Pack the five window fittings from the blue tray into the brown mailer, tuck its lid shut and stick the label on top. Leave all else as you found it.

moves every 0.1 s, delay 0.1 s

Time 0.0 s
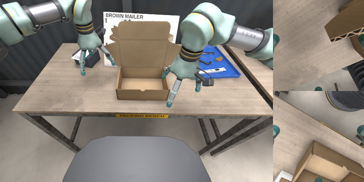C550 R541598332500600500400500501142t500418647i571541647m429541647e606553312 L453598373500600500600500499142t500582647i571459647m429459647e408541318

R500499499 L500499499
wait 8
R503498499t500501500i499500500m501500500 L499497497500499500500t500499500i499501500m501501500
R517495499500498499500t500509500i492496500m508496500 L497491493500492500500t500491500i492505500m508505500
R536491499501495498500t500512500i490494500m510494500 L494484488500483500500t500488500i490506500m510506500
R554487498501492497500t500511500i491494500m509494500 L491478484500475500500t500489500i490505500m510505500
R565485498501491497500t500508499i491495499m509495499 L490474481500470500500t500492500i490505500m509505500
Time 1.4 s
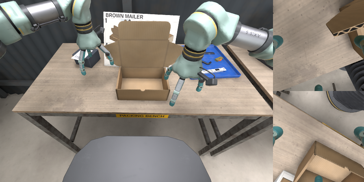C550 R547597332501600500400501498128t500428647i562536647m438536647e613551307 L452596371500600500600500509128t500572647i562464647m438464647e406540316

R570483498501490497500t500506500i491495500m509495500 L489472479500468500500t500494500i490505500m510505500
R572483499500490496500t500505500i491495500m509495500 L489471479500467500500t500495500i490506500m510506500
R573483499500490496500t500506500i490494500m510494500 L487472481500466500500t500495500i491506500m509506500
R573484499500490496500t500507500i496498500m504498500 L487474483500466500500t500493500i490506500m510506500
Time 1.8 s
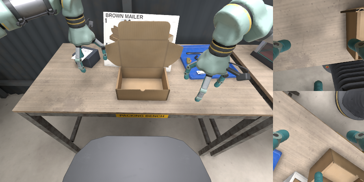C550 R568593332504600501401504488107t500436647i552530647m448530647e625546294 L449588366500600500591500541106t500564647i551470647m449470647e401536313

R573484498501490496500t500508500i496498500m504498500 L487476487500466500500t500492500i490506500m510506500
R572483498501490496500i500499500m500499500 L488479491500466500500t500492500i490506500m510506500
R572483498501490497500t500504500i488493499m512493499 L488483496500466500500t500492500i490506500m510506500
R573483499500490498500t500499500i498499500m502499500 L488486500500466500500t500491500i496503500m504502500
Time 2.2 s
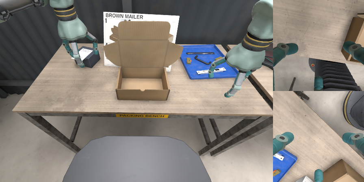C550 R590588332508600503403508477094t500444647i548527647m452527647e635543280 L445581362500600501571499571082t500555647i540477647m460477647e398533310

R573483499499490500500t500499500i499499500m501499500 L488490505499466500500t500491500i495503500m505502500
R573483499499490501500t500502500i504502500m496502500 L488493510500466500500t500489500m504502500
R573483499499490502500 L488496515500466500500t500498499i495502499m505503499
R573484499499489502500 L488499519500467500500t500488497i482510494m518511494
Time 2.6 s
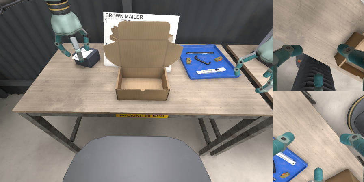C550 R612583333507600502406507467089t500445647i545526647m455526647e639542269 L441578364500600500541500591065t500543647i534481647m466480647e398533310

R573484499499489502500 L488502523500467500500t500498500i498501500m502501500
R573483499499489502500 L487504525500467501500t500486498i488507496m512507496
R573483498498490503500 L487505527500466501500t500500501i509495502m492495502
R572483498498490503500 L487506527500467501500
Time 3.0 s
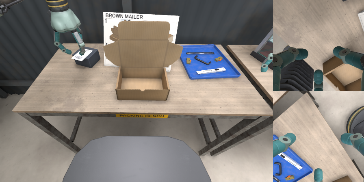C550 R635579333503600502410504457090t500447647i546526647m454526647e641540265 L438579371500600500507500600044t500534645i524486644m476486644e402534313

R566484498499490502500 L488505525500469500500
R557486498499491501500 L490505522501473500500i504498501
R538489499 L493503514501481500500m498499501
L495501507
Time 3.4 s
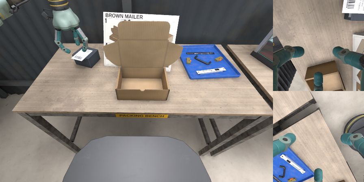C550 R655575333500600500414500448090t500447647i546526647m454526647e639536267 L435580379500600499475501597059t500537646i533481646m468481646e407535316

R507495499
hold
L499499499
hold
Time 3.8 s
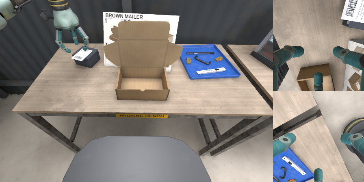C550 R658574333500600500415500447090t500447647i546526647m454526647e638535268 L434581381500600500469500595060t500537646i533481646m467481647e407536316

hold
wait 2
R498497498 L499498498
R497496498 L498498497
hold
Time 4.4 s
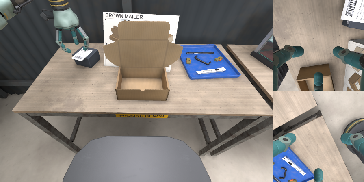C550 R658573333500600500415500447090t500447647i546526647m454526647e638535268 L434581381500600500469500595060t500537646i533481646m467481647e407536316

R498497498
hold
hold
B500499501
B500494506
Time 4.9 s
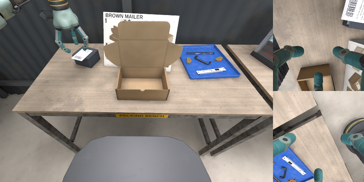C550 R658573332500600500415500447090t500447647i546526647m454526647e638535268 L434581380500600500469500595060t500537646i533481646m467481647e407535316

B500485516
B500475527
R503501499500500501500 B500465536
B500457544
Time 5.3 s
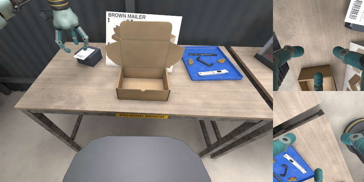C550 R659572332501600500415501447090t500447647i546526647m454526647e641535270 L434581380500600500469500595060t500537646i533481646m467481647e409535315

B500449552
B501443559
B501439564
B502436568
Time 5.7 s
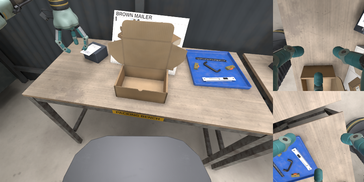C550 R658573333500600500415500447090t500447647i546526647m454526647e641535272 L434581381500600500469500595060t500537646i533481646m467481647e408536314

B502434570
B502433570
B501434568
B501437565
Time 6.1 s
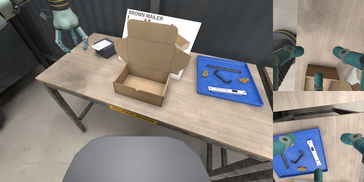C550 R658573333500600500415500447090t500447647i546526647m454526647e640535271 L434581381500600500469500595060t500537646i533481646m467481647e408536314

B501442561
B501448555
B501455547
B500463538
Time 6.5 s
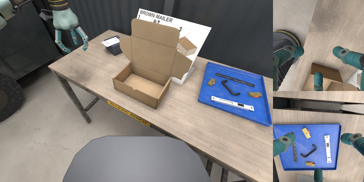C550 R658573333500600500415500447090t500447647i546526647m454526647e639535270 L433581381500600500469500595060t500537646i533481646m467481647e407536315

B500472529
B499482519
B500492509
hold
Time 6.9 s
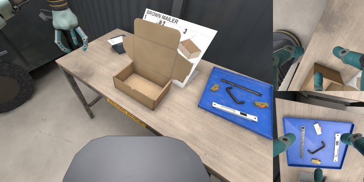C550 R657573333500600500415499447090t500447647i546526647m454526647e637535268 L433581380500600500469500595060t500537646i533481646m467481647e405536316

hold
hold
hold
hold
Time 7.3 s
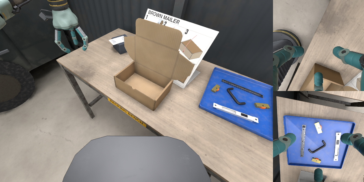C550 R658573332500600500415500447090t500447647i546526647m454526647e639535268 L434581380500600500469500595060t500537646i533481646m467481647e407536316

hold
hold
hold
R493510508500498500500t500503500i497498500m503498500
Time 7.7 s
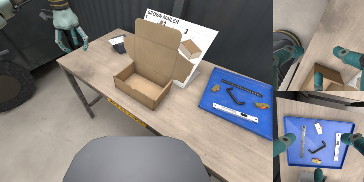C550 R658573332500600500415500447090t500447647i546526647m454526647e638535268 L434581380500600500469500595060t500537646i533481646m467481647e407535316

R487525519500495500500t500512497i490494496m510494496
R480543533500492500500t500512496i489494495m511494495
R474555543500490499500t500511493i489494492m511494492 L500499499
R470563549501488499500t500506494
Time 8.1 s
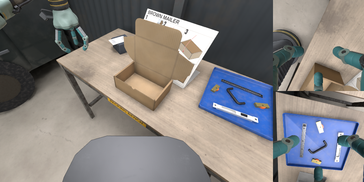C550 R655581339500600499418500442068t500458644i536521643m464521643e637539274 L434581380500600500469500595060t500537646i533481646m467481647e407536316

R468567551501488500500t500506494i495497494m505497494
R467567551501488500500t500504496i496498495m504498495
R469564548501489500500t500503497
R473555541501490500500t500501498
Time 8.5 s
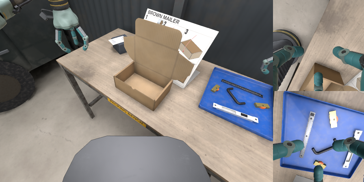C550 R646601354500600499426500433052t500465637i529517635m471517635e631548287 L434581380500600500469500595060t500537646i533481646m467481647e407535316

R479543533501492500500t500502499
R486527520t500503501i494497497m506497497
R492513510501497500500t500499502i501500500m499500500
R496504503t500501499i499500499m501500499
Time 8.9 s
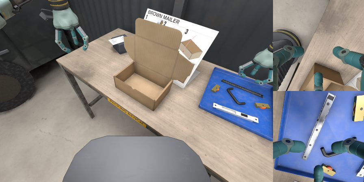C550 R640615364500600499432500427046t500467636i526515633m474515633e625554295 L434581380500600500469500595060t500537646i533481646m467481647e407535316

Rt500500497i503502501m497502501
hold
Rt500500499
R499501498t500503499i498499499m502499499
R499511498t500505498i494496497m506496497
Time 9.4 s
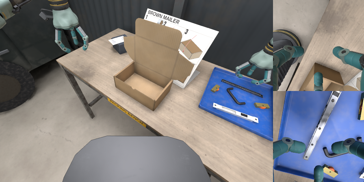C550 R639616365500600500433500426049t500467634i528517634m472517634e624554296 L434581380500600500469500595060t500537646i533481646m467481647e407535316

R499524497t500502499i498499499m502498499
R499535497t500504497i493496496m507496496
R499539497t500499500i502501501m498501501
R499535498t500501500i496498499m504498499
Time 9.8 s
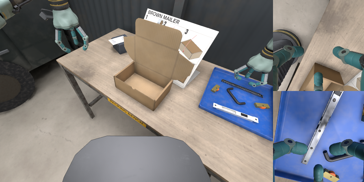C550 R640623365500600500432500426038t500472631i523513631m477513631e625559296 L434581380500600500469500595060t500537646i533481646m467481647e407535316

R499527498t500498501i504502502m496502502
R499520498t500499501
R498516498m497502501
R498510498
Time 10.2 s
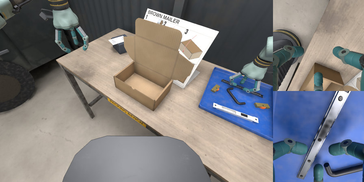C550 R640632365500600500432500426042t500470632i525515632m475514632e624563296 L434581380500600500469500595060t500537646i533481646m467481647e407535316

hold
R499501499
hold
hold
hold
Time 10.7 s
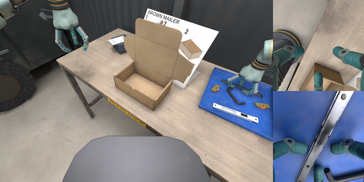C550 R640635365500600500432500426044t500470633i526515632m475515632e624564296 L434581380500600500469500595060t500537646i533481646m467481647e407535316

Rt500506500i497498500m503498500
Ri496498500m504497500
Rt500506500
Rt500503500i496498500m504498500
Rt500499500i496498500m504498500
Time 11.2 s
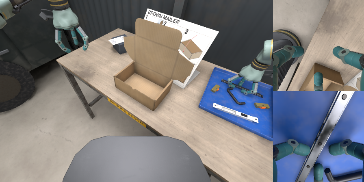C550 R640635365500600500432500426033t500477632i522513632m479512632e624564296 L434581380500600500469500595060t500537646i533481646m467481647e407535316

Rt500497500
Ri496498501m504498501
Ri497498501m503498501
Ri496498501m504498501
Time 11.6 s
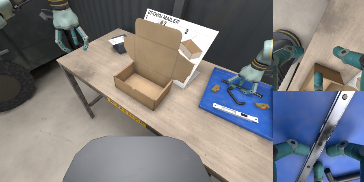C550 R639635365500600500432500426029t500474632i519511632m482510632e624564296 L434581380500600500469500595060t500537646i533481646m467481647e407535316

Ri496497500m504497500
Ri496497500m504497500
Ri496497500m504497500
Ri496498500m504498500
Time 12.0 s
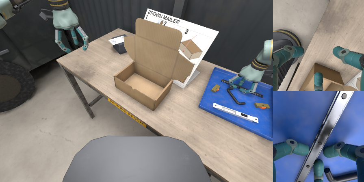C550 R639635365500600500432500426023t500474632i514508632m487508632e624564296 L434581380500600500469500595060t500537646i533481646m467481647e407535316

Ri496498500m504498500
Ri496498500m504498500
Ri496498500m504497500
Ri496498500m504497500
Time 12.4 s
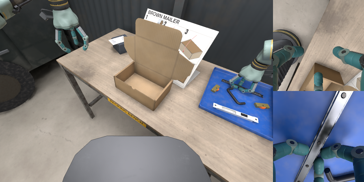C550 R639635365500600500432500426016t500474632i510506632m491506632e624564296 L434581380500600500469500595060t500537646i533481646m467481647e407535316

Ri496498500m504497500
Rt500493501i496498500m504497500
Rt500495501i498499498m502498498
Rt500499500i495498496m504497496
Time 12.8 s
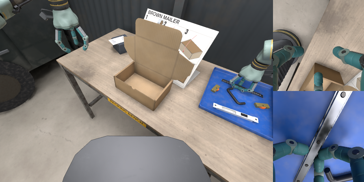C550 R639635365500600500432500426015t500469633i507503633m494504633e624564296 L434581380500600500469500595060t500537646i533481646m467481647e407535316

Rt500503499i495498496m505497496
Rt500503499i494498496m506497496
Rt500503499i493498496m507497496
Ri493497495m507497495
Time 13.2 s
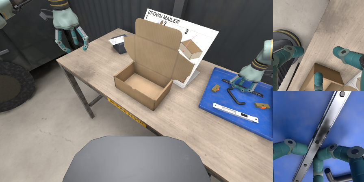C550 R640635365500600500432500426012t500472632i507502632m493502632e624564296 L434581380500600500469500595060t500537646i533481646m467481647e407535316

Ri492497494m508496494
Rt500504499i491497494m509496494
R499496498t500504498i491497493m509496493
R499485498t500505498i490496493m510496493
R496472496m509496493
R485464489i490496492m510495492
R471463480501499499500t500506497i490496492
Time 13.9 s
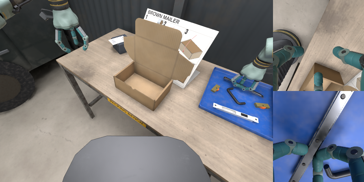C550 R639629364500600500432500426009t500474631i506500631m494501631e625561294 L434581380500600500469500595060t500537646i533481646m467481647e407535316

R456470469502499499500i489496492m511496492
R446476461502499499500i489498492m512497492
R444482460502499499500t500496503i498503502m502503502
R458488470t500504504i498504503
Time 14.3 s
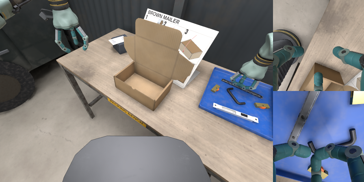C550 R625621355502600502433503426007t500477630i506498630m495499631e634557283 L434580380500600500469500595060t500537646i533481646m467481647e407535316

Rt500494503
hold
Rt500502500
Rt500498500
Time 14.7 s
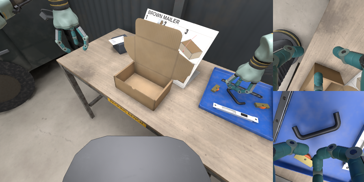C550 R619620351502600503434503425011t500473633i506502634m494502634e635557280 L434581380500600500469500595060t500537646i533481646m467481647e407535316

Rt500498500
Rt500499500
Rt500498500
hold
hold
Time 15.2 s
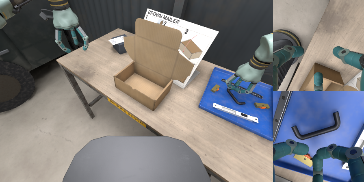C550 R619620350502600502434503425011t500473633i506502634m494502634e635557280 L434581380500600500469500595060t500537646i533481646m467481647e407535316

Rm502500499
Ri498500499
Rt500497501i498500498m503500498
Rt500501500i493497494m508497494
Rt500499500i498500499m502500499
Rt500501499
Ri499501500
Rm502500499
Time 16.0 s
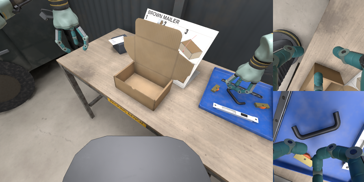C550 R619620350502600502434503425013t500470633i506501633m494502633e635557280 L434581380500600500469500595060t500537646i533481646m467481647e407535316

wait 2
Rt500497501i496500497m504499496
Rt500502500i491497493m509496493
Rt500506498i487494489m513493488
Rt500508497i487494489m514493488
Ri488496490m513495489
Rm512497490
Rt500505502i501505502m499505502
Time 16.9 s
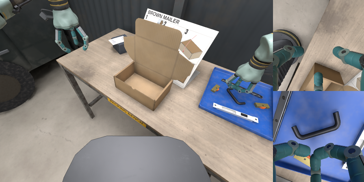C550 R619620350502600502434503425008t500477630i506496630m495497630e635557280 L434581380500600500469500595060t500537646i533481646m467481647e407535316

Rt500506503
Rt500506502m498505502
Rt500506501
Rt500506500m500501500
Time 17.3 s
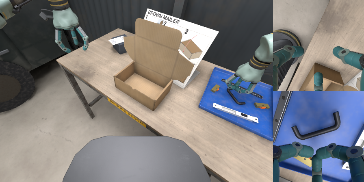C550 R619620350502600502434503425005t500484633i507501632m493501633e635557280 L434581380500600500469500595060t500537646i533481646m467481647e407535316

Rt500506500
R500498500t500500499i508506500m493505500
R509499504t500490500i515510500m486509500
R521500511500499500500t500481501i521513500m480512500
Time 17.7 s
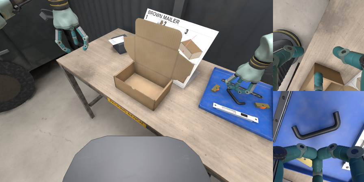C550 R619620351502600502434503425007t500488632i510504632m490504633e635557280 L434581380500600500469500595060t500537646i533481646m467481647e407535316

R531501516499499500500t500483502m484510500
R536502519499498501500t500489501i509506500m491506500
R538502520499498501500
R538502520499498501500
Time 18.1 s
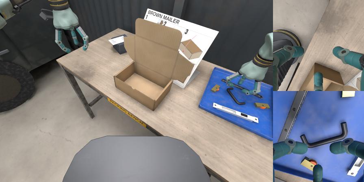C550 R628621355501600501434501425046t500469634i528515632m473515633e633557285 L434581380500600500469500595060t500537646i533481646m467481647e407535316

R537501519t500500499
R534501518500498500500i499500500
R525500513m501500500
hold
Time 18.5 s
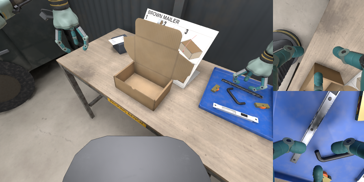C550 R640622362500600500436500423047t500469633i527515632m472515633e627557292 L434581380500600500469500595060t500537646i533481646m467481647e407535316

hold
R501498499
hold
hold
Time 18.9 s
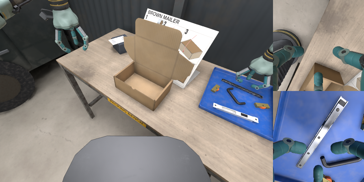C550 R642622363500600501436500423046t500469633i527515632m473515633e626558293 L434581380500600500469500595060t500537646i533481646m467481647e407535316

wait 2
R498511498500502500500i499500500m502500499
R498522498500503500500t500503499i494497498m506497497
R498529498t500501500i498499500m502499499
R498528499t500504498i494496497m506496497
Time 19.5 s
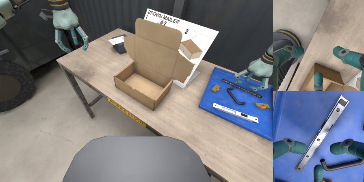C550 R642627363500600500435500424040t500470633i524514631m477514631e626560294 L434581380500600500469500595060t500537646i533481646m467481647e407535316

R498523499t500500501i502501501m498501502
R498518498t500499500
R498511498t500499501
hold
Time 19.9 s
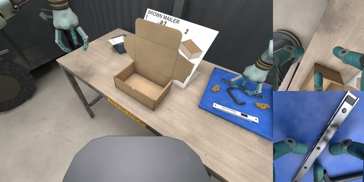C550 R642634363500600500434500425042t500470633i525514632m475514633e625564294 L434581380500600500469500595060t500537646i533481646m467481647e407535316

hold
hold
Rt500506500i497498500m503498500
Ri496498500m504498500
Rt500506500
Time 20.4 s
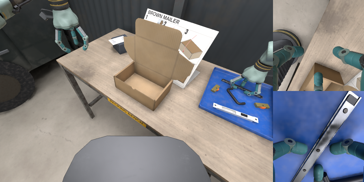C550 R642635363500600501434500425038t500474633i524514632m476513632e625564294 L434581380500600500469500595060t500537646i533481646m467481647e407535316

Ri496498500m504498500
Rt500502500i496498500m504498500
Rt500502500m504498500
Rt500497500i496498500m504498500
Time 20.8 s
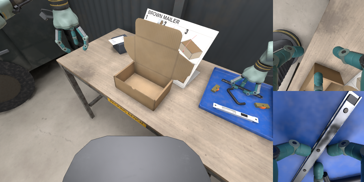C550 R642635363500600501434500424028t500478632i519511632m482511632e625564294 L434581380500600500469500595060t500537646i533481646m467481647e407535316

Rm504498500
Ri496498501m504498501
Ri496498501m504498501
R500499499m504497500
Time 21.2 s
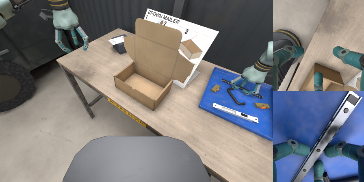C550 R642635363500600501434500424024t500475632i516509632m485509632e625564294 L434581380500600500469500595060t500537646i533481646m467481647e407535316

Ri496497500m504497500
Ri496497500m504497500
Ri496497500m504497500
Ri496498500m504497500
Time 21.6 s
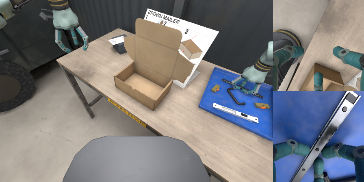C550 R642635363500600500434500425018t500475632i511507632m490506632e625564294 L434581380500600500469500595060t500537646i533481646m467481647e407535316

Ri496498500m504497500
Ri496498500m504497500
Ri496497500m499500500
Ri496497500
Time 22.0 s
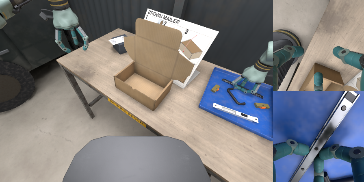C550 R642635363500600501434500425013t500474633i507504633m493505633e625564295 L434581380500600500469500595060t500537646i533481646m467481647e407535316

Rt500496501i497498498m503498498
Rt500498500i496497496m507496496
Rt500498500
Rm506497497
Rm506498496
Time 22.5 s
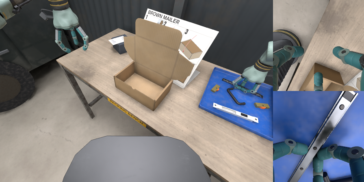C550 R642635363500600501434500425013t500472632i507502632m493503632e625564294 L434581380500600500469500595060t500537646i533481646m467481647e407535316

Rt500501500i494498496m506497496
Ri493498495m507497495
Rt500502499m508497494
Ri494498496m506497496
R499498498t500501500i498499499m502499499
R499496499t500499501i501500500m499500500
R501496500t500498502i502501500m498501500
R503496502t500497505i503502500m497502500
R503497502500499500500t500497505i503502500m497502500
hold
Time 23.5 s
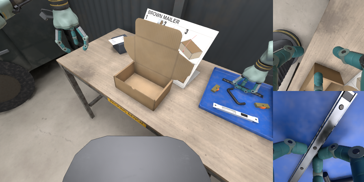C550 R642634364500600501434500424016t500471634i509504632m491504632e624564295 L434581380500600500469500595060t500537646i533481646m467481647e407535316

R500501499t500495503
R500502499t500494503
Rt500495501
Rt500497499
Rt500496499
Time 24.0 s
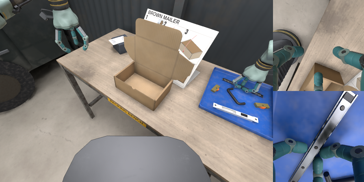C550 R643634364500600501435501424019t500470635i511505632m490505632e624564296 L434581380500600500469500595060t500537646i533481646m467481647e407535316

Rt500496500
Rt500497500
R499500498
Rt500497501i502501500m498501500
R499497498t500492507i513508500m487508500
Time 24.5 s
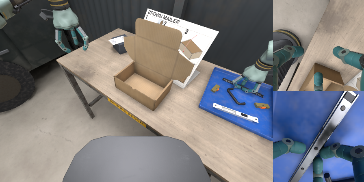C550 R643635364500600501435501424021t500468633i511505632m489505632e624564296 L434581380500600500469500595060t500537646i533481646m467481647e407535316

R499495498t500492508i516510500m484510500
R500493499501500499500i513509500
R501494500502500498500
R501496500502500498500t500495503
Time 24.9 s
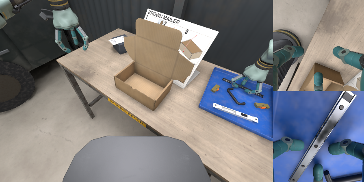C550 R643633364501600502435502424049t500462640i526515632m474514632e625564295 L434581380500600500469500595060t500537646i533481646m467481647e407535316

R500497500
hold
hold
hold
R499493498t500506498i499500500m501500500
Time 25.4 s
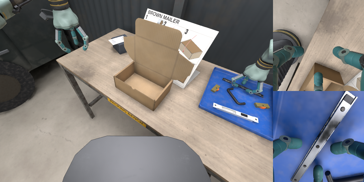C550 R643632365502600503435503424051t500460641i526515632m474515632e625563295 L434581380500600500469500595060t500537646i533481646m467481647e407535316

R499488498t500511491
R499485498t500509493i497498499m504498499
R499487498t500509493i492495496m508496496
Rt500499500i499499500m501500500
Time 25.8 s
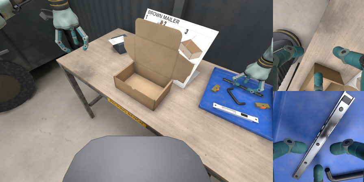C550 R643629365502600503435503424036t500472633i522513630m479512630e626562294 L434581380500600500469500595060t500537646i533481646m467481647e407535316

Rt500502498i495497498m504498498
R499497499t500499500i504503502m495502502
Ri504502502m496502502
hold
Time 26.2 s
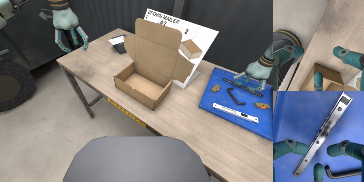C550 R643629365502600503435503424039t500471632i523514632m476513632e626561294 L434581380500600500469500595060t500537646i533481646m467481647e407535316

hold
R498505498
R498512498
R498516498
R499515498
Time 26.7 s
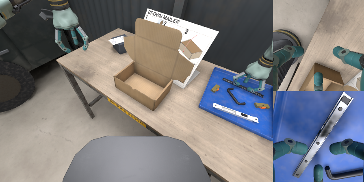C550 R643632364502600503435503424043t500471633i525514633m474515633e625563294 L434581380500600500469500595060t500537646i533481646m467481647e407535316

R499510499
hold
hold
hold
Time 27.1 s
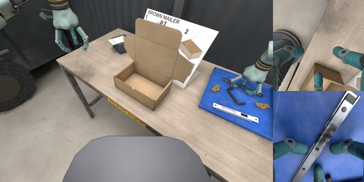C550 R643634365502600503435503424042t500471633i525514633m474515633e625564295 L434581380500600500469500595060t500537646i533481646m467481647e407535316

hold
Rt500506500i496498500m504498500
hold
Rt500506500i496498500m504498500
Rt500503500i496498500m504498500
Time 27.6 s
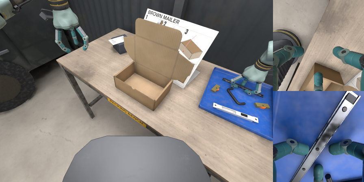C550 R643635365502600503435503424035t500476633i522513632m477513632e625564295 L434581380500600500469500595060t500537646i533481646m467481647e407535316

Rt500497500i496498500m504498500
Rt500497500i496498500m504498500
Rt500497500i496498500m504497500
Ri496498500m504497500
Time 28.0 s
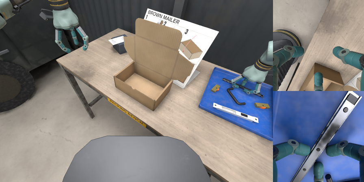C550 R643635365502600503435503424029t500475633i518511632m482511632e625564295 L434581380500600500469500595060t500537646i533481646m467481647e407535316

Ri496498500m504497500
Ri496498500m504498500
Ri496498500m504498500
Ri496497500m504498500
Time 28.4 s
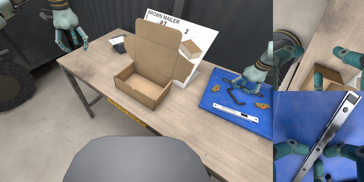C550 R643635365502600503435503424022t500474633i513508632m487508632e625564295 L434581380500600500469500595060t500537646i533481646m467481647e407535316

Ri496497500m504498500
Ri496497500m504497500
Ri496497500m504497500
Ri496497500m504497500
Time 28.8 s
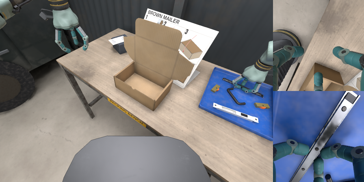C550 R643635365502600503435503424016t500474633i509506632m491506633e625564295 L434581380500600500469500595060t500537646i533481646m467481647e407535316

Ri496497500m504497500
Ri496497500m504497500
Rt500508498i496498496m504498496
Ri496498496m504498496
hold
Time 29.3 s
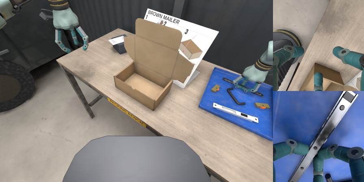C550 R644634365502600503435504424012t500475633i507504633m493504633e625564295 L434581380500600500469500595060t500537646i533481646m467481647e407535316

R498499498
hold
hold
hold
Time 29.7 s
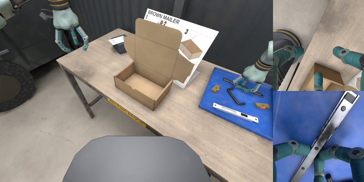C550 R643634365502600503435504424012t500476633i507505633m493505633e625564295 L434581380500600500469500595060t500537646i533481646m467481647e407535316

R499496498
R499493498
R499487498
R498482498
R498476499t500506497i495496495m505496495
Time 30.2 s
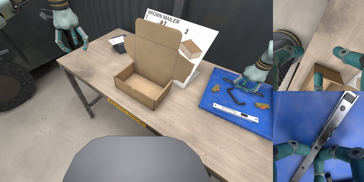C550 R643633364502600503435503424011t500476634i507505633m493505633e625563294 L434581380500600500469500595060t500537646i533481646m467481647e407535316

R498475499t500507496i494495494m506495494
R499479499i493495494m507495494
hold
R499493498t500509495i492494493m508494493
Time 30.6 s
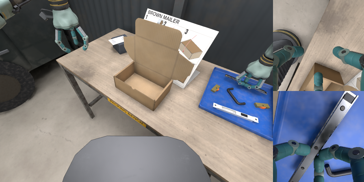C550 R643627365502600503435503424011t500476634i507505633m493505633e626560294 L434581380500600500469500595060t500537646i533481646m467481647e407535316

hold
Rt500510495i491493492m510493492
Rt500510494i490493491m510493491
hold
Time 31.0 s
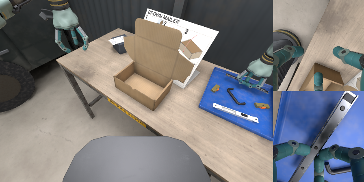C550 R643626364502600503435503424011t500476634i507505633m493505633e626560294 L434581380500600500469500595060t500537646i533481646m467481647e407535316

Rt500511493i489492490m511492490
R491496493t500512493i488492489m512492489
R478493484501499499500
R463490473
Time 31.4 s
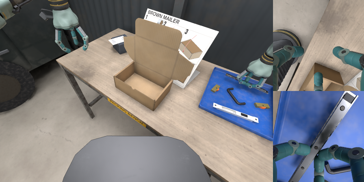C550 R642626363502600503435503424010t500476634i506505631m494505631e628559292 L434581380500600500469500595060t500537646i533481646m467481647e407535316

R449486463
R440484456501500499500
R432483451501500499500
R427482447
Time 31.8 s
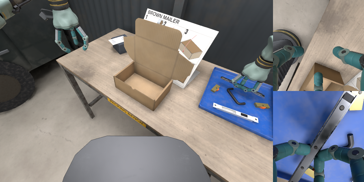C550 R625622352504600504436506424010t500476634i505505631m494505631e636557280 L434580380500600500469500595060t500537646i533481646m467481647e407535316

R423482445501499499500
R421481444
R419481447501499500500
R418481451501499500500
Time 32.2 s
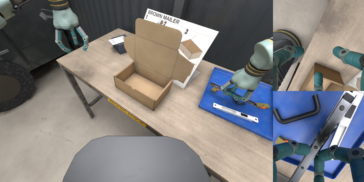C550 R602617336505600506436508423010t500476634i505505631m494505631e639556274 L434581380500600500469500595060t500537646i533481646m467481647e407535316

R415481458501499499500
R412481465501499499500e474491546
R409481477501499499500
R407481489501499499500
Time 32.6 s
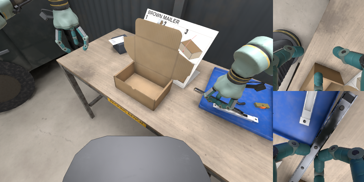C550 R576612325506599508437510423010t500476634i505505631m494505631e633554284 L434581380500600500469500595060t500537646i533481646m467481647e407535316

R408481506501499499500
R409482520501500499500
R412484533502500499500
R415485541502499499500
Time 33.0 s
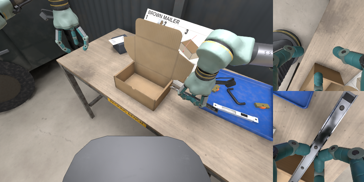C550 R549606329508599509438512423010t500476634i505505631m494505631e613551307 L434581380500600500469500595060t500537646i533481646m467481647e407535316

R418487547502499499500
R421488551503499499500
R425490554503499499500
R431492556503499498500
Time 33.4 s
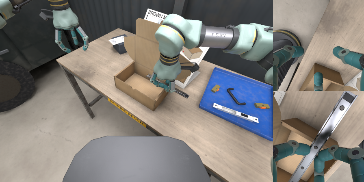C550 R522603346509599511439515422010t500476634i505505631m494505631e588547321 L434581380500600500469500595060t500537646i533481646m467481647e407535316

R442493551
R453495543503500499500
R470496528
hold
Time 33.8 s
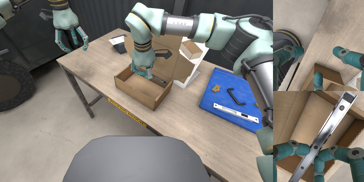C550 R509602358511599512439517423010t500476634i505505631m494505631e568545325 L434581380500600500469500595060t500537646i533481646m467481647e408535316

hold
R500498501
hold
hold
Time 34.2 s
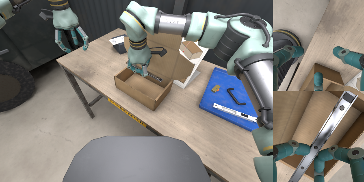C550 R507602360511598514439517423010t500476634i505505631m494505631e566545326 L434581380500600500469500595060t500537646i533481646m467481647e407535316

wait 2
R502498499
R503499499
hold
R503499498
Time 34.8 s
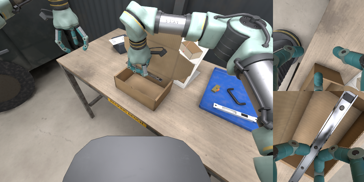C550 R507602360511598514439517423010t500476634i505505631m494505631e567545326 L434581380500600500469500595060t500537646i533481646m467481647e407535316

hold
hold
hold
R501501499
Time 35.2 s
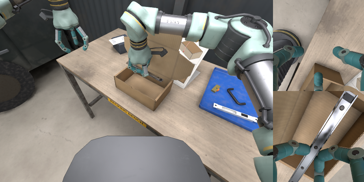C550 R508602360511598514439517423010t500476634i505505631m494505631e567545326 L434581380500600500469500595060t500537646i533481646m467481647e407535316

R502514501500499500500
R504530503
R506547505
R508556507
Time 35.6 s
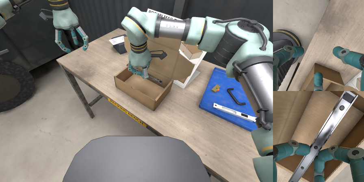C550 R508611361511599514440517422010t500476634i505505631m494505631e567550326 L434581380500600500469500595060t500537646i533481646m467481647e407535316

R508558507
R508553506
R506542505
R505532503
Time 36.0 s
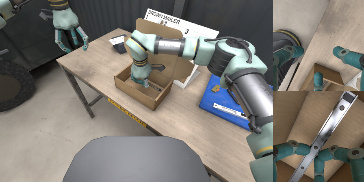C550 R510626363511599513440517422010t500476634i505505631m494505631e568561326 L434581380500600500469500595060t500537646i533481646m467481647e407535316

R504525502
R503521501
R502514501
hold
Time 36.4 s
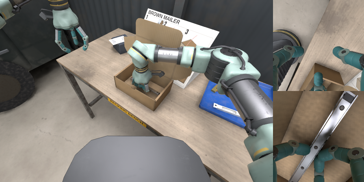C550 R511634364511598514440517422010t500476634i505505631m494505631e568566326 L434581380500600500469500595060t500537646i533481646m467481647e407535316

R501502499
hold
hold
R501498499
Rt500512493
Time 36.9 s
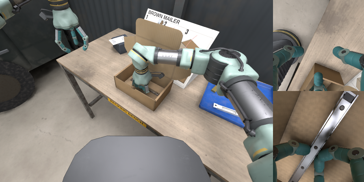C550 R511635364511598514440517422010t500476634i505505631m494505631e568567326 L434581380500600500469500595060t500537646i533481646m467481647e407535316

Rt500507495i497497495m503497495
Rt500498499i512505501m489505501
R501497499t500492500i522511502m478511502
R500494499t500490501i524512503m477512503
R499481496i515509502m485508502
R497465494t500497500i506504501
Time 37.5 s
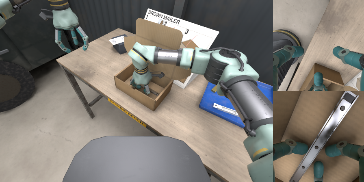C550 R511634365511598514440517422044t500468634i525515633m475515633e568566326 L434581380500600500469500595060t500537646i533481646m467481647e407535316

R495447491
R495436489
R498430485
R505432480
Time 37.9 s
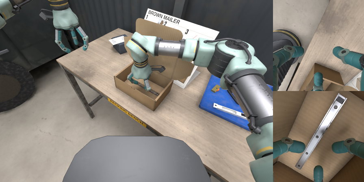C550 R509619362511598514440518422050t500467634i528517634m472516634e568554326 L434581380500600500469500595060t500537646i533481646m467481647e407535316

R522446468e527469493
R541464455
R557481446
R566489442
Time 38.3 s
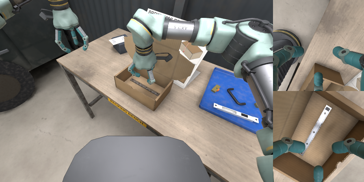C550 R516603353510598514440518422050t500467634i528517634m471516634e580546323 L434581380500600500469500595060t500537646i533481646m467481647e408535316

R571495443
R574499445
R578503452
R582507459498499500500
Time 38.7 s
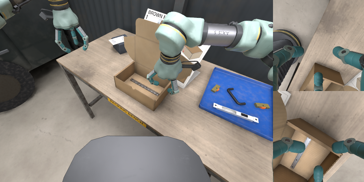C550 R537601337510598515440518422050t500467634i528517634m471516634e603546313 L434581380500600500469500595060t500537646i533481646m467481647e407535316

R585511469497498501500
R587514477497498501500
R588516484497497501500
R588518489497497501500
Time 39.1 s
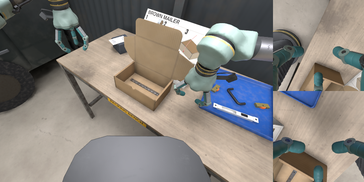C550 R562605327509599513441515421050t500467634i528517634m471516634e626550294 L434581380500600500469500595060t500537646i533481646m467481647e407535316

R588518492496495502500
R588518494495494503500
R585517494493492504500
R581516495493490504500
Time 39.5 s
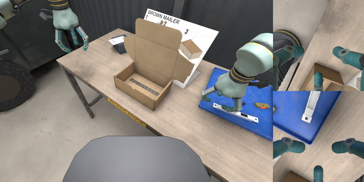C550 R589611325505599509445510417050t500467634i528517634m471516634e640554271 L434581380500600500469500595060t500537646i533481646m467481647e407535316

R569513495493491504500
R556510496494492503500
R535506497
R519502498498497501500
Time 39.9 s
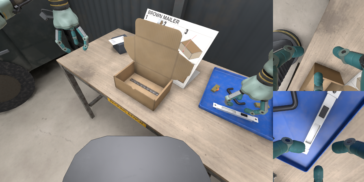C550 R610615324500600501452501412050t500467634i528517634m471516634e643556261 L434581380500600500469500595060t500537646i533481646m467481647e407535316

hold
hold
hold
hold
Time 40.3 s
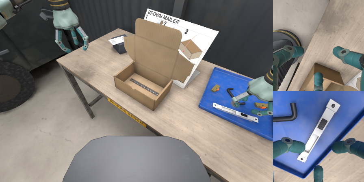C550 R613616324500600500454500411050t500467634i528517634m471516634e644556260 L434581380500600500469500595060t500537646i533481646m467481647e407535316

hold
hold
R497498500
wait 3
R498498499
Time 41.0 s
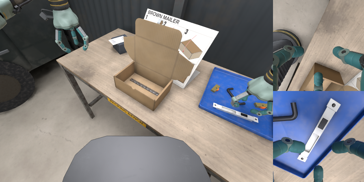C550 R613616324500600500454500411050t500467634i528517634m471516634e644556260 L434581380500600500469500595060t500537646i533481646m467481647e407535316

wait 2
R500511499502499499500
R501524499503499498500
R502536498503499498500
R501539498
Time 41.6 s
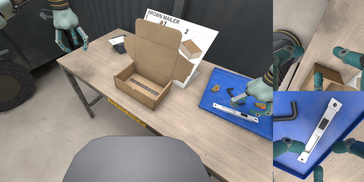C550 R613620324501600502454502411050t500467634i528517634m471516634e644557260 L434581380500600500469500595060t500537646i533481646m467481647e407535316

R501535498
R500528499
R499521499
R499516499
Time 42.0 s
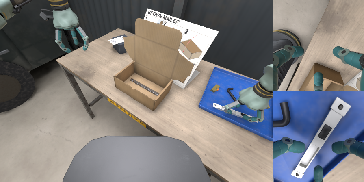C550 R613631324502600503455503411050t500467634i528517634m471516634e644560260 L434581380500600500469500595060t500537646i533481646m467481647e407535316

R499510499
hold
hold
hold
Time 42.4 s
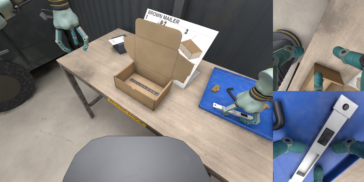C550 R613634324502600503455503411050t500467634i528517634m472516633e644561260 L434581380500600500469500595060t500537646i533481646m467481647e407535316

Rt500505499i496498499m504498499
Ri496497499
Rm504498499
Ri496497500m505497500
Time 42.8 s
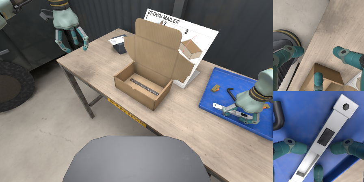C550 R613634324502600503455503411042t500471633i525515633m475514633e643561260 L434581380500600500469500595060t500537646i533481646m467481647e407535316

Ri496497500
Rt500504500i496498500m504498500
Rt500506500i496498500m504498500
Ri496498500m504497500
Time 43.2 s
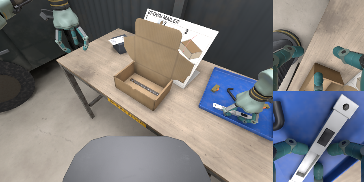C550 R613634324502600503455503411033t500475633i521512633m479512633e643561260 L434581380500600500469500595060t500537646i533481646m467481647e407535316

Rt500501500i496498500m504497500
Rt500498500i500499500m505497500
Ri501500500
Rt500499499m505497499
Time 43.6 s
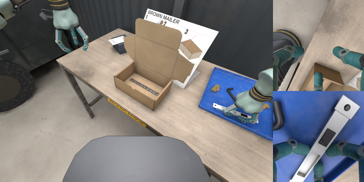C550 R613634324502600503455503411029t500474633i519511633m484510633e643561260 L434581380500600500469500595060t500537646i533481646m467481647e407535316

Rt500504498i496498498m502498498
Rt500509496i491495495m506496495
Rt500512494i486492491m510493491
Rm511492491
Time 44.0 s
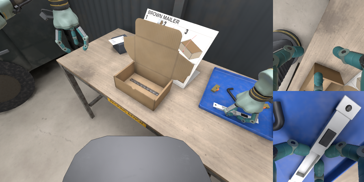C550 R613634324502600503455503411022t500476632i513510630m488510631e643561260 L434581380500600500469500595060t500537646i533481646m467481647e407535316

Rt500512495i492492495m509491493
Ri496492497m505490495
Ri495492496m506492495
hold
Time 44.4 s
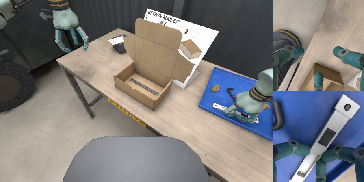C550 R613634324502600503455503411017t500476633i509510629m492510630e643561260 L434581380500600500469500595060t500537646i533481646m467481647e407535316

hold
R498484499
R495471499
R481461500
R463460499500502500500e495488518 Le503501501
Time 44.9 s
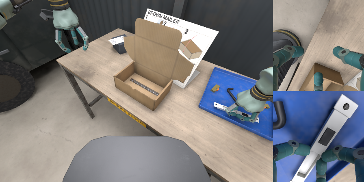C550 R613630324501600503455503411016t500476633i509510629m493510629e643559260 L434581380500600500469500595060t500537646i533481646m467481647e407535316

R440463500500503500500e489488534
R423466501500504500500e482488549
R412469501500504500500e474489561
R408470502500505500500t500511493i495492494m503491495e466489569
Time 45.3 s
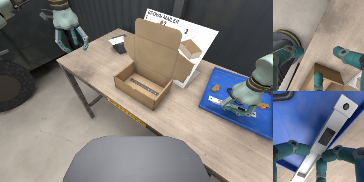C550 R596619325502600503452504412016t500476633i509510629m493510629e640556272 L434580380500600500469500595060t500537646i533481646m467481647e407535316

R406471502500505500500e459489573
R406472504500506500500e449488576
R405474506500506500500
R405477511500506500500
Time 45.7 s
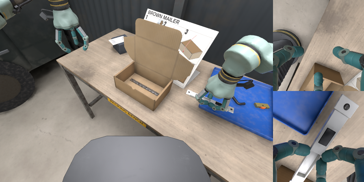C550 R567611326502600503447504415016t500476633i508510629m493510629e626552294 L434581380500600500469500595060t500537646i533481646m467481647e407536316

R407481520500506500500
R409485530501506500500
R413489540501505500500
R416490547501504500500
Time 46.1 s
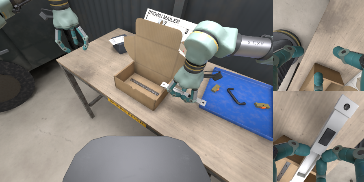C550 R540605333503600503442504419016t500476633i508510629m493510629e602549314 L434580380500600500469500595060t500537646i533481646m467481647e407535316

R420491551
R425492551501502500500
R435493546
R448494538
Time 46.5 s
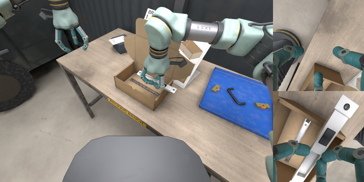C550 R515603348504600503439505421016t500476633i508510629m493510629e577546324 L434581380500600500469500595060t500537646i533481646m467481647e407535316

R467495525
R483497513
R495498505
Ri495491494m502490496
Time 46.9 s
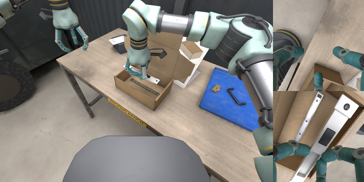C550 R504602356504600504439505421016t500476633i508510629m493510629e567545326 L434581380500600500469500595060t500537646i533481646m467481647e408535316

hold
hold
hold
hold
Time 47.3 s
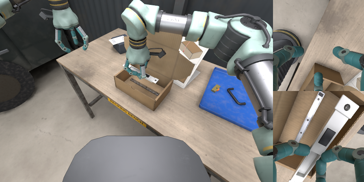C550 R504602356504600504439505421016t500476633i508509629m493509629e567545326 L434580380500600500469500595060t500537646i533481646m467481647e407535316

R502499498
R503499498
hold
Ri497491495
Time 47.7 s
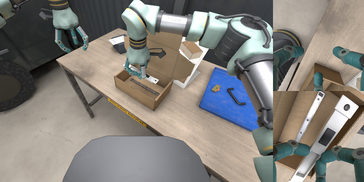C550 R504602356503600504439505421016t500476633i507509629m493509630e567545326 L434580380500600500469500595060t500537646i533481646m467481647e407535316

hold
hold
R502514500
R502531500
R503549501
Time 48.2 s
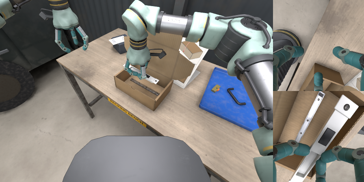C550 R504605356503600504439505421016t500476633i507509629m493509629e567548326 L434580380500600500469500595060t500537646i533481646m467481647e407535316

R503557501
R503558501
R503553501
R503542500
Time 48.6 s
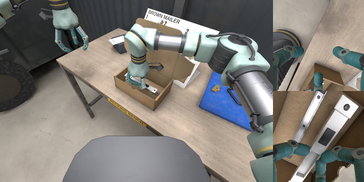C550 R505625357504600504439505421016t500476633i507509629m493509629e568559326 L434581380500600500469500595060t500537646i533481646m467481647e407535316

R502532500
R502525500
R501521500i498490495m502490496
R501514499
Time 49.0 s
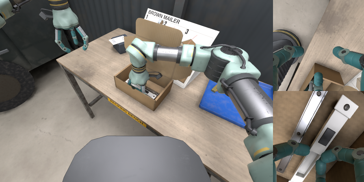C550 R505632357504600504439505421016t500476633i507509629m493509630e567566326 L434580380500600500469500595060t500537646i533481646m467481647e407535316

hold
R501502499
hold
hold
Rt500507497i499496498m501496498
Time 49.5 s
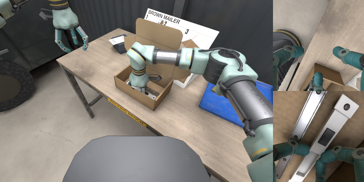C550 R505634358504600504439505421016t500475633i507509629m493509630e567567326 L434580380500600500469500595060t500537646i533481646m467481647e407535316

R501499499t500501500i499500500m501500500
R501498499t500498500i501501500m499501500
R501495499t500497500i503501500m497501500
R501480498t500496499i504502500m496502500
R500462497t500493500i511505502m487505501
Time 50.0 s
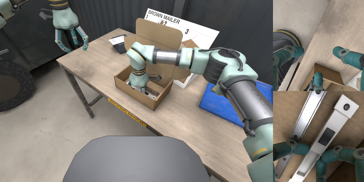C550 R505633357504600504439505421021t500472633i510510629m491510630e567566326 L434581380500600500469500595060t500537646i533481646m467481647e407535316

R499443496t500491504i517507505m482507504
R500431495t500495503i516505505m484506504
R505427491500501500500t500499501m489503503
R514429484i506501502
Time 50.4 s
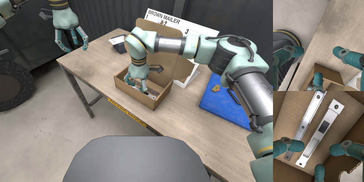C550 R505615356503600504439506421048t500465635i526516634m474517634e568554326 L434580380500600500469500595060t500537646i533481646m467481647e407535316

R532446470499503501500
R551464457499505501500e558486485
R566480447498507502500
R574489445498508502500
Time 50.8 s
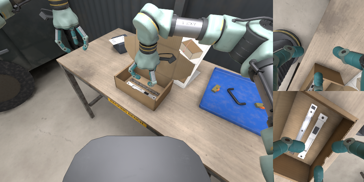C550 R517601346502600504436505424051t500466635i529516635m471517634e583546322 L434581380500600500469500595060t500537646i533481646m467481647e408535316

R580495448497508502500
R584499455497507501500
R588502464
R591505473
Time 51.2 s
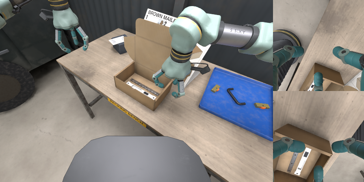C550 R542601332501600502430502429051t500466635i529516635m471517634e608548310 L434581380500600500469500595060t500537646i533481646m467481647e407535316

R592508482499500500500
R593511490500498499500
R593513497
R593514502501497499500
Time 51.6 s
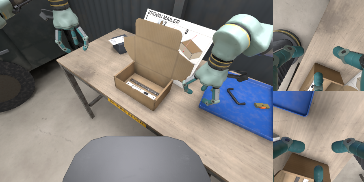C550 R570604328501600501430501428051t500466635i529516635m471517634e629550290 L434581380500600500469500595060t500537646i533481646m467481647e407535316

R593514506501497499500
R593515507501497498500
R593515508501497498500
R593514508
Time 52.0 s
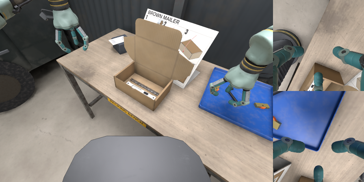C550 R598609331501600502433502426051t500466635i529516635m471517634e639553273 L434581380500600500469500595060t500537646i533481646m467481647e407535316

R593514508500501499500
R593513508500503500500
R591512507499505500500
R587510506499506501500
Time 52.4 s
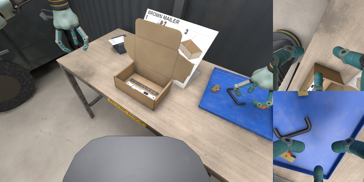C550 R626613334501600501431502427051t500466635i529516635m471517634e642555264 L434581380500600500469500595060t500537646i533481646m467481647e407535316

R575508505499505500500
R560506503499505500500
R538503502
R520500501
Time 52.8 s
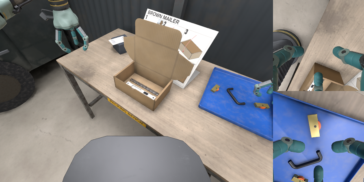C550 R647616335500600500428500431051t500466635i529516635m471517634e642556264 L434581380500600500469500595060t500537646i533481646m467481647e407535316

hold
hold
hold
hold
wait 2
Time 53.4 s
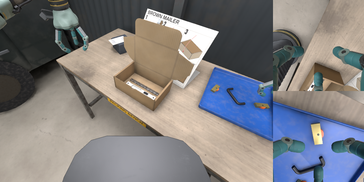C550 R649616336500600500427500431051t500466635i529516635m471517634e642556265 L434581380500600500469500595060t500537646i533481646m467481647e407535316

R497498500
hold
hold
R498498499
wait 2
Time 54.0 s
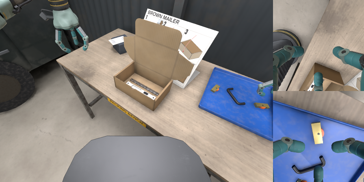C550 R649616336500600500427500431051t500466635i529516635m471517634e642556265 L434581380500600500469500595060t500537646i533481646m467481647e407535316

R499511498502500499500t500501499i500500499
R499523499503500498500
R498535498
R499538499502500498500
R499534498e499509505
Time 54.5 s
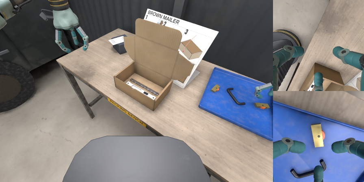C550 R649623336502600502427503431050t500467634i529516634m471517634e642558264 L434581380500600500469500595060t500537646i533481646m467481647e407535316

R499527499e498506506
R499520499
R499516499
hold
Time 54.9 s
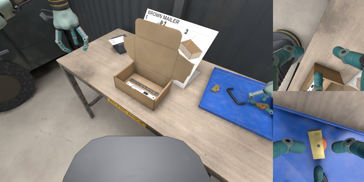C550 R649632336503600503427504431050t500467634i529516634m471517634e642560265 L434581380500600500469500595060t500537646i533481646m467481647e407535316

R499505499
R499501499
hold
hold
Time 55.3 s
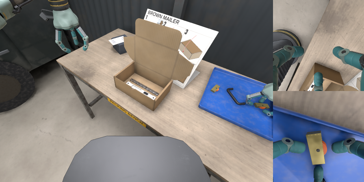C550 R649634336503600503427504431050t500467634i529516633m472516634e642561265 L434581380500600500469500595060t500537646i533481646m467481647e407536316

Rt500504499i496498499m504498499
Ri495498499
Rt500504499m504498499
Ri495497500m505497500
Ri496497500
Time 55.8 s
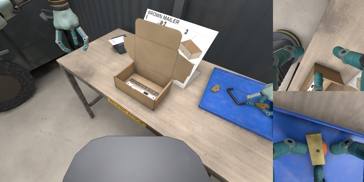C550 R649635336503600503427504431041t500471633i524514632m475514632e642561265 L434581380500600500469500595060t500537646i533481646m467481647e407536316

Rt500502500i496497500m504497500
Rt500506500i496497500m504497500
Rt500505500i496498500m504497500
Rt500504500i496498500m504498500
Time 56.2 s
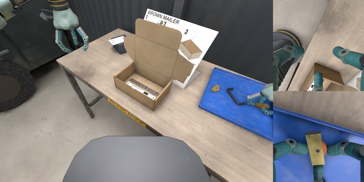C550 R649635336503600503427504431031t500475633i520511633m480511633e642561265 L434581380500600500469500595060t500537646i533481646m467481647e407536316

Rt500499500i499500500m501500500
Rt500503498i495497497m505498497
Rt500507495i490494493m510495493
Rt500511494i487492491m512493491
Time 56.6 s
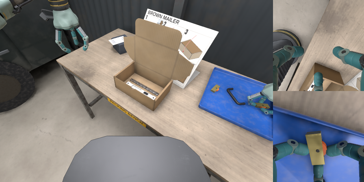C550 R649635336503600503427504431027t500476632i517511632m483510632e642561265 L434581380500600500469500595060t500537646i533481646m467481647e407536316

Rt500509495i490493493m509494494
Rt500510496i490492494m507496497
hold
Rt500510495i490491494m508497497
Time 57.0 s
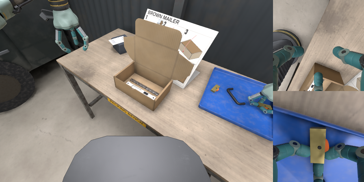C550 R649635336503600503427504431017t500480631i513510630m489506628e642561265 L434581380500600500469500595060t500537646i533481646m467481647e407536316

Ri490491493m508496496
hold
R499496499
R498484499
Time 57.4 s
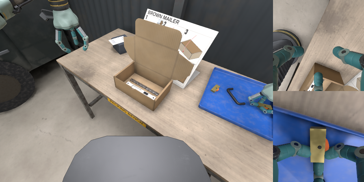C550 R649635336503600503427504431016t500480632i513509631m489506630e642561265 L434581380500600500469500595060t500537646i533481646m467481647e407536316

R495470499
R480463498500499500500
R462463496501498499500
R439468494501497498500
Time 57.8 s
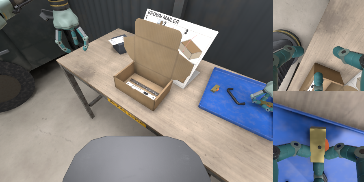C550 R646627336503600503428504431016t500480632i513509631m489506630e642558263 L434581380500600500469500595060t500537646i533481646m467481647e407536316

R422473492502497498500
R410476491502496498500
R406478491502496498500
R404479490502496498500e488492531
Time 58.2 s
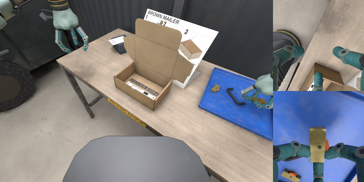C550 R624619334505600505430507429016t500480632i513509631m489506630e642557264 L434581380500600500469500595060t500537646i533481646m467481647e407536316

R404481490502496498500i490490492m508497495e484490540
R403482489502496498500
R403483489502496498500
R403484488502496498500
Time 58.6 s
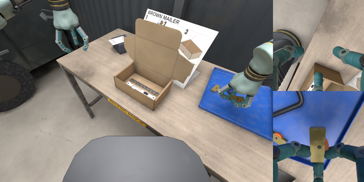C550 R595614331507599508433511426016t500480632i513509631m490506630e637554277 L434581380500600500469500595060t500537646i533481646m467481647e407535316

R403486489503496498500
R403488493503496498500
R403489500503496498500
R405489510503496498500
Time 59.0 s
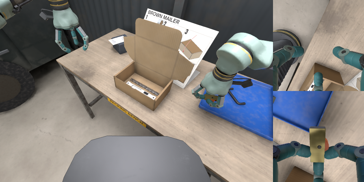C550 R565610329510599511437515424016t500480632i513509631m490506630e622551299 L434581380500600500469500595060t500537646i533481646m467481647e407535316

R407489521
R411489533
R415489543i490490492m507498496
R419489551
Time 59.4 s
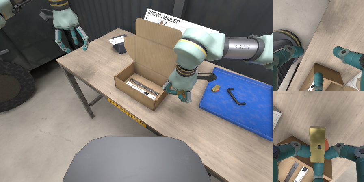C550 R537607336511598513440518422016t500480632i513509631m490506630e597549317 L434581380500600500469500595060t500537646i533481646m467481647e407535316

R423489557
R427489560
R431489560
R439490554
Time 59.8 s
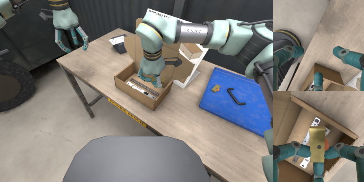C550 R514604353511599513439517422016t500480632i513509631m490506630e571546325 L434581380500600500469500595060t500537646i533481646m467481647e407535316

R450492545
R468494530i491489492
hold
hold
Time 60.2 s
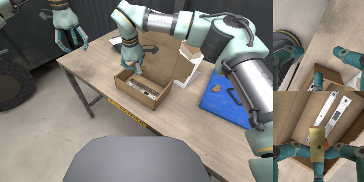C550 R498602367511599513439517422016t500480632i514509631m490506630e555545326 L434581380500600500469500595060t500537646i533481646m467481647e408535316

Rt500507496i492490493m505500498
Rt500506497i494491495m503501500
Ri494491494m502501499
hold
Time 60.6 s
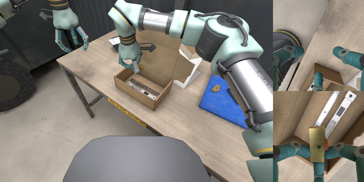C550 R498602368511598514440517422016t500480632i514509631m490507630e554545326 L434581380500600500469500595060t500537646i533481646m467481647e407535316

hold
R502499499
R503499499
hold
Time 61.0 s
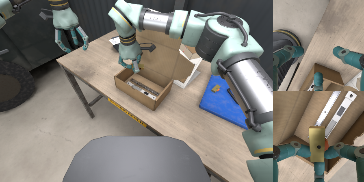C550 R498602368511598514440518422016t500480632i514509631m490507630e554545326 L434581380500600500469500595060t500537646i533481646m467481647e407535316

hold
R502499498
hold
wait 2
R502513501
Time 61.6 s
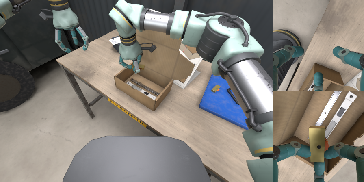C550 R498602368511598514440518422016t500480632i514509631m490507630e555545326 L434581380500600500469500595060t500537646i533481646m467481647e407535316

R504527503i493491494m501499500
R506544505
R507552506
R507552506
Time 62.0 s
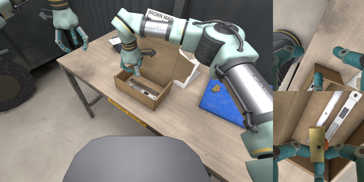C550 R499613369511598514440517422016t500480632i513509631m490507630e555552327 L434581380500600500469500595060t500537646i533481646m467481647e408535316

R506547505
R505537503
R504529502
R503523502
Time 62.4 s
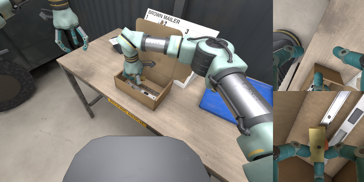C550 R501626371511598514440517422016t500480632i513509631m490507630e555561327 L434581380500600500469500595060t500537646i533481646m467481647e407535316

R503519501
R502513501
hold
hold
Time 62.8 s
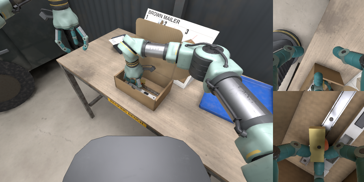C550 R501631371511598514440517422016t500480632i513509631m490507630e555564327 L434581380500600500469500595060t500537646i533481646m467481647e407535316

hold
hold
R501498499t500505497i494494495m501499499
R501497499t500502499i498498499m500499500
Rt500499500i501500500m499500500
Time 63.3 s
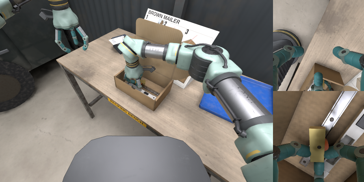C550 R501631372511598514440517422017t500480632i513509631m489507630e555564327 L434581380500600500469500595060t500537646i533481646m467481647e407535316

R501493498t500498500i502501500m498501500
R499479496t500497500i503501500m497502500
R497462494t500496500i504502500m496503500
R495443491t500488501i512506500m486508501
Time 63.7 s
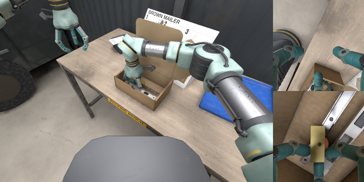C550 R501627371511598514439518422023t500476632i516511632m487508631e555561327 L434581380500600500469500595060t500537646i533481646m467481647e407535316

R496432487t500487503i512506502m486508503
R507433477t500493501m488506503
R522442466t500499500
R542460453m497501501
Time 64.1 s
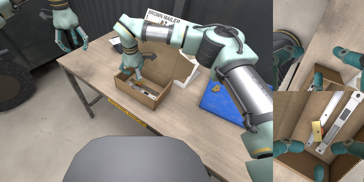C550 R503606364511598514440518422049t500466634i528517634m473516634e559548327 L434581380500600500469500595060t500537646i533481646m467481647e408535316

R557476444t500501500e571489489
R567488437
R572495435
R576497437
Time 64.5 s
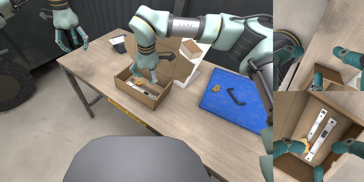C550 R519602349510598515440518422050t500467634i528517634m472516634e581545323 L434580380500600500469500595060t500537646i533481646m467481647e407535316

R579499441
R584501450499498500500
R588504461498497501500
R590508482497494501500
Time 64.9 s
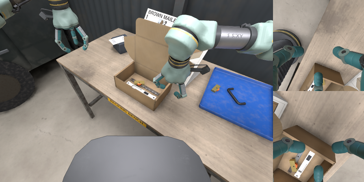C550 R544602333510598515441518421050t500467634i528517634m472516634e607545311 L434580380500600500469500595060t500537646i533481646m467481647e407535316

R591511502495493502500
R589513521495491502500
R588514533495490502500
R586514540495489503500
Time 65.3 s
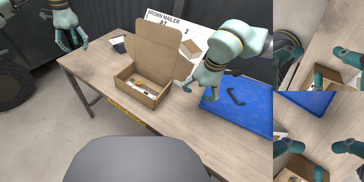C550 R570606337506599510447512416050t500467634i528517634m472516634e626549293 L434580380500600500469500595060t500537646i533481646m467481647e407535316

R585513543494487503500
R583513544494487503500
R580512543494487502500
R569510538495488502500
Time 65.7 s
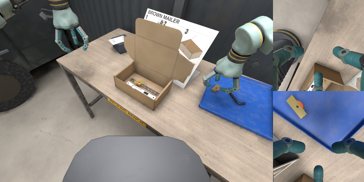C550 R596610350502600504458504409050t500467634i528517634m472516634e631551287 L434580380500600500469500595060t500537646i533481646m467481647e407535316

R556508531496490501500
R536504520
hold
R507499503
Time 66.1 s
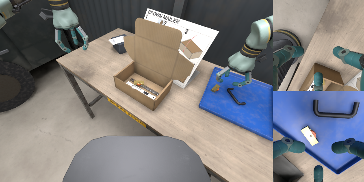C550 R610613358500600500466500406050t500467634i528517634m472516634e629551289 L434580380500600500469500595060t500537646i533481646m467481647e407535316

hold
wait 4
R498498499
R497498499
hold
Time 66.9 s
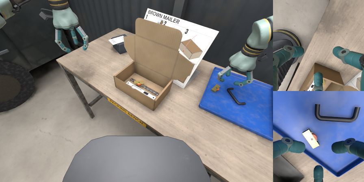C550 R611613358500600500466500406050t500467634i528517634m472516634e629551289 L434580380500600500469500595060t500537646i533481646m467481647e407535316

hold
R498498499
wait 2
R499503499501500500500t500498504i506503508m494504508
R499507499t500488512i510505511m490506511
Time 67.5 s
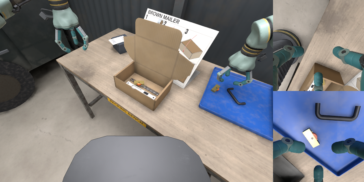C550 R610612358500600500466500406050t500467634i528517634m472516634e629551290 L434580380500600500469500595060t500537646i533481646m467481647e407535316

R499511499502500500500t500484512i515508511m485508511
R499513499502500500500
R500513499503500499500t500494502
R500513499
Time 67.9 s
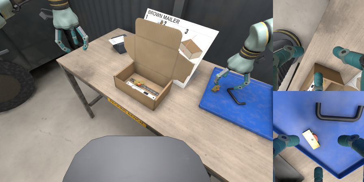C550 R610616358500600502466502406082t500451647i543525646m457524646e630553289 L434580380500600500469500595060t500537646i533481646m467481647e407535316

R500513499t500498499
R499513499t500498500
R499513500
R499513499
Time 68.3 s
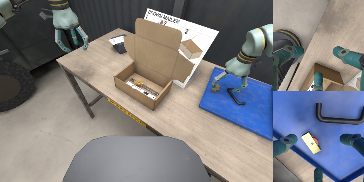C550 R610621359501600503466504406085t500449646i544525646m456525646e630555289 L434580380500600500469500595060t500537646i533481646m467481647e407535316

R499513499
R499513499
R499514499
R499514499
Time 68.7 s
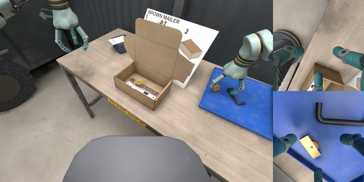C550 R610626359501600503466503406086t500449646i544525646m456525646e630557289 L434580380500600500469500595060t500537646i533481646m467481647e407535316

R500515499
R500514499
R500510499
R499505499
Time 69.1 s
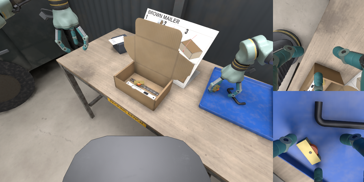C550 R610630359501600503466503406086t500449646i544525646m456525646e629560289 L434580380500600500469500595060t500537646i533481646m467481647e407535316

hold
hold
Rm499501500
hold
Rt500504500i496498500m504498500
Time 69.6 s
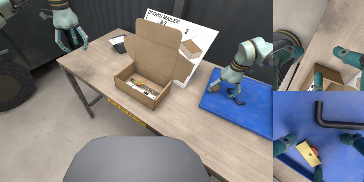C550 R610630359501600503466503406086t500449646i545525646m456525646e629560290 L434580380500600500469500595060t500537646i533481646m467481647e407535316

Rt500505500i495498500m505498500
Rt500505500
Rt500505499i495498500m505498500
Rt500505498i495498500m504497499
Rt500505497i496498500m504497498
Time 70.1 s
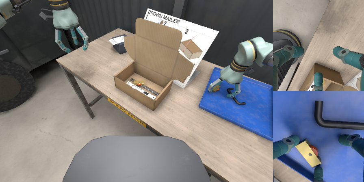C550 R610631359501600503466503406077t500455646i541524646m460523646e629560290 L434580380500600500469500595060t500537646i533481646m467481647e407535316

Rt500506494i496497499m506496494
Ri493496494m505497494
Rt500504494i493496494m504498494
Rt500499502i495497494m499500502
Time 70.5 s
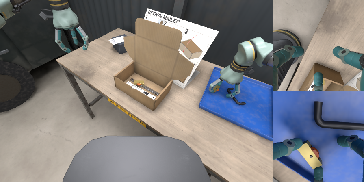C550 R610631359501600503466503406064t500461640i535520643m466520641e629560290 L434580380500600500469500595060t500537646i533481646m467481647e407535316

Ri496497494
Ri496497494
Ri496498495
Ri496498497
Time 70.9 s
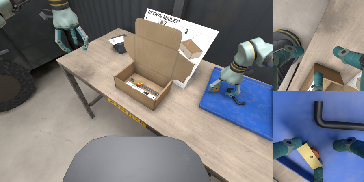C550 R610631359501600503466504406061t500459643i529517635m464521643e629560289 L434580380500600500469500595060t500537646i533481646m467481647e407535316

Ri496498498
Ri496498499
Ri495497500
hold
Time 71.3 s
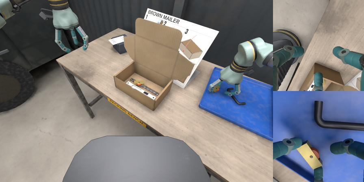C550 R610631359501600503466504406058t500459643i525515633m464521643e629560289 L434580380500600500469500595060t500537646i533481646m467481647e407535316

Ri496497500
Ri495497500
Ri495497500
Ri495498500
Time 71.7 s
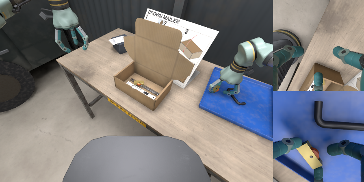C550 R610631359501600503466504406054t500459643i520511633m464521643e629560289 L434580380500600500469500595060t500537646i533481646m467481647e407535316

Ri495497500
Ri495497500
Ri495497500
Ri495497500
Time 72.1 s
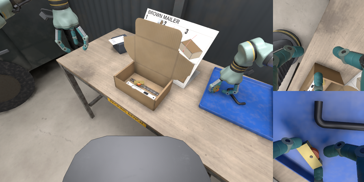C550 R610631359501600503466504406050t500459643i514508633m464521643e629560289 L434580380500600500469500595060t500537646i533481646m467481647e407535316

Ri495497500
Ri495497500
Ri495497500
Ri495497500
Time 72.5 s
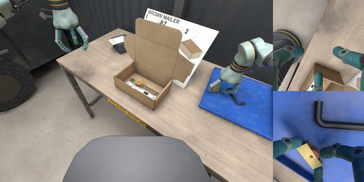C550 R610631359501600503466504406045t500459643i509505633m464521643e629560289 L434580380500600500469500595060t500537646i533481646m467481647e407535316

Rt500505497i497499498m504498500
Rt500512493i494497494m512493497
Rt500517491i490495490m519489494
Rt500515492i490494490m520487492
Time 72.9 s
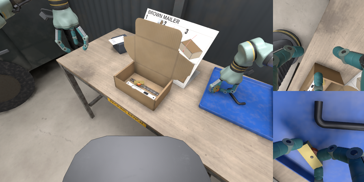C550 R610631359501600503466504406037t500464640i503502630m467522643e629560289 L434580380500600500469500595060t500537646i533481646m467481647e407535316

Rt500512494i494496494m518483492
Rt500511496i498499499m515481493
Rm512480493
Rm511480493
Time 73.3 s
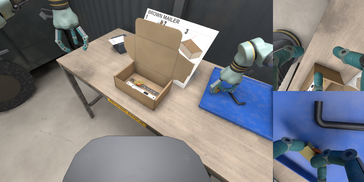C550 R610631359501600503466504406036t500464638i495498623m472524642e629560289 L434580380500600500469500595060t500537646i533481646m467481647e407535316

hold
hold
R499485499m510480493
R497472498
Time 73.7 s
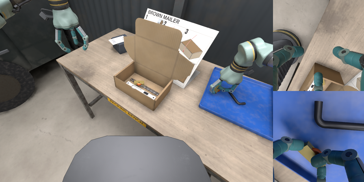C550 R610631359501600503466504406036t500464639i496498624m472523642e629560289 L434580380500600500469500595060t500537646i533481646m467481647e407535316

R489461493499500500500m510479493
R477458487
R458463476498502500500
R442469467499504500500
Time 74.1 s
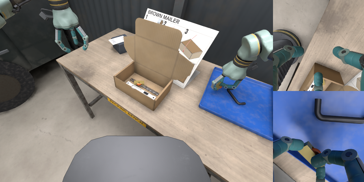C550 R606621357501600503466503406036t500463639i496498624m470522642e630555288 L434580380500600500469500595060t500537646i533481646m467481647e407535316

R430476459502508499500
R424480454504512498500
R421483452506514497500t500513496m512479492
R420485452506514497500e481493524
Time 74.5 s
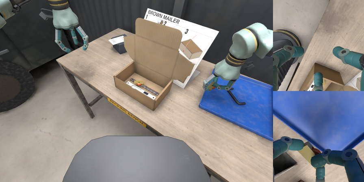C550 R586614345503600505458506409037t500463639i496498624m470522642e630553289 L434580380500600500469500595060t500537646i533481646m467481647e407535316

R419485457507515496500e469492537
R417485464507515497500
R414485476506513497500
R412485491505510498500
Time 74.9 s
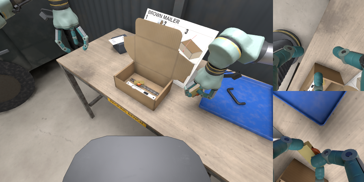C550 R562610333508599511445514417037t500463639i496498624m469521642e619550301 L434581380500600500469500595060t500537646i533481646m467481647e407535316

R415485511
R419485530
R427486544
R434487550
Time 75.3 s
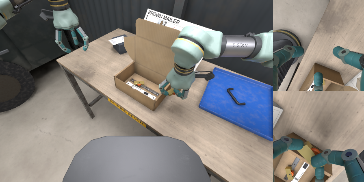C550 R533605338511598514440518422037t500463639i496498624m469521642e596547317 L434581380500600500469500595060t500537646i533481646m467481647e407535316

R445489547
R457491540
R473494526
R486496514
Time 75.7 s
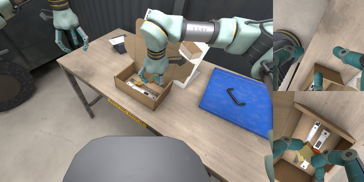C550 R519603351511598513440517422037t500463639i496498624m469521642e579545323 L434581380500600500469500595060t500537646i533481646m467481647e407535316

hold
hold
hold
hold
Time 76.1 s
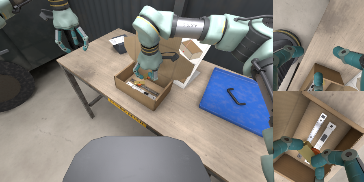C550 R517602353511598514440518422037t500463639i496498624m469521642e578545324 L434581380500600500469500595060t500537646i533481646m467481647e407535316

hold
hold
R502499499
R503499499
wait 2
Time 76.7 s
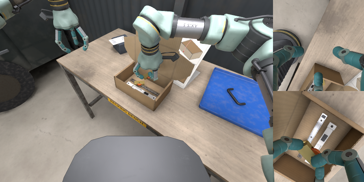C550 R517602353511598514440518422037t500463639i496498624m469521642e578545324 L434581380500600500469500595060t500537646i533481646m467481647e407535316

hold
R502511500500501500500
R503525502
R505540504
R506548506
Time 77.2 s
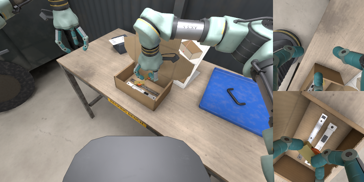C550 R518606354511598514440518422037t500463639i496498624m469521642e578549324 L434581380500600500469500595060t500537646i533481646m467481647e407535316

R506547506
R506542504
R504533503
R504526502
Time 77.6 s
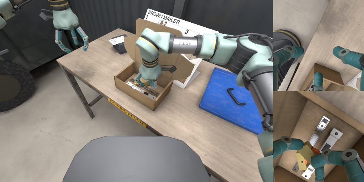C550 R519621356511598514440518422037t500463639i496498624m469521642e579558324 L434581380500600500469500595060t500537646i533481646m467481647e407535316

R503521502
R503517502
R502512500
hold
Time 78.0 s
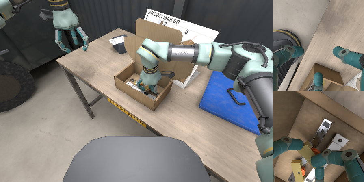C550 R520628357511598514440518422037t500463639i496498624m469521642e579562324 L434581380500600500469500595060t500537646i533481646m467481647e407535316

hold
hold
R501499499t500511497m512489495
Rt500504499m503495499
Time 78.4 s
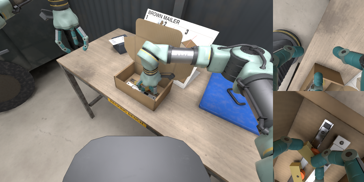C550 R520629357511598514440518422037t500462639i496498624m469521642e579563324 L434581380500600500469500595060t500537646i533481646m467481647e407535316

R501498499t500499501i501500500m500500501
R500495498t500497502i502501500m498500503
R499481496t500497503i503502500m497501504
R497464494t500495505i504503501m496501504
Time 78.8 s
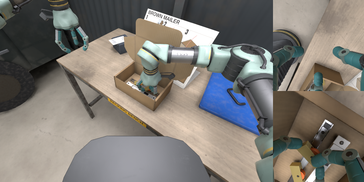C550 R520628357511598514440518422040t500459642i497499624m467522645e579562324 L434581380500600500469500595060t500537646i533481646m467481647e407535316

R495445492t500493506i521512505m488505502
R496434487t500488504i534519519m484507501
R508436476499504501500t500494501i534519519m487505500
R524446462498509502500t500498501i528516516m495502500
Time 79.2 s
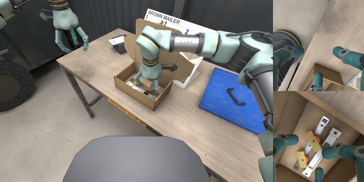C550 R519610353511598514439518423074t500449647i525515640m453528647e580550324 L434581380500600500469500595060t500537646i533481646m467481647e407535316

R544462450497514502500t500502500m501499500
R558477444497518503500t500503499m504497500
R572489448497519503500i503502501m505497500
R581498457497518503500m505497499
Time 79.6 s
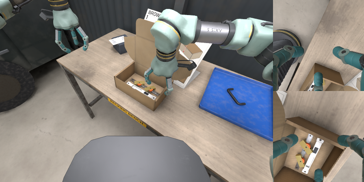C550 R534601339510599510427514433082t500452647i540524647m455526647e596546317 L434581380500600500469500595060t500537646i533481646m467481647e407535316

R587506472497514502500m504498500
R590512486498510501500i501500500
R591516499498506500500
R591519508499505500500
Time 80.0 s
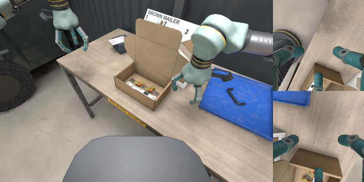C550 R560604332509599507419511443080t500452646i541524647m458524647e619549301 L434581380500600500469500595060t500537646i533481646m467481647e407535316

R590519515499504500500
R590520518499505500500
R590519521499511502500
R589518523499519503500
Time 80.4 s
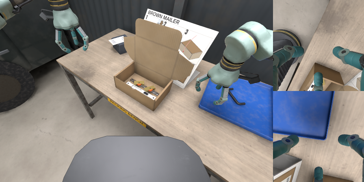C550 R587610338508600505416509447080t500452646i541524647m459524647e632553285 L434581380500600500469500595060t500537646i533481646m467481647e407536316

R587515525499527505500
R582513526498532505500
R571510524498530505500
R557507519499526504500
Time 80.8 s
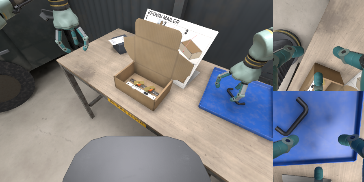C550 R613615346503600501403503474080t500452646i541524647m459524647e636556279 L434581380500600500469500595060t500537646i533481646m467481647e407536316

R536504512500517503500
R518501506
R506499502
hold
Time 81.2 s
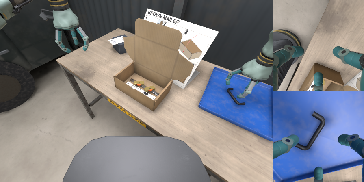C550 R622616349500600500401500488080t500452646i541524647m459524647e636557279 L434581380500600500469500595060t500537646i533481646m467481647e407536316

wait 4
R498498499
hold
R497498499
R498498499
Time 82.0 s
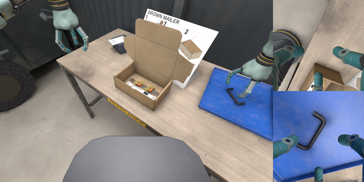C550 R622616349500600500401500489080t500452646i541524647m459524647e636557279 L434581380500600500469500595060t500537646i533481646m467481647e407535316

hold
hold
R499502499500500499500t500504500i496498500m503498500
R499505499t500510493i489494490m510494490
R499509499500501498500t500512490m510494490
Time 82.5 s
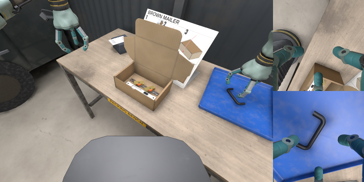C550 R622617349500600500401500489071t500457645i537521645m462522645e636557280 L434581380500600500469500595060t500537646i533481646m467481647e407536316

R499510499500501498500t500512487i489494487m511494487
R499511500500501498500t500511492i492495493m509495493
R499511500500501498500i497498496m504498496
R499511500i498498499m503498499
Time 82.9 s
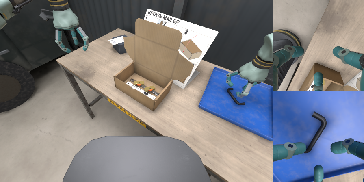C550 R622621349502600500401502490043t500471633i526515633m474515633e635559280 L434581380500600500469500595060t500537646i533481646m467481647e407535316

R499511499t500500502i497499499m502498499
R499511499501500499500t500495505i492496497m507495497
R499511499t500495502i498499500m502499500
R499511499t500502497
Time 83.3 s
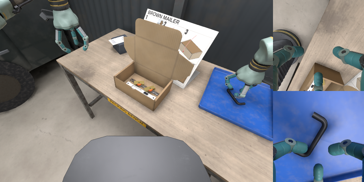C550 R622625349503600500401503490037t500469637i521512631m479512631e635560280 L434581380500600500469500595060t500537646i533481646m467481647e407535316

R499511499
R499511499
R499511499
R499512499m499500500
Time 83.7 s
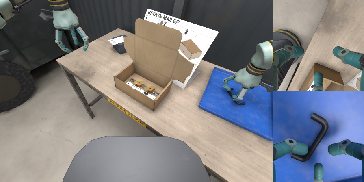C550 R622629349504600500401504490037t500472632i523513633m477513633e635562280 L434581380500600500469500595060t500537646i533481646m467481647e407535316

R499512499
R499514499
R499514499
R499510499
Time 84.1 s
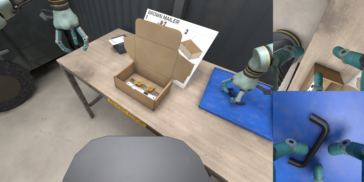C550 R622634350504600500401504490038t500473632i523513633m477513633e635564281 L434581380500600500469500595060t500537646i533481646m467481647e407535316

hold
hold
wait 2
Rt500505500i496497500m505498500
hold
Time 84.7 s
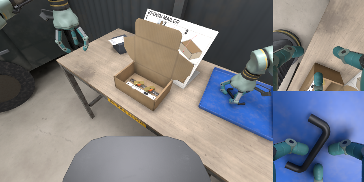C550 R622635350504600501401504490036t500474632i522513633m477513633e635565281 L434581380500600500469500595060t500537646i533481646m467481647e407536316

Ri495498500m505498500
Rt500503500i495498500m504497500
Rt500503500i495498500m504497500
Ri496497500m504497500
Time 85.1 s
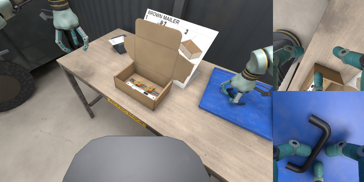C550 R622635350504600501401504490024t500479632i516510633m483510633e635565281 L434581380500600500469500595060t500537646i533481646m467481647e407535316

Rt500503500i496497500m505497500
Rt500504500i496497500m505497500
Rt500504500i495497500m505497500
Rt500499500i495498500m505497500
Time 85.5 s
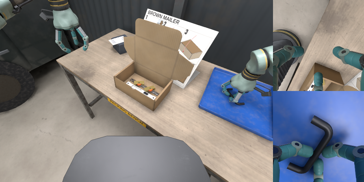C550 R622635350504600501401504490014t500482633i512507633m488507633e635565281 L434581380500600500469500595060t500537646i533481646m467481647e407535316

Ri500500499m505497500
Ri501500499m505497499
Rm505497499
Rt500503499i498499499m502498498
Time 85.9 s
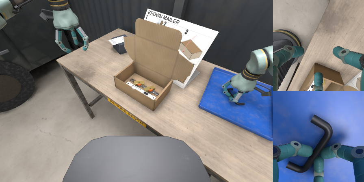C550 R622635350504600501401504490012t500480633i511506632m493505633e635565281 L434581380500600500469500595060t500537646i533481646m467481647e407535316

Rt500507497i492496495m506495494
Rt500510495i488493492m510493490
Rt500511494i488493491m511492489
Rt500511494m511492490
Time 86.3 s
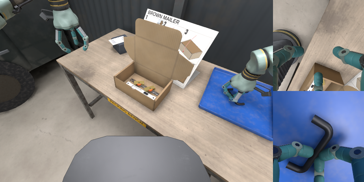C550 R622635349504600501401504490006t500482632i507505631m495505631e635565281 L434581380500600500469500595060t500537646i533481646m467481647e407535316

Ri490493492
Rm511492490
hold
hold
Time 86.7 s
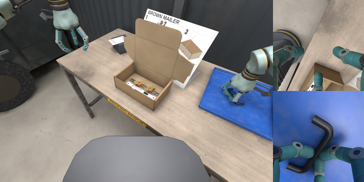C550 R622635350504600501401504490006t500483632i507506631m495505632e635565281 L434581380500600500469500595060t500537646i533481646m467481647e407535316

R499484499
R496471497
R483462492500497500500
R467462484500494500500
R447466476499490501500
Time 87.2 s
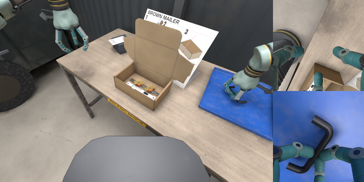C550 R619627349503600501401503489006t500483632i507506631m495505632e636561279 L434581380500600500469500595060t500537646i533481646m467481647e407535316

R432470469499487501500
R421473464499485502500
R416474462499484502500
R414475462499482502500e487491523
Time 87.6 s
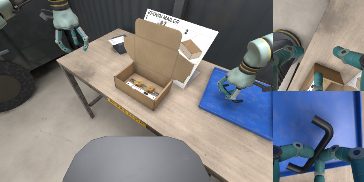C550 R600619340502600501403503476006t500483632i507506631m495505632e635559280 L434581380500600500469500595060t500537646i533481646m467481647e407535316

R413476463499481501500e480491531
R411479466500478501500e471489542
R410481471500476500500e461492552
R409483485500476500500e448493561
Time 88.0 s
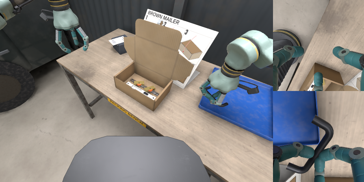C550 R570611329502600501411502454006t500483632i507506631m495505632e629555291 L434581380500600500469500595060t500537646i533481646m467481647e407535316

R408483500499476500500e436491566
R409486517499479500500
R412487531500482501500
R416488542500486501500
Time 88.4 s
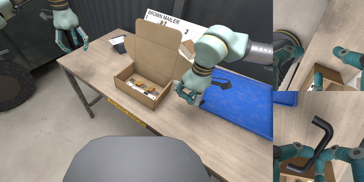C550 R546607330502600501423502436006t500483632i507506631m495505632e608552310 L434581380500600500469500595060t500537646i533481646m467481647e407535316

R419488548500488501500
R422489551501489500500
R426489551501489500500
R436490546501491500500
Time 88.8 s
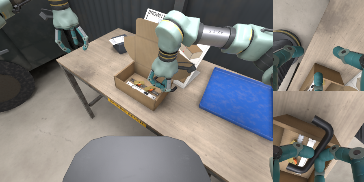C550 R521604344502600500432501426006t500483632i507506631m495505632e584548322 L434581380500600500469500595060t500537646i533481646m467481647e407535316

R447492539501493500500
R466494525501495501500
R482496514
hold
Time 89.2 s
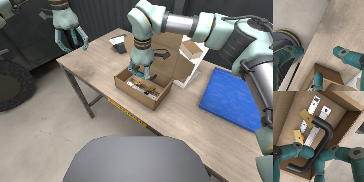C550 R506602356502600500438501421006t500483632i507506631m495505632e568546326 L434581380500600500469500595060t500537646i533481646m467481647e408535316

hold
hold
R501499499501500500500
hold
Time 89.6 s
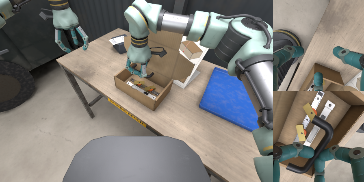C550 R504602357501600501439501421006t500483632i507506631m495505632e567546326 L434580380500600500469500595060t500537646i533481646m467481647e407535316

hold
R502511499
R502525499
R502541499
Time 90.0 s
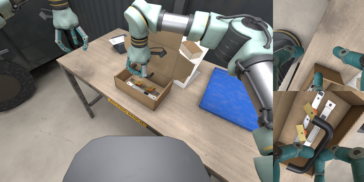C550 R504603357501600502439502421006t500483632i507506631m495505632e568548326 L434581380500600500469500595060t500537646i533481646m467481647e407535316

R501548499
R501548499
R501543499
R501534499
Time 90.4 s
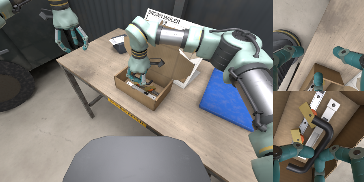C550 R505617357501600501439502421006t500483632i507506631m495505632e568557326 L434581380500600500469500595060t500537646i533481646m467481647e407535316

R501526499
R501521499
R501518499
R501512499
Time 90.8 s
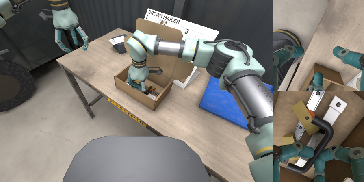C550 R505626357501600501439502421006t500483632i507506631m495505632e568562326 L434581380500600500469500595060t500537646i533481646m467481647e407535316

hold
hold
hold
hold
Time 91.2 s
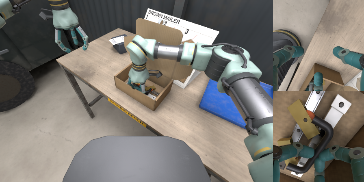C550 R505629357501600502439502421006t500483632i507506631m495505632e568564326 L434581380500600500469500595060t500537646i533481646m467481647e407535316

hold
hold
R503499499
hold
hold
R502498499
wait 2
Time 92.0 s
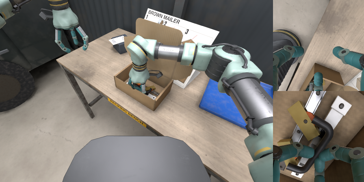C550 R505629357501600502439502421006t500483632i507506631m495505632e568564326 L434581380500600500469500595060t500537646i533481646m467481647e407535316

Rt500507496i493494493m508493492 L502486500504511498500t500498500i497502500m504502499
R501498499t500498499i504500499m496500498 L503474502509522497500t500490498i488507497m513508496
R501497499t500488502i517508502m482508501 L504461503513533495500t500497500i496502500m505503499
R501494498t500484503i522511503m477511502 L504455504516539494500t500501501i501499501m498499501
R501482498t500486502i519510503m479511503 L505451504517542494500
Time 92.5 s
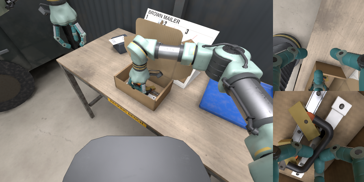C550 R505629357501600502439502421021t500477633i514509632m487508631e568563326 L435574381504600508490492599045t500532646i526485645m475485645e404532313

R500467498t500493501m489506502 L505450505518544493500
R500449499t500499500 L505450505518544493500t500501500
R500436498i501501500 L505450505518544493500
R501428498501495500500 L504450506518544493500
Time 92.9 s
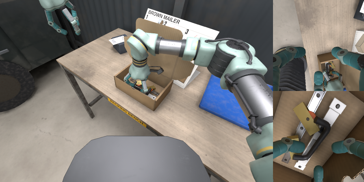C550 R505619357501600502439502421050t500467634i529517634m472516634e569555326 L436559384518596521534474590054t500535647i530482647m469482647e401527309

R503423498503489500500 L504451506517543494500
R505419499506478500500 L504455506516540494500
R508417500509468501500 L504462504514534495500
R511416503511460501500 L504473502510524497500
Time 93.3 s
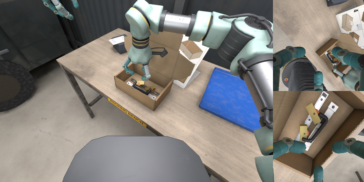C550 R506596357501600506450505414050t500468634i529517634m471516634e570538324 L438544386535590525566457562055t500536647i530482647m469482647e404522309

R514416506512457501500e517451483 L503484500506513498500
R517418511513456501500 L502493499
R520420516513456501500
R525423523513456501500
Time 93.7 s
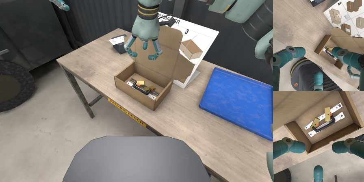C550 R509571360494598517491517402050t500468634i529517634m471516634e576524319 L438540387541587525573451548055t500536647i530482647m469482647e406520309

R530426528513456500500
R537432534513456500500
R544440538513455501500
R550450542513455501500
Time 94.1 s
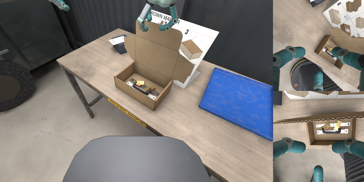C550 R518549369484596525535529411050t500468634i529517634m471516634e581514313 L438540387542587526573451548055t500536647i530482647m469482647e406521310

R552459543513456501500
R548469539512461501500
R540476532511469501500
R526485520508479500500
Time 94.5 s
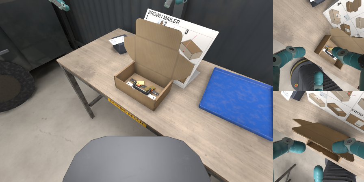C550 R532537383471592526569539439050t500468634i529517634m471516634e581512311 L438540387541587526573451548055t500536647i530482647m469482647e406521309

hold
hold
hold
hold
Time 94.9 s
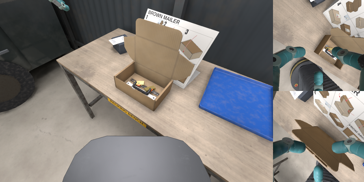C550 R537534387467591526576542451050t500468634i529517634m471516634e579512312 L438540387541587526573451548055t500536647i530482647m469482647e406521309

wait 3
L502499498
R500500497 L503499497
hold
hold
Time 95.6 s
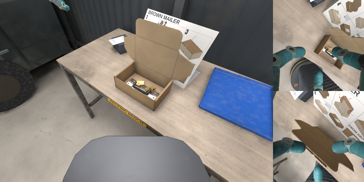C550 R537534387467591527577542451050t500468634i529517634m471516634e580512312 L439540387541587526573451548055t500536647i530482647m469482647e406521309

R501500498
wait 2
B500502497
B500509488
B499519475
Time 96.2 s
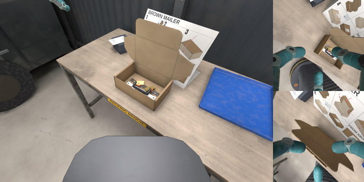C550 R537534387467591527576542451050t500468634i529517634m471516634e579512311 L439540387541587526573451548055t500536647i530482647m469482647e405521310

B499529461
B499538449
R495498497500500500500 B500547439
B500553431
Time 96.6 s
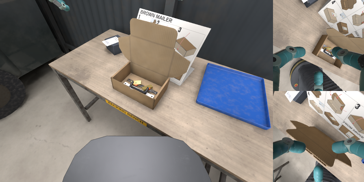C550 R536534387467591527576542451050t500468634i529517634m471516634e578512310 L438540387541587526573451548055t500536647i530482647m469482647e404521311

B500557424
B501559420
B501561419
B501560421
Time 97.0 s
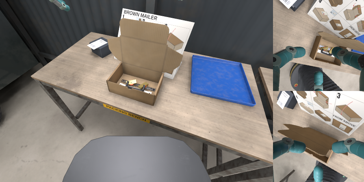C550 R537534387467591526576542451050t500468634i529517634m471516634e579512310 L439540387541587526573451548055t500536647i530482647m469482647e405521313

B500556425
B500551432
B500545440
B500538450
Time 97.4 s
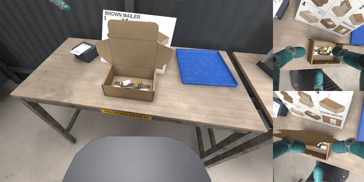C550 R537534387467591526576542451050t500468634i529517634m471516634e580512312 L439540387542587525573451548055t500536647i530482647m469482647e407521310

B499528462
B499518476
hold
hold
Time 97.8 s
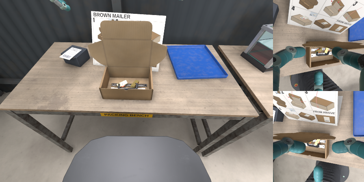C550 R537534387467591526576542451050t500468634i529517634m471516634e581512311 L439540387542587525573451548055t500536647i530482647m469482647e407521310

hold
hold
hold
hold
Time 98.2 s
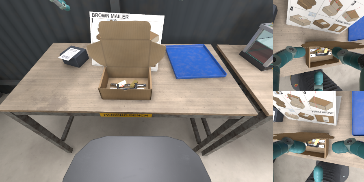C550 R537534387467591526576542451050t500468634i529517634m471516634e579512312 L439540387541587526573451548055t500536647i530482647m469482647e405521309

hold
hold
hold
hold
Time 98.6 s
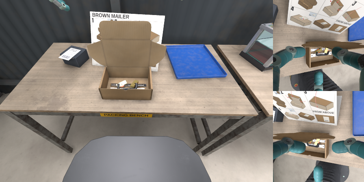C550 R537534387467591526576542451050t500468634i529517634m471516634e580512312 L439540387542587526573451548055t500536647i530482647m469482647e406521309

R501502498e495505502 L501502498e505504503
R500508498e495511502 L500508498e505509503
R500516498e495518502 L500516498e505517503
R500524498e496526503 L501524498e504525503
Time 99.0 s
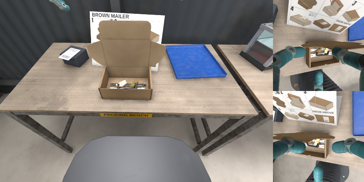C550 R537534387467591526576542451050t500468634i529517634m471516634e580513312 L439540387541587526573451548055t500536647i530482647m469482647e405522309

R501531498e499532503 L501530498e501531503
R501534498e501534503 L501534498e500534503
R501533498e500533503 L501532498e501533503
R501529498e497531502 L501529498e503530503
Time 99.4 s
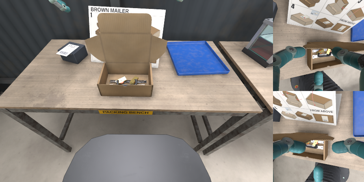C550 R537536387467591526576542451050t500468634i529517634m471516634e581514312 L439541387541587526573451548055t500536647i530482647m469482647e404523309

R500527497e496530502 L501527497e504529503
R501527497e495530502 L501527497e504529503
R500528498e495531502 L501528498e505530503
R501528498e495531502 L501528498e505530503
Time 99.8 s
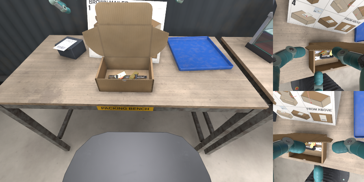C550 R537536387467591526576542451050t500468634i529517634m471516634e581513312 L439542387541587526573451548055t500536647i530482647m469482647e404522309

R501528498e495531502 L501528499e505530503
R501528498e495531502 L501528498e505530503
R500529498e496532502 L501529498e504531503
R500529498e496531502 L501528498e504530503
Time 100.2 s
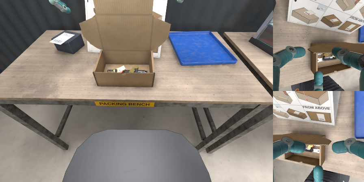C550 R537536387467591526576542451050t500468634i529517634m471516634e581514312 L439542387541587526573451548055t500536647i530482647m469482647e404523309

R500528498e495531502 L500528498e504530503
R501527498e494530502 L500526498e505529503
R501523498e491528502 L501523498e508527503
R500517498e491523502 L501517498e509521503
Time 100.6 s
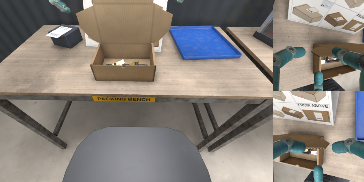C550 R537536387467591526576542451050t500468634i529517634m471516634e581513312 L439541387542587526573451548055t500536647i530482647m469482647e405522309

R500510498e492514502
hold
hold
hold
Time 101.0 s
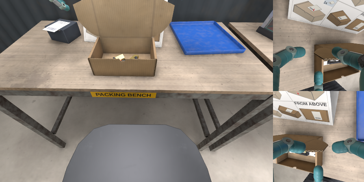C550 R536534387467591526576542451050t500468634i529517634m471516634e579512312 L439540387542587526573451548055t500536647i530482647m469482647e406521310

hold
R498511498t500504499i495497499m504498499 L506511500t500495500i495503500m505503500
R495521498500501500500 L511521500500501501500
R493528498t500504499 L514527500t500495500i495503500
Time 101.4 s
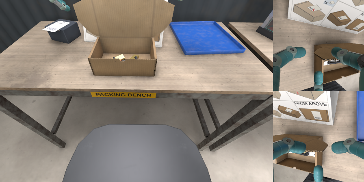C550 R536537387467591526576542451044t500470633i526515633m474515633e581513312 L440542387541587526573451548048t500532647i527484647m472484647e405522310

R492528498i495497499m504498499 L514527499t500495500i495503500m505503500
R492525497m505497499 L512524498t500495500i495503500m505503500
R492523496t500504500i496497500 L511522497t500495500i495503500
R492522496t500506500i496497500m504497500 L511521497t500495500i495503500m505503500
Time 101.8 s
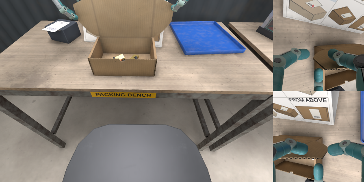C550 R533545386467591527576542450035t500473633i521512632m478513632e585518313 L443550387541588525574452547036t500526647i522487647m478487647e402528310

R493521497i496498500m504498500 L510520497t500495500i495503500m505503500
R494515498t500504500i496498500m504498500 L508515497t500495500i495503500m505503500
Rt500503500i496498500m504498500 Lt500495500i495503500m505503500
Rt500504499i496497500m504497500 Lt500495500i495503500m505503500
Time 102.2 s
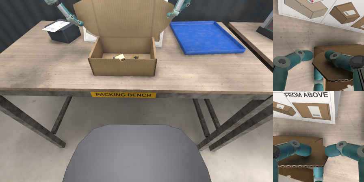C550 R531551386467591527576542450024t500479633i517510633m483510633e587521314 L446555387541588525574452547023t500520647i516491647m483490647e400532311

Rt500504499i496497500m504497500 Lt500495500i495503500m505503500
Rt500504500i496497500m504497500 Lt500495500i495503500m505503500
Rt500504500i496498500m504498500 Lt500495500i495503500m505503500
Rt500504500i495498500m505498500 Lt500495500i494503500m505503500
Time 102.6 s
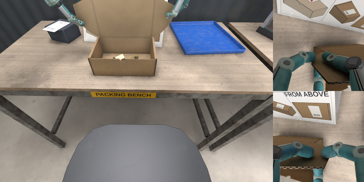C550 R531551386467591527576542450014t500484633i512507633m487507633e587522314 L446556387541588525574452547011t500514647i511494647m489493647e400532311

Rt500504500i495498500m505498500 Lt500495500i494503499m505503500
Rt500504500i495498500m505498500 Lt500494500i494504499m501501499
Rt500504500i495497500m500500499 Lt500494500
Rt500505500i494497499m500500499 Lt500489494i485508491m516509490
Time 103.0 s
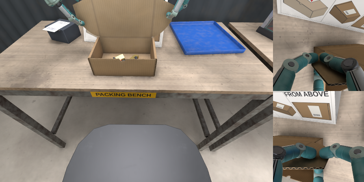C550 R531551386467591527576542450006t500488633i509505634m490506634e587522314 L446556387541588525574452547004t500509648i507497648m489494648e400532311

Rt500505500 Lt500480486i474514478m529517479
Rt500505500 Lt500474479i466519466m537521467
Rt500501499i498499498
Rt500506495i489494491m510494493 Lt500474481i467518468
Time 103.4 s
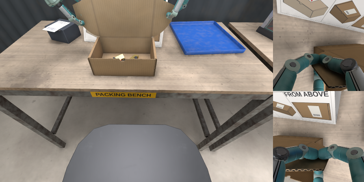C550 R531551386467591527576542450003t500492633i506504634m488507633e587522314 L446556386541588525574452547000t500507645i505498646m492495646e400532311

Rt500512489i481489482m518489485 Lt500475482m535520468
Rt500517485i476487474m524487477 L500497499
Ri477487475 L500496499
hold
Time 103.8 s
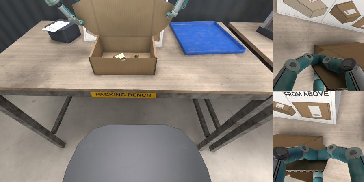C550 R531551386467591526576542450000t500493632i505502633m489505632e587522314 L446556387541588525574452547000t500507645i505498646m492495646e400532311

L500497499
Rt500514489i480490481m520490483
Rt500512491i483491484m518491486
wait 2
R500499494497508499500 L501498495497494499500
R499499489494515499500 L502498490493487498500
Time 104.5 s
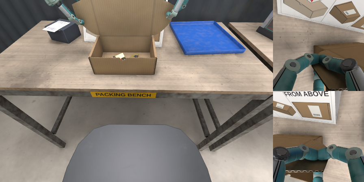C550 R531551386467591526576542450000t500493632i505502633m489505632e587521314 L446556387541588525574452547000t500507645i505499646m492495646e400532311

R498499485490523498500 L503498485489480497500
R496499482489526498500 L504498483487476497500
R495500482488528499500t500513490i481490482m518490484 L505498482486475496500
R494500481487529500500t500514489i479489480m520489482 L507499482487475495500m534521468
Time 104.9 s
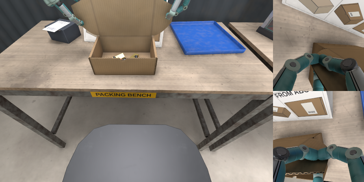C550 R531551381475594523561534428000t500493632i505502633m490505632e585519314 L446556383538590523559457568000t500507645i506499646m493495646e399531310

R492500482487530502500t500516487i478488477m522488479 L508499482487475492500
R491500482488530503500t500516486i477488476m523488478 L510500482488475491500
R489501482488530504500 L511500482489475490500
R488501483489529505500 L513500483490475489500
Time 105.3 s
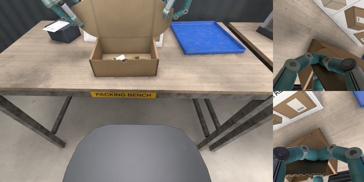C550 R529551377479596519538526411000t500493632i505502633m490505632e584517313 L448556378539589522538463585000t500507645i506499646m494494646e395533308

R487502483491530506500 L514500483493474489500
R486503484495530506500 L515501484496473490500
R485504484498531507500 L516502484499472490500
R485504485499531507500 L517503485501471491500
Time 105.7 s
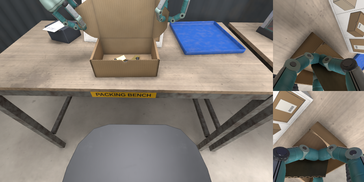C550 R526552373480596518506519402000t500493632i505502633m489505633e585518313 L451557374542587527510467594000t500507645i506500646m494494646e391537306

R485505486501531507500 L518504485503471491500
R485505486503530507500 L518504486505471491500
R484506486505530507500e505512503 L519505487507471492500
R484507486508528507500e504512504 L519507488509472493500
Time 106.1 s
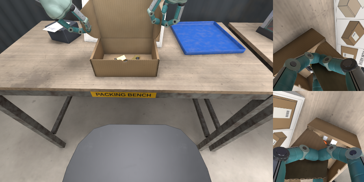C550 R522553369481595526473521406000t500493632i505502632m489505633e587520314 L455558370538582542478464591000t500507645i506500646m493495646e387542304

R484511485513522506500 L519510487514478494500
R486515483520515504500 L517514486520485495500
R490520481525508502500 L512519485526492496500
R495523480528502501500 L506522485529498497500
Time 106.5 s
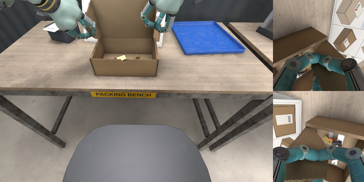C550 R517556366484588544451532419000t500493632i504502632m488505633e590523314 L460561367530573562456453576000t500507645i506500646m493495647e384547302

R501523482527497499500 L500521487528504499500
R505521485524492497500 L495519490524508502500
R507518488518491496500 L494518492519509504500
R506518490512492496500m525489477 L493520494513508504500
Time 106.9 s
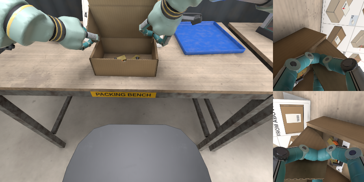C550 R518560362484572567452554431000t500493632i504501632m487502633e596526312 L459565365532551580457433560000t500508646i506501646m492496647e377557296

R503516493506494497500 L494519495m536518467
hold
L496512498499501501500
R500511497499499499500 L496510499
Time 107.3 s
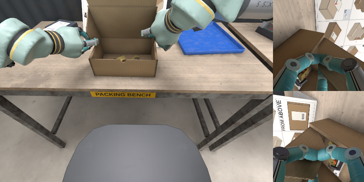C550 R518562361482566573458562434002t500493632i504501632m484496632e598528312 L459567364535544583462426556001t500508645i503499645m487504647e374560293

R500510497m528497479
hold
R500509497498501500500 L497508499i471518470
R499507497496503501500 L500505499496498498500
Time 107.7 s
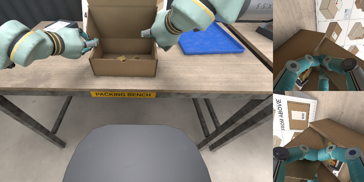C550 R518562361482566573459562434003t500493632i504501632m484496631e598528312 L459568364535544583463426555001t500508645i502498645m486505646e374560293

R498506496495506503500 L504502499494496497500
R497505495494508505500 L507500499493495495500
R498505494495508505500 L508499498494495496500
R502506493498504503500 L506501498498498498500
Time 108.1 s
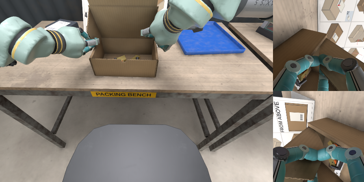C550 R518563360485569571452557434002t500493632i504502632m485496631e597527312 L460568364533547582457431558000t500507645i502497645m487504647e377559295

R505504495503500500500 L501501498503502500500m540512467
R507504495504495497500 L497504497504505503500
R507504496504493496500 L495505498504507504500
R505504497502494496500
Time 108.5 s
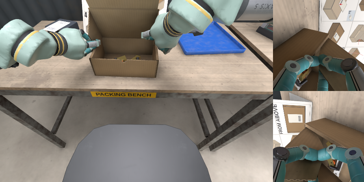C550 R519564359485567572454560435002t500493632i504502632m485497631e598527312 L460569363535545582460428557000t500507645i502497645m486504647e376561294

R504503498 L497503499501504502500
hold
hold
hold
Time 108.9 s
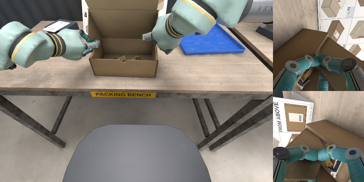C550 R520564359484567573458562434002t500493632i504502632m485497631e599527311 L460569363537545581464426557001t500507645i501497645m486504647e375561293

hold
R501502498t500513491i481490482m524494483
Rt500495505i499500501m509502499
R501501497t500471514i526516513m484515513
R501500496t500463514i535521513m474521513
R503491489t500466509i534520510m468524511
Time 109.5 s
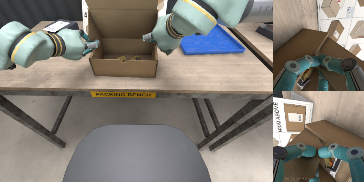C550 R520564358484567572458562434052t500464646i528516645m469511644e599528311 L460569363537545582464426557001t500507645i501497645m486504647e375561293

R504480480m482518505
R506469472499499499500t500494500m494510502
R507461469498499497500m501503500
R507448469496497494500t500498500
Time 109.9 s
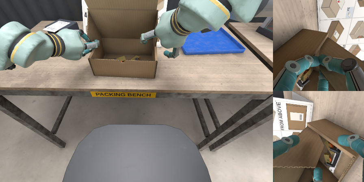C550 R522557352484568572458562433080t500453646i541524646m457524647e601522308 L459569363537545582464426557001t500507645i501497645m486504647e374561293

R505436471494495489500
R495425478491493485500t500499500
R482420487489491482500
R466423499488491481500
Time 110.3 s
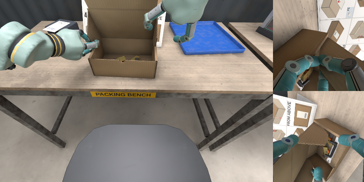C550 R521537345490575566471561426080t500452646i542524646m458524646e596506301 L459569364536545582464426557001t500507645i501497645m486504647e374561293

R453430510488490480500
R441445520490491482500
R432460528492492484500
R430483532495495489500
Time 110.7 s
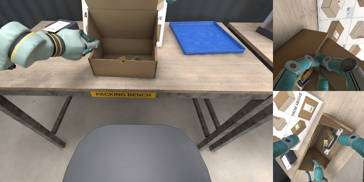C550 R506519349499583555490555417080t500452646i542524646m458524646e571491298 L460569364537545582464426557001t500507645i501497645m486504647e375561293

R432503532497497494500
R445517523
R459523512
R476523498
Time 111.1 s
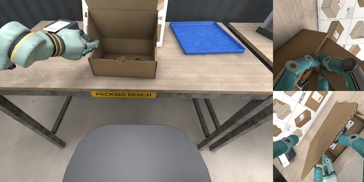C550 R488522357503585552495552415080t500452646i542524646m458524646e548492300 L460569363537545582464426557001t500507645i501497645m486504647e375561293

R487522487501499500500
R495523482
R499525482
R500527486500500500500
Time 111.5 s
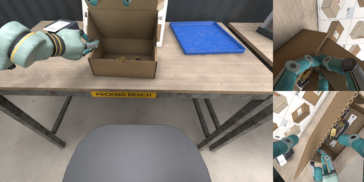C550 R484529353503585553496553415080t500452646i542524646m458524646e548494302 L460569363537545582464426557001t500507645i501497645m486504647e375561293

R501529491499500500500
R501530496497500500500
R501530501495500501500
R501530505491500501500
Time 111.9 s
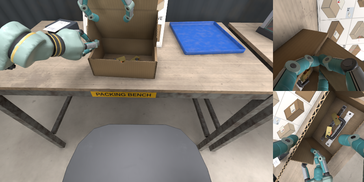C550 R484538351503586551496552414081t500451646i542524646m458524646e550498306 L460569363537545582464426557000t500507645i501497645m486504647e375561293

R501529509487500501500
R502529513482500501500
R502528515479500501500t500506500
R502526518476500501500t500508500
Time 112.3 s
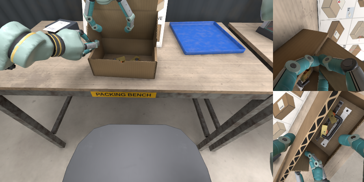C550 R484546355502592538495538408084t500446646i542524646m458524646e549504310 L460569363537545581464426557000t500507645i501497645m486504647e375561293

R501523518475500501500t500509500
R501520515480500501500t500510500
R501523513t500510500
Rt500508500
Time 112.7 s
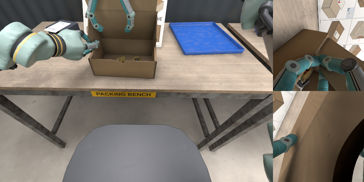C550 R484546359500597524494524403080t500452647i542524646m458524646e544506313 L459569365536545582464426557000t500507645i502498645m486504647e375562295

Rt500506500
hold
Rt500503500
R502525506t500502500
R501519504492500498500t500501500
R501510501494501498500
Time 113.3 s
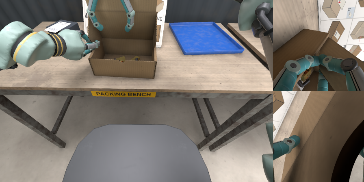C550 R484546360500597524494524403078t500455647i542524646m458524646e543506313 L459569365536545581464426557000t500507645i502498645m486504647e375561295

R500501498496501498500t500501500
R500493495498501499500t500500499
R500483492500501499500t500500499
R500474488504501499500
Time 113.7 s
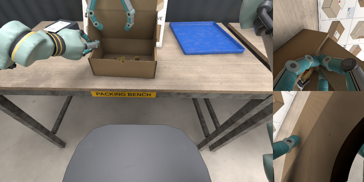C550 R484545358501597524493524403079t500453647i542524646m458524646e543504311 L459569364537545581464426557000t500507645i501497645m486504647e375561293

R500466485507500499500t500500501
R500464483509500499500t500498500
R500464484510500499500t500498500
R500464485510500499500
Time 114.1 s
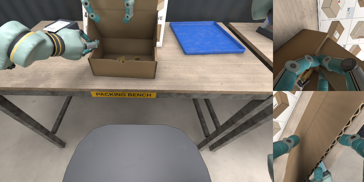C550 R484536354502595531493531405079t500453646i542524646m458524646e543498305 L460569363537545581464426557000t500507645i501497645m486504647e375561293

R500464485510500499500
R500465487511500499500
R501466494510500500500
R501468503510500500500
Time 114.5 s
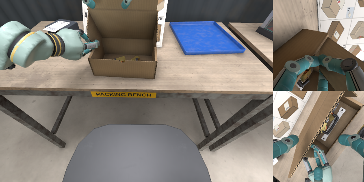C550 R484525350503591541494541409080t500452646i542524646m458524646e544491299 L460569363537545581464426557000t500507645i501497645m486504647e375561293

R502471512508500500500
R502476518507500499500
R502483515
R502490510
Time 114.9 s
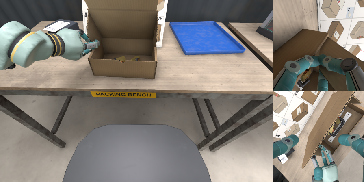C550 R484517354504587548494549413080t500452646i542524646m458524646e541489296 L460569363537545582464426557000t500507645i501497645m486504647e375561293

hold
hold
hold
hold
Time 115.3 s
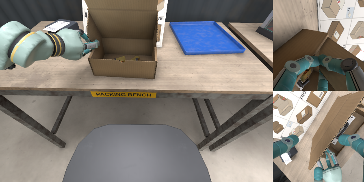C550 R484515356504587550494550414080t500452646i542524646m458524646e540489296 L460569363537545582464426557000t500507645i501497645m486504647e375561293

hold
hold
R501499500
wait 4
R503498510501500500500
R504499519502500500500
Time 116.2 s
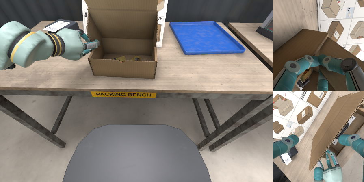C550 R484515356504587550494550414080t500452646i542524646m458524646e540490296 L460569363537545582464426557000t500507645i501497645m486504647e375561293

R504505525
R503513522502500500500
R502520516502499500500
R501524508e511514516
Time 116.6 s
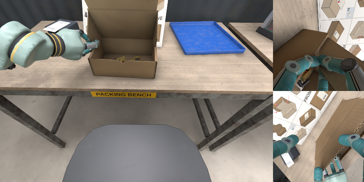C550 R485517363504586551494551414080t500452646i542524646m458524646e539493299 L460569363537545582464426557000t500507645i501497645m486504647e375561293

R501522497502500501500e516511514
R500520486
R500518478501500500500
R499518475m501502500
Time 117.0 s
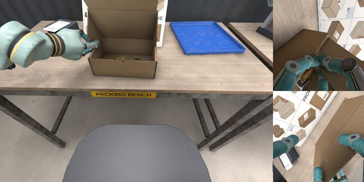C550 R485524363504585553494553415080t500452646i542523646m458523646e544495302 L460569363537545581464426557000t500507645i501497645m486504647e375561293

R499520475
R500522477i499503500
R500526481498500500500i499504501m501505501
R500529485497500500500i499505501m500506501
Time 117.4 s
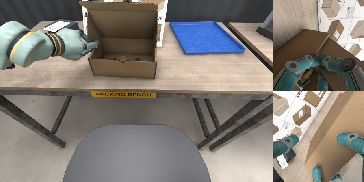C550 R484530356504584554494554416077t500452646i542520646m458519646e548495303 L460569363537545581464426557000t500506645i501497645m486504647e375561293

R500530492495500500500i500507501m500507501 L500503501
R500528496494500500500i501507501m499508501
R500521499m499507500
R501513500i502505500
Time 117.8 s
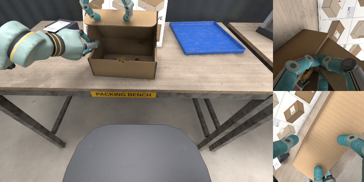C550 R484538354504587550494550414079t500452646i540524647m460525647e549499306 L460569363537545581464426557000t500507645i501497645m486504647e375561293

hold
Rm499499500
Rm499497500
Ri502502500
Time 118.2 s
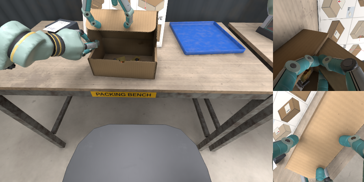C550 R484541354504587548494548413081t500452646i541526647m458527647e549499307 L460569363537545581464426557000t500507645i501497645m486504647e375561293

R501501501499500501500i502501500m500497500
R501506506494501501500m500497500
R501512512488502502500i502500501m500497500
R501518517483502502500
R502521518479501502500i501499501m500499500
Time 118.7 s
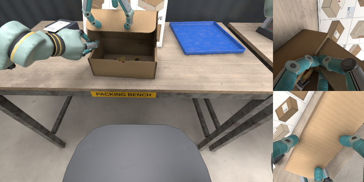C550 R484542355503591542493542410081t500452646i542526647m458524647e547502309 L460569364537545581464426557000t500507645i501497645m486504647e375561293

R503521519478501502500
R503518518479500502500
R502513513485500501500i499499499
Ri499499499
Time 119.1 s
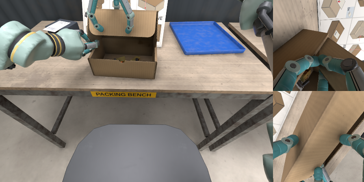C550 R484549360502598521491521403081t500452646i543525647m458524646e541508312 L460569363537545581464426557000t500507645i501497645m486504647e375561293

hold
Ri499499500
hold
Ri499498500
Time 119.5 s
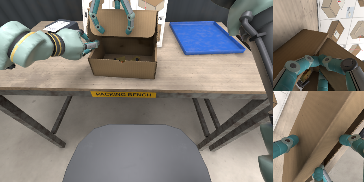C550 R484550361501599516492516402081t500452646i542525647m458525646e540509312 L460569363537545581464426557000t500507645i501497645m486504647e375561293

Rm501498500 Lt500476483i472519471m539513467
L500501500t500484489i481514481m532509477
L500499500t500501498i500502496m513498492
L500497500t500513501i515494501m497489499
Ri498498500 L500495498t500514502i516493502m494487500
L497490488i515493504m493488501
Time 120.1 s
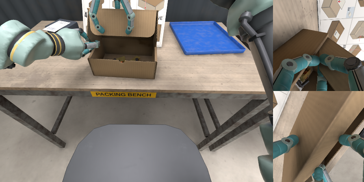C550 R484550361502599516492516402081t500452646i542524646m458524646e540508312 L460569363537545581464427557012t500516645i509495644m485496646e375561293

L496486478i512493503m496492501
Rm500498501 L492483472i509494503m499497501
R501501498501500500500t500500501 L486481472i502498500
R501507493507500499500 L472484481i499500500m501501500
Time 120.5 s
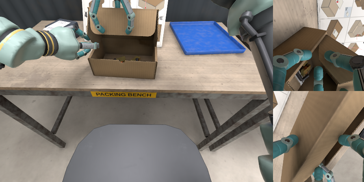C550 R485550361502599516492516402080t500451646i541524647m458524647e540508312 L457564357537545581463427557029t500521646i521488647m481489647e372558289

R500515487515500498500 L460487493501501502500i497501499
R500523482523501498500t500502500i500499500m501498500 L457489507506505507500i498501500
R499529479527500498500 L463488518513510514500
R499532479529500498500t500503499i495497499m504497499 L475487528520516522500
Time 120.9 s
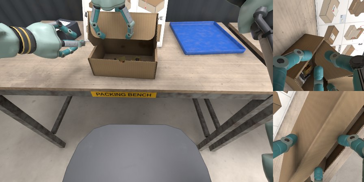C550 R484555358504594534492535407081t500450647i541523646m458524647e548508313 L446561357537544582470422555027t500521646i519489647m482489647e366558278

R499533481529500498500t500507499i490495499m509494498 L485486534525520528500e496500492
R500532484527500498500t500510499i487493498m513493498 L494486539528522531500e502500502
R500528487523500499500t500508499i493496499m508495499 L502485540530523532500e505498511
R500519490516499500500t500505500i499499500m501499500 L510484542531523532500
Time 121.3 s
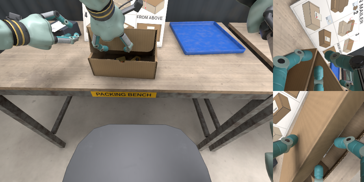C550 R484564354506580560493561421066t500452646i531519645m467520646e550509314 L442557368544534583506406535026t500521646i518489647m482489647e365557276

R500511494t500502500i504501501m496501501 L517484542531523533500
R501505496503500500500t500501500i505501501m495502501 L523484542531523532500
R501502498t500501500i505501501m495502501 L527485541530522532500
Rt500501500i504501500m496501500 L529486539528521530500
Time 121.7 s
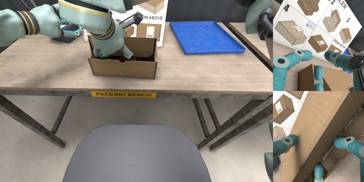C550 R484567352506575566493566426073t500450646i534521646m464522647e550509314 L448552381555524580542409499026t500521646i518489647m482489647e370556285

Rt500501500i504501500m497501500 L530487536527520528500
Rm497500500 L531487534525519526500
L531488532524518525500
Rt500501500i502500500m498500500 L530487531523517524500
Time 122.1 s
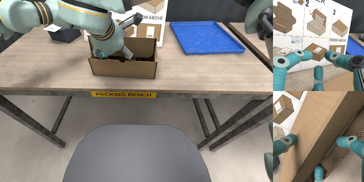C550 R484567352506575566493566425077t500449646i537523646m461524646e549509314 L457548392565521574562429466026t500521646i518489647m482489647e377553295

L528489527521515522500
L521491519515511516500
hold
L506497503
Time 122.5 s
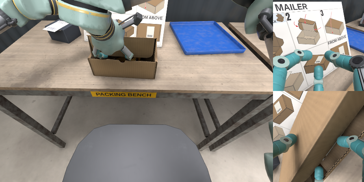C550 R484567352506575566493566425079t500449646i538523646m460524646e549509313 L464546399570521568568450446026t500521646i518489647m482489647e384552303

hold
Rm499499500
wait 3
L502499499
hold
hold
R500497500493500501500
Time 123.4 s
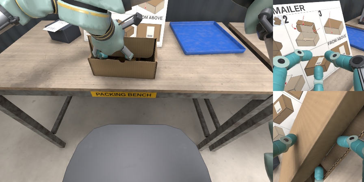C550 R484567352506575566493566425079t500449646i538523646m460524646e549509314 L465546399570521568568451445026t500521646i518489647m482489647e385552304

R500495500486500501500 L501499499
R500493500478500502500
R500493499474500503500
R500494497472500503500t500503500m500498500
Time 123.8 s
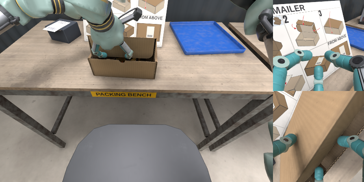C550 R484566352505585552492552415081t500448646i539524646m460525646e550510314 L465546399570521568568451445026t500521646i518489647m482489647e385552304

R500497496471500503500t500504500i498497500m502497500
R500500495470499503500t500506500i495496500m505496500
R500504495470499503500t500506500
R500507496471499503500t500504500i498498500m502497500
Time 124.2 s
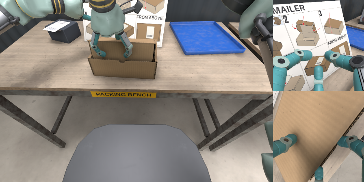C550 R483565350503597524491524403075t500450646i536522646m462523647e549513316 L465546399570521568568451445026t500521646i518489647m482489647e385552304

R500510496473500503500t500503500i501499500m499499500
R500512497476500503500t500504500i503500500
R500512498480500502500i500499500m500499500
R500509498486500502500t500503500m500499500
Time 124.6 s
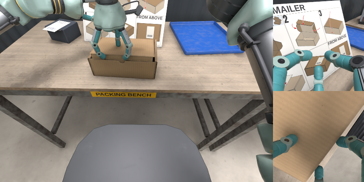C550 R483569349500600496491496400075t500451646i537522646m462522647e546518318 L465546399570521568568451445026t500521646i518489647m482489647e385552303

R500504497t500501500i504502500m497501500
R501491497t500501500
R503479498
R510470503501500500500
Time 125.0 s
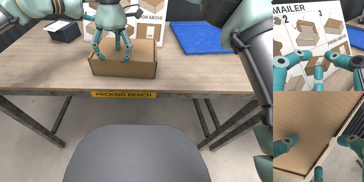C550 R483568348499600491491491401079t500452646i540524646m459523647e544518318 L465546399570521568568451445026t500521646i518489647m482489647e385552303

R518467508504500501500
R530470514507500502500
R539474519511501504500
R545478523512501505500e546495499
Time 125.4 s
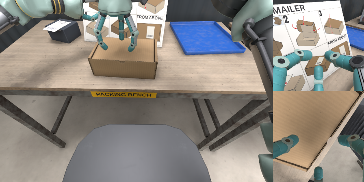C550 R490559352497600497491497400079t500452646i541524646m459524647e550512316 L465546399570521568568451445026t500521646i518489647m482489647e385552303

R547481524513501505500
R548482525513501505500
R548483525513501505500
R548483525513501505500
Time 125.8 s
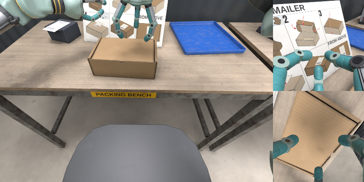C550 R504553360492599511490510401079t500452646i541524646m459524647e565511315 L465546399570521568568451445026t500521646i518489647m482489647e385552303

R548484524513501505500
R545485523512501505500
R540486520511501504500
R528490514
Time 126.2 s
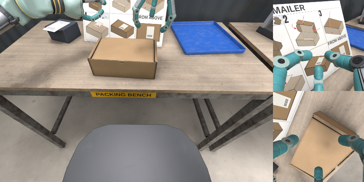C550 R517549368487596523488522403079t500452646i541524646m459524647e578512312 L465546399570521568568451445026t500521646i518489647m482489647e385552303

hold
R507497502
R503498500501500500500
hold
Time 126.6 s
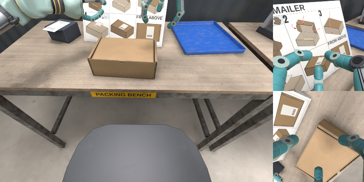C550 R521547370486595527487525404079t500452646i541524646m459524647e581512311 L465546399570521568568451445026t500521646i518489647m482489647e385552303

hold
B500500501
B504503509
B510508525
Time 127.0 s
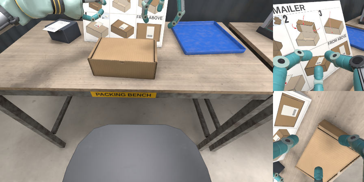C550 R521547371486595527487526404079t500452646i541524646m459524647e581512312 L465546399570521568568451445026t500521646i518489647m482489647e384552304

B516514543
B521519557
B525523566
B527524570
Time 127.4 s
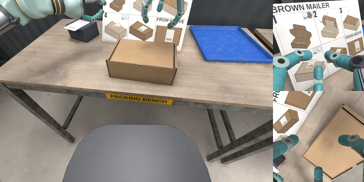C550 R521548371486595527487525404079t500452646i541524646m459524647e584512308 L465547399570521568568451445026t500521646i518489647m482489647e388552305

B525523568
R501498497 B522520559
B517515546
B511509530
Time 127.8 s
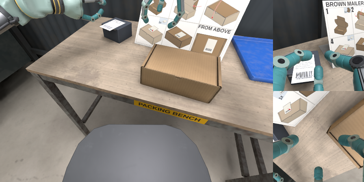C551 R521547370486595527487525404079t500452646i541524646m459524647e582512311 L465546399570521568568451445026t500521646i518489647m482489647e385552302

hold
hold
hold
hold
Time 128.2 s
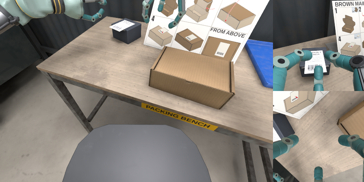C550 R521547370486595527487526404079t500452646i541524646m459524647e582512311 L465546399570521568568451445026t500521646i518489647m482489647e384552303

hold
hold
hold
L502498498
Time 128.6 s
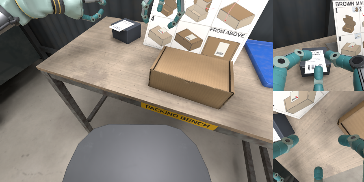C550 R521548370486595527487525404079t500452646i541524646m459524647e581512311 L465546399570521568568451445026t500521646i518489647m482489647e385552303

hold
hold
hold
R514499490500502500500t500506498i495497498m505497497 L501510498
R528499481500505500500t500511493i490494491m510494490 L501523498
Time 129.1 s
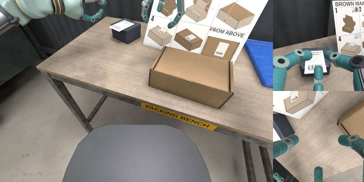C550 R521548370486595527487525404077t500453646i540524646m460523646e582512311 L465547399570521568568451445026t500521646i518489647m482490647e385552303

R541498473500507500500t500512490i490494490m510494489 L501537498
R547498469500508500500t500512489i489493489m511494490 L501545498
R549499467500508500500t500510492i491494493m509495494 L501546498
R549499467500508500500t500507496i497498496m504498497 L500544498
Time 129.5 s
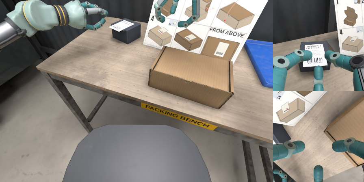C550 R536547361488595529479526406042t500471633i525514633m475515633e595512305 L465561399570521568568451445026t500521646i518489647m482489647e383559302

R549499467500508500500i498499499m502499499 L500537499
R550499467500508500500t500502500i498499500m502499500 L500531498
R550499467499508500500t500500503i493496497m507496497 L501520498
R550499467499508500500t500493504i498499500m502499500
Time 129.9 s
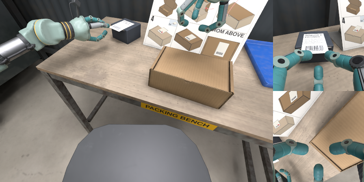C550 R549547352490595530472526408037t500473633i523513632m477513633e609514296 L464570399570521568568451445026t500521646i518489647m482489647e383565301

R549499467499508500500t500503498i498499499m502499499
R549499467500509500500t500503497i501501501m498501501
R549499467500509500500i501501501
R548499468500508500500
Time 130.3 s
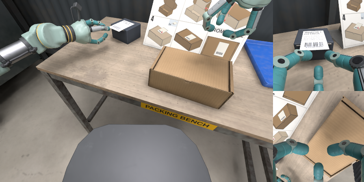C550 R564547343493595531463526411035t500474632i522513632m478513632e621516285 L464571399570521568568451445026t500521646i518489647m482489647e383566302

R546499469499508500500
R542499472499507500500
R530499480
R517499488
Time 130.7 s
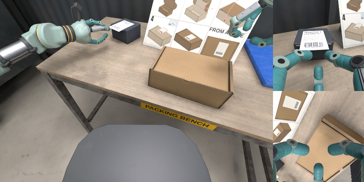C550 R577547334495595531456525414036t500474632i522513633m478513632e630520275 L464571399570521568568451445026t500521646i518489647m482490647e383566302

R506499494
hold
hold
hold
hold
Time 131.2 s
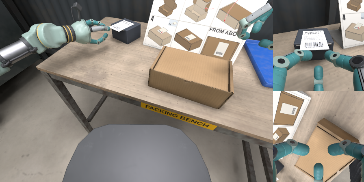C550 R579547333495595530456525414036t500474632i522513633m478513632e631520274 L464571399570521568568451445026t500521646i518489647m482490647e383566302

hold
L499498499
R499498499
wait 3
L505501510
L511503521
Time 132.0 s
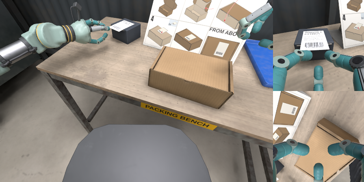C550 R579547333495595530456525414036t500474632i522513633m478513632e630520274 L464571399570521568568451445026t500521646i518489647m482490647e383566302

L517506527
L521507526
L521506521
L518505517
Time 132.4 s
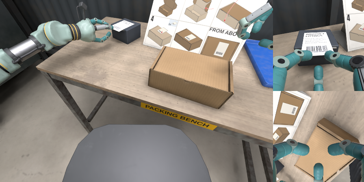C550 R579547333495595530456525414036t500474632i522513633m478513632e630520274 L469573407570521568568451445026t500521646i518489647m482490647e391568308

L513503511
hold
hold
hold
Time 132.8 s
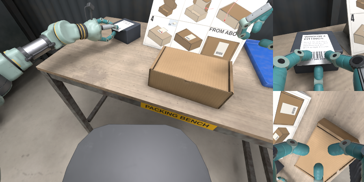C550 R579547333495595530456525414036t500474632i522513633m478513632e630520274 L473574411570521568568451445026t500521646i518489647m482489647e395569311

hold
Lt500496500i496502500m504502500
Li495503500m505503500
Lt500496500
Lt500496501i495503500m505503500
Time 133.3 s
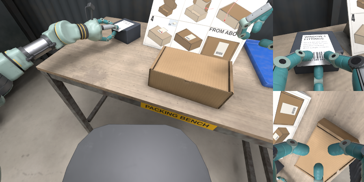C550 R579547333495595530456525414036t500474632i522513633m478513632e630520274 L473574411570521568568451445019t500518646i515491647m485491647e395569311

Lt500496501i495503500m505503500
Lt500495500i495503500m505503500
Lt500494500i495503500m505503500
Lt500494500i495503500m505503500
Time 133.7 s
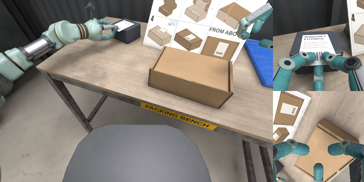C550 R579547333495595530456525414036t500474632i522513633m478513632e630520274 L473574411570521568568451445008t500513647i510494647m490494647e395569311

Lt500494500i494503500m505503500
Lt500494499i495503499m503502499
Lt500494497i492504495m508505495
Lt500490493i487507490m514508490
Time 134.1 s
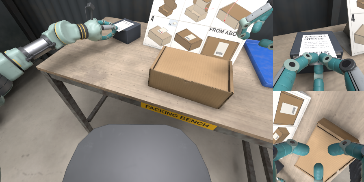C550 R579547333495595530456525414036t500474632i522513633m478513632e630520274 L473574411570521568568451445002t500508648i507496648m491495648e395569311

Lt500487492i483509487m519511487
hold
Lt500491496i488506493m513508492
hold
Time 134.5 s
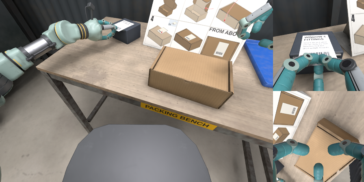C550 R579547333495595530456525414036t500474632i522513633m478513632e630520274 L473574411570521568568451445000t500507646i506498646m493496647e395569311

Lt500491495
hold
hold
L498492497
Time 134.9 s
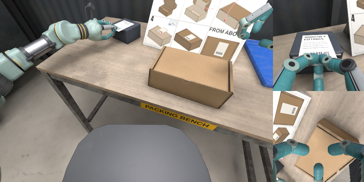C550 R579547333495595530456525414036t500474632i522513633m478513632e630520274 L473574411570521568568451445000t500507646i506498646m493496647e395569311

L497484496
L495473494i487506492m514508491
L493463492t500489494i486508491m515509490
L493454490t500491495i487507492m514508491
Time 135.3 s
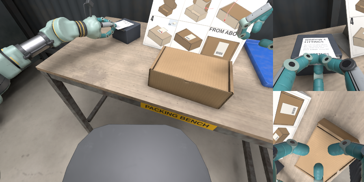C550 R579547333495595530456525414036t500474632i522513633m478513632e630520274 L472569410570521568568451445000t500507646i506497646m493496647e393565311

L497450488i488506493m513508492
L508451481497498502500
L520454474494495504500
L534461464492492506500
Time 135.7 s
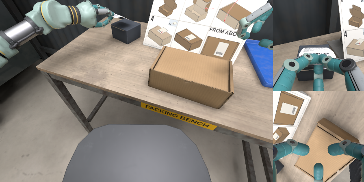C550 R579547333495595530456525414036t500474632i522513633m478513632e630520274 L473555405569524568569451447000t500507646i506497646m493496647e392554310

L547467455490490507500e513449503
L556474447491489506500
L561479442492490505500
L562483439493491504500
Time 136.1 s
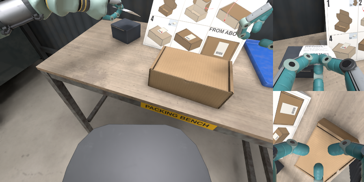C550 R579547333495595530456525414036t500474632i522513633m478513632e630520274 L488547391560535572577451459000t500507646i506497646m493496647e396540311

L563485437494493503500
L563487436495494503500
L563490436495494503500
L563494436495494503500
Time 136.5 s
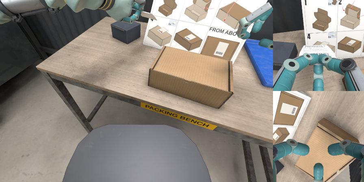C550 R579547333495595530456525414036t500474632i522513633m478513632e630520274 L508543372554542573582452468000t500507646i506497646m493496647e408528315

L563497436495495503500
L563501436495495503500
L563504436496496503500
L562508437496496503500e581464495
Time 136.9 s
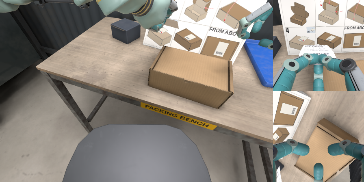C550 R579547333495595530456525414036t500474632i522513633m478513632e630520274 L527543353548547574585453475000t500507646i506497646m493496647e429516317

L561511438496496503500
L555512444496496503500
L548511452496497502500
L534508465
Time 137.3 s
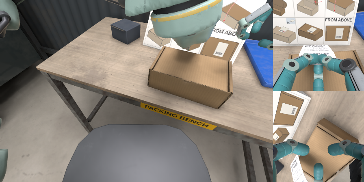C550 R579548333495595530456525414036t500474632i522513633m478513632e630520274 L546548335543552574587455481000t500507646i506497646m493496647e453507314

L520504479498499501500
hold
hold
hold
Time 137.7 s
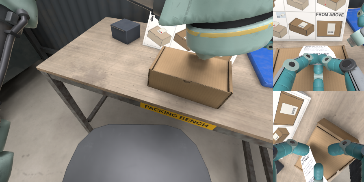C550 R578548333495595530456525414036t500474632i522513633m478513632e630520274 L550549331542553573588455482000t500507646i506497646m493496647e460506312

hold
R498500500 L499500499
R490505506500500498500 L500505498
R481512513500501495500 L500512498
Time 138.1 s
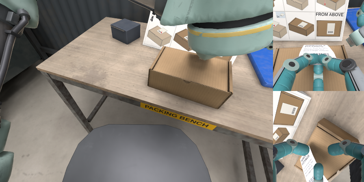C550 R578548334495595530456525414036t500474632i522513633m478513632e629520275 L550549331542553573588455482000t500507646i506497646m493496647e460506312

R474517519499500493500 L500517497501500499500
R470521522499501492500 L499520496
R469521523499500492500 L497520493502500499500
R469522523499500492500 L496520491503500499500
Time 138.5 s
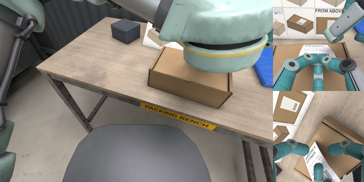C550 R570554340503596529457527414036t500474632i522513633m478513632e623518284 L550555330543552574587455481000t500507646i506497646m493496647e462508313

R469522522500500492500 L495519490
R471524521499500492500 L495518489501500500500
R475525518498500494500 L495518489499500500500
R481525514496500497500 L494516488498500501500
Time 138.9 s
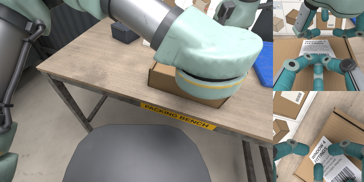C550 R562561347511596528460530413036t500474632i522513633m478513632e614517294 L549561327543551574587455481000t500507646i506497646m493496647e464509313

R488525509495500500500 L495512491498499501500
R493526504494500502500
R497523501495500503500
R498519499
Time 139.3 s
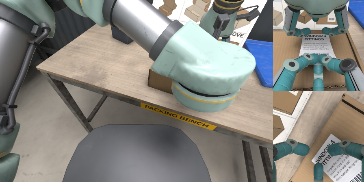C550 R559570349510597522460524412036t500474632i522513633m478513632e612521299 L548564325542553574588455482000t500507646i506497646m493496647e466510313

R498514498
R498510497
R497506494
R496505491
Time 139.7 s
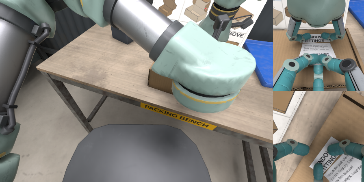C550 R559573349509597521459523412035t500474632i522512631m478512632e612523299 L548564325542553574588455482000t500507646i506497646m493496647e466510313

R496504491
Rm499503502
Ri502504502
Ri502505503m498504503
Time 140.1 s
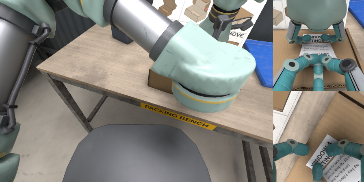C550 R558573347509597521459523412032t500474632i521510631m479510631e613523299 L548564325542553574588455482000t500507646i506497646m493496647e466510313

Ri502506503m498505503
Ri503506504
Ri503507504m497506503
Rm497506503
Ri504507504m497506503
Ri504507504 L499499500
Ri504507505m497506504
Ri505508505m496506504
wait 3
Ri506508504 Lt500495497i493504495m508505494
Rm495505504 Lt500503499i501499498m500500497
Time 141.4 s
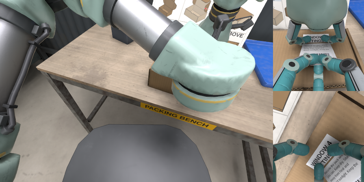C550 R558573347509597521459523412034t500474632i521512632m478513632e613523299 L548564326542553574588455482000t500507646i506497646m493496647e466510314

Lt500507500i506496500m495497499
Ri506508505m495504504 L499499499t500507501i507495501m494496500
Ri507507505 Lm494496501
Rm494504504
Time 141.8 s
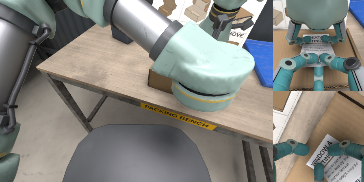C550 R558573347509597521459523412035t500474632i521513632m478514632e613523299 L548564326542553574588455482011t500514646i511494646m488493646e466510314

Lt500501500
hold
Ri507507505
Ri508507505m494504504 Lm501500500
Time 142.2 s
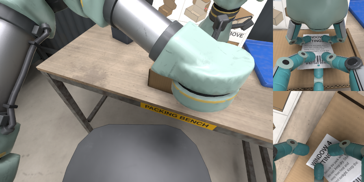C550 R558573347509597521459523411035t500474632i522513632m478513633e613523299 L548564326542553574588455482016t500515647i513492647m485491647e466510314

hold
Rm493504504
Lm502501500
Ri508507505 Lm502501499
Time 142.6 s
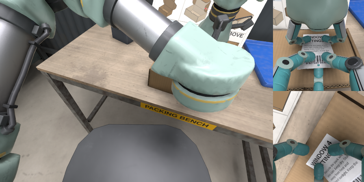C550 R558573347509597521459523411035t500474632i522513632m478513633e613523299 L548564326542553574588455482015t500515647i513492647m486492647e466510314

hold
L498499497
L497498495
Ri509506505 L496498494
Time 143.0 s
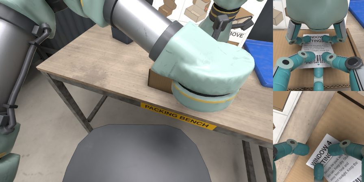C550 R558573347509597521459523411035t500474632i522513632m478513633e613523299 L548565325542553574588455482015t500515647i513492647m486492647e466510314

L496498493
Rm493503503 L496498492m502501499
L495497491m503501498
L494497487
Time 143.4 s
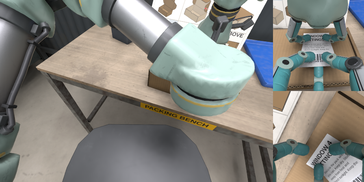C550 R558573347509597521459522411038t500474632i524514633m476514633e613523299 L547564324542553574588455482016t500515647i513492647m485492648e466509313

L492496483
L487494478m504502498
Ri506502505m497500503 L481490475m504503497
L468485483
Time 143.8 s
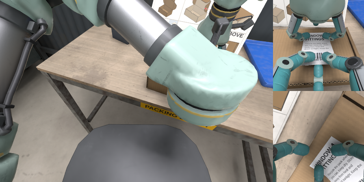C550 R558572347509598520459522411041t500474632i524518633m474515633e612523299 L543563318542552574587455482013t500515647i513492647m488493646e466507312

R501507501500500499500i505499504m499499502 L456480496m501501499
R501507501i505498504m500499502 L447480514m498499501
Ri505498504 L443481525
Ri505497504m501499501 L441482531
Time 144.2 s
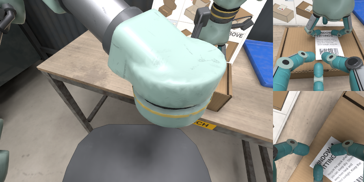C550 R558573347509598520459522411040t500474632i524516633m475514633e613523300 L528557322542552574587455482014t500515647i513492647m487493646e450504312

Ri504497504 L442483533
Ri503497504m501500501 L447485531
Ri503497504m502500501 L455487526
L470491517
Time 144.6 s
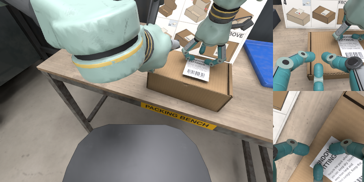C550 R558573347509598520459522411038t500474632i524513633m476513633e613523300 L514553330542553574587455482014t500515647i513492647m487493646e426508312

Rm502500501
Ri503499503
Ri503500503
L500499500
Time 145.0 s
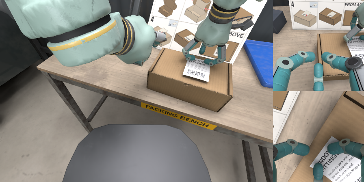C550 R558573347509598520459522411036t500474632i523512633m477512633e613523300 L510552332542553574588455482014t500515647i513492647m487493646e420509311

Ri503501503
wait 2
Ri503502503m500501501 L501499500
hold
Ri502502503
Ri502502503 L501499500
Rm500502501
Ri502503503
hold
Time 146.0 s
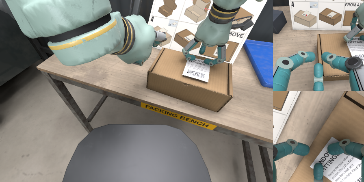C550 R558573347509597520459522411035t500474632i523512632m478513632e613523300 L510552332542553574588455482014t500515647i513492647m487493646e420509311

Rm499502501
R500505498
R498505494m499501502
R496505490
R495505487
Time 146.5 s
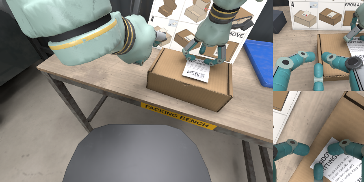C550 R558573346509597520459522411035t500474632i523511632m478512632e613523299 L510552332542553574588455482014t500515647i513492647m487493646e420509311

R494504485i502505504m499503502
R493504484i503507504m498504502
R493504484i503508504m498505502
R493504484i503509504
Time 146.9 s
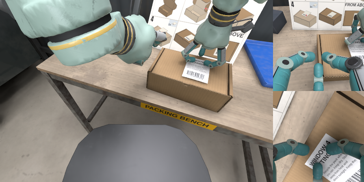C550 R556573342509597521459523411033t500474632i522510632m479511632e613523299 L510552332542553574588455482014t500515647i513492647m487493646e420509311

R493504483m498505503
R493504483i504509504m497505503
R493504482
R494505482i505509504
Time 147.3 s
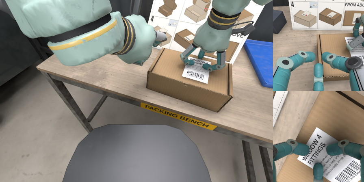C550 R554573338509597521459523411034t500474632i521512632m478512632e613523299 L510552332542553574588455482014t500515647i513492647m487493646e420509310

R494504483m497505503
R494504483i505508504
R494504483
R493504483i505507504
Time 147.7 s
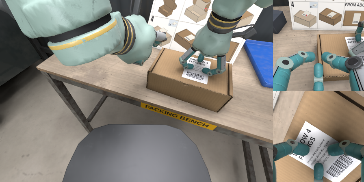C550 R552573334509597521459523411035t500474632i522513632m478513632e613522299 L510552332542553574588455482014t500515647i513492647m487493646e420509311

R493504483i506507504
R493504483m496505502
R493504483
R494504483
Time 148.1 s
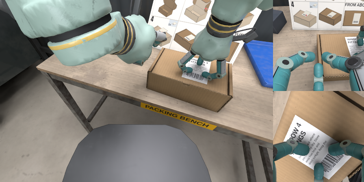C550 R550573330509597521459523411036t500474632i523514632m478514633e612522299 L510552332542553574588455482014t500515647i513492647m487493646e420509311

R495504485i505506504
R497504489m498503502
hold
hold
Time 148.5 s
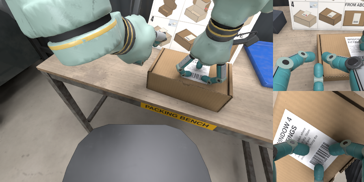C550 R549573326509597521459523411037t500474632i523514633m477514633e612522299 L510552332542553574588455482014t500515647i513492647m487493646e420509311

Ri505506505m498502503
hold
Ri505505505m499502503
R500497497
R501484497i505506504
R506471494
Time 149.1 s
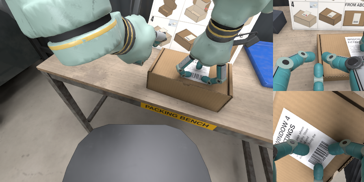C550 R549573326509597520459522411037t500474632i523514634m477514634e612521299 L510552332542553574588455482014t500515647i513492647m487493646e420509310

R515461490i503503501m500500499
R527457483i497497497m501498498
R539456476i496495496
R549457471i496495497
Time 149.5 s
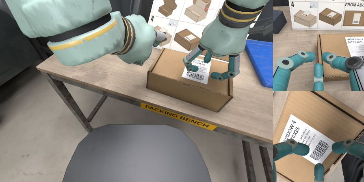C550 R554562323509597520459522411040t500474632i526517635m476514634e616515291 L510552332542553574588455482014t500515647i513492647m487493646e420509310

R554457468m501499499
R553460468
R547464471
R535473477
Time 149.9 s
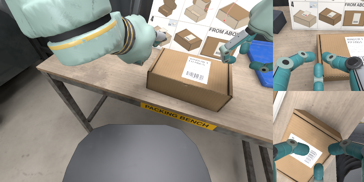C550 R570550314509597521459522411036t500474632i523513633m477513633e627514274 L510552332542553574588455482014t500515647i513492647m487493646e420509311

R521483486
hold
hold
hold
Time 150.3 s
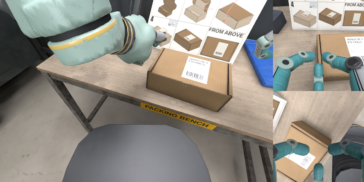C550 R577545310509597520459522411036t500474632i523513633m477513633e629513268 L510552332542553574588455482014t500515647i513492647m487493646e420509311

hold
hold
hold
hold
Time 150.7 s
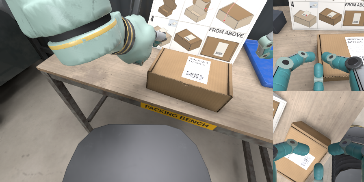C550 R577545309509597520459522411036t500474632i523513633m477513633e629513268 L510552332542553574588455482014t500515647i513492647m487493646e420509311

R499499499
hold
hold
hold
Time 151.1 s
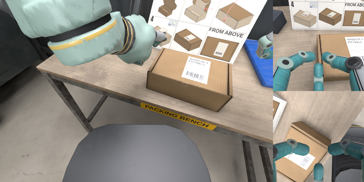C550 R577545309509597520459522411036t500474632i523513633m477513633e629513268 L510552332542553574588455482014t500515647i513492647m487493646e420509311

hold
hold
hold
hold
hold
hold
hold
hold
hold
hold
L499499499
done
